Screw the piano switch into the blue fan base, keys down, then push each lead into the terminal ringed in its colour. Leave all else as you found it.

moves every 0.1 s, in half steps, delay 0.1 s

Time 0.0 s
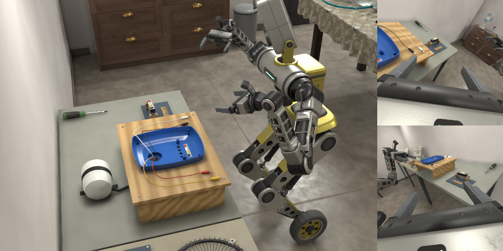C535 R519725731460518410408494539110e584770799 L526723609431535564565489576110e593768566

hold
R500498500 L500498500
R500490500e500490500 L500490500e500490500
R500482500e502480499 L500482500e500480500
R500474500e502472499 L500472500e501472502
R500466500e502466499 L500466500e500466500
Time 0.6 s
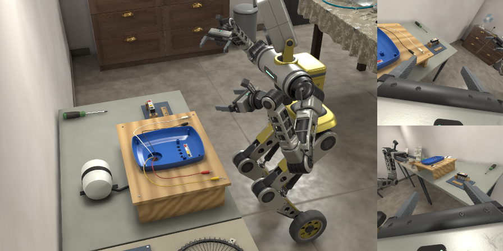C535 R519722731460518410408494539110e584766799 L526719609431536564565489576110e593764566

R500456500e498458501 L500458500e499458498
R500450500e493454504 L500450500e497452497
R500450500e493454504 L500448500e496450495
R500456500e497458503 L500456500e499456498
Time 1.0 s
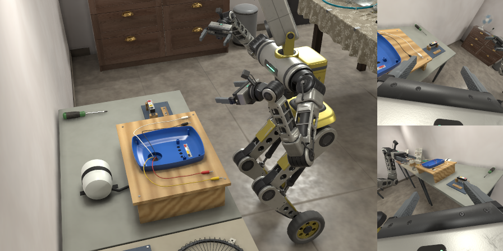C535 R519712731460518410408494539110e583756800 L526709609431535564565489576110e592754566

R500460500e500460500 L500462500e500462500
R500464500e503462497 L500464500e501464502
R500462500e503462497 L500462500e501462502
R500460500e502460499 L500460500e500460500
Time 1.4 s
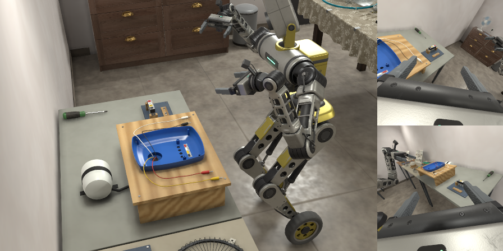C535 R519704731460518410408494539110e583750800 L526701609431535564565489576110e592747566

R500458500e498458501 L500458500e499458498
R500460500e498460501 L500460500e499460498
R500462500e500462500 L500462500e500462500
R500462500e502462499 L500464500e501462502
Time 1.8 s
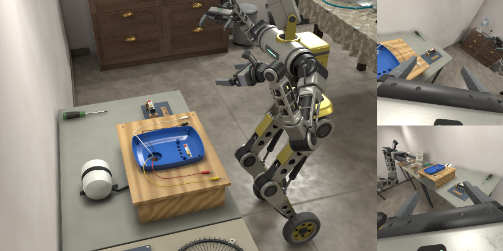C535 R519694731460518410408494539110e583739800 L526691609432535564565489576110e592736566

R500460500e502460499 L500460500e500460500
R500462500e502460499 L500460500e500460500
R500460500e500460500 L500460500e500460500
R500462500e502462499 L500462500e501462502
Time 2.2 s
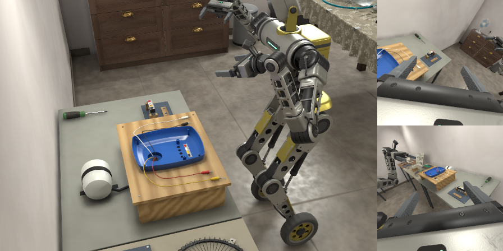C535 R519686731460518410408494539110e583732800 L526684609431535564565489576110e592730566

R500458500e500460500 L500458500e500458500
R500458500e500458500 L500458500e500458500
R500458500e498458501 L500458500e500458500
R500462500e500460500 L500462500e500462500
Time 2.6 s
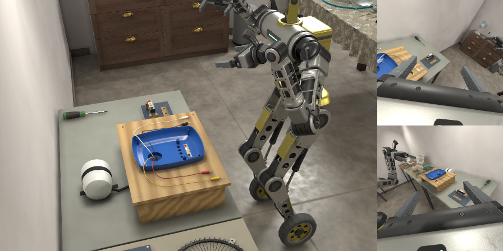C535 R519676731460518410408494539110e583720800 L526673609431535564565489576110e592718566

R500462500e500462500 L500462500e500462500
R500462500e502462499 L500464500e501464502
R500460500e500460500 L500460500e500460500
R500462500e500462500 L500460500e500460500
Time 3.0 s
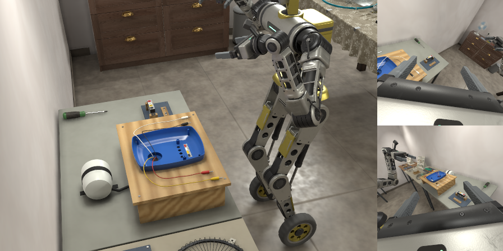C535 R519667731460518410408494539110e583712800 L526665609431535564565489576110e592710566

R500468500e503466497 L500466500e503466503
R500476500e509470495 L500476500e507474505
R500484500e507480496 L500486500e505484503
L500494500
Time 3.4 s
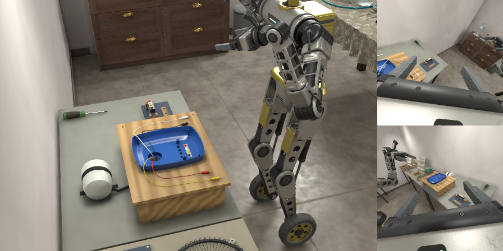C535 R519661731460518410408494539110e584705799 L526658609431536564565489576110e593704566

hold
hold
hold
hold
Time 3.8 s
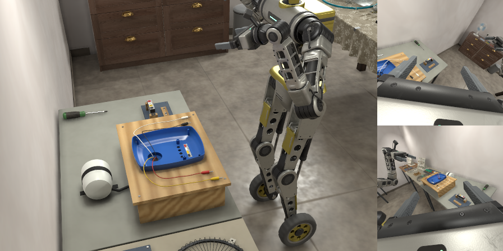C535 R519660731460518410408494539110e584706799 L526658609431535564565489576110e593704566

hold
B500500506
B500500517
B500500530
B500500542
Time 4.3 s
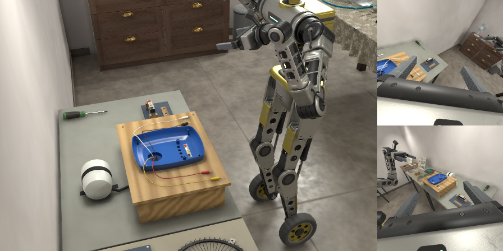C535 R518660728463518409407494536110e579705798 L529658606429535561562489578110e599704566

R499500498 L502500499 B500500551
B500500560
L502500499 B500500567
R502498499 B500500572
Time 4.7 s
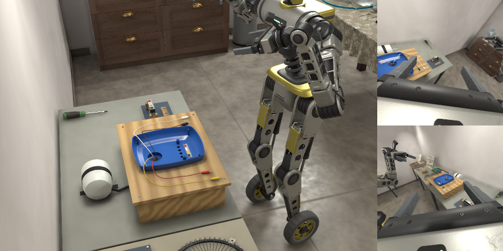C535 R512660712479518404402494520110e559705791 L543658594420535549548489587110e621704566

B500500574
B501500575
R500500500 B501500574
B500500572
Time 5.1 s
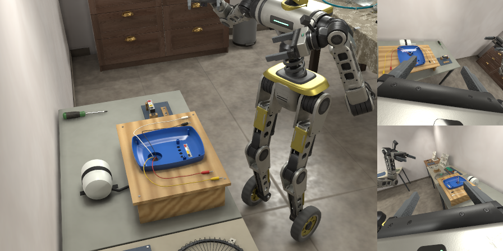C535 R508660689502518402400494497110e536705777 L566658582411535529527489596110e648704572

B500500567
L501498502 B500500559
B500500550
B500500540
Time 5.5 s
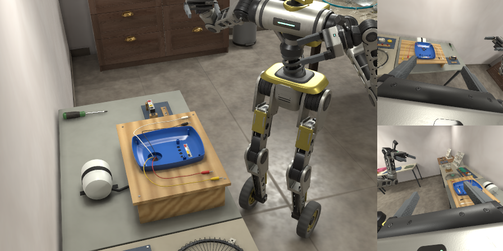C535 R509660672519518403402494479110e523705765 L585658576407535513509489599110e664704580

L498500501 B500500529
R498500501 L497500500 B500500517
R498500504 B501500505
B508500496
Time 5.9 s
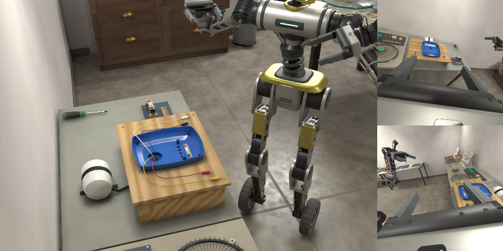C535 R511660663528518406405494470110e516705757 L595658575407535504500489599110e674704586

B520500490
L496502495 B534500484
R496502493 B545499479
B553499475
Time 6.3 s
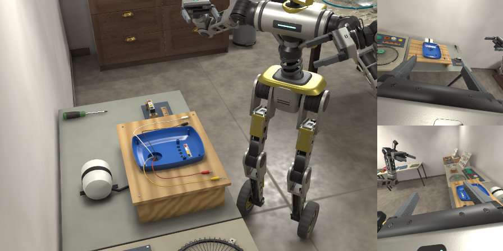C535 R506660659525518405404494473110e514706752 L588658568407535506503489599110e667704577

L497500500 B558498472
B561498470
B562498470
B560499471
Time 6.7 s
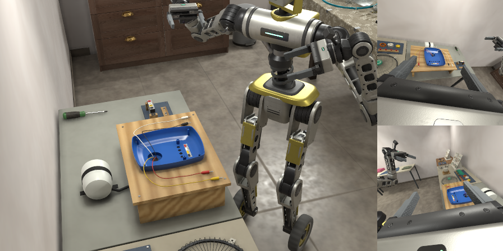C535 R488660645516518403402494483110e503705736 L560658547408535515512489599110e637703545

R501500502 B555499474
B548499477
B538499481
R501500502 L503498503 B527499486
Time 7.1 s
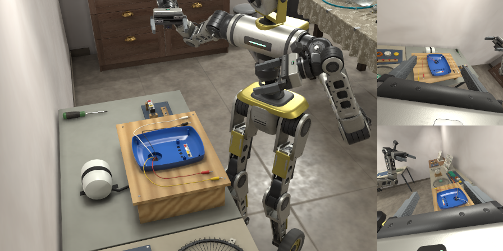C535 R472660634509518402401494490110e496706725 L536658531409536523520489597110e614703525

B515500493
hold
hold
hold
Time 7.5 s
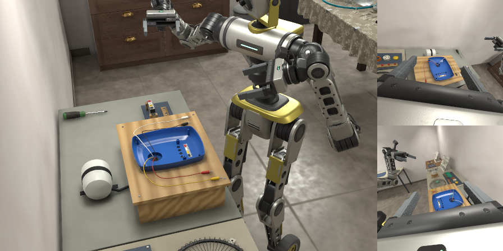C535 R468660632507518402401494492110e494706723 L531658528410535524522489597110e610703521

hold
hold
hold
hold
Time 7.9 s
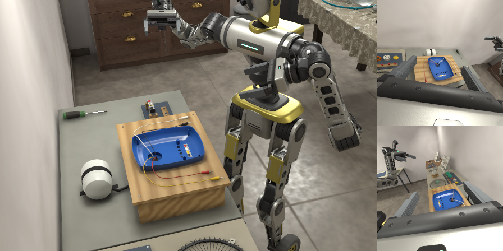C535 R468660632507518402401494492110e494706723 L531658528410535524522489597110e611703521

R482524522
R463552540
R456580552503504497500
R457600554509510495500
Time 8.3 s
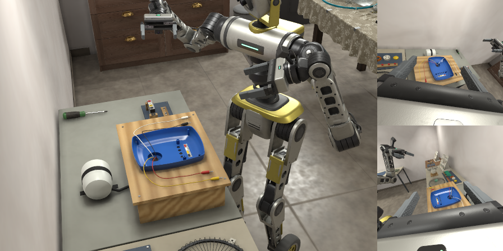C535 R462671640506518402400495493110e502712721 L531658528410535524522489597110e610703521

R459610550519522488500e575516503
R463612546528534483500e578498514
R466610543531540481500e577492512
R469606538528544481500e570490507
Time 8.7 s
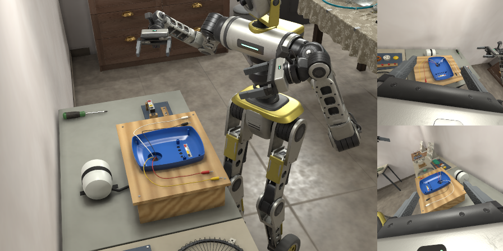C535 R454695650487535407401505516110e518714722 L531658528410535524522489597110e610703521

R472602535527546482500e567494500
R475600535525546483500e555516481
R479596534524546485500e551520474
R480592531522548486500e550510478
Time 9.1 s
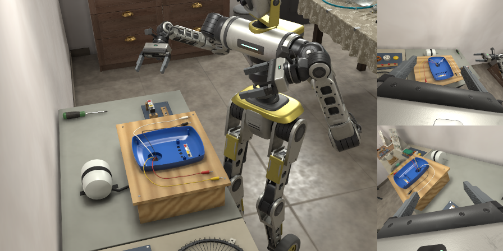C535 R449715657466552422412512546110e529715721 L531658528410535524522489597110e610703521

R483588529521548487500e545508479
R487582528519548491500
R489574523517546493500
R492568521514542495500
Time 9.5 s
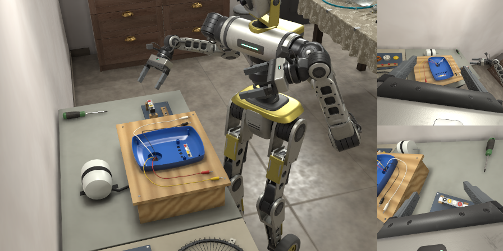C535 R445734663447566447436510576110e539718715 L531658528410535524522489597110e611703521

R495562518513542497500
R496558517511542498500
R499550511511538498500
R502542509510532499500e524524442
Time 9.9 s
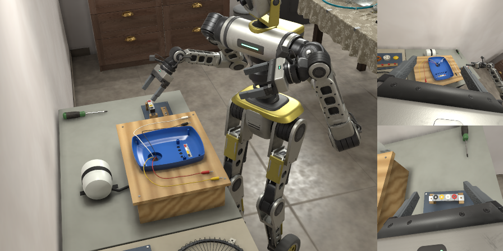C535 R444748667436571471463504593110e546725702 L531658528410535524522489597110e610703521

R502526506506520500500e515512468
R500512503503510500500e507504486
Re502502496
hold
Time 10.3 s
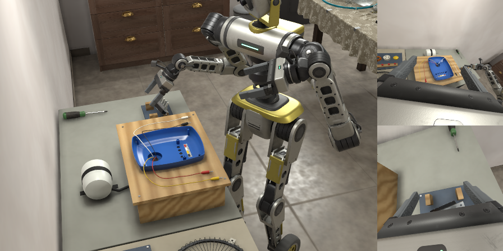C535 R444752667433572483476500597110e550728694 L531658528410535524522489597110e611703521

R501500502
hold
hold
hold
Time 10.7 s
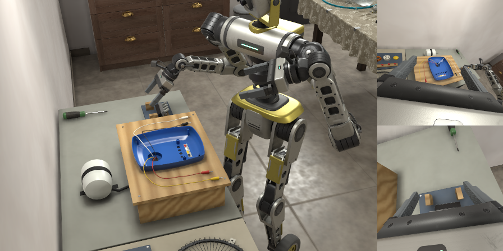C535 R444752667433572483476500597110e550728694 L531658528410535524522489597110e610703521

R504492520505500482477
R509486537511498467500
R510482539512498460500
R515482532514500456500
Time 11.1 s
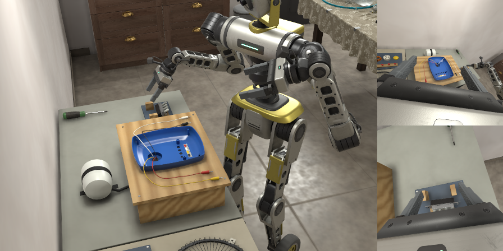C535 R446750674449585487475499597087e538728703 L531658528410535524522489597110e610703521

R517482525514500453500e392476565
R516484521513498451500e388452575
R516486518515498450500e389440568
R519486513515498450500e395434553
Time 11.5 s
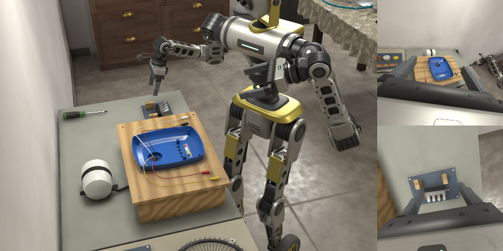C535 R450746678483598497473499596087e515719717 L531658528410535524522489597110e610704521

R518486505515498450500e401432539
R518488503513498451500e408430525
R519494497513498451500e413430516
R519502488513498454500e415428506
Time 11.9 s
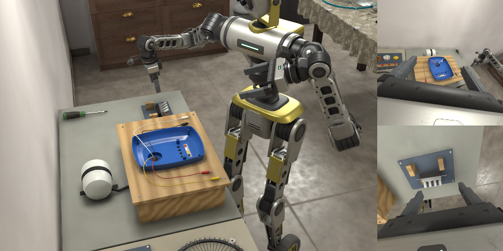C535 R454744679521598507471499596087e494704724 L531658528410535524522489597110e611703521

R514524474509500468500e428434500
R509548462502500485500e439440495
R506554471500500494500e457456493
R503546482e475478493
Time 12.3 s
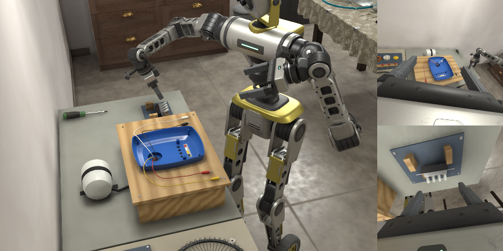C535 R456752673536592512471499596087e480691723 L531658528410535524522489597110e610703521

R499530490
R499512496
hold
hold
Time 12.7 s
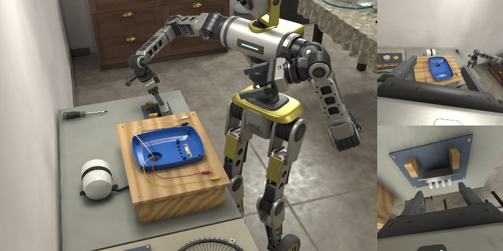C535 R456756672536593512471499596087e478690722 L531658528410535524522489597110e611703521

hold
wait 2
R504518502498506507500
R511536504496510511500
R514540504495510512500
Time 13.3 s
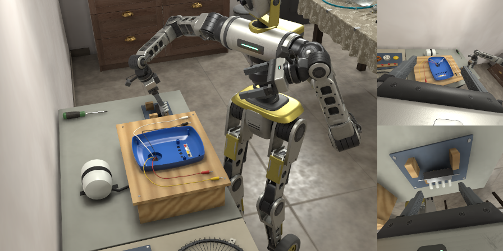C535 R457758672534593511473499596087e480691723 L531658528410535524522489597110e611703521

R511536504496508511500
R507530502498506507500
R506524500
R504520502
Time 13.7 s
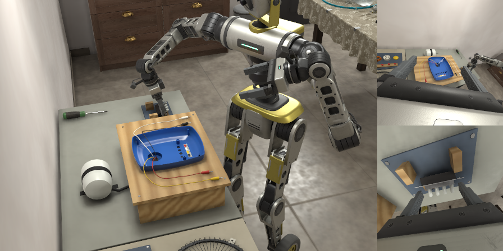C535 R459766673528596506479500598087e486695725 L531658528410535524522489597110e611703521

R504516502
R504510502
hold
hold
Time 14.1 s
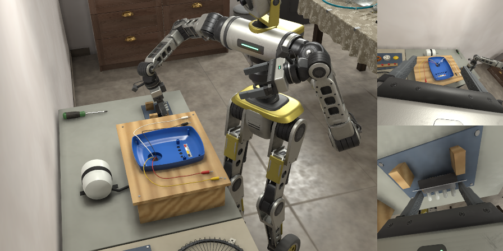C535 R460769673528596506479500598087e487696725 L531658528410535524522489597110e611703521

hold
R500500500500500500460
R500500500500500500460
R500500500500500500460
R500500500500500500490
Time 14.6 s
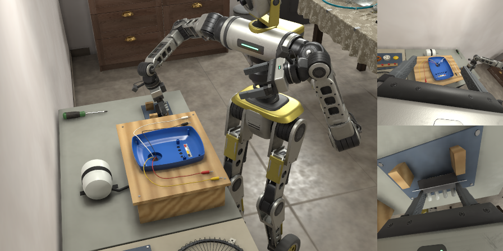C535 R460769673528596506479500598073e487696725 L531658528410535524522489597110e611703521

R500500500500500500490
R500500500500500500490
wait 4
R500484500
R500466500
R500450500
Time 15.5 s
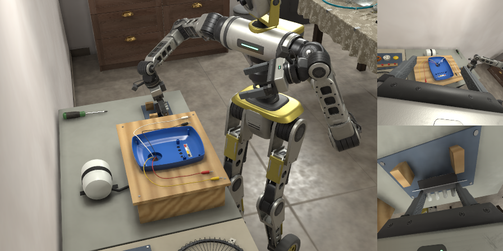C535 R460766673527596506479500598073e487695725 L531658528410535524522489597110e611703521

R500440500
R492436507504506502500
R486442512507516505500
R476462506512530511500
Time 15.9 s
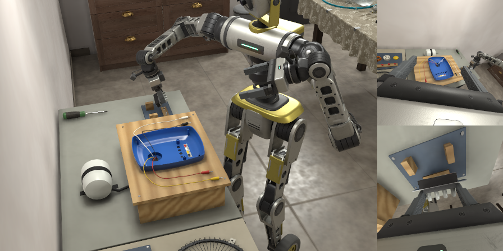C535 R459752674526596507485497599073e489694727 L531658528410535524522489597110e611703521

R465484496516540515500
R458496489517544520500
R457500485517546520500
R456504480516546521500
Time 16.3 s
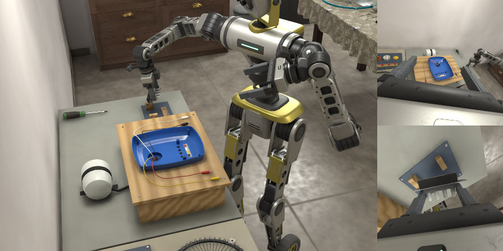C535 R450750672516598513519484597073e483692724 L531658528410535524522489597110e611703521

R455506479514546522500
R455508479511546522500e457478479
R455510476509546522500e453468477
R458510476507542523500
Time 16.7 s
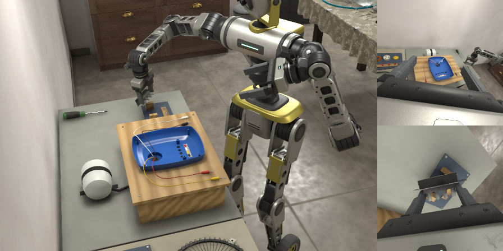C535 R441752668507598518550481585073e476689721 L531658528410535524522489597110e611703521

R462510478507536520500
R467510481503532516500e462466472
R473510484502526514500e477494477
R478510487502522511500e491524484
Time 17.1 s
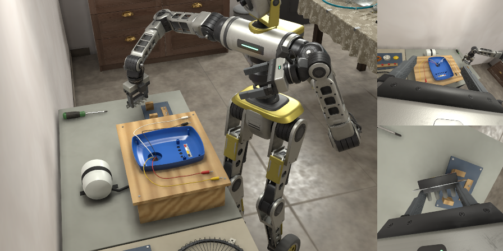C535 R433755663497598522574487566073e465681714 L531658528410536524522489597110e610703521

R480510486502520511500e498540486
R474514483502524514500e501556480
R467520478503528516500
R461534471502526514500
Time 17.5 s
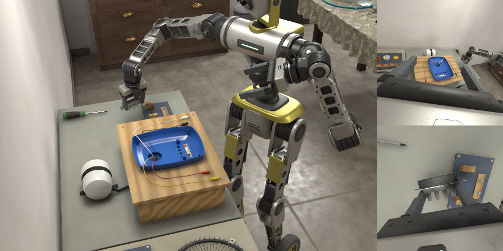C535 R428757660492597524585493553073e465689711 L531658528410535524522489597110e611703521

R458546465501522513500
R472552474501512510500
R491550489
R499532498
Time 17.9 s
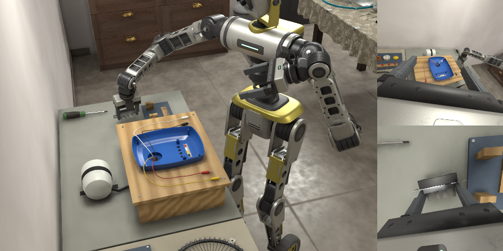C535 R421767654488596527591500541073e465703701 L531658528410536524522489597110e611703521

R500512500
R500502500
hold
hold
hold
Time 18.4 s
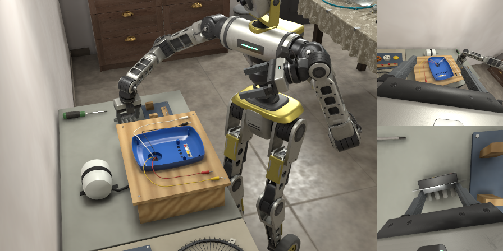C535 R421770654488596526591500542073e465705700 L531658528410535524522489597110e611703521

hold
R500514500499502498500
R500528500
R500526500499500498500
R502516499
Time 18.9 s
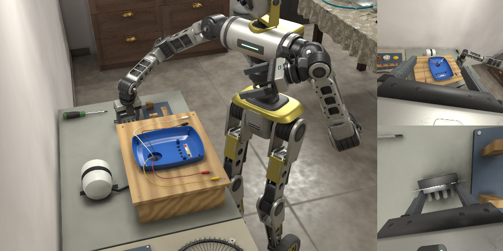C535 R421774654489596526591500541073e466707699 L531658528410535524522489597110e611703521

hold
R500502500
hold
hold
R500500500498500501524
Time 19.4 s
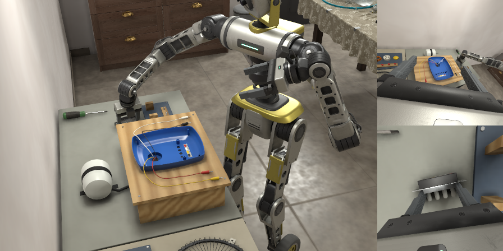C535 R421775654489596525591499541073e466708699 L531658528410535524522489597110e611703521

hold
hold
hold
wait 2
R503472495
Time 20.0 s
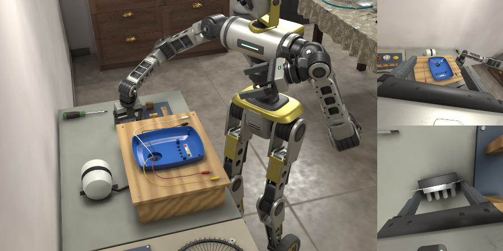C535 R421775654489596525591500541097e466707699 L531658528410535524522489597110e611703521

R505446490
R504442486492500497500
R504452489482500492500
R498470501470500484500
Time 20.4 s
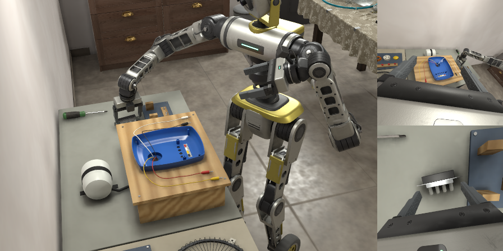C535 R422765652490597520591501541097e465702702 L531658528410535524522489597110e611703521

R492486512457500479500
R489494523452500479500e524470548
R487494530450500480500e529488539
R484494536452502479500e530508525
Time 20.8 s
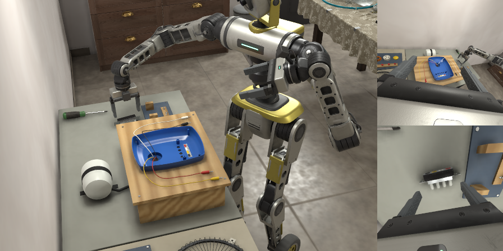C535 R420762655503600493591500541097e468696710 L531658528410535524522489597110e610703521

R482496540452502479500
R483498539452500479500
R486500536453500480500
R491508526463500485500
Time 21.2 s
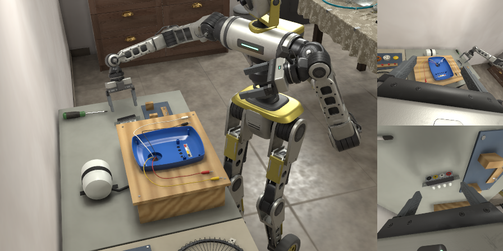C535 R416761664520586453592500540097e472701711 L531658528410535524522489597110e611703521

R496518517475500490500
R498516507488500495500
hold
hold
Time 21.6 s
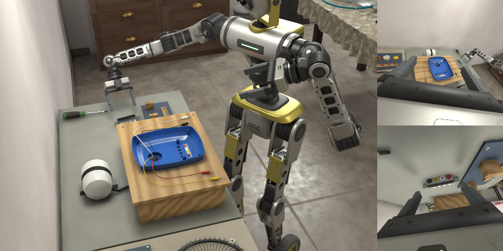C535 R415764667525575440592501540097e471705708 L531658528410535524522489597110e611703521

R498500501
hold
hold
hold
R505516490499498498500
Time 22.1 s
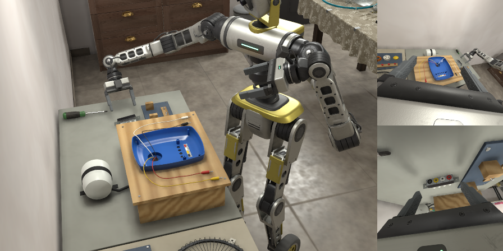C535 R415764667525576440592501540097e471704708 L531658528410535524522489597110e611703521

R507532481
R507536478
R508532479500500497500
R507526483
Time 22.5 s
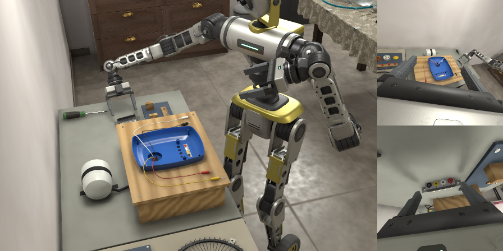C535 R416770663527575440591500541097e470708704 L531658528410535524522489597110e611703521

R507520486500500500500
R505514488
R506512489
R503508492
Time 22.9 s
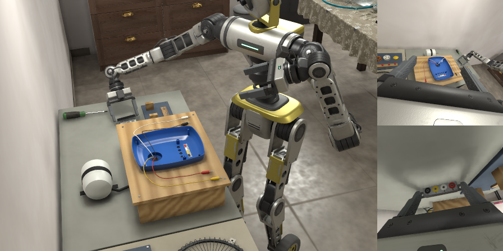C535 R418774661527575440591500541097e471710703 L531658528410535524522489597110e611703521

hold
hold
hold
R498500501500500500460
R498500501500500500460
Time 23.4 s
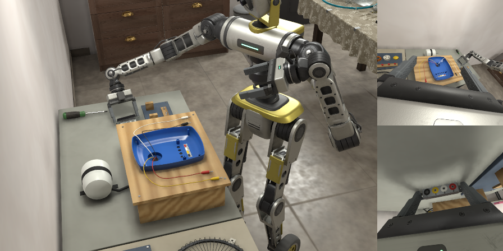C535 R418775660527575440591500541097e471710702 L531658528410535524522489597110e611703521

R500500500500500500460
R500500500500500500490
R500500500500500500490
R500500500500500500490
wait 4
R500484500
R500466500
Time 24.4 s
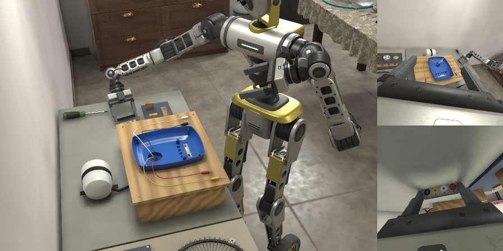C535 R418775660527575440591500541083e471710703 L531658528410535524522489597110e611703521

R500448500
R500436497e504480526
R493424477
R486416454
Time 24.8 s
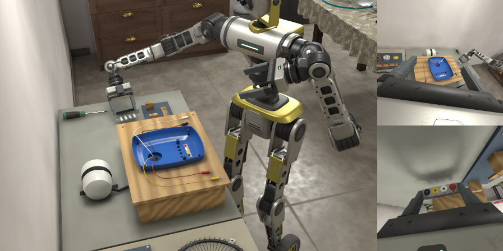C535 R418762659527575440591500541083e471705708 L531658528410535524522489597110e610704521

R488414428
R497418412
R512426404500498503500
R525432401498496507500e488500484
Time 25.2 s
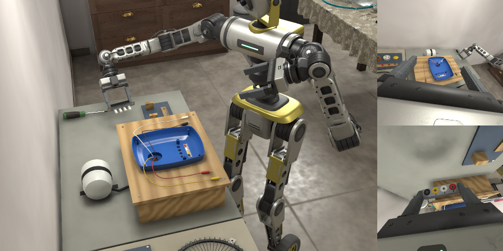C535 R416744642527576440591500541083e466701706 L531658528410535524522489597110e610703521

R536440402497492521500e495504488
R543448404498488537500e498502494
R548458407499484544500
R551464410501480547500
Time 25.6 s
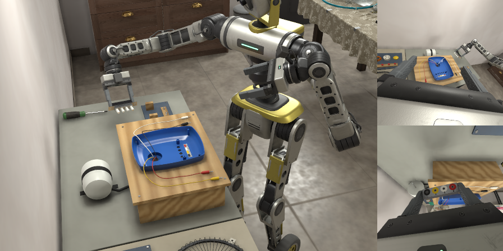C535 R423733623518579442588514546083e465701704 L531658528410535524522489597110e611703521

R554468416503478548500
R556472421505478549500
R557478426510478547500
R555480430511478546500
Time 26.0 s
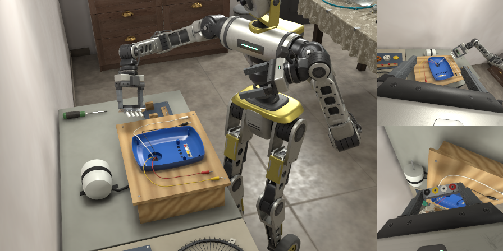C535 R435726605497584445569541560083e462701699 L531658528410535524522489597110e611703521

R557484434513478545500
R556486437516478545500
R558490441518478545500
R557492444520480544500
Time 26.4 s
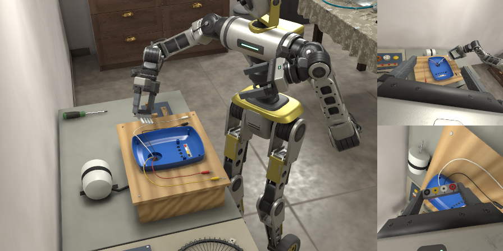C535 R449722588473584453536554576083e456707676 L531658528410536524522489597110e611703521

R559494448521480542500e490498392
R558498451526480541500e486474393
R557502455527480540500e490462392
R556506461529480539500e497456394
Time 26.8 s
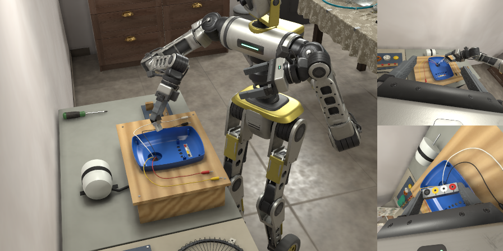C535 R461721578455580461510548587083e454705657 L531658528410536524522489597110e611703521

R553508469529482533500e503452401
R548512476528486529500e507438408
R544516483527488527500e510416411
R539520487528488526500e520414413
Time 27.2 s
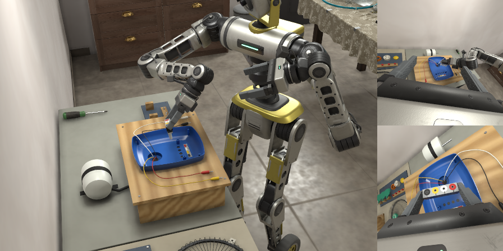C535 R473723570437572472486525596083e454688630 L531658528410536524522489597110e611703521

R537530494530488525500e532430418
R536542498527490522500e544458426
R521548500518494514500e533478452
R507548499e517490477
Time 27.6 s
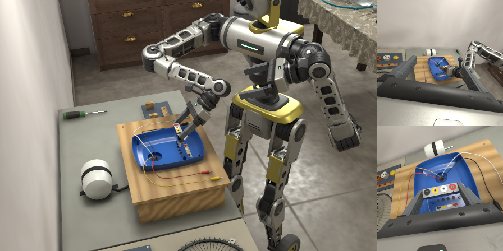C535 R481730568426565481476501597083e462678615 L531658528410535524522489597110e610703521

R500532500e509494489
R500514500e502490496
hold
hold
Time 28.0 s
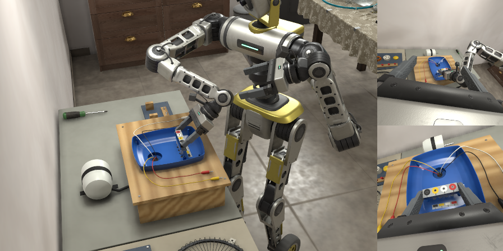C535 R481736568426564481475500597083e463676613 L531658528410535524522489597110e610703521

hold
hold
hold
R500506500500500497500e502496499
R500512500e500490497
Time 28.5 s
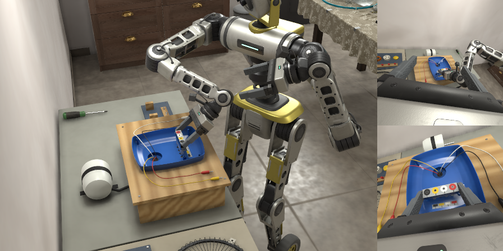C535 R481737568427565481475500597083e463676613 L531658528410535524522489597110e611703521

R500512500500500497500e500488497
R500508500e505492496
R500510500e503488495
R501514502e506490492
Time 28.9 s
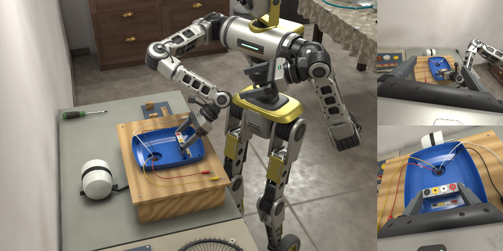C535 R481739568427566481475501597083e464674612 L531658528410535524522489597110e611703521

R500516500e505494493
R499516498e509500492
R500512500e506502495
hold
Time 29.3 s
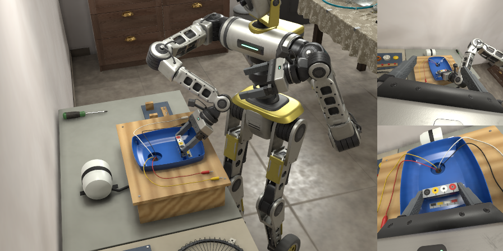C535 R481742568427566481475501597083e465673611 L531658528410535524522489597110e611703521

hold
hold
R498510501
R498518501
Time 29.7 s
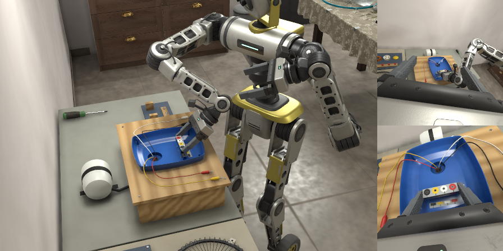C535 R481743568427566481475501597083e465673611 L531658528410535524522489597110e610703521

R497520500
R497522500
R497524500
hold
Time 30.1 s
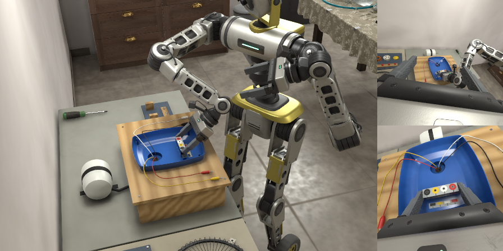C535 R481744568426565481475500597083e466674610 L531658528410535524522489597110e611703521

hold
R498510501
R501498502
R501496502
hold
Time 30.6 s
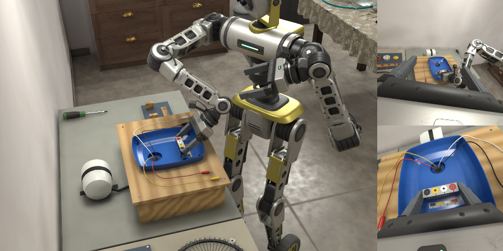C535 R481744568426565481475500597083e466674610 L531658528410535524522489597110e610704521

hold
hold
R501498502500500497521
hold
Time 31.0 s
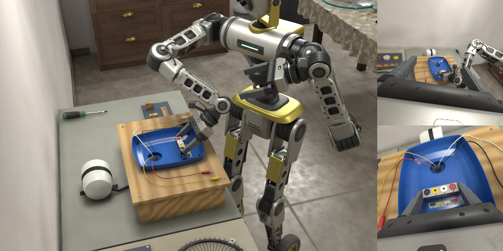C535 R481744568427565481475500597083e466674610 L531658528410535524522489597110e610703521

R501500502
R500498500
R500476500
R500456500
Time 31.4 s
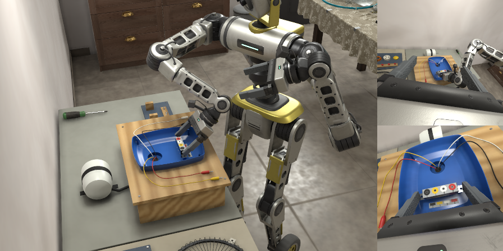C535 R481741569427566481475500597104e465672611 L531658528410535524522489597110e610703521

R502468499
hold
R500500500
hold
hold
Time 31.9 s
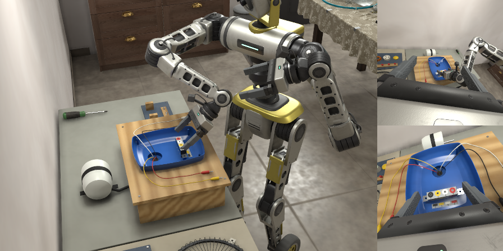C535 R481737568427566481475500597104e464670612 L531658528410535524522489597110e610703521

hold
R486470493506496495460
R471436488515490490460
R457416500522482483460
R451416520529476475460e448424589
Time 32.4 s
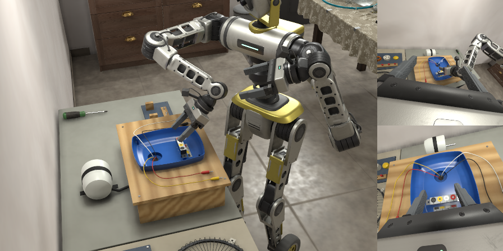C535 R476725568434573483468493594060e458661619 L531658528410535524522489597110e610703521

R450434546530472471465
R457462570529468469500
R465488590527468471500
R468506603526468472500
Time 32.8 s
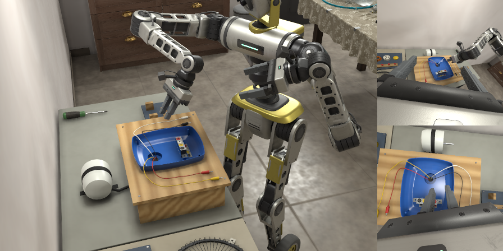C535 R466716582456589488444484582025e448653645 L531658528410535524522489597110e610704521

R473520609522468473500
R477530611519470473500
R482540612516472475500
R486544614514474477500
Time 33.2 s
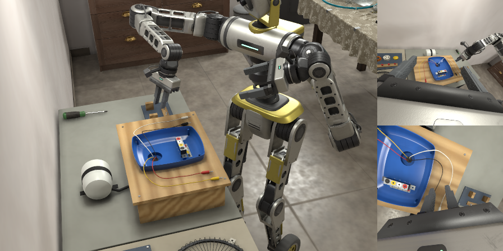C535 R461722606478597493424487564025e445659676 L531658528410535524522489597110e610704521

R488548614513476478500
R490552613510478481500
R493556613508480482500
R493558613507484483500
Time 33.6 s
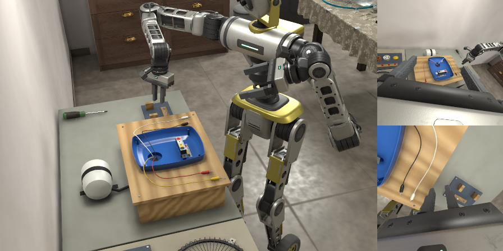C535 R459733631494600498413496549025e456668703 L531658528410535524522489597110e610704521

R493562610504488489500
R496564610503492495500
R499566608e590514578
R500568603
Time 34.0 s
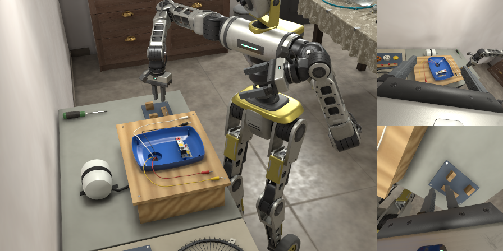C535 R458747656500600500410500544025e474672723 L531658528410535524522489597110e611703521

R505568597500500500500
R509566588
R508554567
R507540547
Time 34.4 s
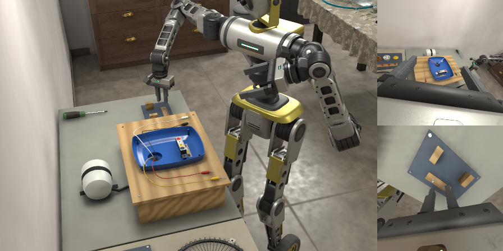C535 R460762674500600500410500544025e487671731 L531658528410535524522489597110e611703521

R504522526
R501508510e498490501
Re493490498
hold
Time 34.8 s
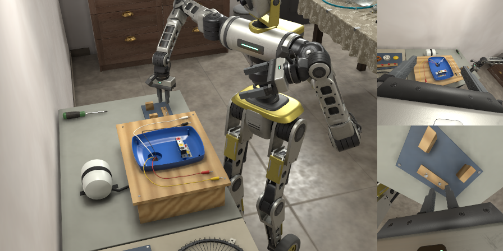C535 R461765678500600500410500544025e488669731 L531658528410535524522489597110e611703521

hold
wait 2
R500520500e481496490
R500538500e460492479
R499534498e463496479
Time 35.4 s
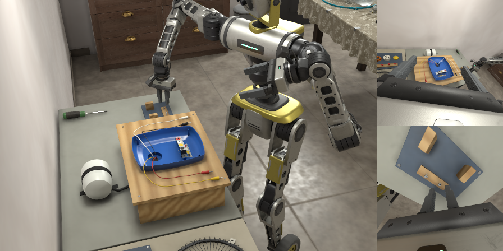C535 R461766678500600500410500544025e486668730 L531658528410535524522489597110e611703521

R500522497e474498486
R502512499
hold
hold
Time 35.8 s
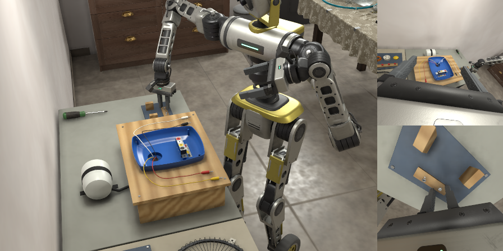C535 R461772678500600500410500544025e480668727 L531658528410535524522489597110e611703521

hold
R500500500500500500475
hold
hold
hold
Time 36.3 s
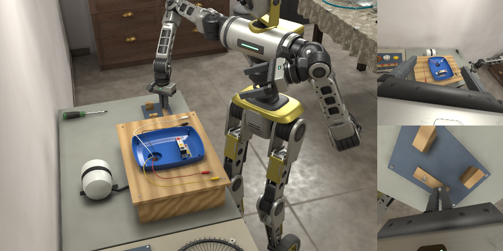C535 R461772678500600500410500544008e480668727 L531658528410535524522489597110e611703521

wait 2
R498472494
R494444487
R487424464
R481414439
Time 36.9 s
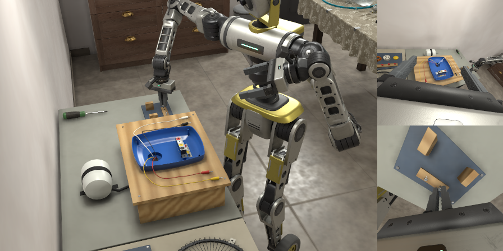C535 R460766676500600500410500544008e483667729 L531658528410535524522489597110e611703521

R483414417
R489422403500498500500
R500434394500492500500
R507442387500484500500
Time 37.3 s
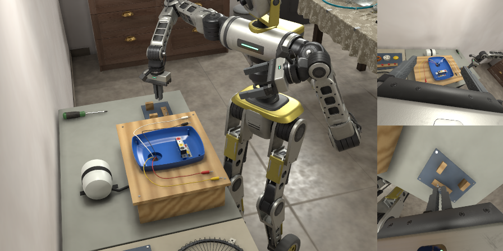C535 R457746657500600500409500542008e472669721 L531658528410535524522489597110e611703521

R513452382500480500500
R519462382500478500500
R522470382500476500500e422496385
R527476383499472498500e434490377
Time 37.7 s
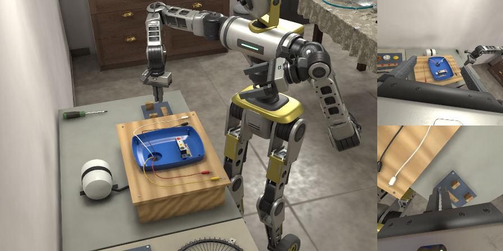C535 R460736631500600501404500528008e453669698 L531658528410536524522489597110e611703521

R530482383499470498500e451490372
R534488382498470501500e465490366
R540494379498468501500
R546502382499466498500
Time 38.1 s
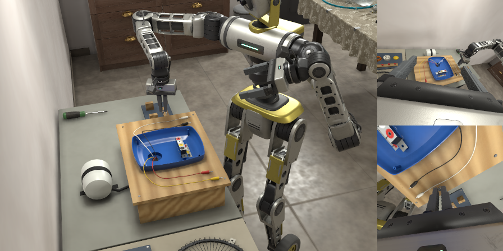C535 R467732605499600501400499505008e444667668 L531658528410535524522489597110e610703521

R551514394499462498500
R552526411498460501500
R536540447498474501500
R515548481499490498500
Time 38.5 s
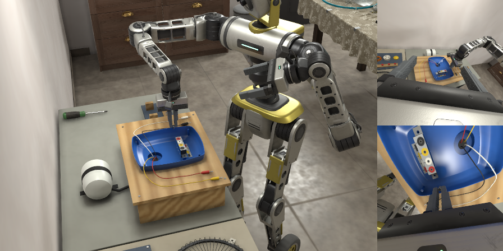C535 R478736583499600501402500478008e446670646 L531658528410536524522489597110e611703521

R503534497499496498500
R500514500
hold
hold
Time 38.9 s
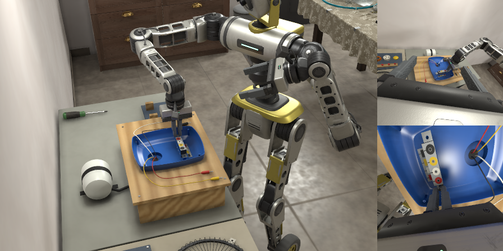C535 R478742582500600500403500475008e446673645 L531658528410536524522489597110e611703521

hold
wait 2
R498502501495500497500
R498504501490500495500
R500504503493500495500
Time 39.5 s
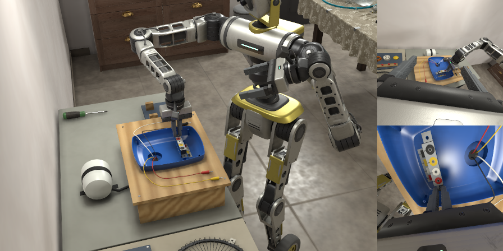C535 R478742582501600498403501475008e446674647 L531658528410535524522489597110e611703521

R500506500
R500510500
R500512500
R500514500
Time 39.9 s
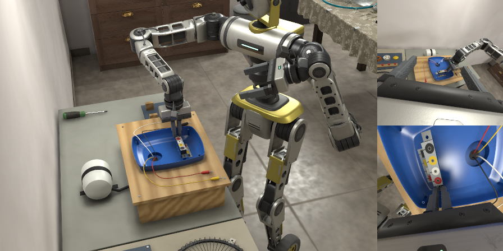C535 R478744582503600496403502475008e445674648 L531658528410535524522489597110e611703521

R498514501
R498508501
hold
hold
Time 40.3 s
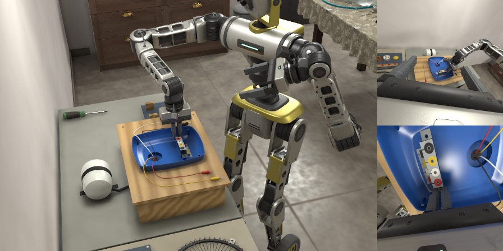C535 R478745582503600495403502475008e446675648 L531658528410535524522489597110e611703521

R498502501500500500517
R498500501
hold
hold
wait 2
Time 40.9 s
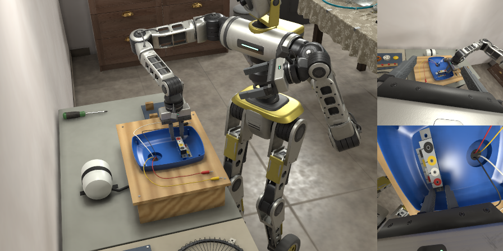C535 R478746582503600495403502475025e445675648 L531658528410535524522489597110e610703521

R496470501e498478501
R489442509
R475444544501500502500
R462464578503500500500
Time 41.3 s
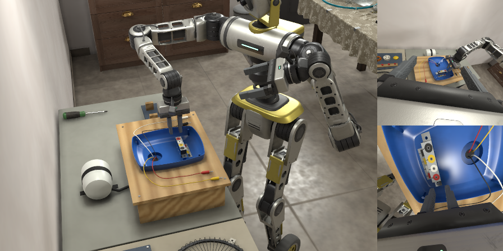C535 R476738584503600495403501475025e445671650 L531658528410535524522489597110e610703521

R462484602503500500500
R469500613
R476512615503500503500
R480520614
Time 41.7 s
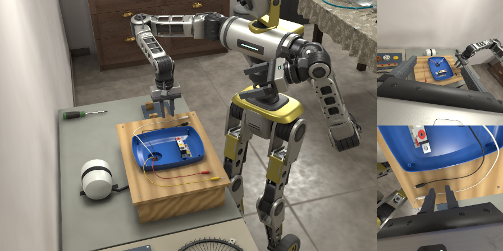C535 R468735610502600497403501476025e446669680 L531658528410535524522489597110e610703521

R482524612503500500500
R483528611503500500500
R485536610504500502500
R486542608
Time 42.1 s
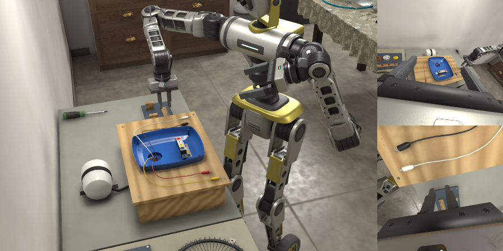C535 R465742635501600498403500475025e457671706 L531658528410535524522489597110e610703521

R489550606
R492556600501500502500
R494562588e555490550
R497564575e538494531
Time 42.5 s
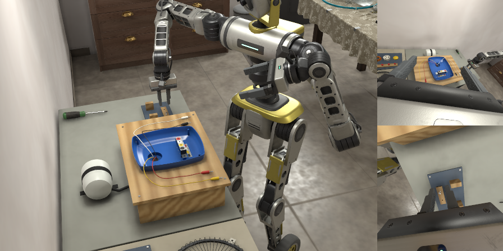C535 R463754657500600499403500475025e472668722 L531658528410535524522489597110e610704521

R499558554503500500500e516498515
R501544534
R500526516
R500510506
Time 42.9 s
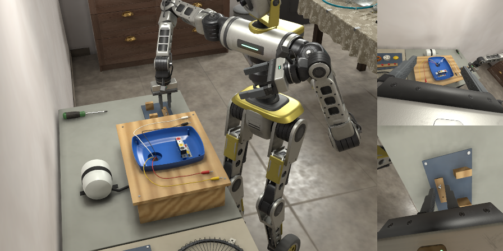C535 R463764665500600500403500475025e475668723 L531658528410535524522489597110e610703521

hold
hold
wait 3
R500518500483502496500
R501534502469502492500
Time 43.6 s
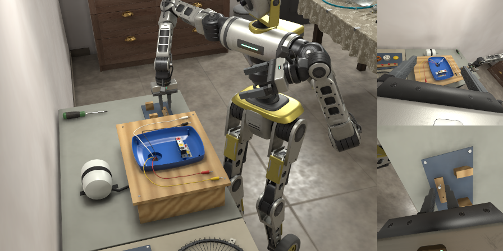C535 R463765665500600498403500475025e475668724 L531658528410535524522489597110e610703521

R500534503476500494500
R498526501490500498500
R500514500497500500500
R500504500
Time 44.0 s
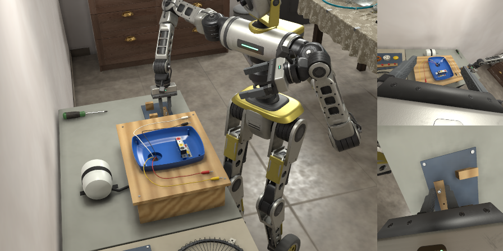C535 R463772666504599485403500476025e476667724 L531658528410535524522489597110e610703521

hold
hold
R500500500500500500475
hold
hold
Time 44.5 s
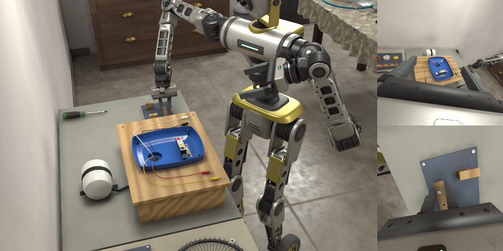C535 R463772666504599484403500476011e476667724 L531658528410535524522489597110e610703521

hold
hold
hold
R499476498
R498450494
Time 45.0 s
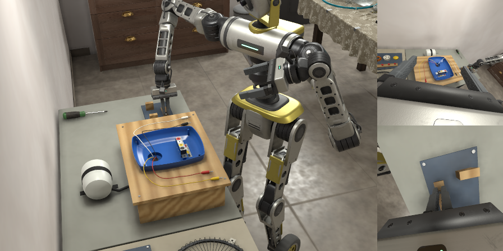C535 R463770666504599484403500476008e477667725 L531658528410535524522489597110e610703521

R495430470503500500500
R495422443
R499424421503500500500
R506430407504500502500
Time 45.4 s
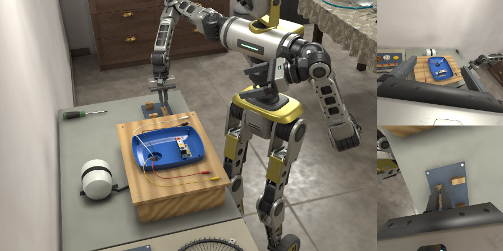C535 R462755657504599486403500476008e479666726 L531658528410535524522489597110e610703521

R511440400
R512450396503500500500
R515458396503500500500
R518462396504500502500e420508391
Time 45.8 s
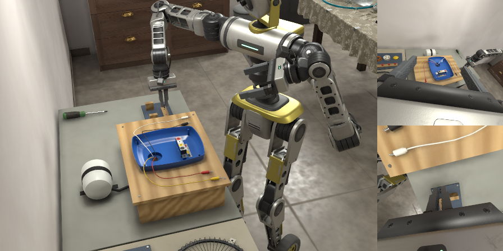C535 R465742632503599489403500476008e459671708 L531658528410535524522489597110e610703521

R519468398e432500384
R519474398503500500500e444494382
R522478398503500500500
R524480394503500500500
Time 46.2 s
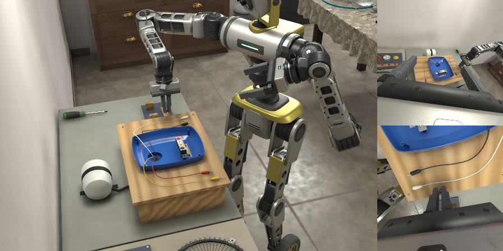C535 R468736612502600492403500476008e448670689 L531658528410536524522489597110e611703521

R527484391503498500500
R528486390503498500500
R528490390503500503500
R530494389503500503500
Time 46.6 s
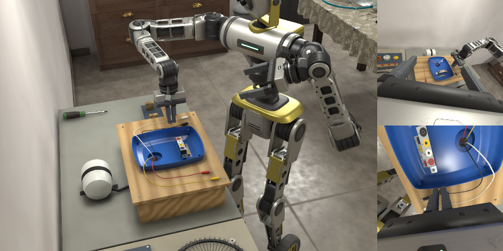C535 R474733588502600495403500475008e444670660 L531658528410536524522489597110e611703521

R533498386503500500500e530496377
R534504390503500500500
R536516402504498502500
R533530420504498502500
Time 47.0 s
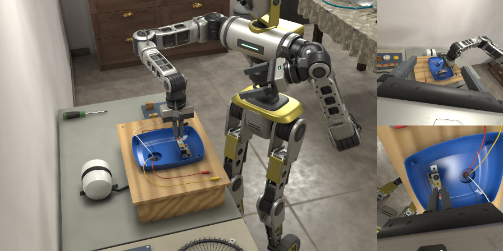C535 R483733561501600499403501475008e453670627 L531658528410536524522489597110e611703521

R520540453
R507544486
R500532500
R498514501500500500500
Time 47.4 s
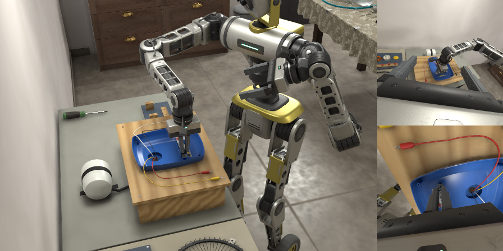C535 R485741555500600500403500475008e457675621 L531658528410536524522489597110e611703521

hold
hold
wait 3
R499502498
R499504498502500499500
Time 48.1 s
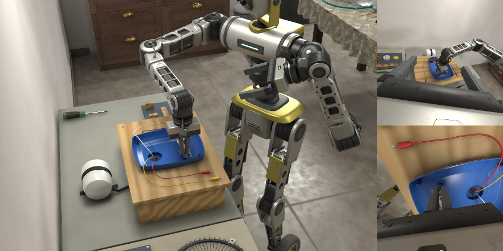C535 R485742555500600500403500475008e457675621 L531658528410535524522489597110e611703521

R500506500
R501506502
R500510500
R500512500
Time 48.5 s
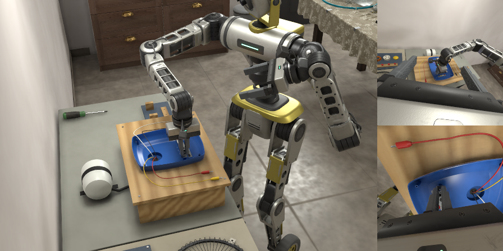C535 R485743555501600501403501475008e458676621 L531658528410535524522489597110e611703521

R502514499
R500516500
R500518500
hold
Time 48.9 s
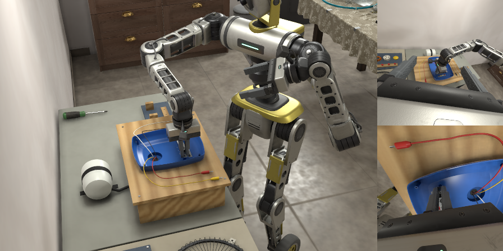C535 R485744555501600500403501475008e458676620 L531658528410535524522489597110e611703521

hold
hold
R500502500500500500530
R500500500
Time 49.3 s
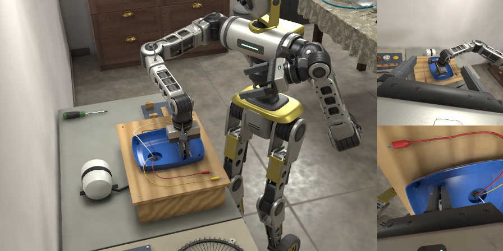C535 R485746555501600501403501475016e458677620 L531658528410535524522489597110e611703521

hold
hold
R500498500
hold
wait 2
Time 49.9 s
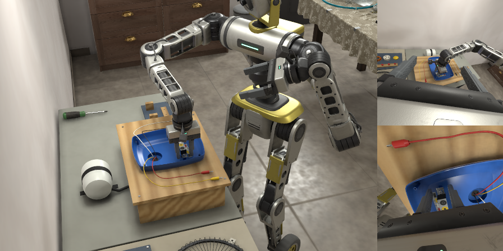C535 R485746555501600501403501475038e458677620 L531658528410535524522489597110e611703521

R495466504498504501500
R489434515498510504500
R465434545498526510500
R440450571498540513500
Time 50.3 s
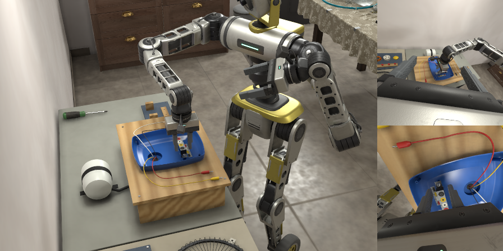C535 R482735560497600500401497485038e454671625 L531658528410535524522489597110e611703521

R422470587495542512500
R415488591494538511500
R413502592494534511500
R412508591494532511500e479494606
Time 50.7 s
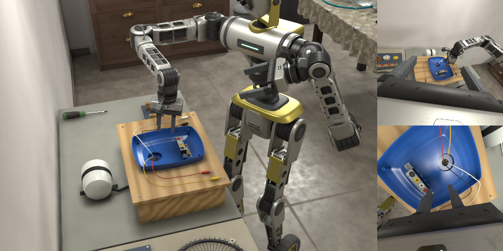C535 R466731577489599497401489512038e447668642 L531658528410535524522489597110e611703521

R412512591495532510500e487496610
R412514588494530508500e496502607
R412518588494528508500e505506602
R412520588492528509500
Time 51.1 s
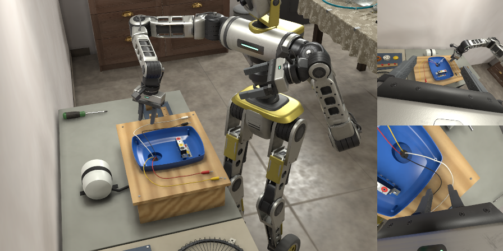C535 R444734599480598495409483538038e444668672 L531658528410535524522489597110e611703521

R412520588492528509500
R411522586492528509500
R411524586491526508500
R411526586491526508500
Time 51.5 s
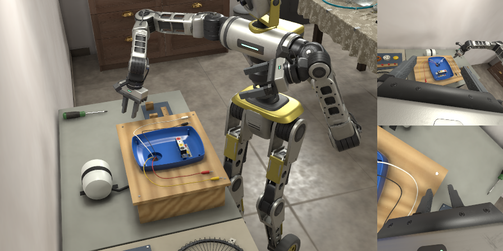C535 R427739616473596494419481555038e448670687 L531658528410535524522489597110e611703521

R412526585489526509500
R412528585488526508500
R412530585488528508500
R411530584488528508500
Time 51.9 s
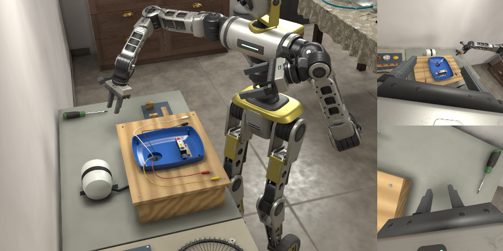C535 R405746638466594492435482574038e455671703 L531658528410535524522489597110e611703521

R413530582488526508500
R413532582487526509500
R413536582485528508500
R414538581485528508500
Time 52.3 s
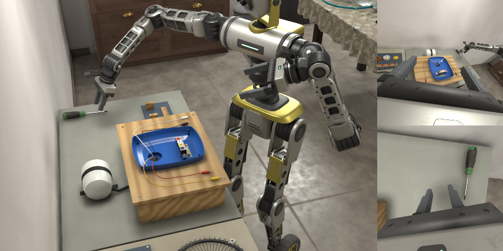C535 R386753657459591491453488587038e457672705 L531658528410535524522489597110e611703521

R416538574484528509500e486508478
R423536567481528509500
R436528551484526509500
R457526535488520505500
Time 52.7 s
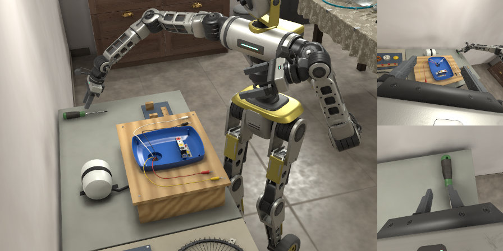C535 R369761672451587489473497596038e454676700 L531658528410535524522489597110e611703521

R476516515493512504500
R491506505
hold
hold
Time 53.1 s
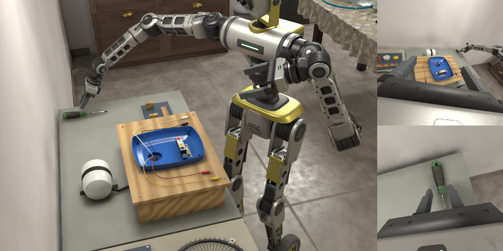C535 R366763674449585489478500598038e453678697 L531658528410535524522489597110e611703521

hold
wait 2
R497522497499500498500
R495542497499498498500
R496544498
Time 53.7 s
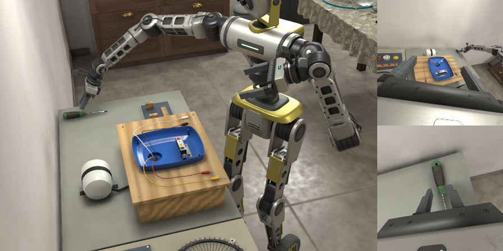C535 R366764674449585489478500598038e452679696 L531658528410535524522489597110e611703521

R497536500
R500532500
R500528500
R498516501
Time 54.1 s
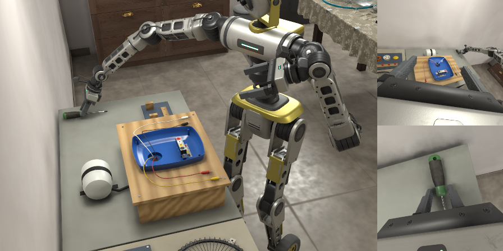C535 R365774674450586488477500597038e451687690 L531658528410535524522489597110e611703521

R500506500
hold
hold
R500498500500500500462
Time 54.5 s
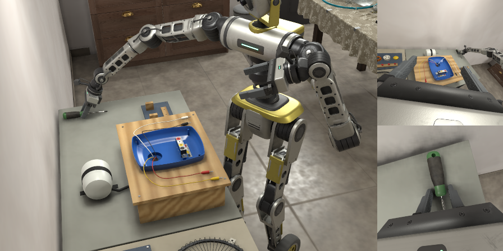C535 R365775674450586488477500597038e451687690 L531658528410535524522489597110e611703521

hold
R500500500
hold
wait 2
R499470498 L500500500500500500460
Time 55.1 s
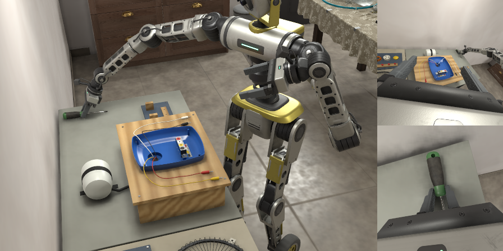C535 R365775674450586488477500597026e451687690 L531658528410535524522489597110e611703521

R503442495499496498500 L498500501499502498460
R525430480496482495500 L492500509492508494460
R551432458493464492500 L482500519485516489479
R568436441491456489500 L474504525481522487500
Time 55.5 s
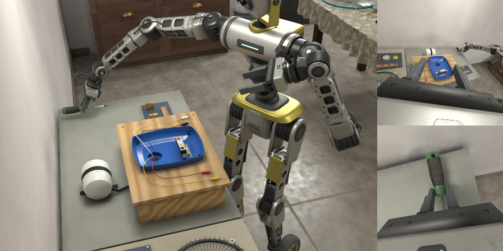C535 R369763670453586482468502595026e454677700 L529658529412539527526492596056e608700519

R580440430489452491500 L471510528481524487500
R588444425488452492500 L471516531481524487500
R590448424486454493500 L470520532482524489500
R591452422485454495500 L465522533482526489500
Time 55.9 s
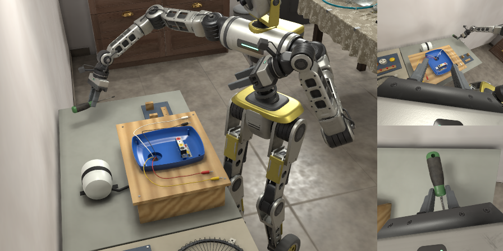C535 R386750655468587461438512578026e461671710 L523660536422552535543503590056e599695516

R593456421483454496500 L464526535484526488500
R594458422483456499500 L462528536485526489500
R594458422482458500500 L461530537485526489500
R594460422480458502500 L459532539485528489500e457484500
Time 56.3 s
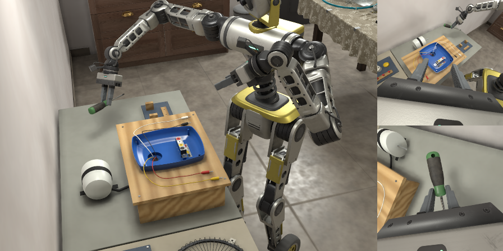C535 R406741639485581444416520551026e465669715 L515666544435563543561509579056e588692516

R594462422480460502500 L458534540486528491500e463484500
R594462422479460503500 L458536540488528492500
R596460424476460506500 L456538541489526494500
R594462425473462505500 L455540542491524492500
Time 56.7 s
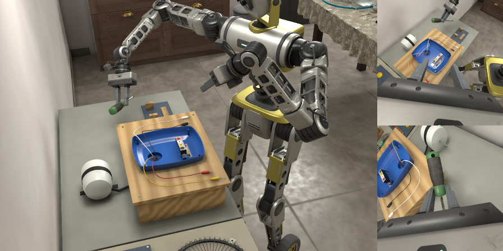C535 R427732622503571430405523520026e465668715 L506674553450572548577511563056e578689517

R594464425473462505500 L455542542492520494500
R596466424471462507500 L453542541495512497500
R596466424468462509500 L453542541499506498500
R592466429465464509500 L456542538
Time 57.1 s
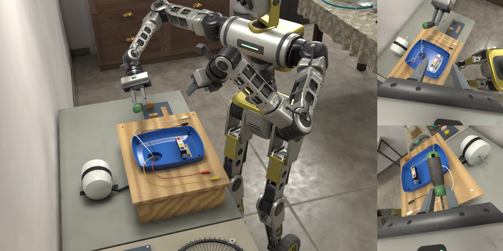C535 R448724605522556420403519487026e461670711 L495683562460576550585511552056e568691522

R588468433464466510500 L459540536
R581474437462468512500e469514458 L467536532
R572480445462470512500e470516454 L473532527
R555484460464474510500 L482526519
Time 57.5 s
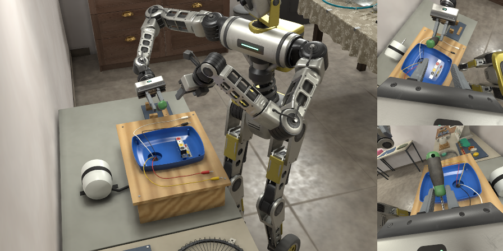C535 R465719592537538415408506462026e457673705 L488691569460576551585510551056e564694525

R540490473470480508500 L488520513
R522494486480488504500 L494510508
R509498495491494502500 L498504504
hold
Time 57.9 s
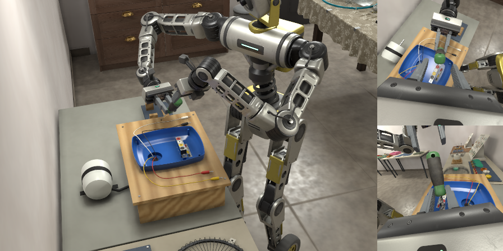C535 R474716585549521415415490449026e453678698 L485696572460576551585511552056e562696527

hold
hold
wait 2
L491516511
L483532523499500498500
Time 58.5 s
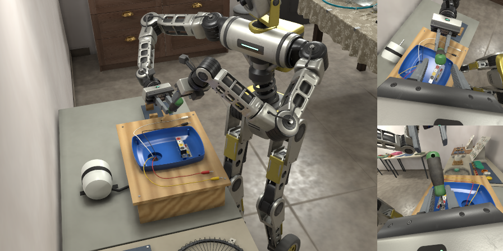C535 R475716585549521415415490448026e453678698 L484696573459576551585511552056e562697527

L483536526
L484530522
L486528520
L486528518
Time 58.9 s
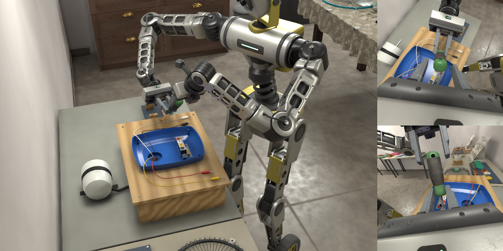C535 R474716585549521415415490448026e453678698 L481703577460577551585510552056e560699529

L486526518e492516515
L488524516e492516515
L492516509
hold
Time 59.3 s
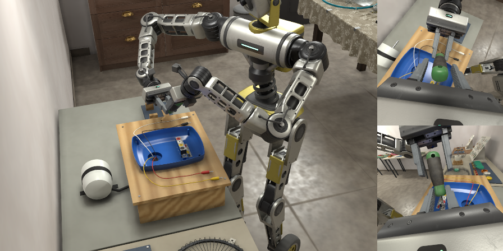C535 R474716585549521415415490448026e453678698 L478709582460577551585510551056e559702533

hold
hold
hold
L500498500500500500460
L500498500500500500460
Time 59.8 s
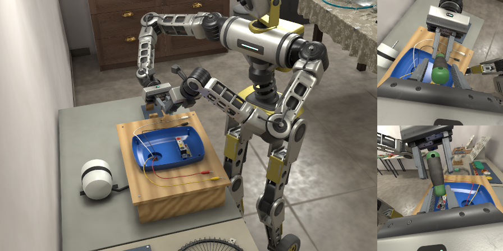C535 R474716585549521415415490448026e453678698 L478709582460577550585510552048e559702533

L500500500500500500460
L500500500500500500490
L500500500500500500490
L500500500500500500490
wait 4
R500500500500500500516
hold
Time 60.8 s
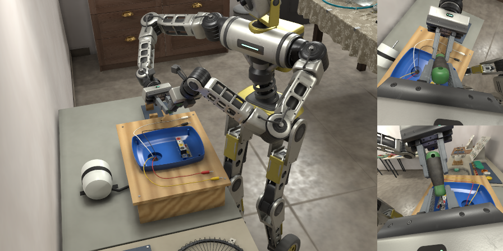C535 R474716585549521415415490448026e453678698 L478709582460577550585510552033e559702533

hold
hold
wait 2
R486492526
R471486549 L500496497
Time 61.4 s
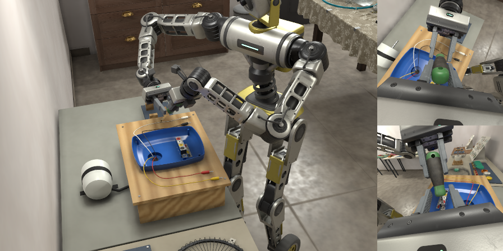C535 R473716587549521415415490448042e454677700 L478709581460577550585510552033e559702533

R468486555 L501482483502498499500
R473490545 L501468467503492495500
R486494526 L502470463506472479500
L503478470509452462500
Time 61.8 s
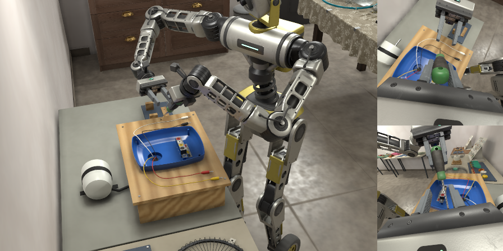C535 R468713597549521415415490448042e458673707 L478704576461578548580503560033e558698531

L504484475513438454500
L503486473514432453500
L503486473513428454500
L504486475511426455500
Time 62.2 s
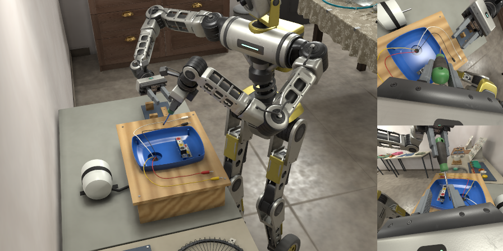C535 R468713597549521415415490448042e458673707 L479701570469587539537474589033e554691530

L503486476508424458500e488456495
L503488476507422459500e494440487
L504488475507420462500e494442490
L504488475504420465500e495446494
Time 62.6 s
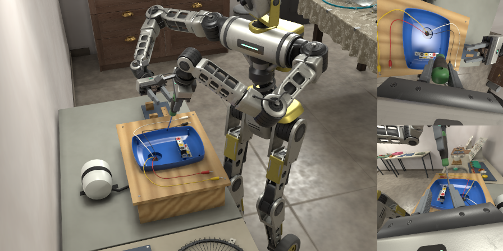C535 R468713597549521415415490448042e458673707 L479698565477593529480467592033e552683529

L504490478501420467500e496442495
L503492479500418470500e496446498
Re499500498 L503492479497416473500e494444502
L504492480496416474500e492446507
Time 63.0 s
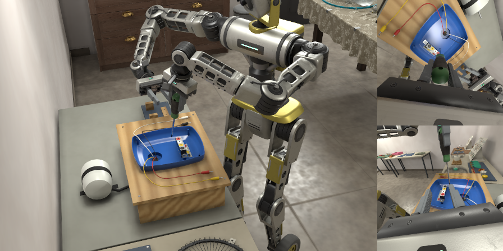C535 R468713597549521415415490448042e458673707 L480696560487598515418480555033e551668528

L505492482493416477500e491456511
L504496483490416480500e491458514
L502498487491424484500e491462514
L502502490492434488500e492466512
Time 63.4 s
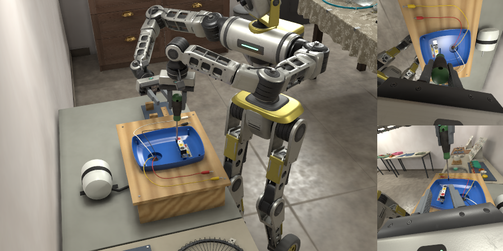C535 R468713597549521415415490448042e458673707 L481695556496600504400496497033e549658531

L502518493493456492500e500482506
L502530496496478495500
L502524499
L500512500500498500500
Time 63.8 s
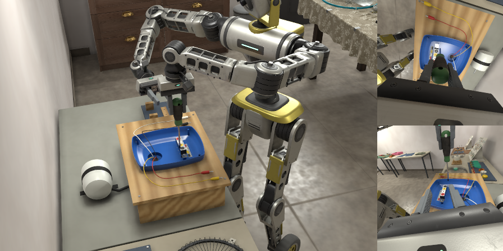C535 R468713597549521415415490448042e458673707 L481700555500600500403500475033e549657532

hold
hold
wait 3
L508508503
L515520505
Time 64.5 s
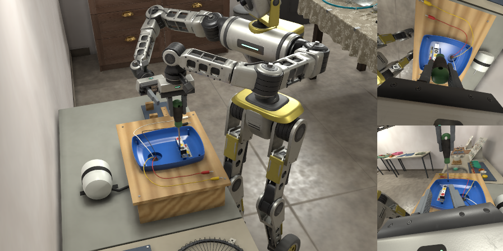C535 R468713597549521415415490448042e458673707 L482700555500600500403500475033e549658531

L518524505
L517520504
L511516504
L503514500
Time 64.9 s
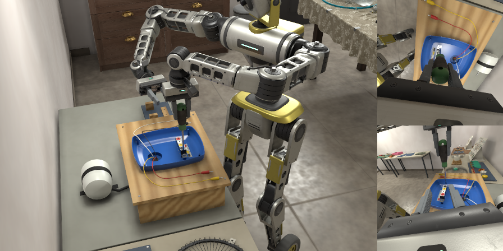C535 R468713597549521415415490448042e458673707 L485705556500600500403500475033e551660529

L499514498
L500512500
L500508500
L502508499
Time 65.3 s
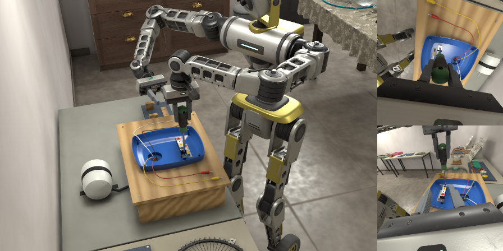C535 R468713597549521415415490448042e458673707 L485707556499600500403499475033e551661528

hold
hold
L500508500500546500500
L500506500500594500500
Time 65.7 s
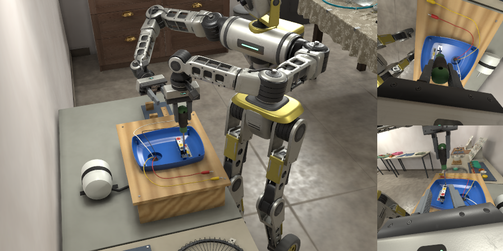C535 R468713597549521415415490448042e458673707 L485707556499600500402499480033e552661528

L500504500500610500500
L500504500499610498500
L500504500499612498500
L500504500500612500500
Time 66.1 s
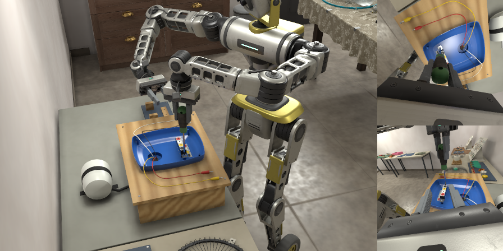C535 R468713597549521415415490448042e458673707 L485707556500600500418500557033e551662528

L500504500502610499500
L500504500502610499500
L500504500500612500500
L500504500500612500500
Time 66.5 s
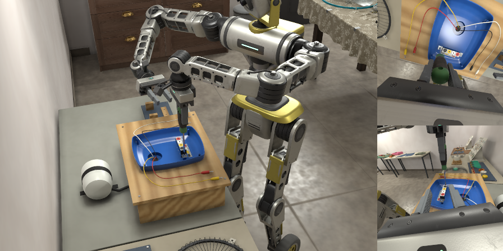C535 R468713597549521415415490448042e458673707 L485707556501600500477500597033e551662529

L500504500502612499500
L500504500502612499500
L500504500500610500500
L501504502500610500500
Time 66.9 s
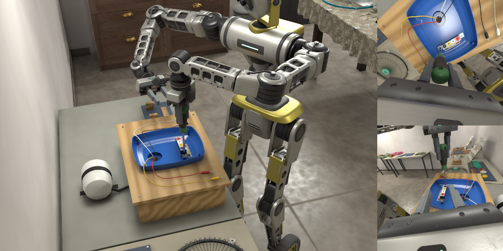C535 R468713597549521415415490448042e458673707 L485707556500600499566500575033e551663529

L500504500500612500500
L500504500500612497500
L500504500500612497500
L500504500500612500500
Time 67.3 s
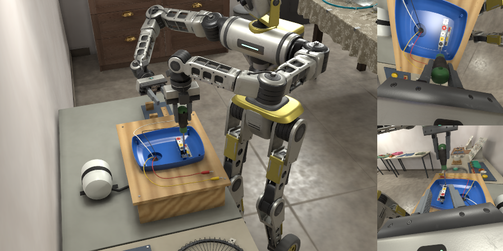C535 R468713597549521415415490448042e458673707 L485707556500600499599500512033e551663529

L500504500500610500500
L500504500500602497500
L500504500500566497500
hold
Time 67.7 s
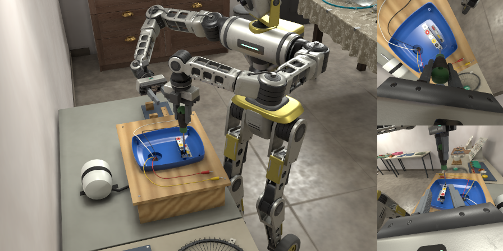C535 R468713597549521415415490448042e458673707 L485708556500600499573500432033e551663529

L503504500500504500500
hold
L500504500
L500502500500498497500
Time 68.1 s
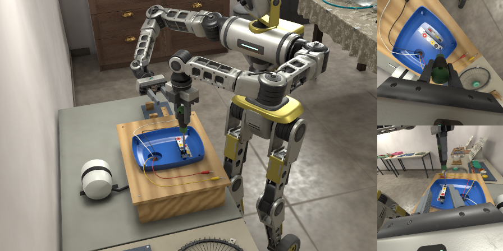C535 R468713597549521415415490448042e458673707 L485708556499600499570500428033e551663528

L500496500502484499500
L500488500500466500500
R500500500 L501488502500434500500
L501494502500404500500
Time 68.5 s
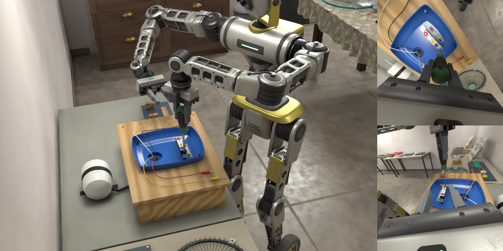C535 R468713597549521415415490448042e458673707 L485707556500600499579500438033e551663529

L500498500500390500500
L500498500500388500500
L500500500501388502500
L500500500501388502500
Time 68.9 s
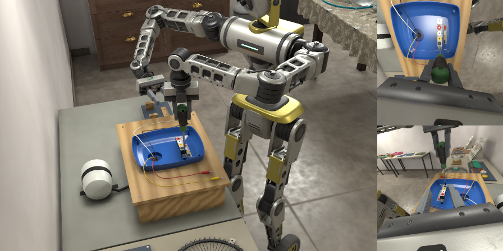C535 R468713597549521415415490448042e458673707 L485706556501600499599500512033e551662529

L502500499500388500500
L500500500500388500500
L500500500500388500500
L500498500500388500500
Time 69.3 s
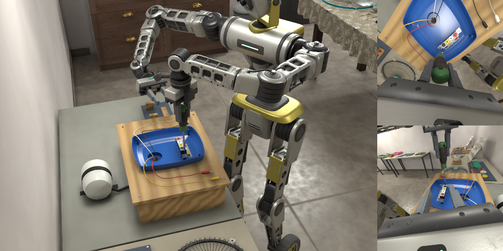C535 R468713597549521415415490448042e458673707 L485706556501600500547500588033e551661529

L500498500500388500500
L500500500500388500500
L500500500500388500500
L500500500500388500500
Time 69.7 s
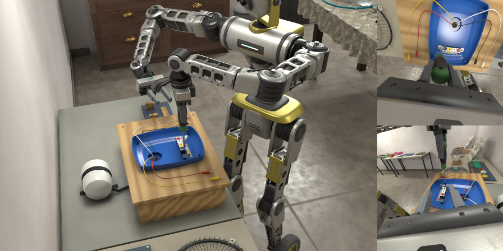C535 R468713597549521415415490448042e458673707 L485706556501600500465500594033e551661529

L500500500500388500500
L500500500500388500500
L500500500500388500500
L500500500500388500500
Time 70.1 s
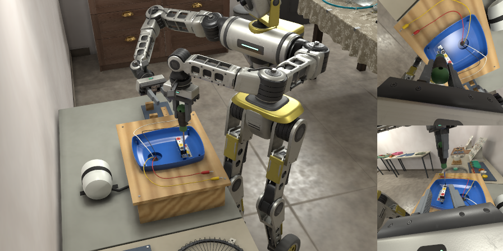C535 R468713597549521415415490448042e458673707 L485706556500600501406500535033e551660529

L500498500500388500500
L498498501500388500500
L498500501500388500500
L500502500500396500500
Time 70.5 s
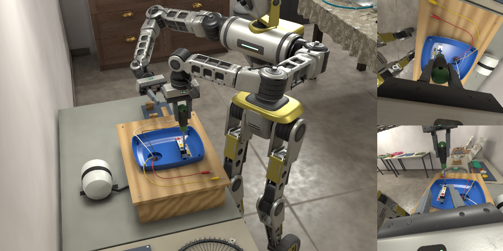C535 R468713597549521415415490448042e458673707 L485706556500600501412500453033e552659529

L502508499500434500500
L500514500500484500500
L500512500500546500500
L500504500500592500500
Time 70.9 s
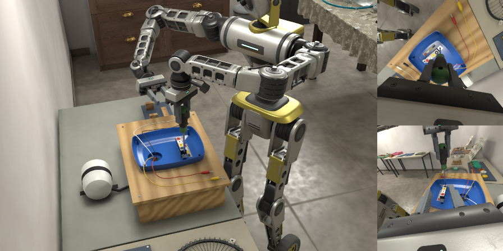C535 R468713597549521415415490448042e458673707 L485708556499600500432500427033e552659528

L500504500500612500500
L500504500500618500500
L500504500500618500500
L500504500500618500500
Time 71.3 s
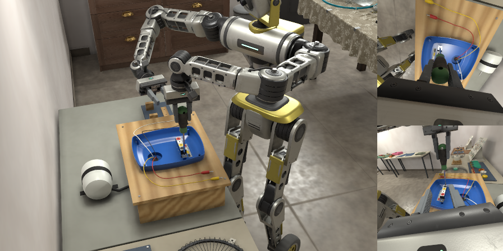C535 R468713597549521415415490448042e458673707 L485708556500600501400500501033e552660528

L500504500500618500500
L501504502500616500500
L501504502500616500500
L500504500500618500500
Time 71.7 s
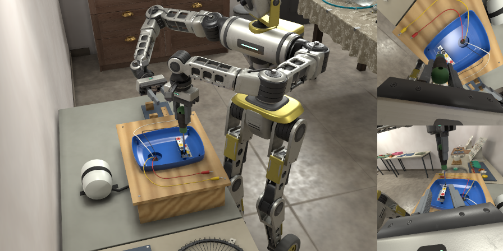C535 R468713597549521415415490448042e458673707 L485708556500600501429500570033e551661528

L500504500500618500500
L500504500500618500500
L500504500500618500500
L500504500502618499500
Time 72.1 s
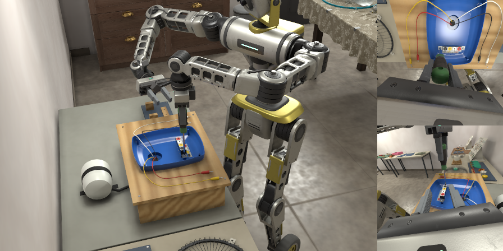C535 R468713597549521415415490448042e458673707 L485708556500600500519500598033e551662529

L500504500502618499500
L500504500500618500500
L501504502500618500500
L500504500502616499500
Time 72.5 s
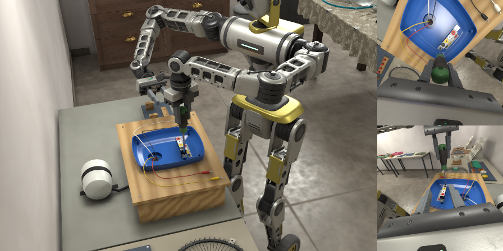C535 R468713597549521415415490448042e458673707 L485708556500600499588500547033e551662528

L500504500500616497500
L501504502499618498500
L501504502500618500500
L500504500502610499500
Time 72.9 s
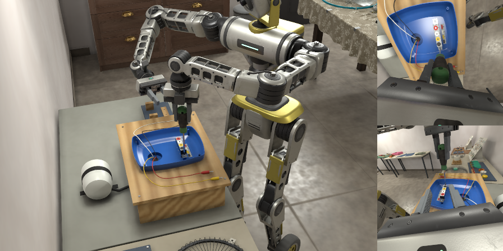C535 R468713597549521415415490448042e458673707 L485708556500600499596500473033e551663528

L500504500500570497500
hold
hold
hold
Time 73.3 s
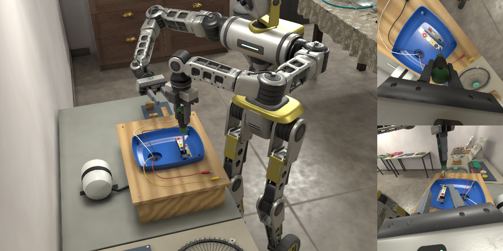C535 R468713597549521415415490448042e458673707 L485708556499600499570500429033e551663528

L500496500502486499500
L500488500502466499500
L501488502500432500500
L501494502500404500500
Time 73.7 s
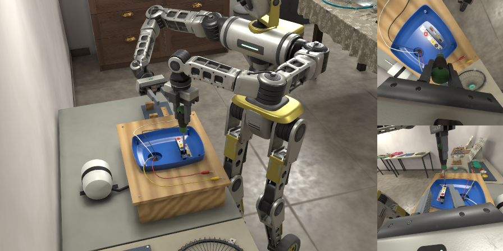C535 R468713597549521415415490448042e458673707 L485706556500600500583500444033e551662529

L502498499500392500500
L502500499500388500500
L500500500500388500500
L500500500500388500500
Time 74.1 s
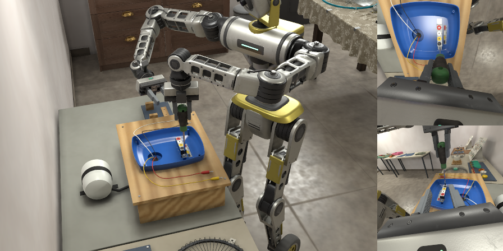C535 R468713597549521415415490448042e458673707 L486706556501600499598500522033e551662529

L500500500500388500500
L500498500500388500500
L500498500500388500500
L500500500500388500500
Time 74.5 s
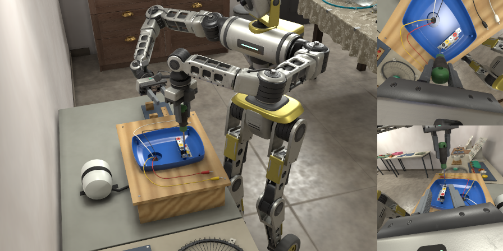C535 R468713597549521415415490448042e458673707 L485706556501600500557499582033e551661529

L500500500500388500500
L500500500498388501500
L500500500498388501500
L500500500500388500500
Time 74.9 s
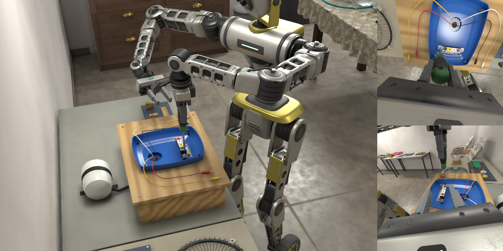C535 R468713597549521415415490448042e458673707 L485706556501600500475500597033e551660529

L500500500502388499500
L500498500500388500500
L498498501500388500500
L498500501500388500500
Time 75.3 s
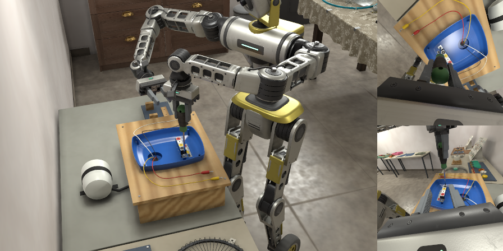C535 R468713597549521415415490448042e458673707 L485706556500600500406500535033e552659529

L500500500500388500500
L500500500500388500500
L500500500500386500500
L500500500500394500500
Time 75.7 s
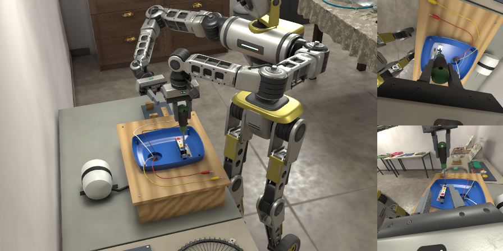C535 R468713597549521415415490448042e458673707 L485706556500600500407500462033e552658529

L500508500500436500500
L500514500500486500500
L500512500500546500500
L503504500500592500500
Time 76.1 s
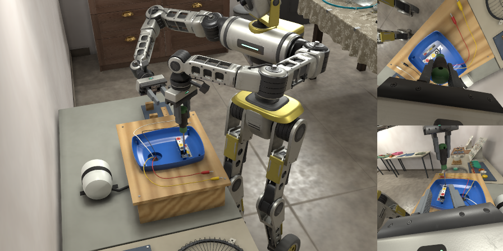C535 R468713597549521415415490448042e458673707 L485708556500600500435500424033e552658529

L500504500500612500500
L500504500500616500500
L500504500500616500500
L500504500500618500500
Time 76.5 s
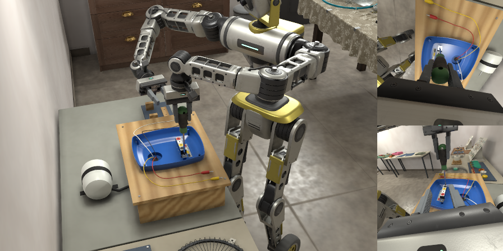C535 R468713597549521415415490448042e458673707 L485708556500600501400500501033e552660528

L500504500500618500500
L500504500500616500500
L500504500500616500500
L500504500500618500500
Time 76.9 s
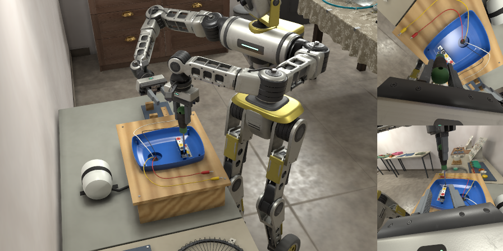C535 R468713597549521415415490448042e458673707 L485708556500600500437500577033e551661528

L500504500500618500500
L500504500500616500500
L500504500500616500500
L500504500500618500500
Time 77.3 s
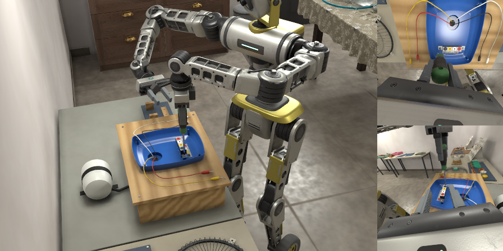C535 R468713597549521415415490448042e458673707 L485708556500600500519500598033e551662528

L500504500499618498500
L498504501499618498500
L500504500502616499500
L500504500502616499500
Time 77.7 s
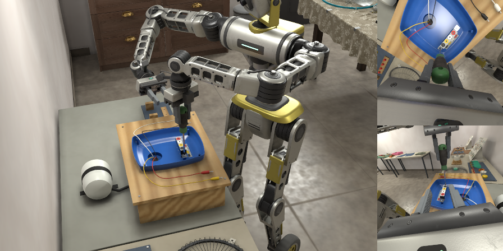C535 R468713597549521415415490448042e458673707 L485708556500600499588500547033e551662529

L500504500500618500500
L501504502500618500500
L500504500500616500500
L500504500500608497500
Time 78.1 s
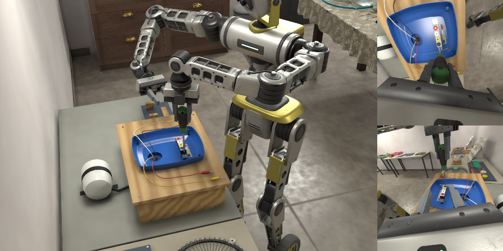C535 R468713597549521415415490448042e458673707 L485708556499600499596500473033e551663528

L500504500500568497500
L501504502500526500500
hold
L500504500
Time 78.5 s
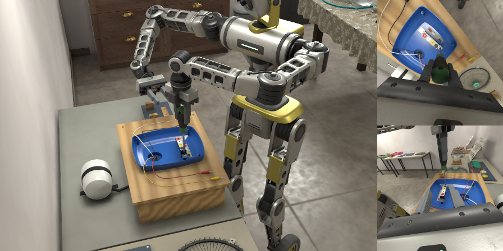C535 R468713597549521415415490448042e458673707 L485708556499600499570500428033e551663528

L500502500502496499500
L500496500502484499500
L500488500500466500500
L501488502500434500500
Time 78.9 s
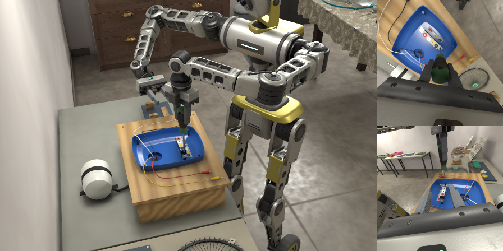C535 R468713597549521415415490448042e458673707 L485707556499600500576500435033e551662528

L501494502500404500500
L500498500500390500500
L499500498500388500500
L500500500500388500500
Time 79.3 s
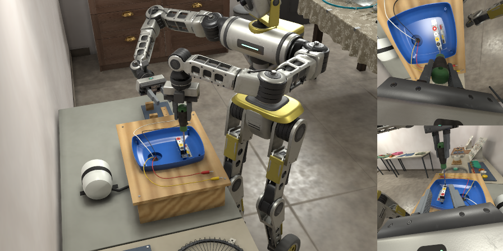C535 R468713597549521415415490448042e458673707 L485706556500600499600500501033e551661529

L500498500500388500500
L500498500501388502500
L500500500501388502500
L500500500500388500500
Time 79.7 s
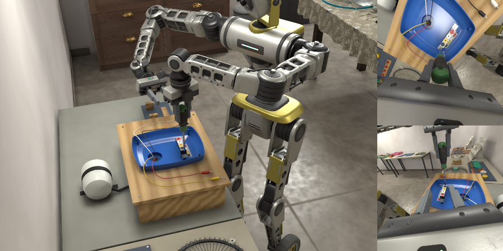C535 R468713597549521415415490448042e458673707 L485706556500600500565500576033e551661529

L500500500500388500500
L500500500500388500500
L500500500500388500500
L500500500500388500500
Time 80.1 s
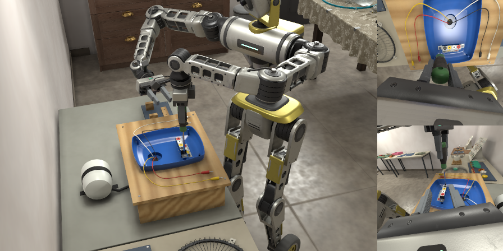C535 R468713597549521415415490448042e458673707 L485706556501600500496500600033e551660529

L500500500500388500500
L500498500500388500500
L500498500500388500500
L500500500500388500500
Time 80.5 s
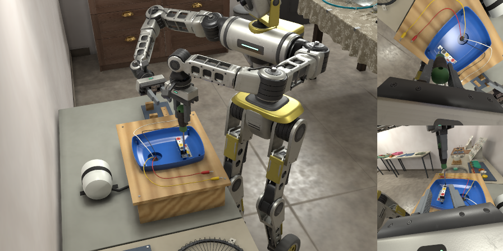C535 R468713597549521415415490448042e458673707 L485706556500600500416500554033e552659529

L500500500500388500500
L500500500500388500500
L500500500501388502500
L500500500501386502500
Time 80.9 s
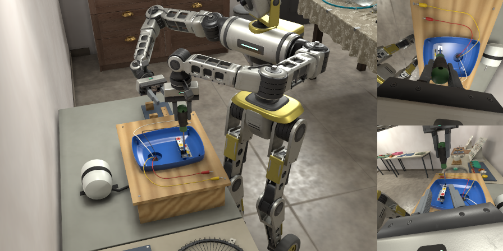C535 R468713597549521415415490448042e458673707 L485706556500600500404500473033e552658528

L500500500500394500500
L501508502500436500500
L500514500500486500500
L500510500500546500500
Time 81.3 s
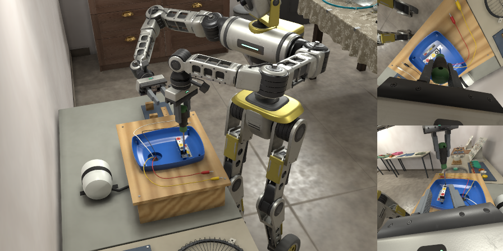C535 R468713597549521415415490448042e458673707 L485707556499600500436499423033e552658528

L500504500500592500500
L500504500500612500500
L500504500500616500500
L500504500500618500500
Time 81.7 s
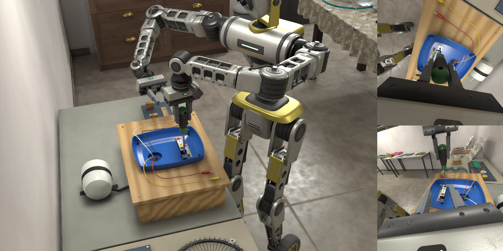C535 R468713597549521415415490448042e458673707 L485708556499600501402499479033e552659528

L498504501499618498500
L498504501499616498500
L500504500500616500500
L502504499500618500500
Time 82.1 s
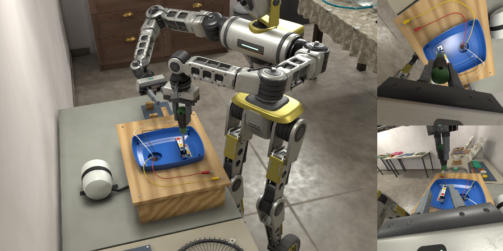C535 R468713597549521415415490448042e458673707 L485708556500600500415500553033e551660529

L502504499500618500500
L500504500502616499500
L500504500502616499500
L500504500500618500500
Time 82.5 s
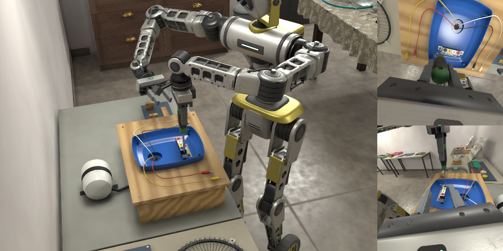C535 R468713597549521415415490448042e458673707 L485708556501600500497500600033e551661529

L501504502500618500500
L500504500500616500500
L500504500502616499500
L500504500502618499500
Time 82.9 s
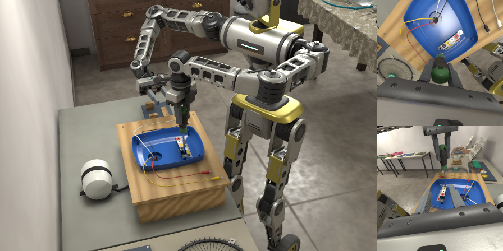C535 R468713597549521415415490448042e458673707 L485708556500600499575500566033e551662529

L500504500500618500500
L500504500500618500500
L500504500502616499500
L500504500502616499500
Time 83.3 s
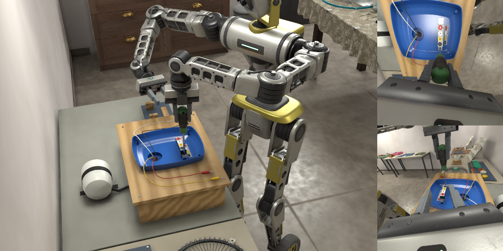C535 R468713597549521415415490448042e458673707 L485708556500600499599500483033e551663528

L500504500500610500500
L501504502500568500500
L500504500500524500500
L500504500
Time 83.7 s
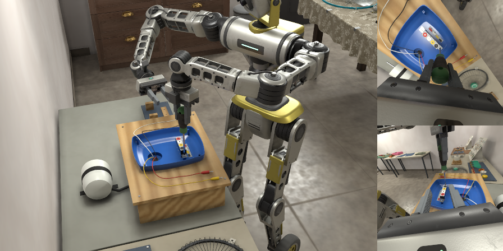C535 R468713597549521415415490448042e458673707 L485708556499600499571500429033e551663528

hold
L500502500500498500500
L500496500500486500500
L500488500500466500500
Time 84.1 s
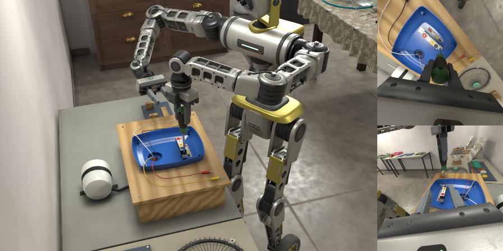C535 R468713597549521415415490448042e458673707 L485708556499600499571500430033e551663528

L500488500500432500500
L500494500500404500500
L500498500500392500500
L500500500500388500500
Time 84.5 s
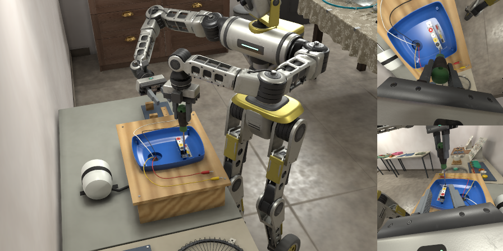C535 R468713597549521415415490448042e458673707 L485706556500600499598500480033e551661529

L500500500501388502500
L500500500501388502500
L500498500500388500500
L500498500500388500500
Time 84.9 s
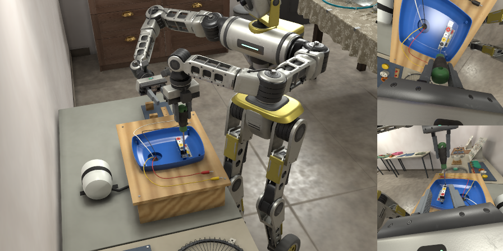C535 R468713597549521415415490448042e458673707 L485706556500600499580500560033e551661529

L501500502500388500500
L500500500500388500500
L500500500500388500500
L500500500500388500500
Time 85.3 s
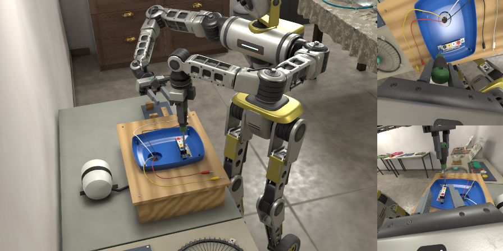C535 R468713597549521415415490448042e458673707 L485706556501600500507500600033e551660529

L500500500500388500500e504488499
L500500500501388502500
L500498500500388500500
L500500500500388500500
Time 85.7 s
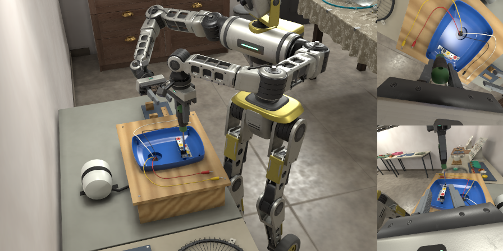C535 R468713597549521415415490448042e458673707 L485706556500600501429500571033e552658529

L500500500500388500500
L500500500500388500500
L500498500500388500500
L500498500500388500500
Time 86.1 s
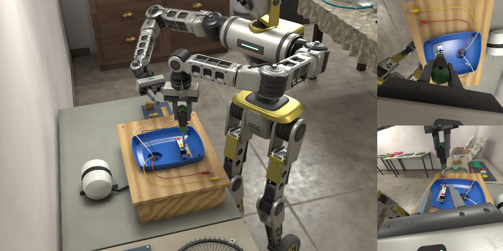C535 R468713597549521415415490448042e458673707 L485706556500600501400500504033e552657529

L500500500500386500500
L500502500500394500500
L500508500501436502500
L500514500501486502500
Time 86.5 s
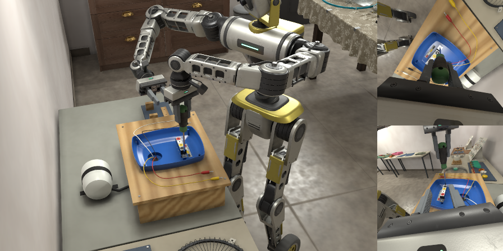C535 R468713597549521415415490448042e458673707 L485706556500600500430500429033e552656529

L500512500500542500500
L500504500500586500500
L500504500500604500500
L500504500500608500500
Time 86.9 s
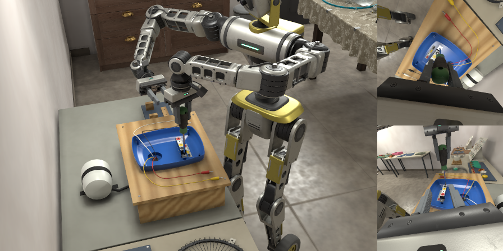C535 R468713597549521415415490448042e458673707 L485708556499600501411500455033e552657528

L500504500500608500500
L500504500500610500500
L501504502500610500500
L501504502500608500500
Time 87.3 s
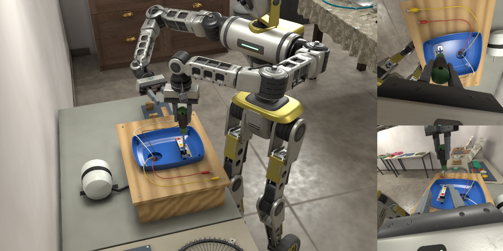C535 R468713597549521415415490448042e458673707 L485708556500600501403500525032e552659528

L500504500500610500500
L500504500500610500500
L500504500500608500500
L498504501499608498500
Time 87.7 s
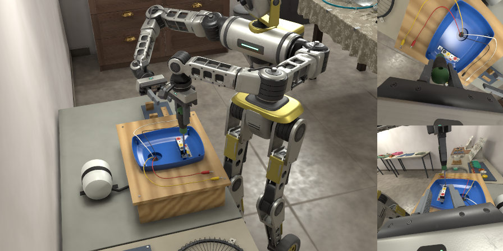C535 R468713597549521415415490448042e458673707 L485708556500600501461500592032e552660528

L498504501499610498500
L500504500500610500500
L502504499502610499500
L502504499502602499500
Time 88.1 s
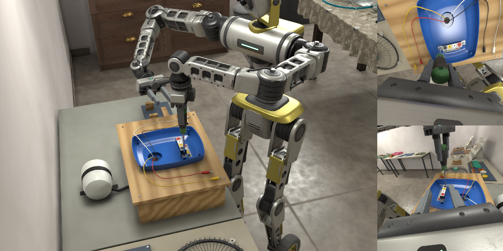C535 R468713597549521415415490448042e458673707 L485708556501600499540500592032e551661529

L500504500500564500500
hold
hold
hold
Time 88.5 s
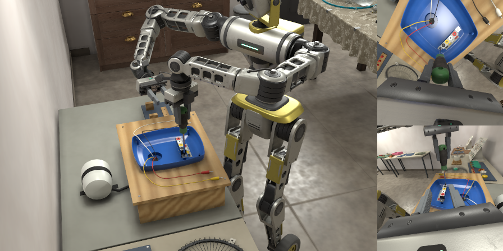C535 R468713597549521415415490448042e458673707 L485708556500600499571500570033e551661529

L500496500502486499500
L500488500502464499500
L501488502500430500500
L500494500500400500500
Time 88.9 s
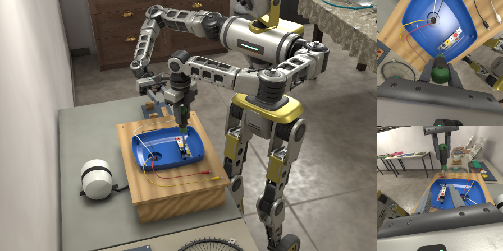C535 R468713597549521415415490448042e458673707 L485707556501600500556500583033e551660529

L500498500500386500500
L500500500500384500500
L500500500500384500500
L500498500500382500500
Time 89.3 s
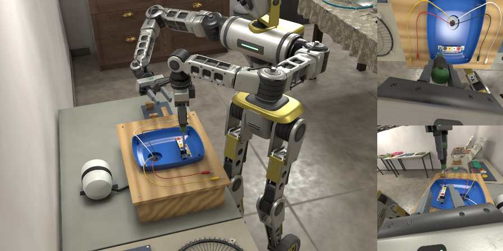C535 R468713597549521415415490448042e458673707 L485707556501600500485500599033e551659529

L500498500500382500500
L500500500500382500500
L500500500500382500500
L500500500500384500500
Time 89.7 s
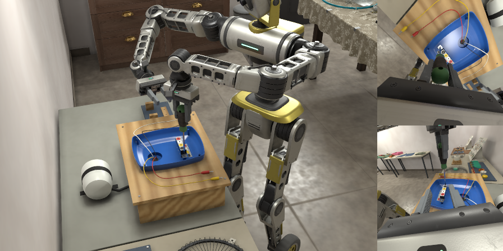C535 R468713597549521415415490448042e458673707 L485706556500600501408500540033e552658529

L500500500500384500500
L500500500500382500500
L500498500500382500500
L500500500500392500500e500486503
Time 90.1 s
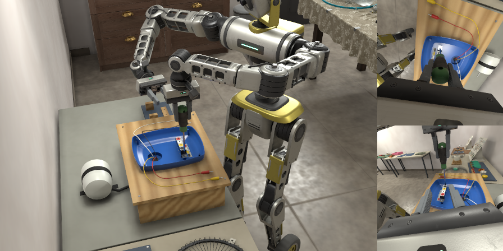C535 R468713597549521415415490448042e458673707 L485706556500600500411500454033e552656529

L500508500500432500500
L500514500500484500500
L500512500500544500500
L500506500500590500500
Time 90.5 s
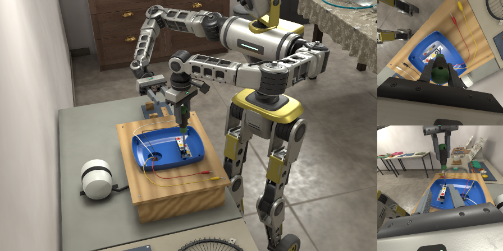C535 R468713597549521415415490448042e458673707 L485708556499600500432500427033e552656529

L500504500500610500500
L500504500500614500500
L500504500500616500500
L500504500500616500500
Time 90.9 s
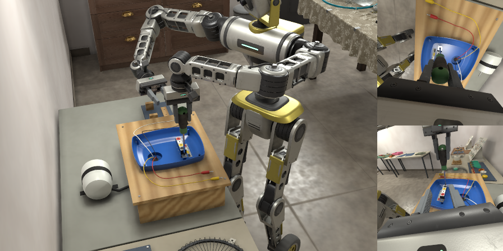C535 R468713597549521415415490448042e458673707 L485708556500600501400500499032e552658528

L500504500500614500500
L500504500500614500500
L500504500500616500500
L500504500500616500500
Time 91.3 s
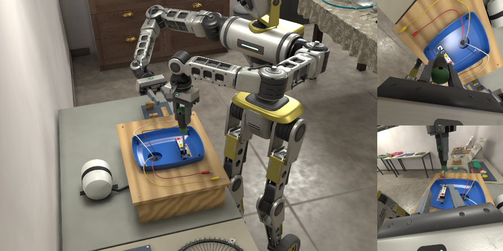C535 R468713597549521415415490448042e458673707 L485708556500600501434500575032e552659528

L500504500500614500500
L500504500500614500500
L500504500500616500500
L500504500500616500500
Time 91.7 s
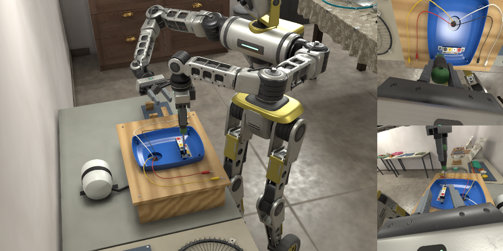C535 R468713597549521415415490448042e458673707 L485708556500600500514500599032e551660528

L500504500500614500500
L500504500499614498500
L500504500499616498500
L500504500502608499500
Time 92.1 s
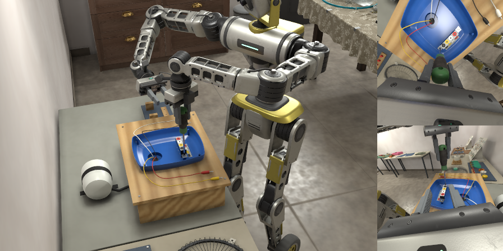C535 R468713597549521415415490448042e458673707 L485708556500600499584500554032e551661529

L500504500502568499500
hold
hold
hold
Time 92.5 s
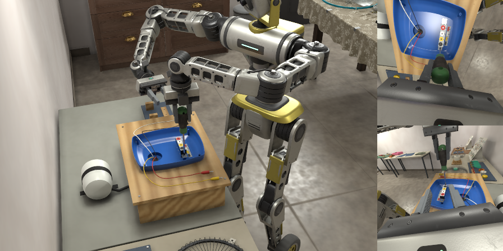C535 R468713597549521415415490448042e458673707 L485708556500600499599500517032e551661529

L500504500500524500500
L500504500500542500500
L500504500502530499500
L500504500502512499500
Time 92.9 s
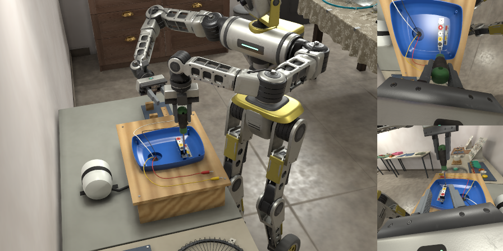C535 R468713597549521415415490448042e458673707 L485708556500600499600500500032e551662529

hold
hold
L501504502500526500500
L501504502500544500500
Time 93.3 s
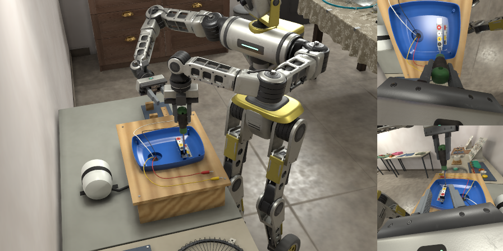C535 R468713597549521415415490448042e458673707 L485708556500600499600500498033e551662529

L501504502500538500500
hold
hold
L501500502500498500500
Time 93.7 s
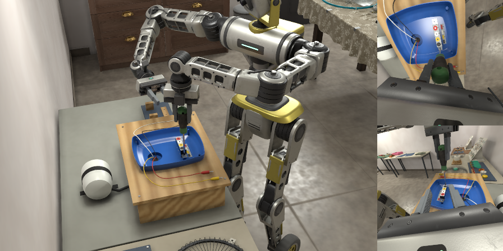C535 R468713597549521415415490448042e458673707 L485708556500600499598500482033e551662528

L501492502502484499500
L500470503502468499500
L500452506500456500500
L499450514500438500500
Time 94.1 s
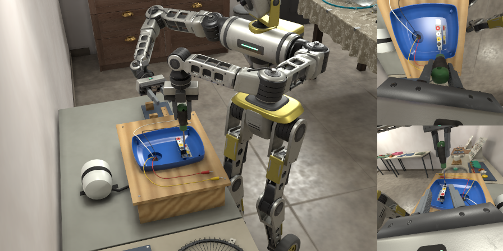C535 R468713597549521415415490448042e458673707 L485704556500600500600500499033e551660529

L497458524500418500500
L497470532500410500500
L496478535500408500500
L496484538500406500500
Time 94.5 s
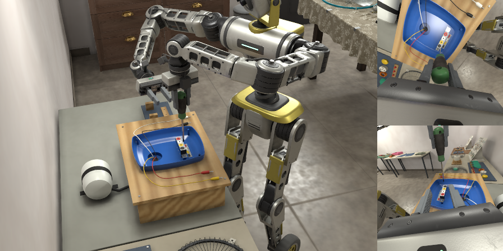C535 R468713597549521415415490448042e458673707 L485695563501600499577500564033e548654533

L496488538501406502500
L495492539501408502500
L495494539500406500500
L496498538500406500500
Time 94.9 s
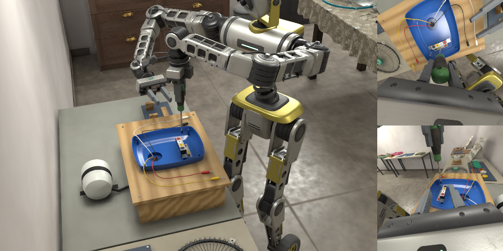C535 R468713597549521415415490448042e458673707 L484693572500600500516500599033e545651537

L496502535500408500500
L495502534500408500500
L495504531500408500500
L497506527501414502500
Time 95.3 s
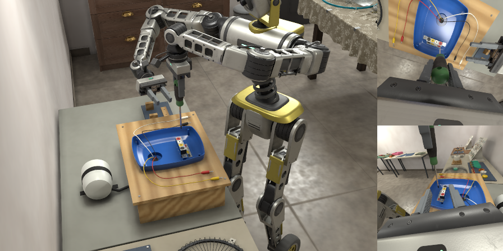C535 R468713597549521415415490448042e458673707 L483694578500600500456500590033e543649540

L499510520501426502500
L499522511500452500500
L500534506500476500500
L498526501500490500500
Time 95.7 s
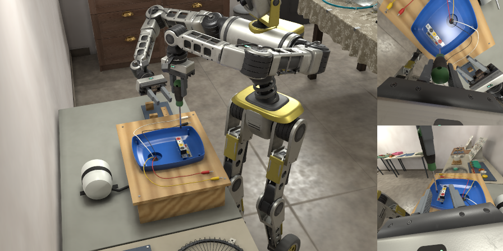C535 R468713597549521415415490448042e458673707 L482699582500600500420500560033e542649541

L502510499500496500500e500496500
hold
hold
hold
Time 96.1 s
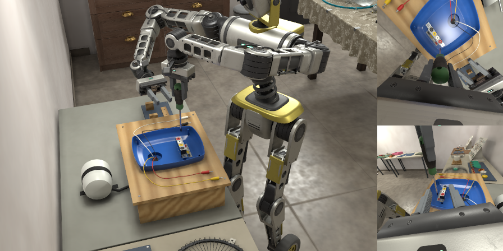C535 R468713597549521415415490448042e458673707 L483700582500600500419500559033e542649541

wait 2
L492510497
L483522496
L483526496
L486524496500498503500
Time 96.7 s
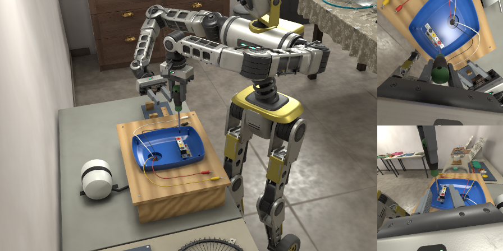C535 R468713597549521415415490448042e458673707 L480703582500600500419500559033e541651542

L490518498
L497514500
L500512500
L500514500
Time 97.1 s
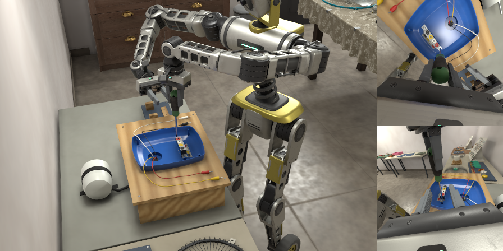C535 R468713597549521415415490448042e458673707 L479707581499600500418499558033e540652542

L500516500
hold
hold
L500504500
L500494500
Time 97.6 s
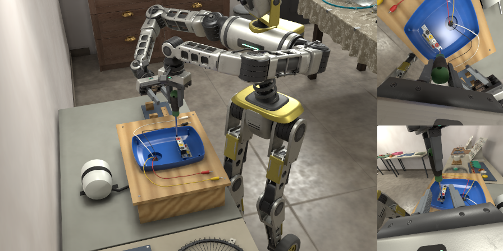C535 R468713597549521415415490448042e458673707 L479707581498600500418499558033e540652542

L500492500500500497500
L501494502500500497500
L501500502
L502506499
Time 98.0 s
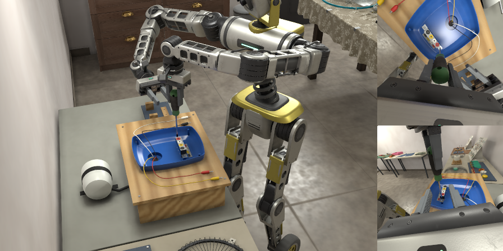C535 R468713597549521415415490448042e458673707 L479706581500600500418500558033e540652543

L502512499
L500514500
hold
hold
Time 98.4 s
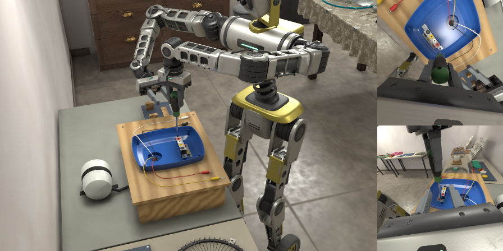C535 R468713597549521415415490448042e458673707 L479707581500600500418500558033e540653542

hold
L499508498500546500500
L499508498500594500500
L500508500500610500500
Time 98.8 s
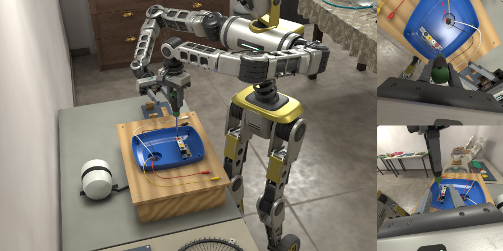C535 R468713597549521415415490448042e458673707 L479707581500600500434500575033e540653542

L500506500500610500500
L500506500500610500500
L500506500499612498500
L500506500499612498500
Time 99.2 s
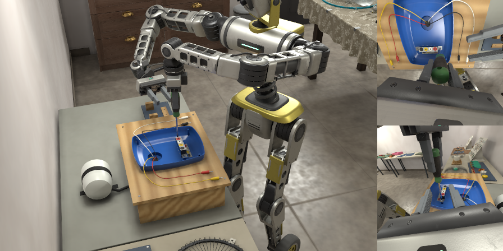C535 R468713597549521415415490448042e458673707 L479708581500600500512500599033e539655542

L500506500502612499500
L499506498502612499500
L500506500500610497500
L500506500499610498500
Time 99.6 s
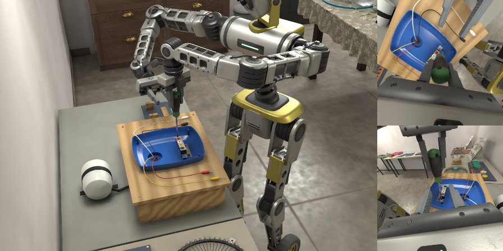C535 R468713597549521415415490448042e458673707 L479708581500600499582500557033e539657542

L500506500500612500500
L502506499502612499500
L500506500500612497500
L500506500499610498500
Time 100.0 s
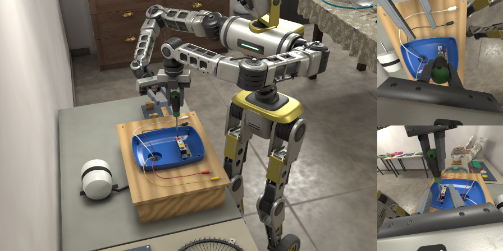C535 R468713597549521415415490448042e458673707 L479708581500600499595500467033e539659542

L500506500499610498500
L502506499500612500500
L502506499499612498500
L500506500499612498500
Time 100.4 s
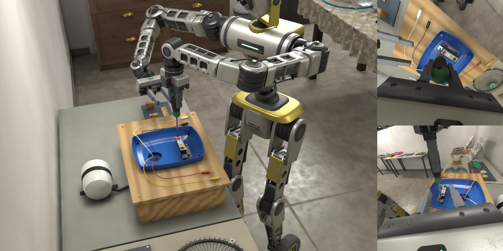C535 R468713597549521415415490448042e458673707 L479708581499600499539500408033e539660542

L499506498499604498500
L499504498499564498500
L500504500500522500500
L500504500500504500500
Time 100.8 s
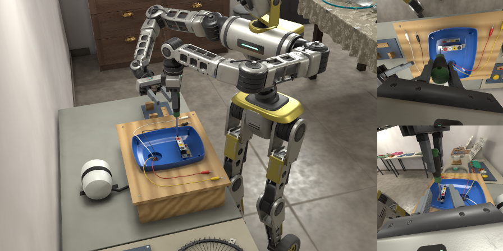C535 R468713597549521415415490448042e458673707 L479708581499600500491500400033e539660542

hold
L500504500500498500500
L500496500500484500500
L500490500500466500500
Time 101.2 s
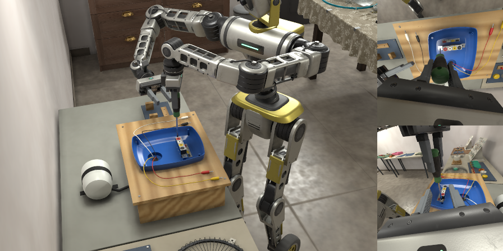C535 R468713597549521415415490448042e458673707 L479708581499600500493500400033e539660542

L500488500500434500500
L500494500500404500500
L500498500500390500500
L500500500500388500500
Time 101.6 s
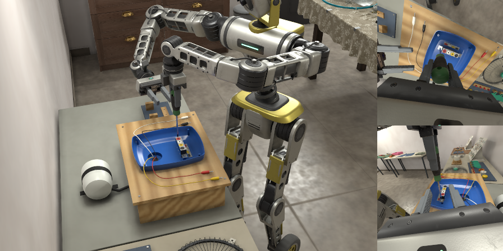C535 R468713597549521415415490448042e458673707 L479706581500600499548500412033e539659542

L500500500500388500500
L500500500500388500500
L500498500501388502500
L500498500501388502500
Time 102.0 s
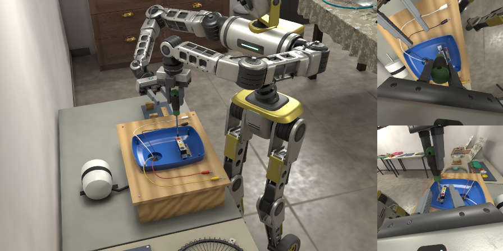C535 R468713597549521415415490448042e458673707 L479706581500600499598499478033e539658542

L502500499500388500500
L500500500500388500500
L500500500500388500500
L500500500500388500500
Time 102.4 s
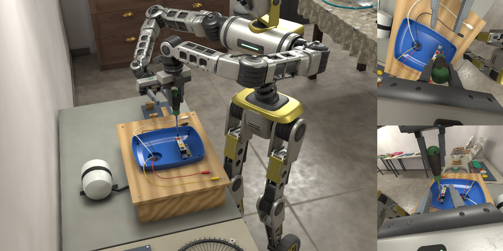C535 R468713597549521415415490448042e458673707 L479706581501600500574500567033e539656542

L500500500500388500500
L500500500500388500500
L500498500500388500500
L500498500500388500500
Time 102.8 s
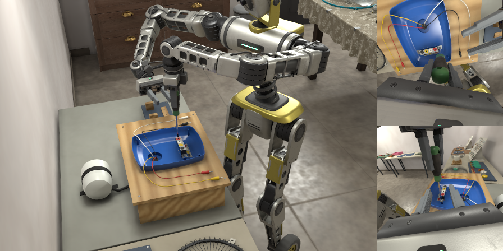C535 R468713597549521415415490448042e458673707 L479706581501600500498500600033e539654543

L500500500500388500500
L500500500498388501500
L500500500500388500500
L500500500500388500500
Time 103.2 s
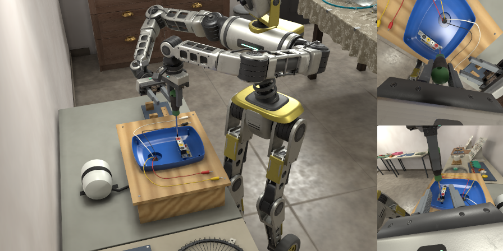C535 R468713597549521415415490448042e458673707 L479706581500600500423500564033e540652543

L500500500500388500500
L501500502500396500500
L500508500500434500500
L500514500500484500500
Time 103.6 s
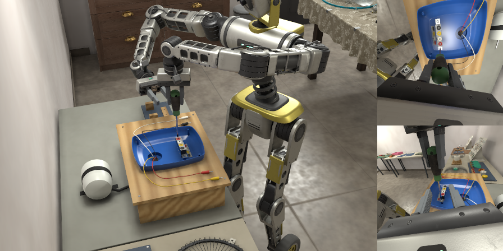C535 R468713597549521415415490448042e458673707 L479707581500600500400500499033e540650543

L500512500500546500500
L500506500500594500500
L500504500500612500500
L500504500500616500500
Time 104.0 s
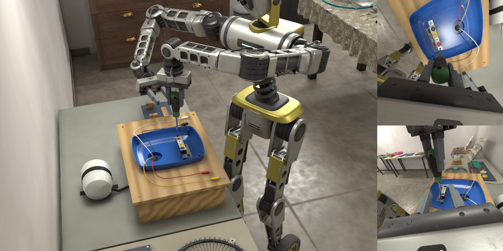C535 R468713597549521415415490448042e458673707 L479708581500600500415500552033e540652543

L500504500500618500500
L500504500500618500500
L500504500500618500500
L500504500502618499500
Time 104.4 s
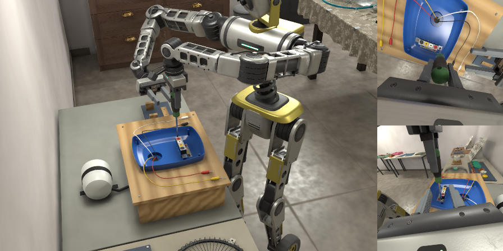C535 R468713597549521415415490448042e458673707 L479708581500600500486500599033e539654542

L500504500502618499500
L500504500500618500500
L500504500500618500500
L500504500502618499500
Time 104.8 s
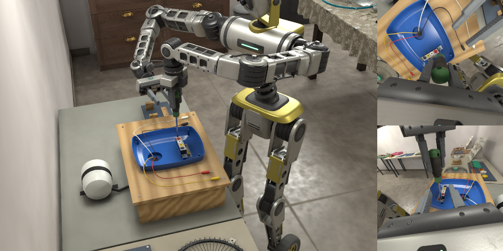C535 R468713597549521415415490448042e458673707 L479708581500600499567500574033e539656542

L500504500500618497500
L500504500499616498500
L500504500500616500500
L502504499502618499500
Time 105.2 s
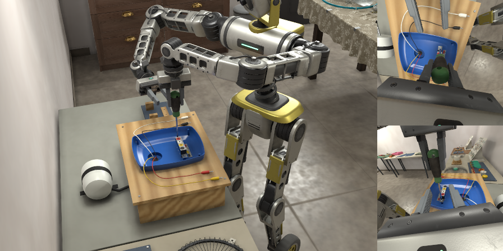C535 R468713597549521415415490448042e458673707 L479708581500600499600500496033e539658542

L500504500502618499500
L500504500499618498500
L500504500499618498500
L500504500499618498500
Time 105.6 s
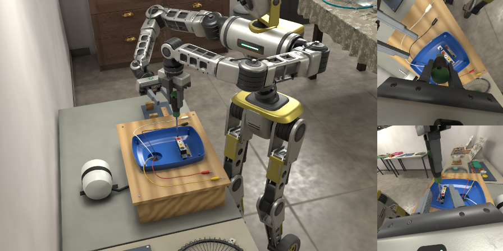C535 R468713597549521415415490448042e458673707 L479708581500600499569500427033e539659542

L502504499500618500500
L502504499500610500500
L500504500499568498500
L500504500499526498500
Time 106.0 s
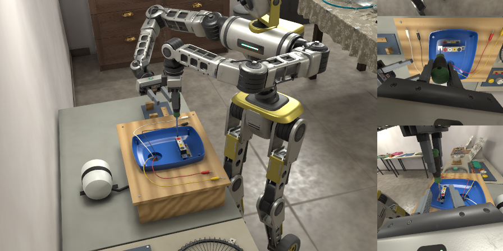C535 R468713597549521415415490448042e458673707 L479708581499600500495500400033e539660541

hold
hold
L500496500500484500500
L500490500500464500500
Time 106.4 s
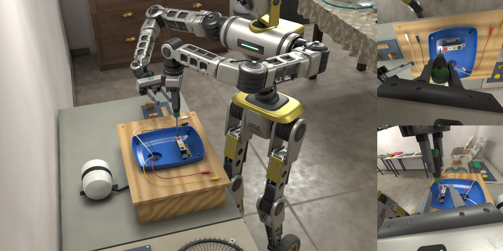C535 R468713597549521415415490448042e458673707 L479708581499600500495500400033e539660542

L500488500500432500500
L500494500500404500500
L500498500500392500500
L500500500500388500500
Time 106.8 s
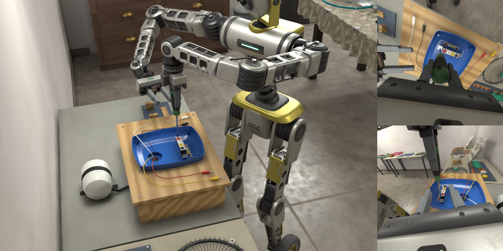C535 R468713597549521415415490448042e458673707 L479706581500600499557499418033e539658542

L502500499500388500500
L502500499501388502500
L500500500501388502500
L500500500500388500500
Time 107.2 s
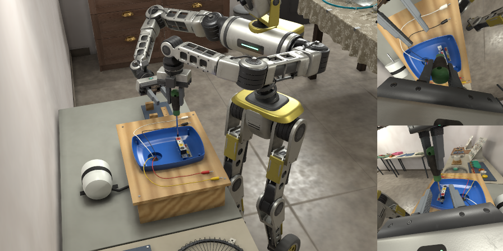C535 R468713597549521415415490448042e458673707 L479706581500600499599500489033e539657542

L500498500500388500500
L500498500500388500500
L500500500500388500500
L500500500500388500500
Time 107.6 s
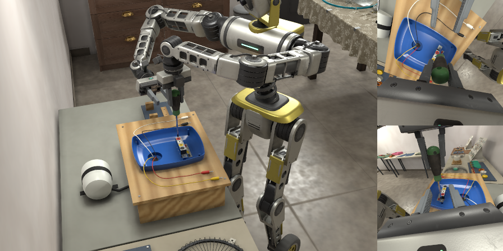C535 R468713597549521415415490448042e458673707 L479706581501600499574500567033e539656542

L500500500500388500500
L500500500500388500500
L500498500498388501500
L500498500498388501500
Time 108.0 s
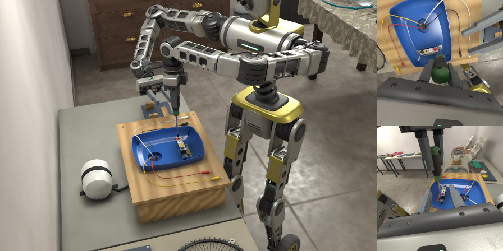C535 R468713597549521415415490448042e458673707 L479706581501600500508500600033e539654543

L500500500501388502500
L500500500501388502500
L500500500500388500500
L500500500500388500500e504478505
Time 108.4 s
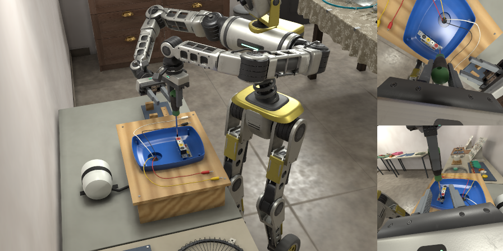C535 R468713597549521415415490448042e458673707 L479706581500600500423500564033e540651543

L498500501500388500500
L500500500500396500500
L500508500500434500500
L500514500500484500500
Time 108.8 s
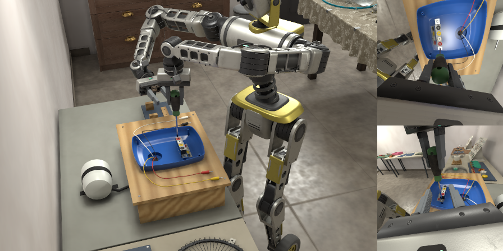C535 R468713597549521415415490448042e458673707 L479707581500600500400500499033e540648544

L501510502500546500500
L500504500500592500500
L500504500500612500500
L500504500500618500500
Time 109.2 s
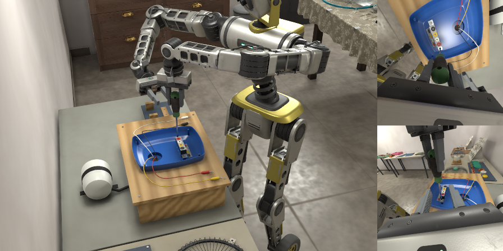C535 R468713597549521415415490448042e458673707 L479708581500600500409500542033e540650543

L500504500500618500500
L500504500502618499500
L500504500502618499500
L500504500500618500500
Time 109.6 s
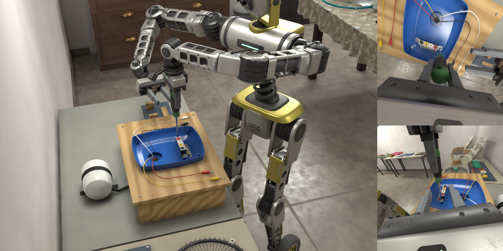C535 R468713597549521415415490448042e458673707 L479708581501600500486500599033e539654543

L500504500500618500500
L500504500500618500500
L500504500502618499500
L500504500502618499500
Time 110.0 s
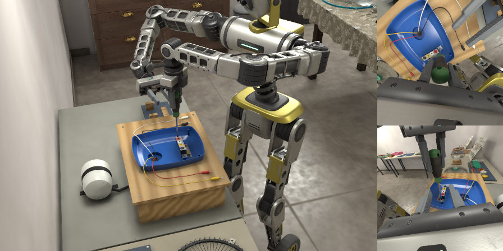C535 R468713597549521415415490448042e458673707 L479708581500600499567500574033e539656542

L500504500500618500500
L500504500500618500500
L500504500499616498500
L500504500499616498500
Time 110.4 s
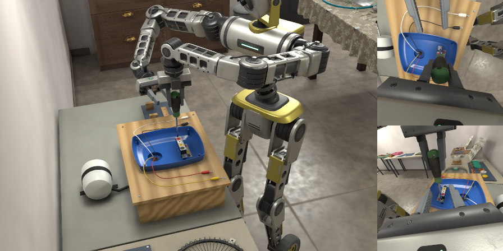C535 R468713597549521415415490448042e458673707 L479708581500600499600500496033e539657542

L500504500500618500500
L502504499502618499500
L500504500500618497500
L500504500499618498500
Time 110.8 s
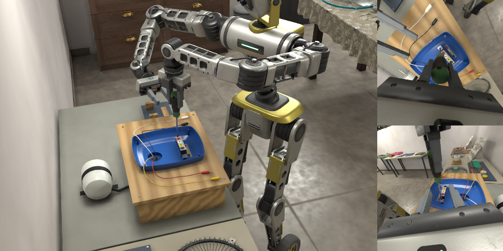C535 R468713597549521415415490448042e458673707 L479708581500600499561500420033e539659542

L500504500500618500500
L502504499500610500500
L500504500500568500500
L500504500499526498500
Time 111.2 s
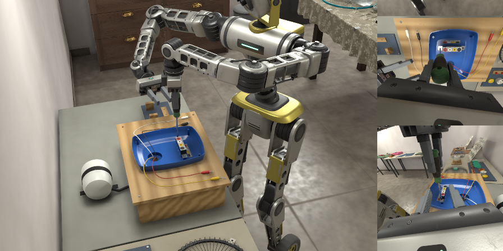C535 R468713597549521415415490448042e458673707 L479708581499600500493500400033e539660541

hold
hold
L502496499500484500500
L502490499500464500500
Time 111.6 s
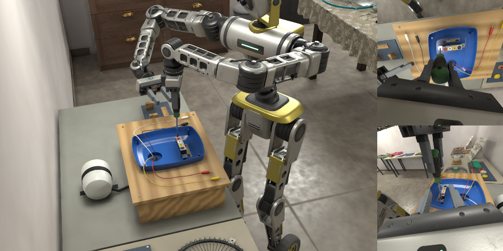C535 R468713597549521415415490448042e458673707 L479708581499600499492499400033e539660542

L500488500500434500500
L500494500500404500500
L500498500500390500500
L500500500500388500500
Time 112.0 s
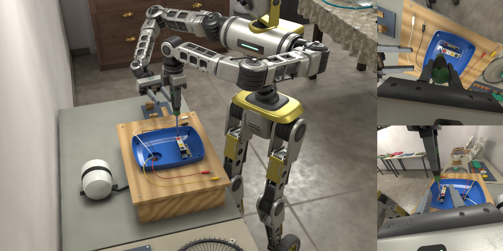C535 R468713597549521415415490448042e458673707 L479706581500600499557499418033e539658542

L500500500501388502500
L500500500501388502500
L500500500500388500500
L500498500500388500500
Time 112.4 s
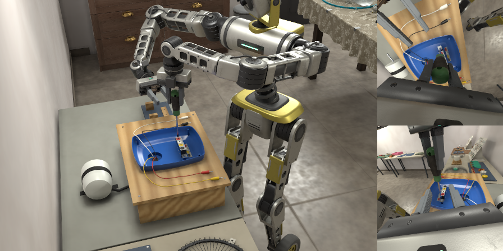C535 R468713597549521415415490448042e458673707 L479706581500600499599499489033e539657542

L500498500500388500500
L500500500500388500500
L500500500500388500500
L500500500500388500500
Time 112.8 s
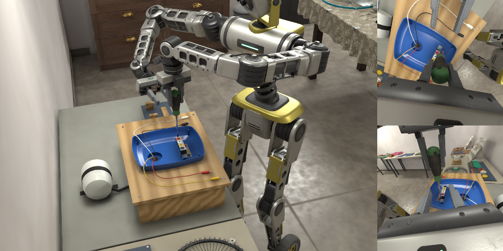C535 R468713597549521415415490448042e458673707 L479706581501600500574499567033e539655543

L500500500500388503500
L500498500500388503500
L500498500500388500500
L500500500502388499500
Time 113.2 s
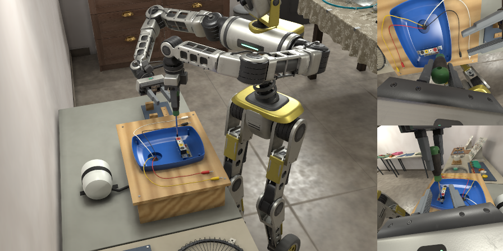C535 R468713597549521415415490448042e458673707 L479706581500600500498500600033e540653543

L500500500500388500500
L500500500500388500500
L500500500500388500500e504478505
L500500500500388500500
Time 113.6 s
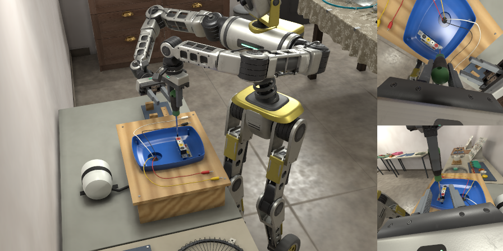C535 R468713597549521415415490448042e458673707 L479706581500600501423500564033e540650543

L500498500500388500500
L500500500500396500500
L500508500500436500500
L500514500500486500500
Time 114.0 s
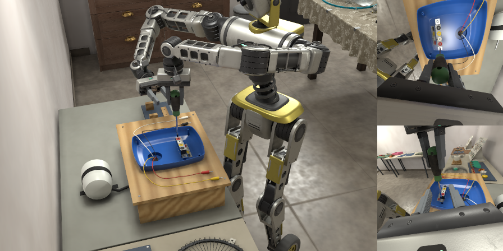C535 R468713597549521415415490448042e458673707 L479707581500600500400500499033e541647544

L500512500500544500500
L500506500500592500500
L500504500500612500500
L500504500500616500500
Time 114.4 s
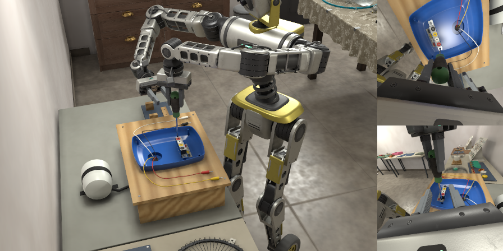C535 R468713597549521415415490448042e458673707 L479708581500600500415500552033e540650543

L500504500500618500500
L500504500500618500500
L500504500502618499500
L500504500502618499500
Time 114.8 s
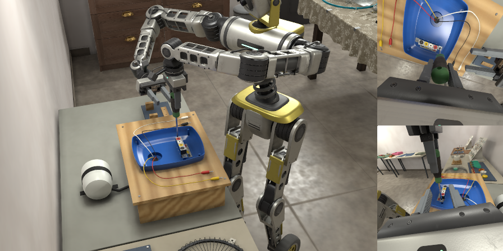C535 R468713597549521415415490448042e458673707 L479708581500600500486500599033e540653543

L500504500500618500500
L500504500500618500500
L500504500502618499500
L500504500502616499500
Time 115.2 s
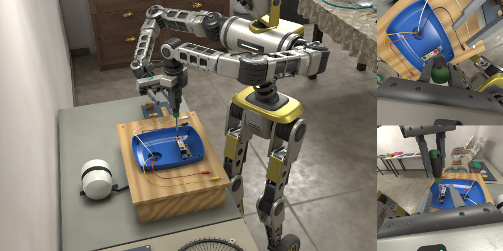C535 R468713597549521415415490448042e458673707 L479708581500600499567500574033e539655542

L500504500500616500500
L500504500500618500500
L500504500500618500500
L500504500500618500500
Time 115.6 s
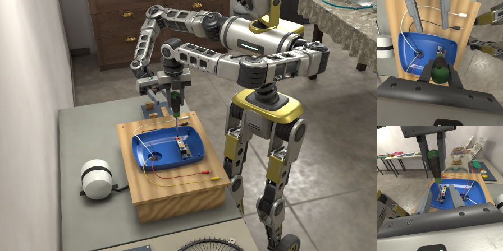C535 R468713597549521415415490448042e458673707 L479708581500600499600500507033e539657542

L500504500500618497500
L499504498499618498500
L500504500500618500500
L502504499500618500500
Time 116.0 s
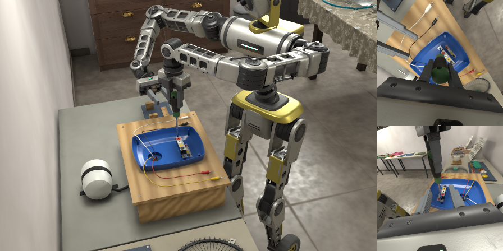C535 R468713597549521415415490448042e458673707 L479708581500600499560500420033e539659542

L500504500500618500500
L499504498499610498500
L500504500499568498500
L500504500500524500500
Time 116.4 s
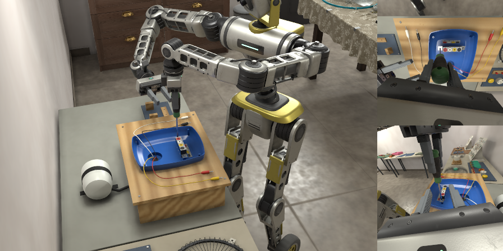C535 R468713597549521415415490448042e458673707 L479708581499600499493499400033e539660542

L500504500500506500500
hold
L500504500500498500500
L500496500500486500500
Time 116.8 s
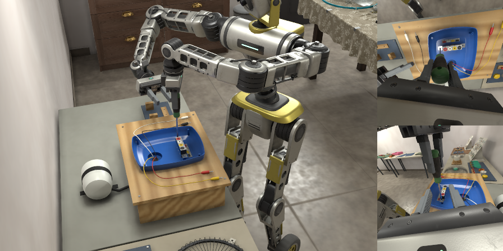C535 R468713597549521415415490448042e458673707 L479708581499600499491499400033e539660542

L500490500500466500500
L500488500500432500500
L500494500500404500500
L502498499500392500500
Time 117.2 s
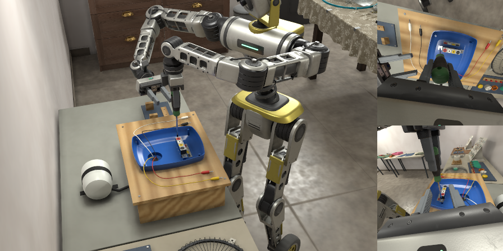C535 R468713597549521415415490448042e458673707 L479706581500600499539499408033e539658542

L500500500501388502500
L500500500501388502500
L500500500500388500500
L499498498500388500500
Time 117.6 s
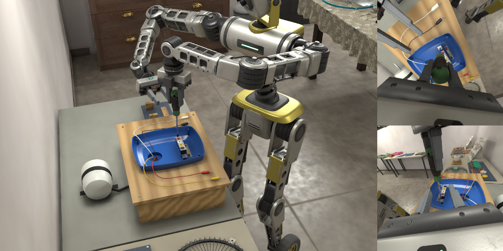C535 R468713597549521415415490448042e458673707 L479707581500600499591500458033e539657542

L500498500500388500500
L500500500500388500500
L500500500501388502500
L500500500501388502500
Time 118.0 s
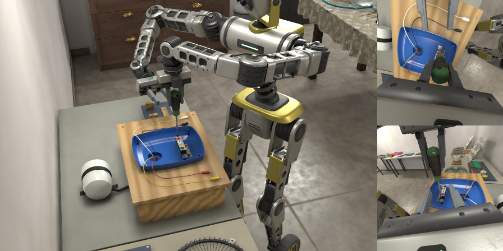C535 R468713597549521415415490448042e458673707 L479706581501600500586500550033e539655543

L502500499500388500500
L500500500500388500500
L500498500500388500500
L500500500500388500500e503482503
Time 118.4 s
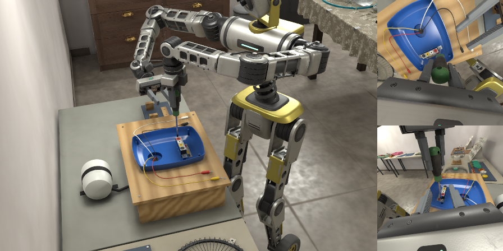C535 R468713597549521415415490448042e458673707 L479707581501600500529500596033e539654543

L500500500500388500500
L501498502500388500500
L501498502500388500500
L500500500500388500500
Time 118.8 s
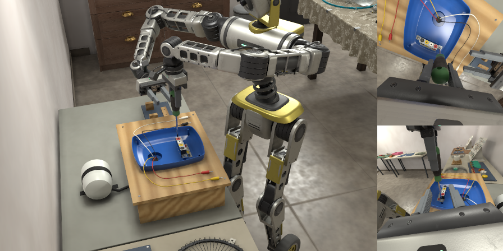C535 R468713597549521415415490448042e458673707 L479706581500600500447500585033e540651543

L500500500500388500500
L500500500500388500500
L500500500500396500500
L498508501500436500500
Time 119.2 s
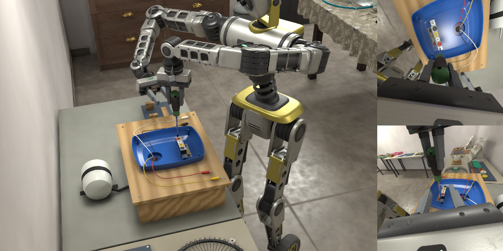C535 R468713597549521415415490448042e458673707 L479707581500600500401500517033e541648544

L500514500500484500500
L500512500500540500500
L500504500500586500500
L500504500500606500500
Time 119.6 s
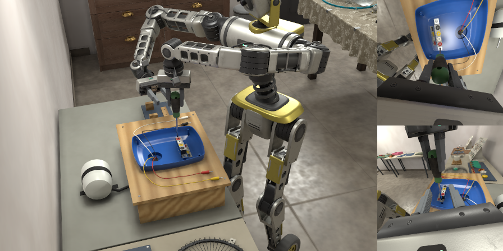C535 R468713597549521415415490448042e458673707 L479708581500600500405500530033e540649544

L500504500500608500500
L500504500500608500500
L500504500500610500500
L499504498502610499500
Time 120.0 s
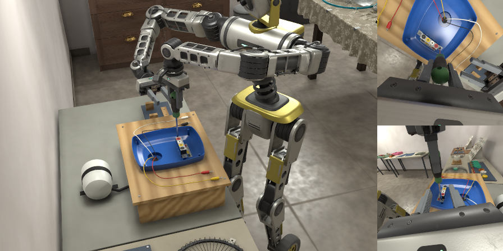C535 R468713597549521415415490448042e458673707 L479708581500600500456500590033e540652543

L499504498502610499500
L500504500500610500500
L500504500500608500500
L500504500500608500500
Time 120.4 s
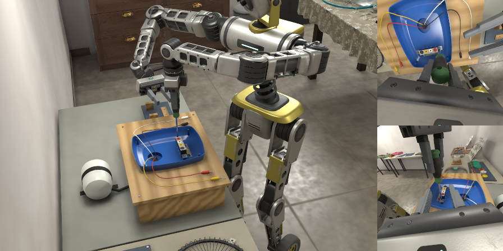C535 R468713597549521415415490448042e458673707 L479708581501600499535500594033e539654543

L500504500500610500500
L500504500502610499500
L500504500502610499500
L500504500500610500500
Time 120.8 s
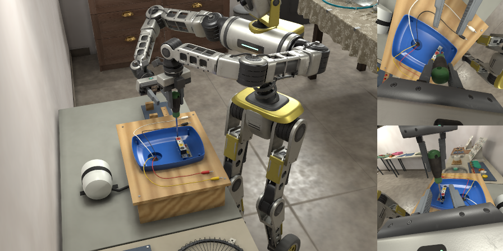C535 R468713597549521415415490448042e458673707 L479708581500600499592500538033e539656542

L500504500500602500500
L500504500502564499500
hold
hold
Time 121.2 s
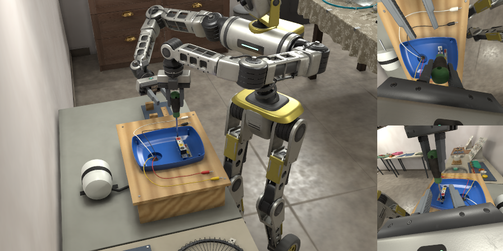C535 R468713597549521415415490448042e458673707 L479708581500600499600500491033e539657542

L500504500500502500500
L500504500500500500500
L500496500500486500500
L500490500500466500500
L500488500500430500500
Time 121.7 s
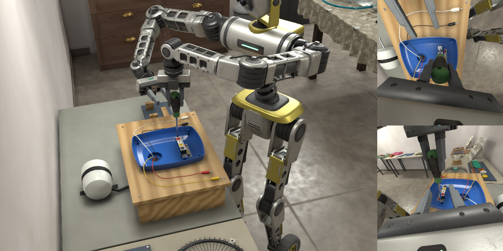C535 R468713597549521415415490448042e458673707 L479707581500600499600500503033e539656542

L500494500500398500500
L500498500500386500500
L500500500501384502500
L500500500501384502500
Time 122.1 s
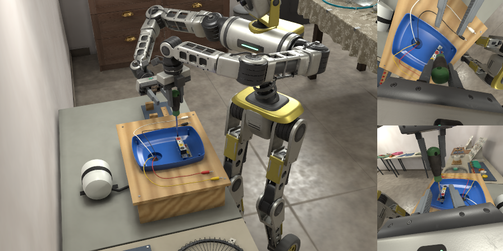C535 R468713597549521415415490448042e458673707 L479707581500600500566500575033e539655543

L502500499500382500500
L500500500500382500500e503482503
L500498500500384500500
L501498502500384500500
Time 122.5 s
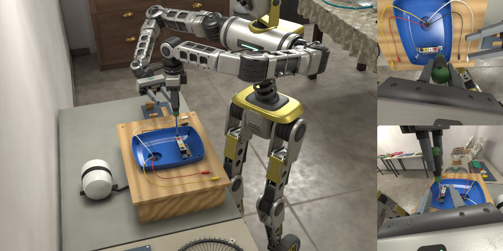C535 R468713597549521415415490448042e458673707 L479707581501600500483500599033e540651543

L500500500500382500500
L500500500500382500500
L500500500500382500500
L500500500500384500500
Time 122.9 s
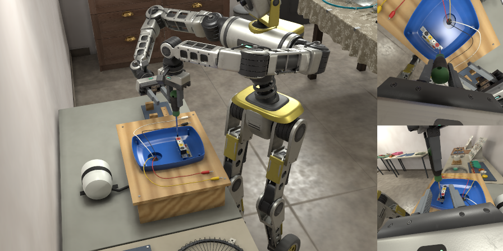C535 R468713597549521415415490448042e458673707 L479707581500600500412500548033e540648544

L500500500500392500500
L500508500500432500500
L500514500500484500500
L500510500500544500500
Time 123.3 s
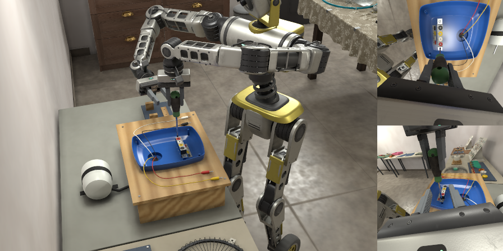C535 R468713597549521415415490448042e458673707 L479708581500600500400500499033e541647544

L500504500500590500500
L500504500500610500500
L500504500500614500500
L500504500500614500500
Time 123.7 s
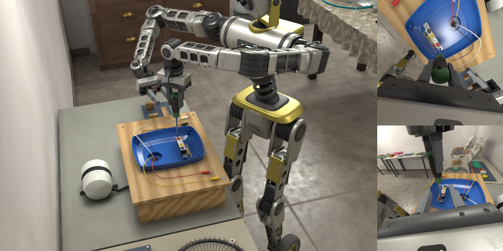C535 R468713597549521415415490448042e458673707 L479708581500600500427500568033e540650543

L500504500500616500500
L500504500502616499500
L499504498502614499500
L500504500502614499500
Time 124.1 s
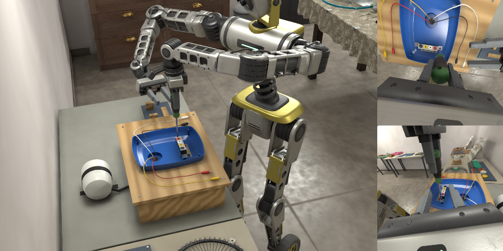C535 R468713597549521415415490448042e458673707 L479708581501600500493500600033e540652543

L500504500500616500500
L500504500500616500500
L500504500502616499500
L500504500502616499500
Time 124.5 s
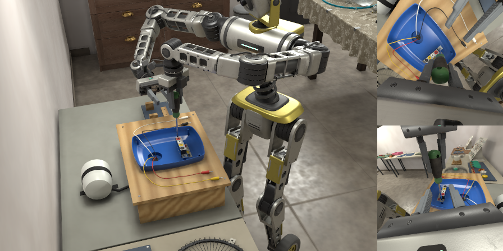C535 R468713597549521415415490448042e458673707 L479708581500600499579500562033e539655543

L500504500500614500500
L502504499500614500500
L502504499502616499500
L500504500500616497500
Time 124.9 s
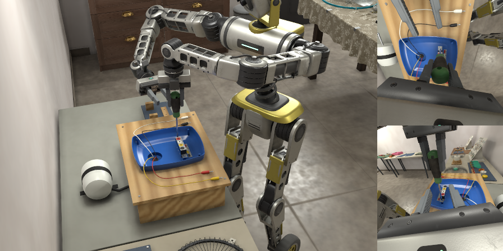C535 R468713597549521415415490448042e458673707 L479708581500600499598500481033e539657542

L500504500499608498500
L500504500499568498500
hold
hold
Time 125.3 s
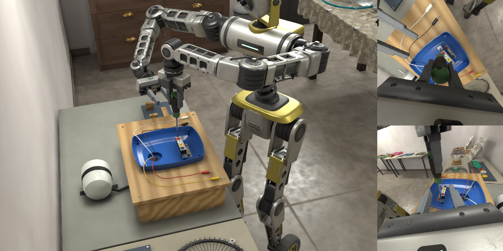C535 R468713597549521415415490448042e458673707 L479708581500600499577500436033e539658542

L502504499500502500500
hold
hold
L500504500499522498500
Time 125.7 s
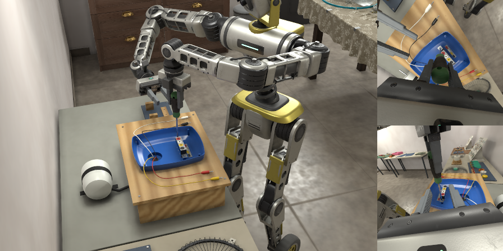C535 R468713597549521415415490448042e458673707 L479708581499600499576500435033e539658542

L500504500499540498500
L500504500500530500500
L502504499500512500500
hold
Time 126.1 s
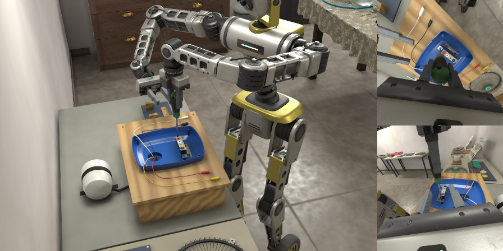C535 R468713597549521415415490448042e458673707 L479708581499600499563500422033e539659542

hold
L500504500499524498500
L500504500499542498500
L500504500500530500500
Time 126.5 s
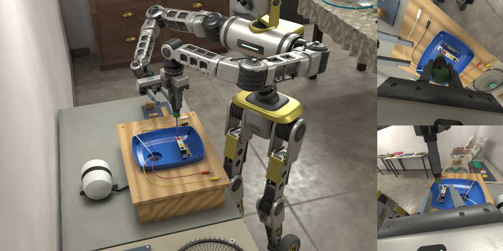C535 R468713597549521415415490448042e458673707 L479708581499600499551500414033e539659542

L502504499500512500500
hold
hold
L500500500499498498500
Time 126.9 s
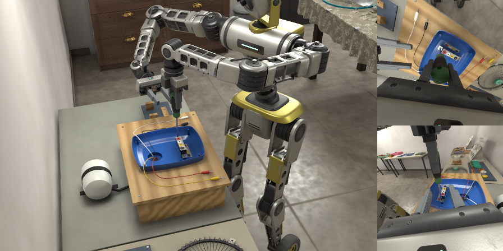C535 R468713597549521415415490448042e458673707 L479708581499600500550500413033e539659542

L500494500499484498500
R498498501 L500474500503470500500
R500496503 L500456500505464503500
R498494504 L498460501512458508500
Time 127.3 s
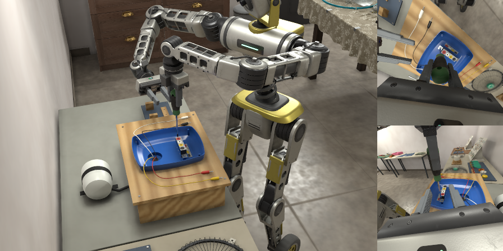C535 R468713597549521415415490448042e458673707 L479703581499600501565502424033e540656542

R497496505 L498476504519454510500
R495498507 L498488501523452511500
R495500507 L498492501525452510500
R495500510 L497496503525454507500
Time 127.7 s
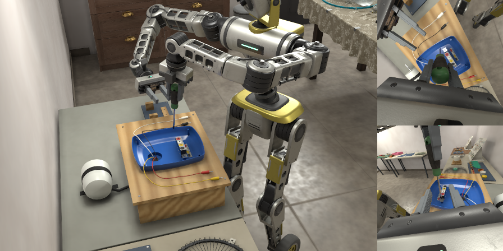C535 R467712598549521415415490448042e459672708 L478700582488598515587518454033e545658535

R495502510 L497500503527454506500
L497502503528454505500
R500504500 L498504501531454502500e529520472
R502504496 L497506500533456501500
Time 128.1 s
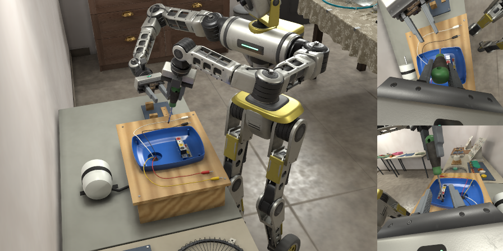C535 R466713599549521415415490448042e460672709 L478700582477593529596527492033e551663529

R505502493 L497508500533456501500
R505502493 L498510501533458498500
R505502493 L498512501534458497500
R503502492 L499514498537460494500
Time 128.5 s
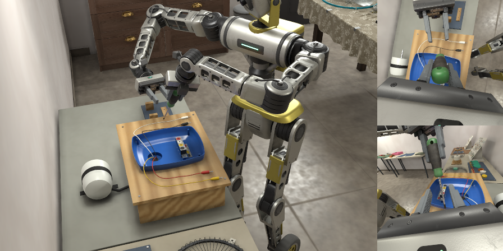C535 R467713598549521415415490448042e459672708 L477702582466584543593522530033e557670524

R505502493 L499518498534464494500
R503500495 L500528497523476496500
R502500496 L503534497511488498500
L502526496504494499500
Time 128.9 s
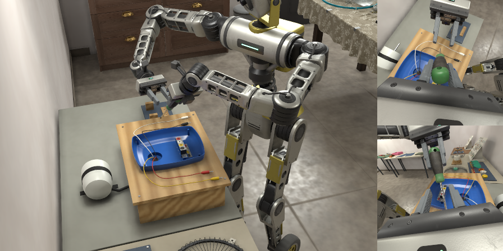C535 R468713597549521415415490448042e458673707 L477708582460576550585511551033e563677521

L500512497503498500500
hold
hold
hold
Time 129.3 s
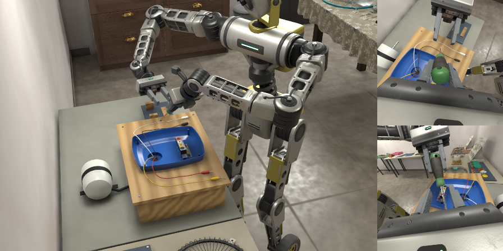C535 R468713597549521415415490448042e458673707 L477710581459576551585511552033e563678521

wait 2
R513506481498500501500
R521510463500500503500
R522510459
R521508463
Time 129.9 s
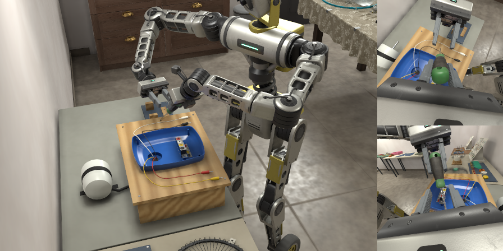C535 R470715593549521415415489448042e456675704 L477710582459576551585511552033e563678521

R520508469
R516508473
R510504484
hold
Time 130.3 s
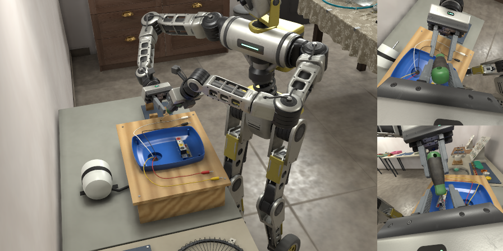C535 R474717585549522415415489448042e453678698 L477710581459576551585511552033e563678521

hold
hold
hold
R500500500500500500460
R500500500500500500460
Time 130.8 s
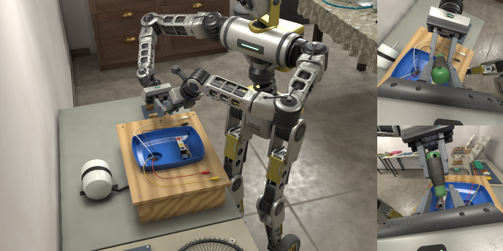C535 R475717585549522415415489448037e453678698 L477710582459576551585511552033e563678521

R500500500500500500463
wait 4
L500500500500500500517
hold
hold
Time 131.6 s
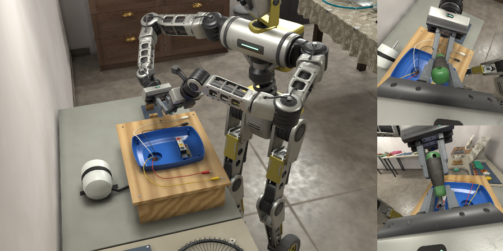C535 R474717585549522415415489448027e453678698 L477710582459576551585511552041e563678521

hold
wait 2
L514474482
L529446464
L541430450498498501500
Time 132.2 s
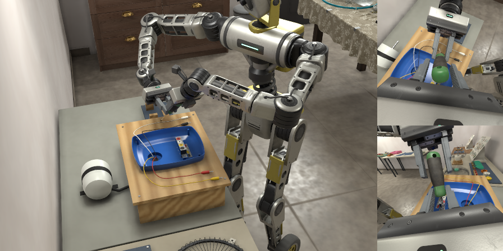C535 R474717585549522415415489448027e453678698 L479706579459576551585511552050e567676519

R495500504503502500500 L548428442496498501500
R472496519517512495500 L557434431493496501500
R446492539532522491500 L566442421490492504500
R425498558538528488500 L573452417488490505500
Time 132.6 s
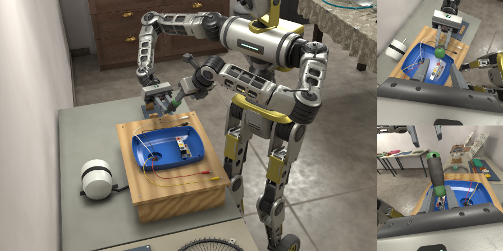C535 R472716586546526415413493451027e454676700 L489692567458577548584513553050e576670515

R412512569540532488500 L576464414488490505500
R403524575539536487500 L577476411487490506500
R399530576538536488500e518492524 L578484410484488506500e605490501
R399534579535538488500e522492526 L576496414484486506500
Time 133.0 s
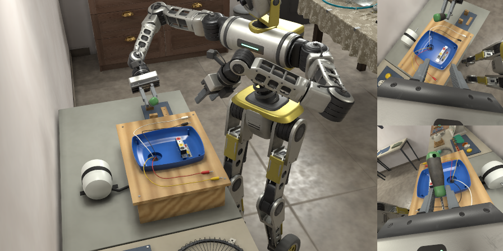C535 R450719603527550417404514478027e463669713 L508683545449579535577524559050e604667512

R398538581532540491500e518494521 L569504424484488506500
R400542580529538493500e512496514 L552514441486490505500
R401544579527538492500e504498505 L534522460490492504500
R400546580526540493500e500500500 L516516478496494501500
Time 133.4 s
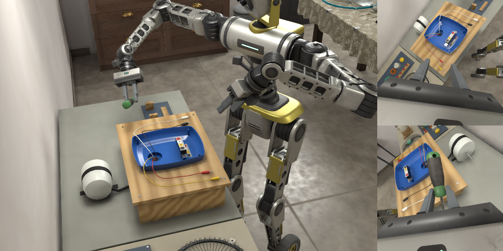C535 R431727619510565425403522506027e465669716 L520684531443579522571533562050e618667514

R400548580523542496500e496502495
R401550579521542497500e491504489
R403550577521544497500
R403550577520544498500 L500502500
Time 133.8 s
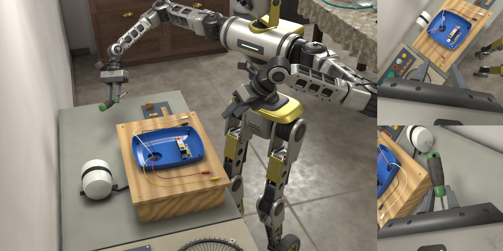C535 R406739639490579440413522544027e464669714 L522686529442579519569535563050e621668515

R403552577518546503500
R404554579517548504500
R406556578517548504500
R409556572514550507500e466520455
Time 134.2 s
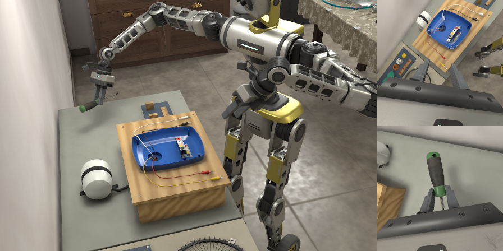C535 R385750657471586458434514574027e459673707 L522686529443580519569535563050e621668515

R413556568514552509500
R425552560511552512500
R444556549511548512500
R466554528505530509500
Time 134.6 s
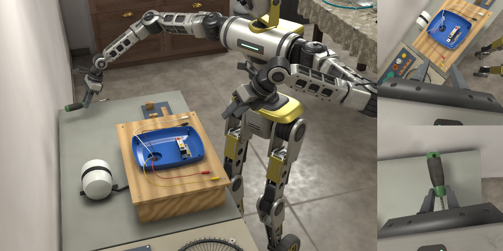C535 R368763671454587481467503594027e452679697 L522686529443580519569535563050e621668515

R485550508501512504500
R497532500501504502500
R499514498
hold
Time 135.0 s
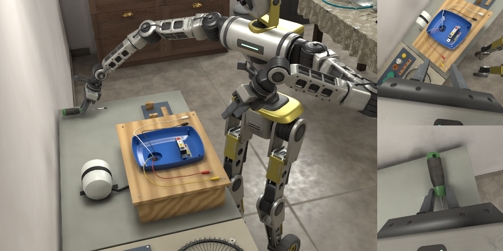C535 R365771674450585488477500597027e451684691 L522686529443580519569535563050e621668515

R502500499
hold
hold
hold
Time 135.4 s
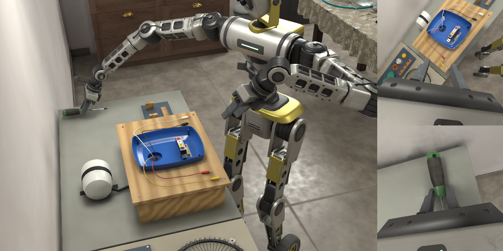C535 R365772674450586488477500597027e451684691 L522686529443580519569535563050e621668515

R499510498
R499522498
R499522498500498500500
R500514500
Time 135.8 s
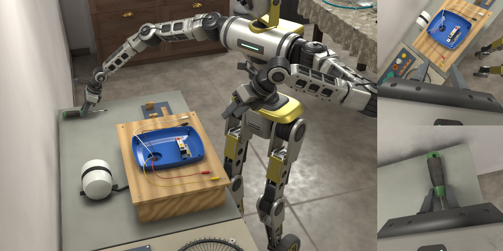C535 R365775674450586488477500597027e451686690 L522686529443580519569535563050e621668515

R500506500
R503504500502500499500
hold
hold
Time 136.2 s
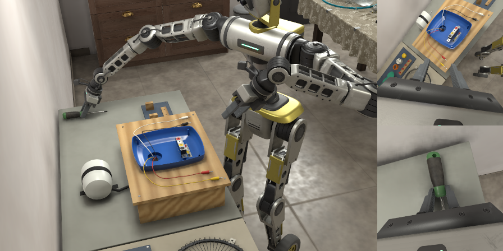C535 R364775674450585488476500597027e451687689 L522686529443580519569535563050e621668515

R502502499499500498510
R500500500499500498506
R500498500
hold
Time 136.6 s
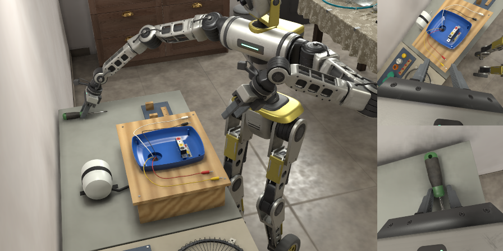C535 R365775674450586487476501597033e451687689 L522686529443580519569535563050e621668515

hold
hold
hold
hold
R500478500
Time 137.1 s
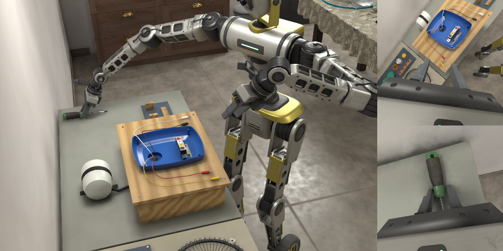C535 R365775674450586487476501597033e451687689 L522686529443580519569535563050e621668515

R502456499502500499500
R509440492506498495500
R521434482509496489500
R545440463515494484500
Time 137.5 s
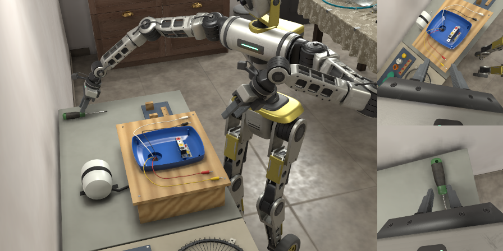C535 R367763671454588490475498597033e451678695 L522686529443580519569535563050e621668515

R569450445521492479500
R582458436521492476500
R589462432520492477500
R594466428517492477500e493482492
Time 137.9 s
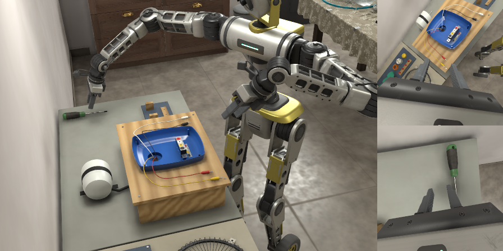C535 R384753658469595502468488594033e453671698 L522686529443580519569535563050e621668515

R595470427517492477500e488482481
R597474425516492478500
R598474427514492477500
R598474427514492477500
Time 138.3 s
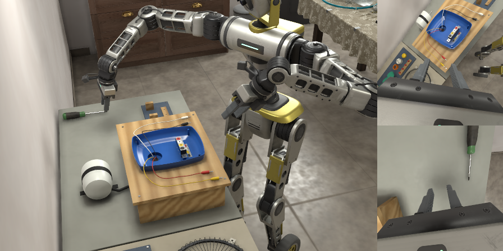C535 R404746642483598512460483590033e450668693 L522686529443580519569535563050e621668515

R601476427513494478500
R600478426513494478500e482488444
R600478428511492477500e481488436
R600478428511492477500e484488434
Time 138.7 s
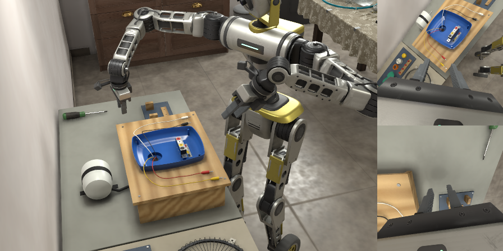C535 R423741628496598520454481587033e447667685 L522686529443580519569535563050e621668515

R600480428510494478500e486490424
R600480428510494478500
R598480430510492478500
R598482430510492478500
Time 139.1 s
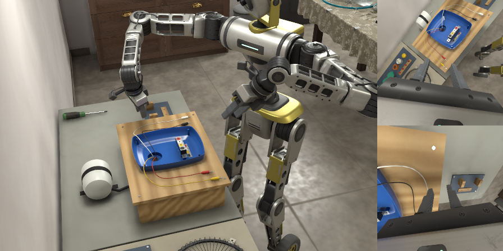C535 R445737613511595528446482582033e444665669 L522686529443580519569535563050e621668515

R600484428510494475500
R601484430510494475500
R599484431509494476500
R599488431507494475500
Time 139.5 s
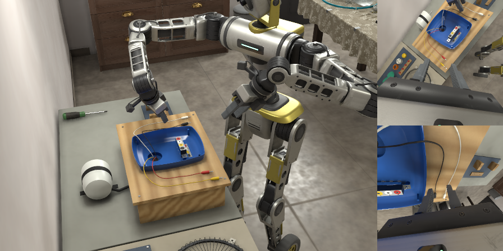C535 R470733595527589537438487578033e446667644 L522686529443580519569535563050e621668515

R599490431509494474500
R596494434509494474500e538520410
R589498440507494472500
R571502456506496476500
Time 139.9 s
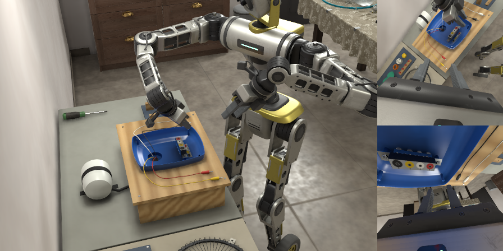C535 R491731581542579544433495574033e454672625 L522686529443580519569535563050e621668515

R549506471504498480500
R526504485502498487500
R510502494
hold
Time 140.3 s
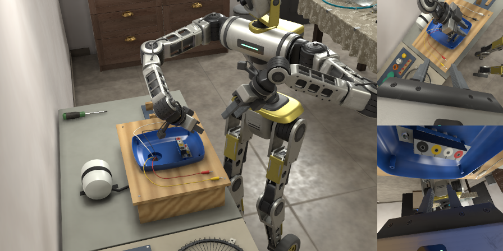C535 R498732576549573547431500572033e458676620 L522686529443580519569535563050e621668515

hold
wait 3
B499500496
B498500486
B497500471
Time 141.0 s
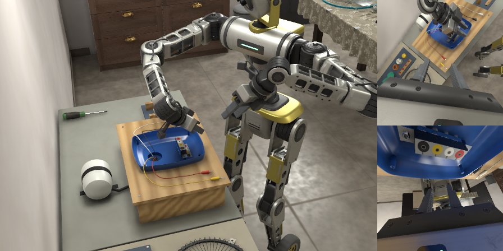C535 R498732577550573546432500573033e458676622 L522686529443580520570535562050e620668514

R498500501 B495500456
R497500503 L497500503 B494500444
B493500436
B493501431
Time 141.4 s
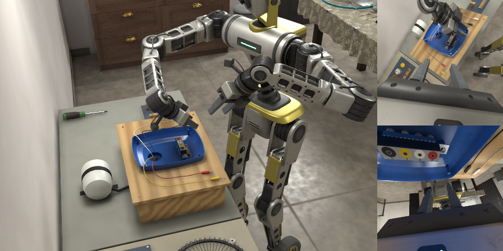C535 R493732587555573540441500581033e459676635 L511686537446580527577535554050e607668510

B492501430
B493501433
L500498500 B494500440
B495500449
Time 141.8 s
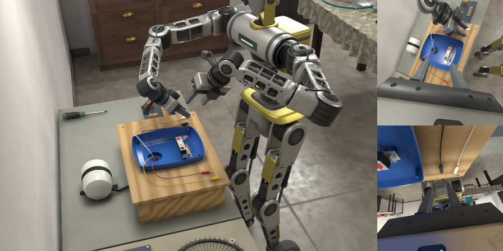C535 R487732606562573527460500591033e464676660 L494686553452580537587535536050e583668507

B496500462
R502500499 L502500499 B497500477
B499500491
R500500497 L503500497
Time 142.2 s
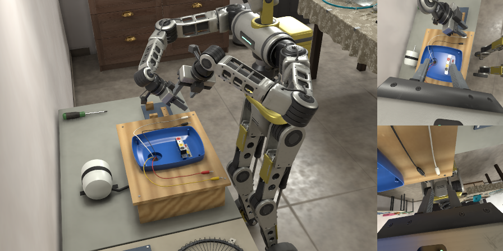C535 R486732617565573520471500596033e469676674 L486686564457580543590535525050e568668507

hold
hold
hold
R500524500500500500489
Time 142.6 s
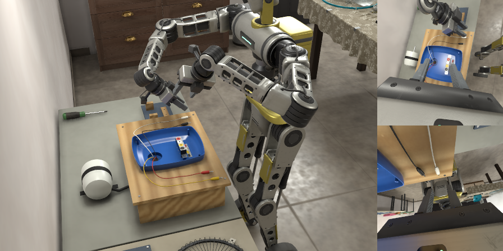C535 R486732617565573520471500596033e469676674 L486686564457580543590535525050e568668507

R500546500
R501550502
R500544500500502500500
R500536500
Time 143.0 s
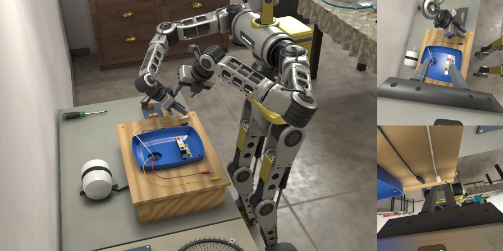C535 R486741617565573520471500596022e470681673 L486686564457580543590535525050e568668507

R500526500
R500514500
hold
hold
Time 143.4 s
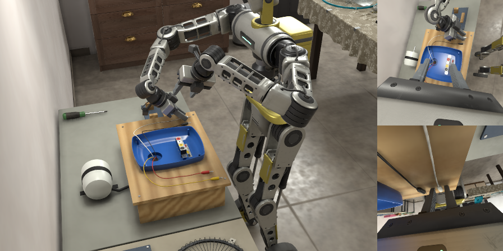C535 R486745617565573519472500596022e471683672 L486686564457580543590535525050e568668507

hold
R500500500500500500478
hold
hold
hold
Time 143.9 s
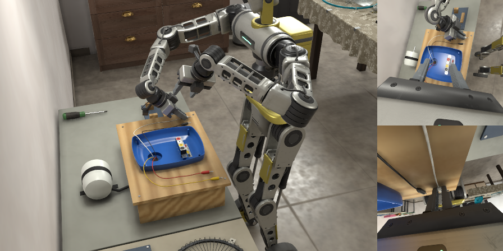C535 R486745617565573519472500596009e471683672 L486686564457580543590535525050e568668507

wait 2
R499472498
R500448497496498501500
R501452489482496513500
R500468482469494522500
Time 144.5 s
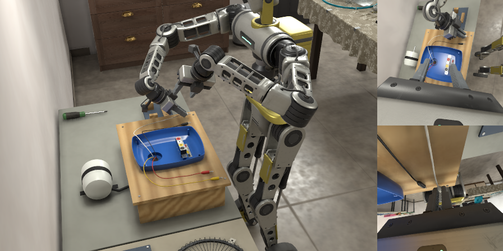C535 R486740617565574519471501596008e470680673 L486686564457580543590535525050e568668507

R499476472463492527500
R500478463463492530500
R501480459462490533500
R501482456464490535500
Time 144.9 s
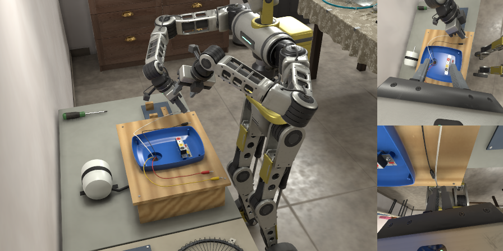C535 R486733610545589498462521590008e468672682 L486686564457580543590535525050e568668507

R503484455467488535500
R502484453468488536500
R500486452469488538500
R500486452471488539500
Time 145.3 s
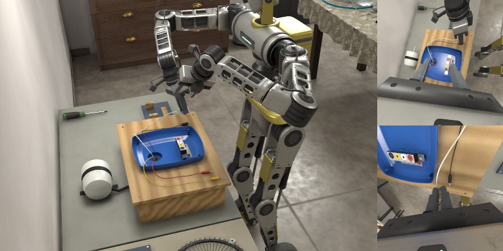C535 R486730601523595480449529581008e468669683 L486686564457580543590535525050e568668507

R500486452472488541500
R500486455473488542500
R500488455476490542500
R500488455479490545500e504486465
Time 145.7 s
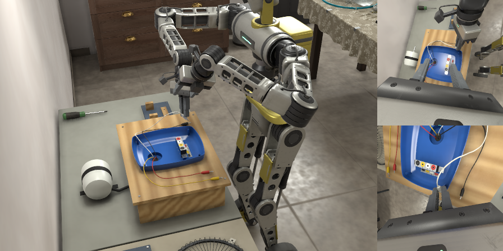C535 R486726589493591458431526568008e469664679 L486686564457580543590535525050e568668507

R498490459480490547500e507488459
R498494462482492546500
R498500467485494543500
R496508474486494539500
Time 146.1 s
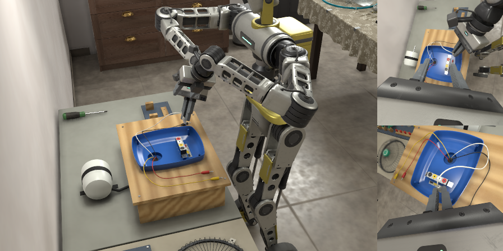C535 R486725580467577445421509560008e470664670 L486686564457580543590535525050e568668507

R498526486491496524500
R499540496497500508500
R498530501
R498512501
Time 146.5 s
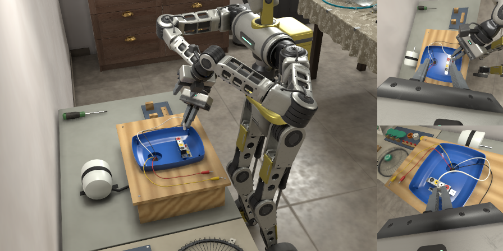C535 R486731578457568440419500558008e471671667 L486686564457580543590535525050e568668507

R500504500
Re500492497
hold
hold
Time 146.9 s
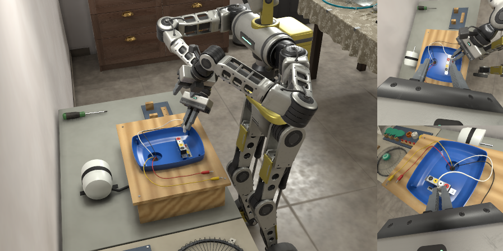C535 R486732578457568441419500559008e471670666 L486686564457580543590535525050e568668507

hold
hold
R489502488
R480506475
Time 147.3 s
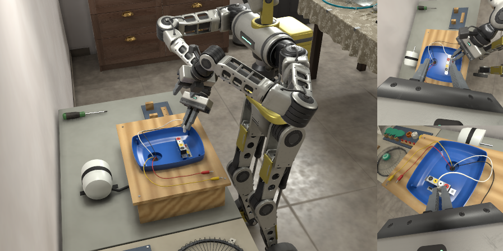C535 R486732577457568441419500558008e471670666 L486686564457580543590535525050e568668507

R479508470501498502500
R480508475
R488506486
R496506495
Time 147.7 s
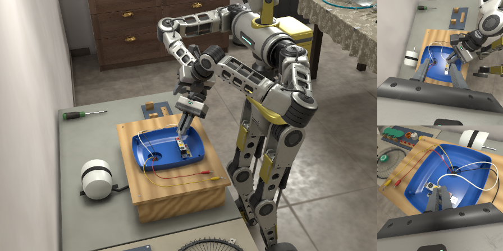C535 R481734572457568441419499558008e472671663 L486686564457580543590535525050e568668507

R500510500
R500512500
R500516500
R500520500
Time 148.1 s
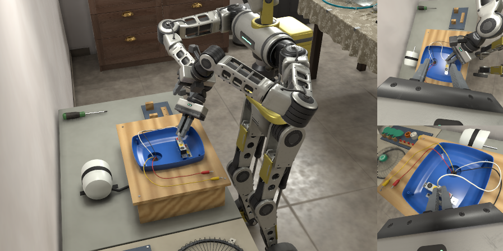C535 R481736571457568440418500558008e472673663 L486686564457580543590535525050e568668507

R500522500
R500524500e502506496
R498526501
R498528501
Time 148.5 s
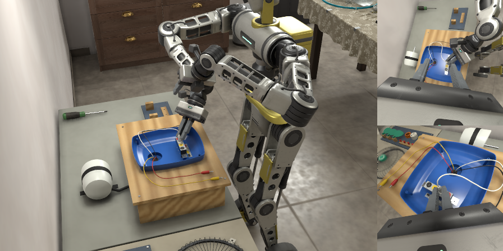C535 R481738571457567439418499558009e472675663 L486686564457580543590535525050e568668507

hold
R497524500
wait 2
R498510501
R500498503
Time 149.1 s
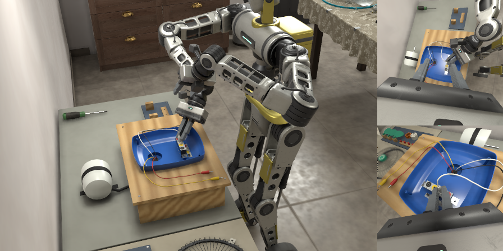C535 R481739571456566439418499558009e472675663 L487686564457580543590535525050e569668507

R500496503
hold
hold
hold
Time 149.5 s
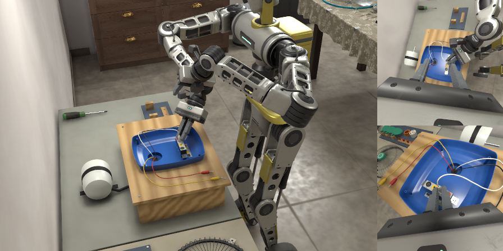C535 R481739571458568440418500558009e472674663 L486686564457580543590535525050e568668507

R501498502500500500510
R501500502
hold
hold
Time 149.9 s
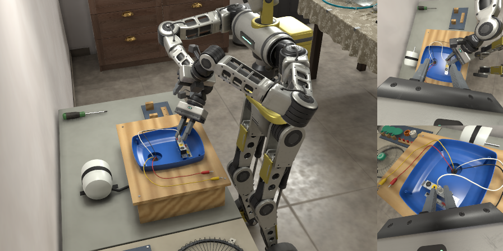C535 R481738571458568440418500558019e472674663 L486686564457580543590535525050e568668507

hold
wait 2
R510478515 L498498501503488482472
R519452531 L498494501506478465500
R510428536 L500494500507472457500
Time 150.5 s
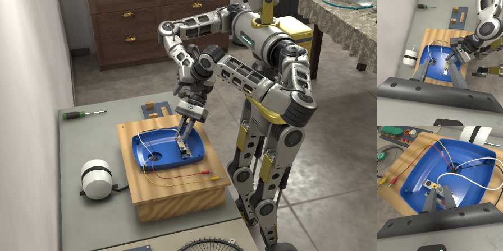C535 R483735574458568440418500558019e471672665 L486686564462583542591526531030e564667508

R495414537e492436539 L505500493506470455500
R476418558e490430570 L508504488503470458500
R461426583e493438604 L509504486500470457500
R453430595e502446623 L511506485497468457500
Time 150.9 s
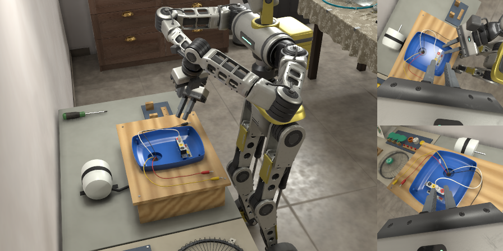C535 R480718585458568440418500558019e469658681 L487686562482590539585495552022e555663511

R453434598e516456630 L511508482496468459500
R451436596e530460634 L513510478493468458500
R451438596e544466632 L516514475490466458500
R451438599 L517514474488466460500
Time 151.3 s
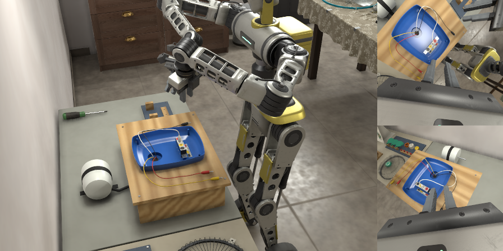C535 R470703607458568440418500558019e475649711 L490688558504594533564473572022e549661513

R451440599 L517516474487468461500e487480509
R453444595 L519518473484468464500e489470509
R455452588 L519518470481468463500e492468509
R463468570 L522522467478468463500e491468511
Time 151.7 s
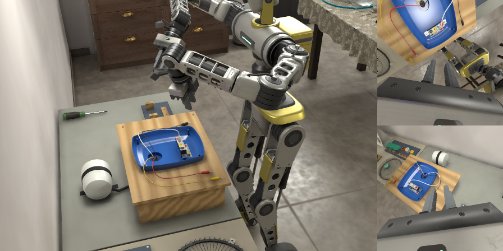C535 R460690628458568440418500558019e490650735 L494691552524594526534467588022e547655515

R474484552 L521526466477468465500e489470512
R487494528 L522530465475468466500e488472513
R495498507 L524532463474470467500e486474515
R499500498 L527538458471472467500e486478515
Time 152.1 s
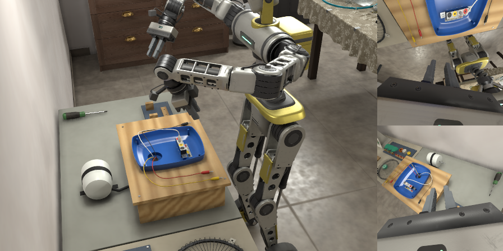C535 R455686637458568440418500558019e495653740 L499697544544588518503479598022e544649518

L529550451471474470500e487494509
L532570445479480479500e499516496
L534590441487490488500
L530598447495496494500
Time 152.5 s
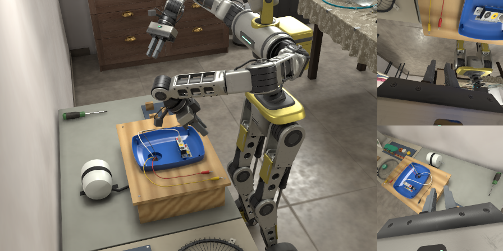C535 R455686637458568440418500558019e494653740 L506710533558581511484498599022e544652518

R500500500 L525594459
L517578471
L511556482
L506532492
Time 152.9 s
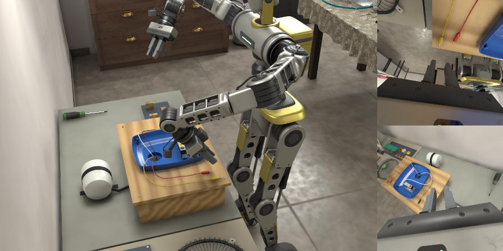C535 R455686637458568440418500558019e495653740 L510729525560580511483500598022e545660515

L502512499
L500502500
hold
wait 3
L500524500
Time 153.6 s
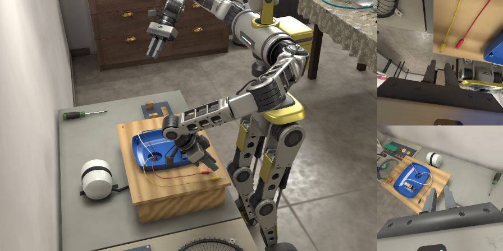C535 R455686637458568440418500558019e495653740 L511732524559580511483500599022e545660515

L502546499498502501500
L502550499
L500542500
L500534500
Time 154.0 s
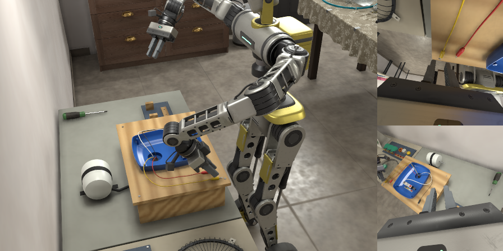C535 R455686637458568440418500558019e495653740 L511741524559580510484500599022e543665516

L500528500
L500516500
hold
hold
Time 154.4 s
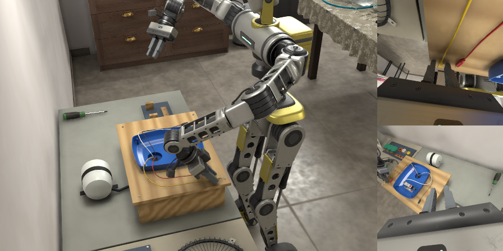C535 R455686637458568440418500558019e495653740 L511746524559580510484500599022e542667516

L500500500500500500478
hold
hold
hold
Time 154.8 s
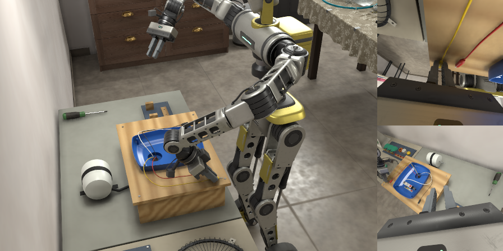C535 R455686637458568440418500558019e495653740 L511746524559580510484500599009e542667516

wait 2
L501472502
L501448502503502503500
L503454503513506518500
L504474507524510530500
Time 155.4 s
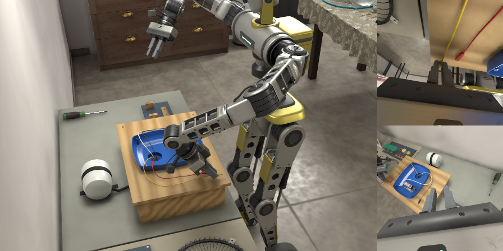C535 R455686637458568440418500558019e495653740 L511739524557582510485498599008e547663514

L498482515529512539500
L490484525529514541500
L484482530524514543500
L481484536523514544500
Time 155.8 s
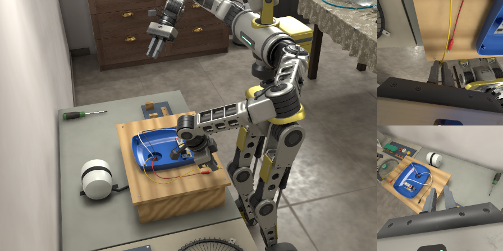C535 R455686637458568440418500558019e495653740 L510735528533591524499475597008e562662508

L478484541521516545500
L475482544520516547500
L472482546515514548500
L472484546514514549500
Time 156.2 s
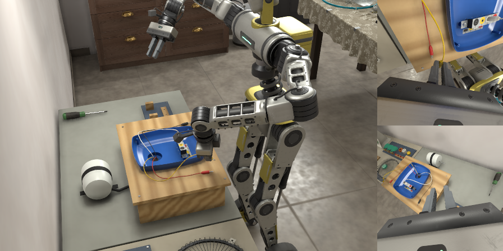C535 R455686637458568440418500558019e495653740 L506731536507594535518465592008e571664507

L470484548511514549500
L467482548508514549500
L467484548507514550500
L469486546505512551500
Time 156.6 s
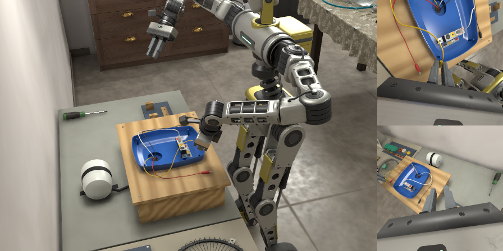C535 R455686637458568440418500558019e495653740 L498727548473586544544470585008e582667506

L467488545502510551500
L466490543501510550500
L468498539498508549500
L474508531497506545500
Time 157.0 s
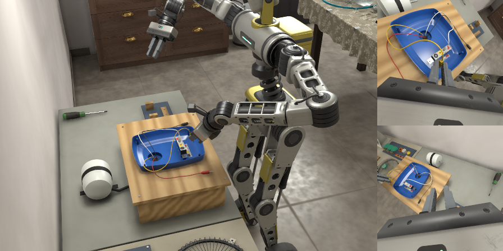C535 R455686637458568440418500558019e495653740 L491725558447570548559489580009e586670507

L486524518498504528500e490504498
L495540507e486502499
L497530500
L500514500
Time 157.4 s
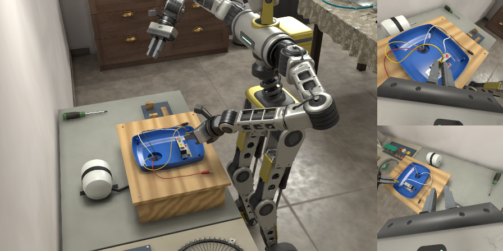C535 R455686637458568440418500558019e495653740 L488730561437560549562501579009e584671506

hold
hold
hold
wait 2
L489504509501498502500
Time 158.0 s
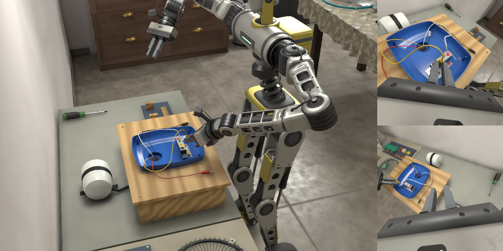C535 R455686637458568440418500558019e494653740 L488732561437560549562500579009e583671506

L476508518503498503500
L473508521
L476506518501500502500
L485506510
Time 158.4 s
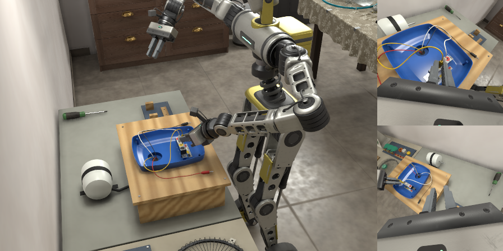C535 R455686637458568440418500558019e494653740 L483733565436559549561500579009e576672506

L494508502
L500510500
L503514500
L500516500
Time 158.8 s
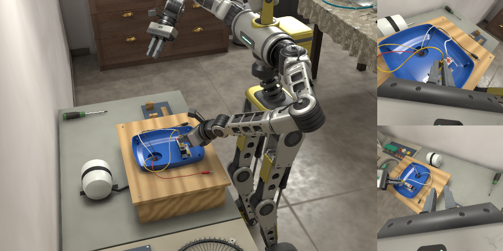C535 R455686637458568440418500558019e495653740 L482735566436558549561500579009e575672507

L500518500
L500522500
L498524501
L500528500500500497500
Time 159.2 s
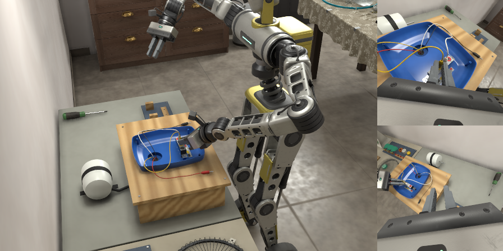C535 R455686637458568440418500558019e494652740 L482737566434557550561501580009e574673507

L500532500
hold
hold
L500510500
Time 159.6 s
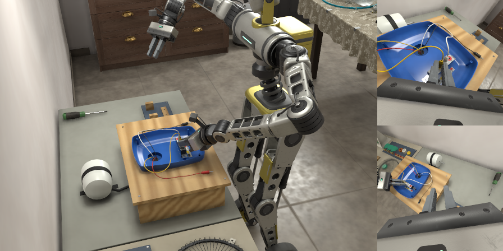C535 R455686637458568440418500558019e494653740 L482739566434556550560501580009e573674507

L502498499
L502496499
hold
hold
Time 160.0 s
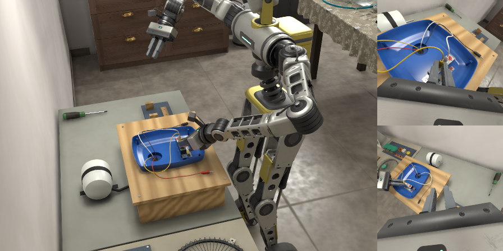C535 R455686637458568440418500558019e495653740 L482739566436558550561500579009e573674507

hold
L502498499500500500510
L502500499
hold
hold
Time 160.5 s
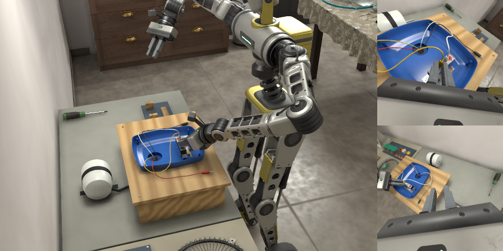C535 R455686637458568440418500558019e495653740 L482739566436558550561499579009e573674507

hold
hold
hold
hold
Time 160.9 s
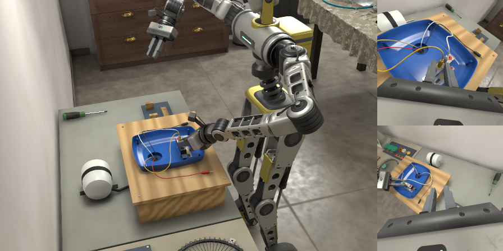C535 R455686637458568440418500558019e494653740 L482738566436558550561499579019e574674507

L516482488500500500503
L530460476
L527440479500500497500
L519434488501500492500
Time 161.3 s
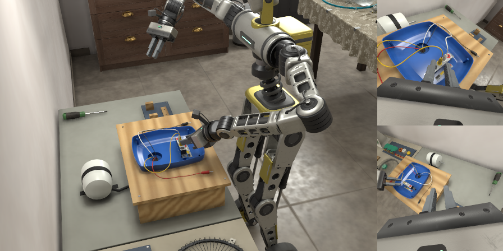C535 R455686637458568440418500558019e494653740 L487731562436559550561499579022e583671506

L515454490502498475500
L517480485503494458500
L518494481503492449500
L520500477501492446500e463478500
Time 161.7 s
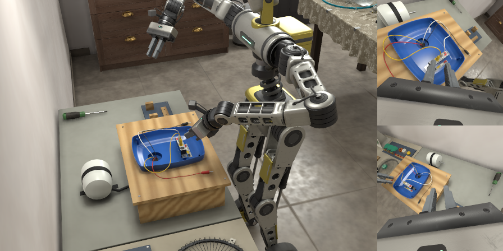C535 R455686637458568440418500558019e495653740 L490724560449571549556485581022e584669506

L519506473496490447500e456474501
L519508470495490449500
L519510467493488450500
L518510466490486450500
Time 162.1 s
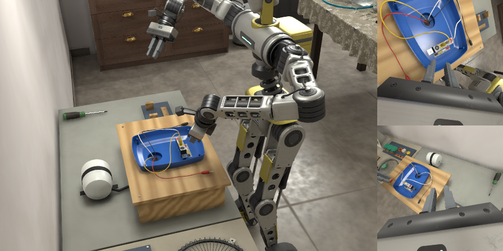C535 R455686637458568440418500558019e495653740 L495725552481588543537466586022e573663507

L516512464488486450500
L516512464486486451500
L516512464483486454500
L516512464480486453500
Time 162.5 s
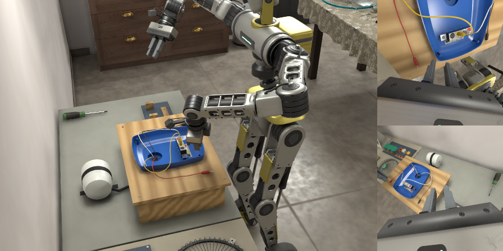C535 R455686637458568440418500558019e495653740 L498728545508593535517464592022e564661508

L515512466477486453500
L513512467476488455500
L513512467474488456500e436490530
L512512468474488459500
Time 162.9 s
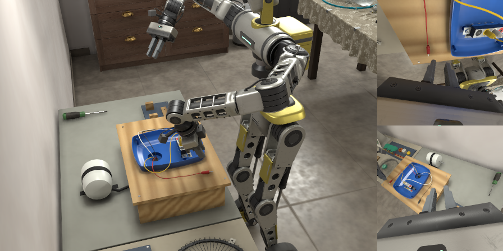C535 R455686637458568440418500558019e494653740 L502730537542589519495481598022e547659515

L509508474474490464500
L505508482478492472500
L502504487485494483500
L502502496493498492500
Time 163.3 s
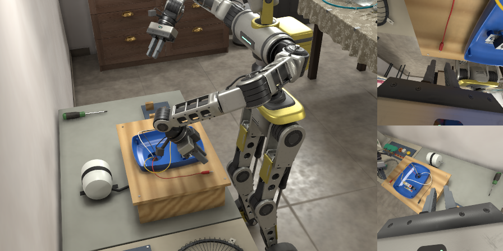C535 R455686637458568440418500558019e494653740 L503732532559580509486499599022e537660520

L502502499
hold
hold
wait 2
L500522500
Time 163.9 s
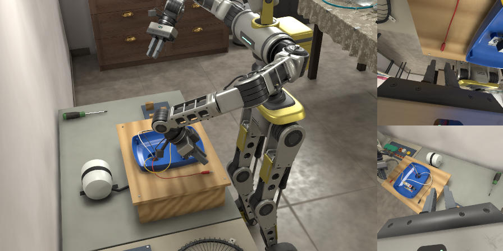C535 R455686637458568440418500558019e495653740 L503732532560580508486500599022e537660521

L500546500
L501550502500498500500
L501542502
L500534500
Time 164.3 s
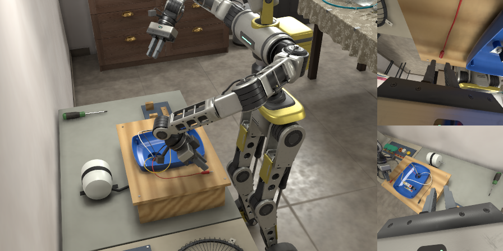C535 R455686637458568440418500558019e495653740 L503740532560580509485500599022e535664521

L500528500
L500516500
hold
hold
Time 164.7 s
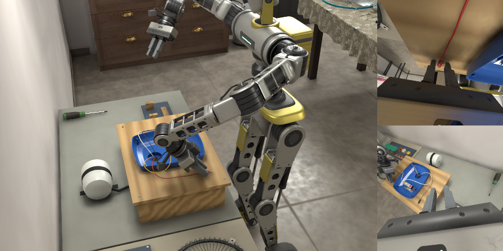C535 R455686637458568440418500558019e495653740 L504746532560580509485500599022e534667522

L500500500500500500478
hold
hold
hold
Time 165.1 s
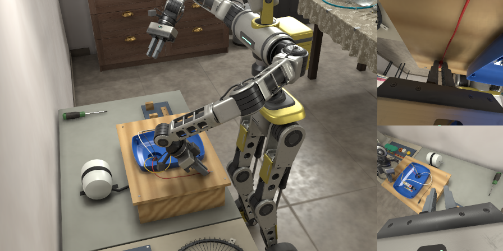C535 R455686637458568440418500558019e495653740 L504746532560580509485500599009e534667522

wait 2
L500472500498500501500
L501448502494498505500
L504452507481494514500
L508468512469490522500
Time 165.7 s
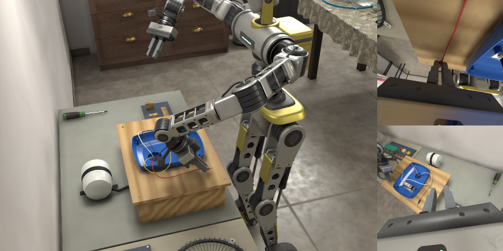C535 R455686637458568440418500558019e495653740 L504739533556582506484504599008e538661519

L506478519464488529500
L500482524462486533500e531472486
L494484527464486535500e522480491
L491486529465484536500
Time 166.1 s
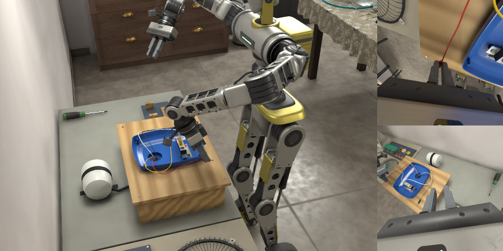C535 R455686637458568440418500558019e494653740 L504734537536592486471525592009e545654517

L491486532468484536500
L488486535471484539500
L486486536472484541500
L485486537473484542500
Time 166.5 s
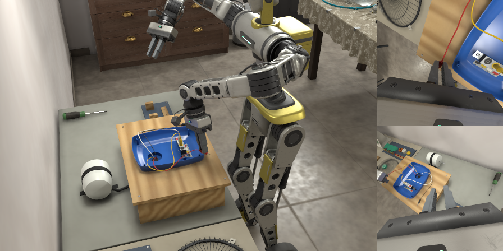C535 R455686637458568440418500558019e494653740 L502731544511593466452535580009e543649519

L482484540475484544500
L482484543476486545500
L479484545480486547500e447488546
L479486548483488547500e443492553
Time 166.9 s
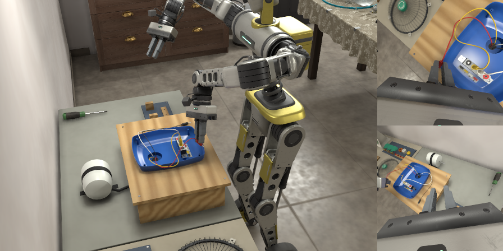C535 R455686637458568440418500558019e494653740 L499728552489586451435531569009e537647524

L477486550484488549500e438502560
L475486554485490550500e433506575
L469486567489492545500e430506591
L465490581492494536500e434514598
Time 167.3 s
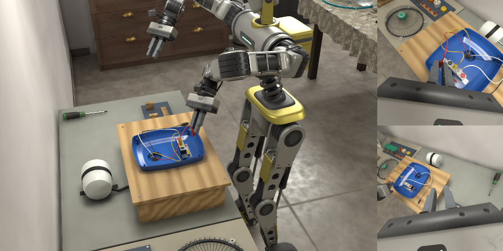C535 R455686637458568440418500558019e494653740 L493724565461568438420509560009e519647543

L461502583496498522500e448524589
L461520571e461530571
L476536540
L492544512
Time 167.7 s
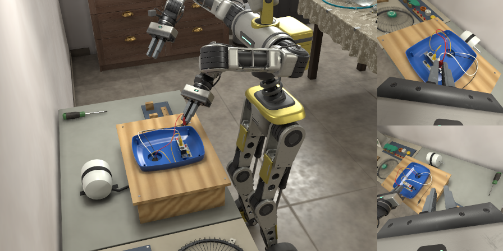C535 R455686637458568440418500558019e494652740 L484726582453560435419500558009e510653559

L500532500
L502514499
hold
hold
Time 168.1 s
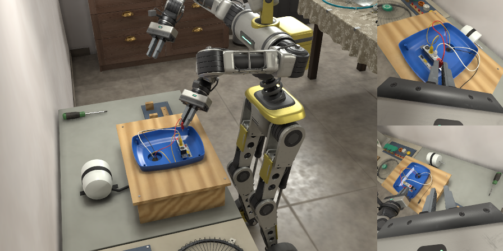C535 R455686637458568440418500558019e494652740 L484732582453560435419500558009e509656559

hold
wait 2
L491502487
L482506473500498500500
L479508470
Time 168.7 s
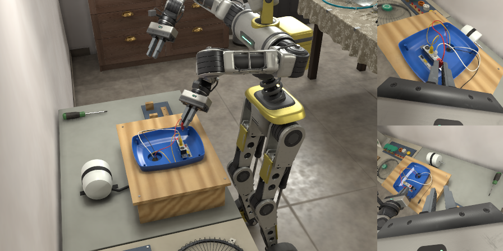C535 R455686637458568440418500558019e494653740 L483732580454560435419500558009e510656557

L482506473
L490506485
L497506497
L500510500
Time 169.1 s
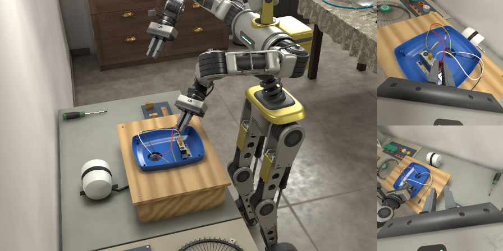C535 R455686637458568440418500558019e495653740 L480733576454560435418500558009e511656555

L500514500
L500516500
L500518500
L500522500
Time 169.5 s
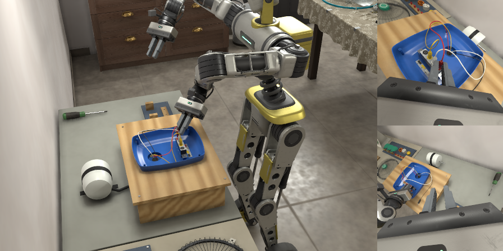C535 R455686637458568440418500558019e495653740 L480736576454560435418500558009e510658555

L499526498
L499526498
L500528497
L499522496
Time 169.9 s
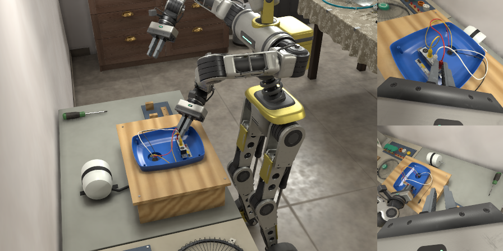C535 R455686637458568440418500558019e494652740 L480738576453558434418500558009e510660557

hold
hold
L499510498
L500498500
L500496500
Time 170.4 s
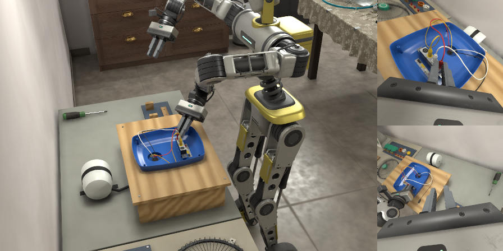C535 R455687637458568440418500558019e494653740 L480738576453559434418500558009e510660556

hold
hold
hold
L500498500498500501510
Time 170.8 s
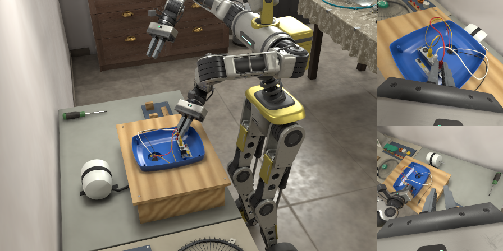C535 R455686637458568440418500558019e495653740 L480738576454561435418500558009e510660555

L500500500
hold
hold
hold
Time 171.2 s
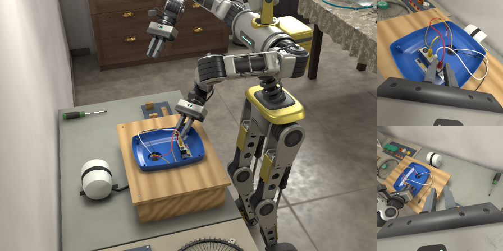C535 R455686637458568440418500558019e494652740 L480738576454560435418500558019e510660556

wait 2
L513480518500500500503e498484513
L523456533502500499500
L521440527503500495500
L512438514505500488500
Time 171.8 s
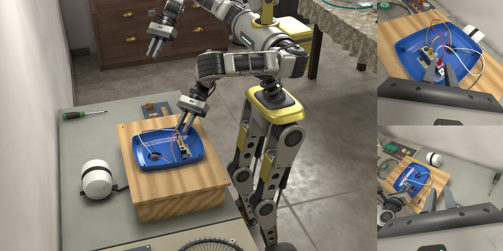C535 R455686637458568440418500558019e495653740 L483732580454561435419500558022e510655557

L507462508510502472500
L506492510518504457500
L505506517524506452500
L504510523524508452500
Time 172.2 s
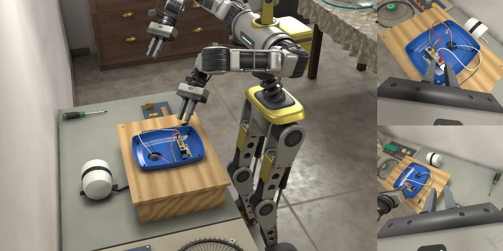C535 R455686637458568440418500558019e495653740 L485726583470577443422514560022e514651550

L504512526526510453500
L502512530530510455500
L501510531531512457500
L502510533532512458500
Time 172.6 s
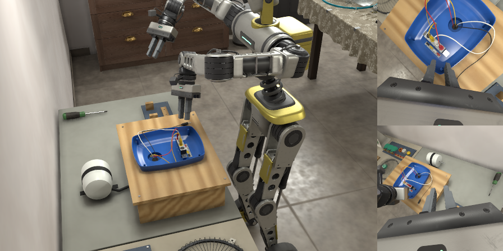C535 R455686637458568440418500558019e495653740 L485727588493591460432525569022e515654547

L501510534534512460500
L501510534537512460500
L501510534538514461500
L499510535538512464500
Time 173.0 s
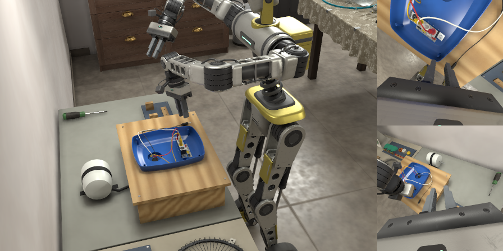C535 R455686637458568440418500558019e495653740 L486730595521596484447525581022e514662546

L499508535540512467500
L499508533542512469500
L500506527537508473500
L500504521531506478500
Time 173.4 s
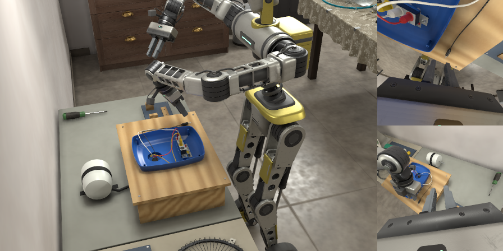C535 R455686637458568440418500558019e495653740 L486731603546588510460511591022e512672549

L501502513521504487500
L500502506509502495500
hold
hold
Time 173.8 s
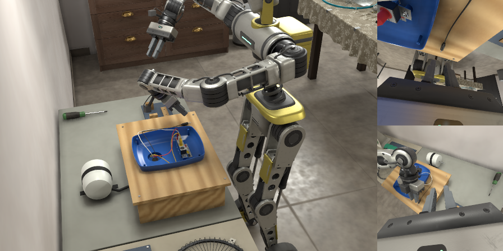C535 R455686637458568440418500558019e495653740 L485732606556580522463500593022e512678551

hold
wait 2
L502524499
L503546500498502501500
L503550500
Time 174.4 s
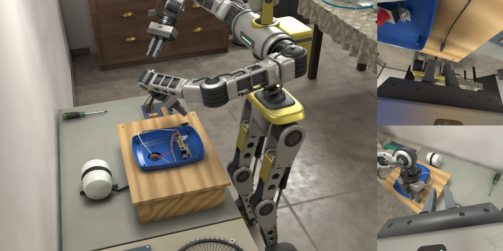C535 R455686637458568440418500558019e494653740 L486734606556580522463500593022e512679551

L503544500500502500500
L500536500500502500500
L500528500
L500516500
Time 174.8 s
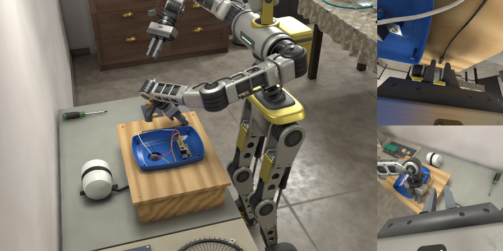C535 R455686637458568440418500558019e495653740 L486744606556580521465500594022e512684554

hold
hold
hold
L500498500500500500478
hold
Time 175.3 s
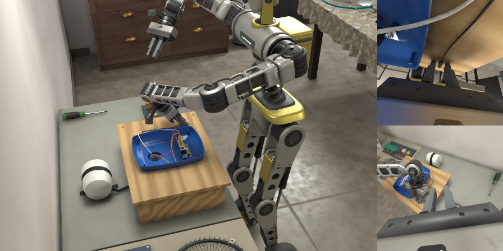C535 R455686637458568440418500558019e495653740 L486746606556580521465500594021e512684554

hold
hold
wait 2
L499472498501500502500
L499446496502502506500
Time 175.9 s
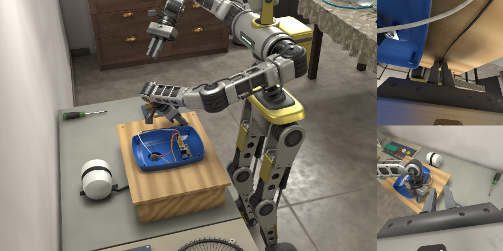C535 R455686637458568440418500558019e495653740 L486745606556580521465500594008e512684554

L501444483510506520500
L503452470518510535500
L503460458519512542500
L504466454517512546500
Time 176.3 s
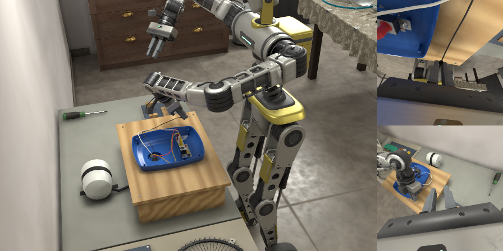C535 R455686637458568440418500558019e495653740 L486734603544586525470488595008e516678543

L506472449515514548500
L508474445513516548500
L506478444510516547500
L506480444508516549500
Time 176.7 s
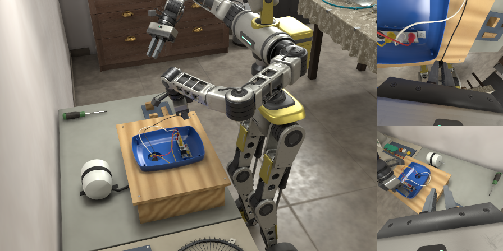C535 R455686637458568440418500558019e495653740 L487727590510594533491468594008e536674520

L508484442505516549500
L507486441503514548500
L507486441500514548500
L506490444500514548500
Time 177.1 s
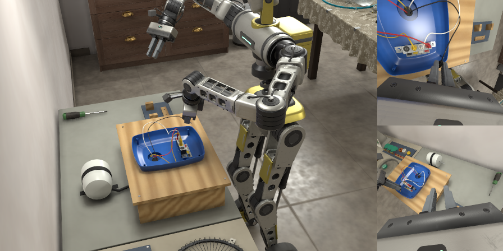C535 R455686637458568440418500558019e495653740 L489724579483591536512465593008e553674511

L505492445498512549500
L506496447494510551500
L505500451490510549500
L503504455490510549500
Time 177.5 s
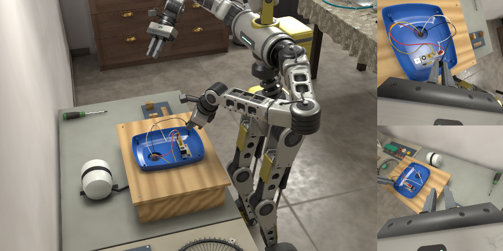C535 R455686637458568440418500558019e495653740 L490722565449578537534479591008e581674506

L501514462488508547500
L502526472488504540500
L501538486494502524500
L500544497499502508500
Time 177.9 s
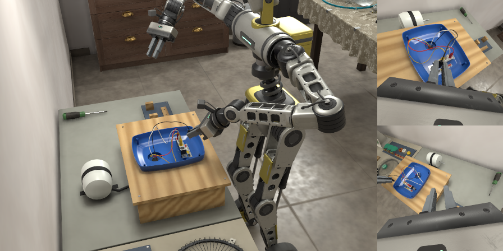C535 R455686637458568440418500558019e495653740 L491726558429561534543499590009e592674508

L498530501
L500512500
hold
L500502500
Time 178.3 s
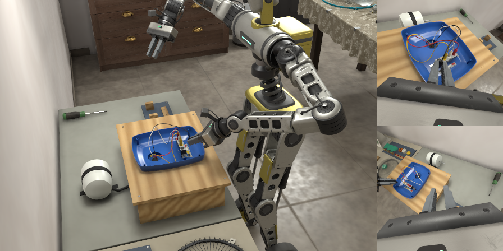C535 R455686637458568440418500558019e495653740 L491731558428560535543500590008e591675507

hold
hold
hold
L487502506
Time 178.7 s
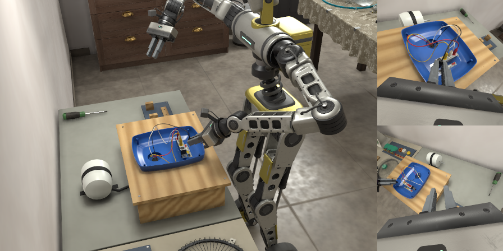C535 R455686637458568440418500558019e495653740 L491732558428560535543500590008e591675507

L474506512e468510497
L469508516497498500500e462512496
L472506514
L484506506
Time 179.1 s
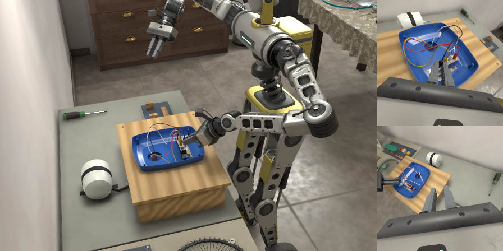C535 R455686637458568440418500558019e494653740 L485733560428561534543501590008e585677507

L496508501
L500510500
L500512500
L500516500
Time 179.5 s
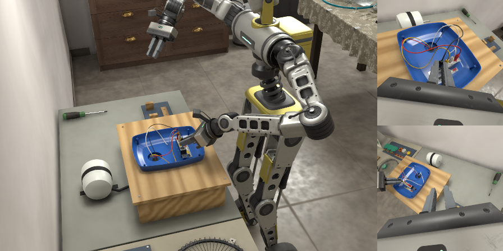C535 R455686637458568440418500558019e494653740 L484735561428560533542501591008e583679507

L501520502
L502526499
L502526499500500497500
L500524500
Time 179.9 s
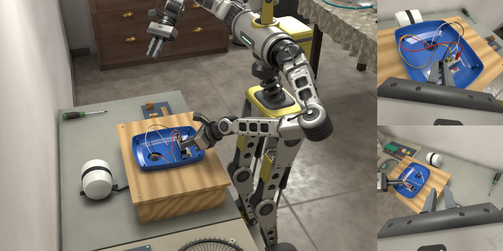C535 R455686637458568440418500558019e494653740 L484738561427559534543501590009e582681507

L499526498
L500522500
hold
hold
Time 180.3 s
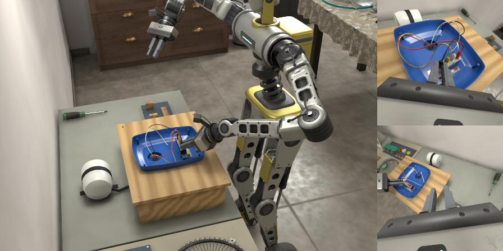C535 R455686637458568440418500558019e494653740 L484739561426558534543501590009e582682507

L502508499
L503498497
L503496497
hold
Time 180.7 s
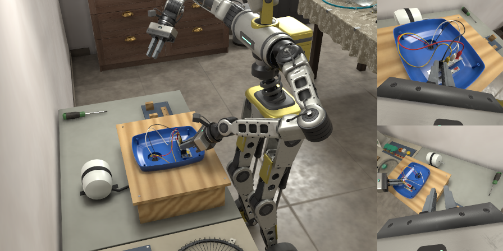C535 R455687637458568440418500558019e495653740 L484739561428560534543500590009e582681507

hold
hold
L503498497500500500510
L503500497
hold
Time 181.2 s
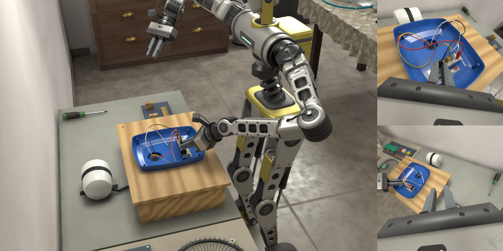C535 R455686637458568440418500558019e495653740 L484739561428560534543500590009e582681507

hold
hold
hold
hold
hold
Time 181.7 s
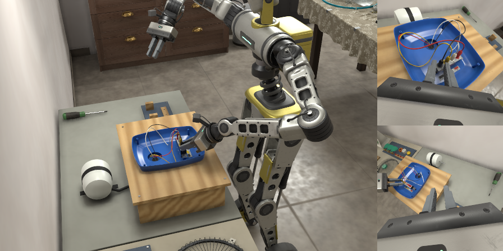C535 R455686637458568440418500558019e494653740 L484739561428560534543500590019e582681507

L517480493
L535456485
L531430486
L515412492
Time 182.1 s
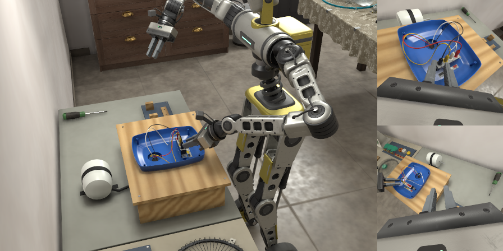C535 R455686637458568440418500558019e494653740 L489732559428560534543500591019e590675507

L503404497
L500404500
L501418502
L501438502
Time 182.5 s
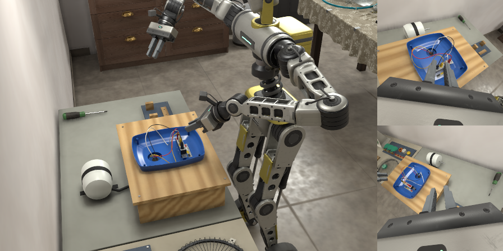C535 R455686637458568440418500558019e495653740 L490714558428560534543500590019e593671508

L500466500
hold
hold
hold
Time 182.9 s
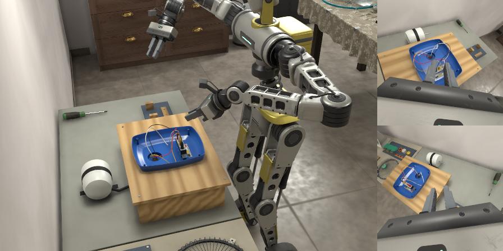C535 R455686637458568440418500558019e495653740 L490705558428560534543500590019e594670508

hold
hold
hold
hold
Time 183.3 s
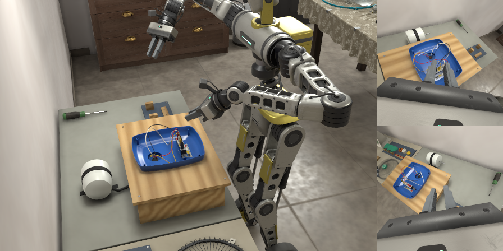C535 R455686637458568440418500558019e495653740 L490705558428560534543500590019e594670508

hold
hold
hold
hold
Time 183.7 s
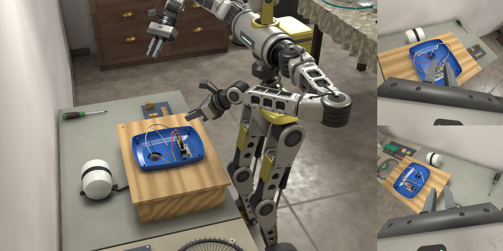C535 R455686637458568440418500558019e495653740 L490705558428560534543500590019e594670508

done
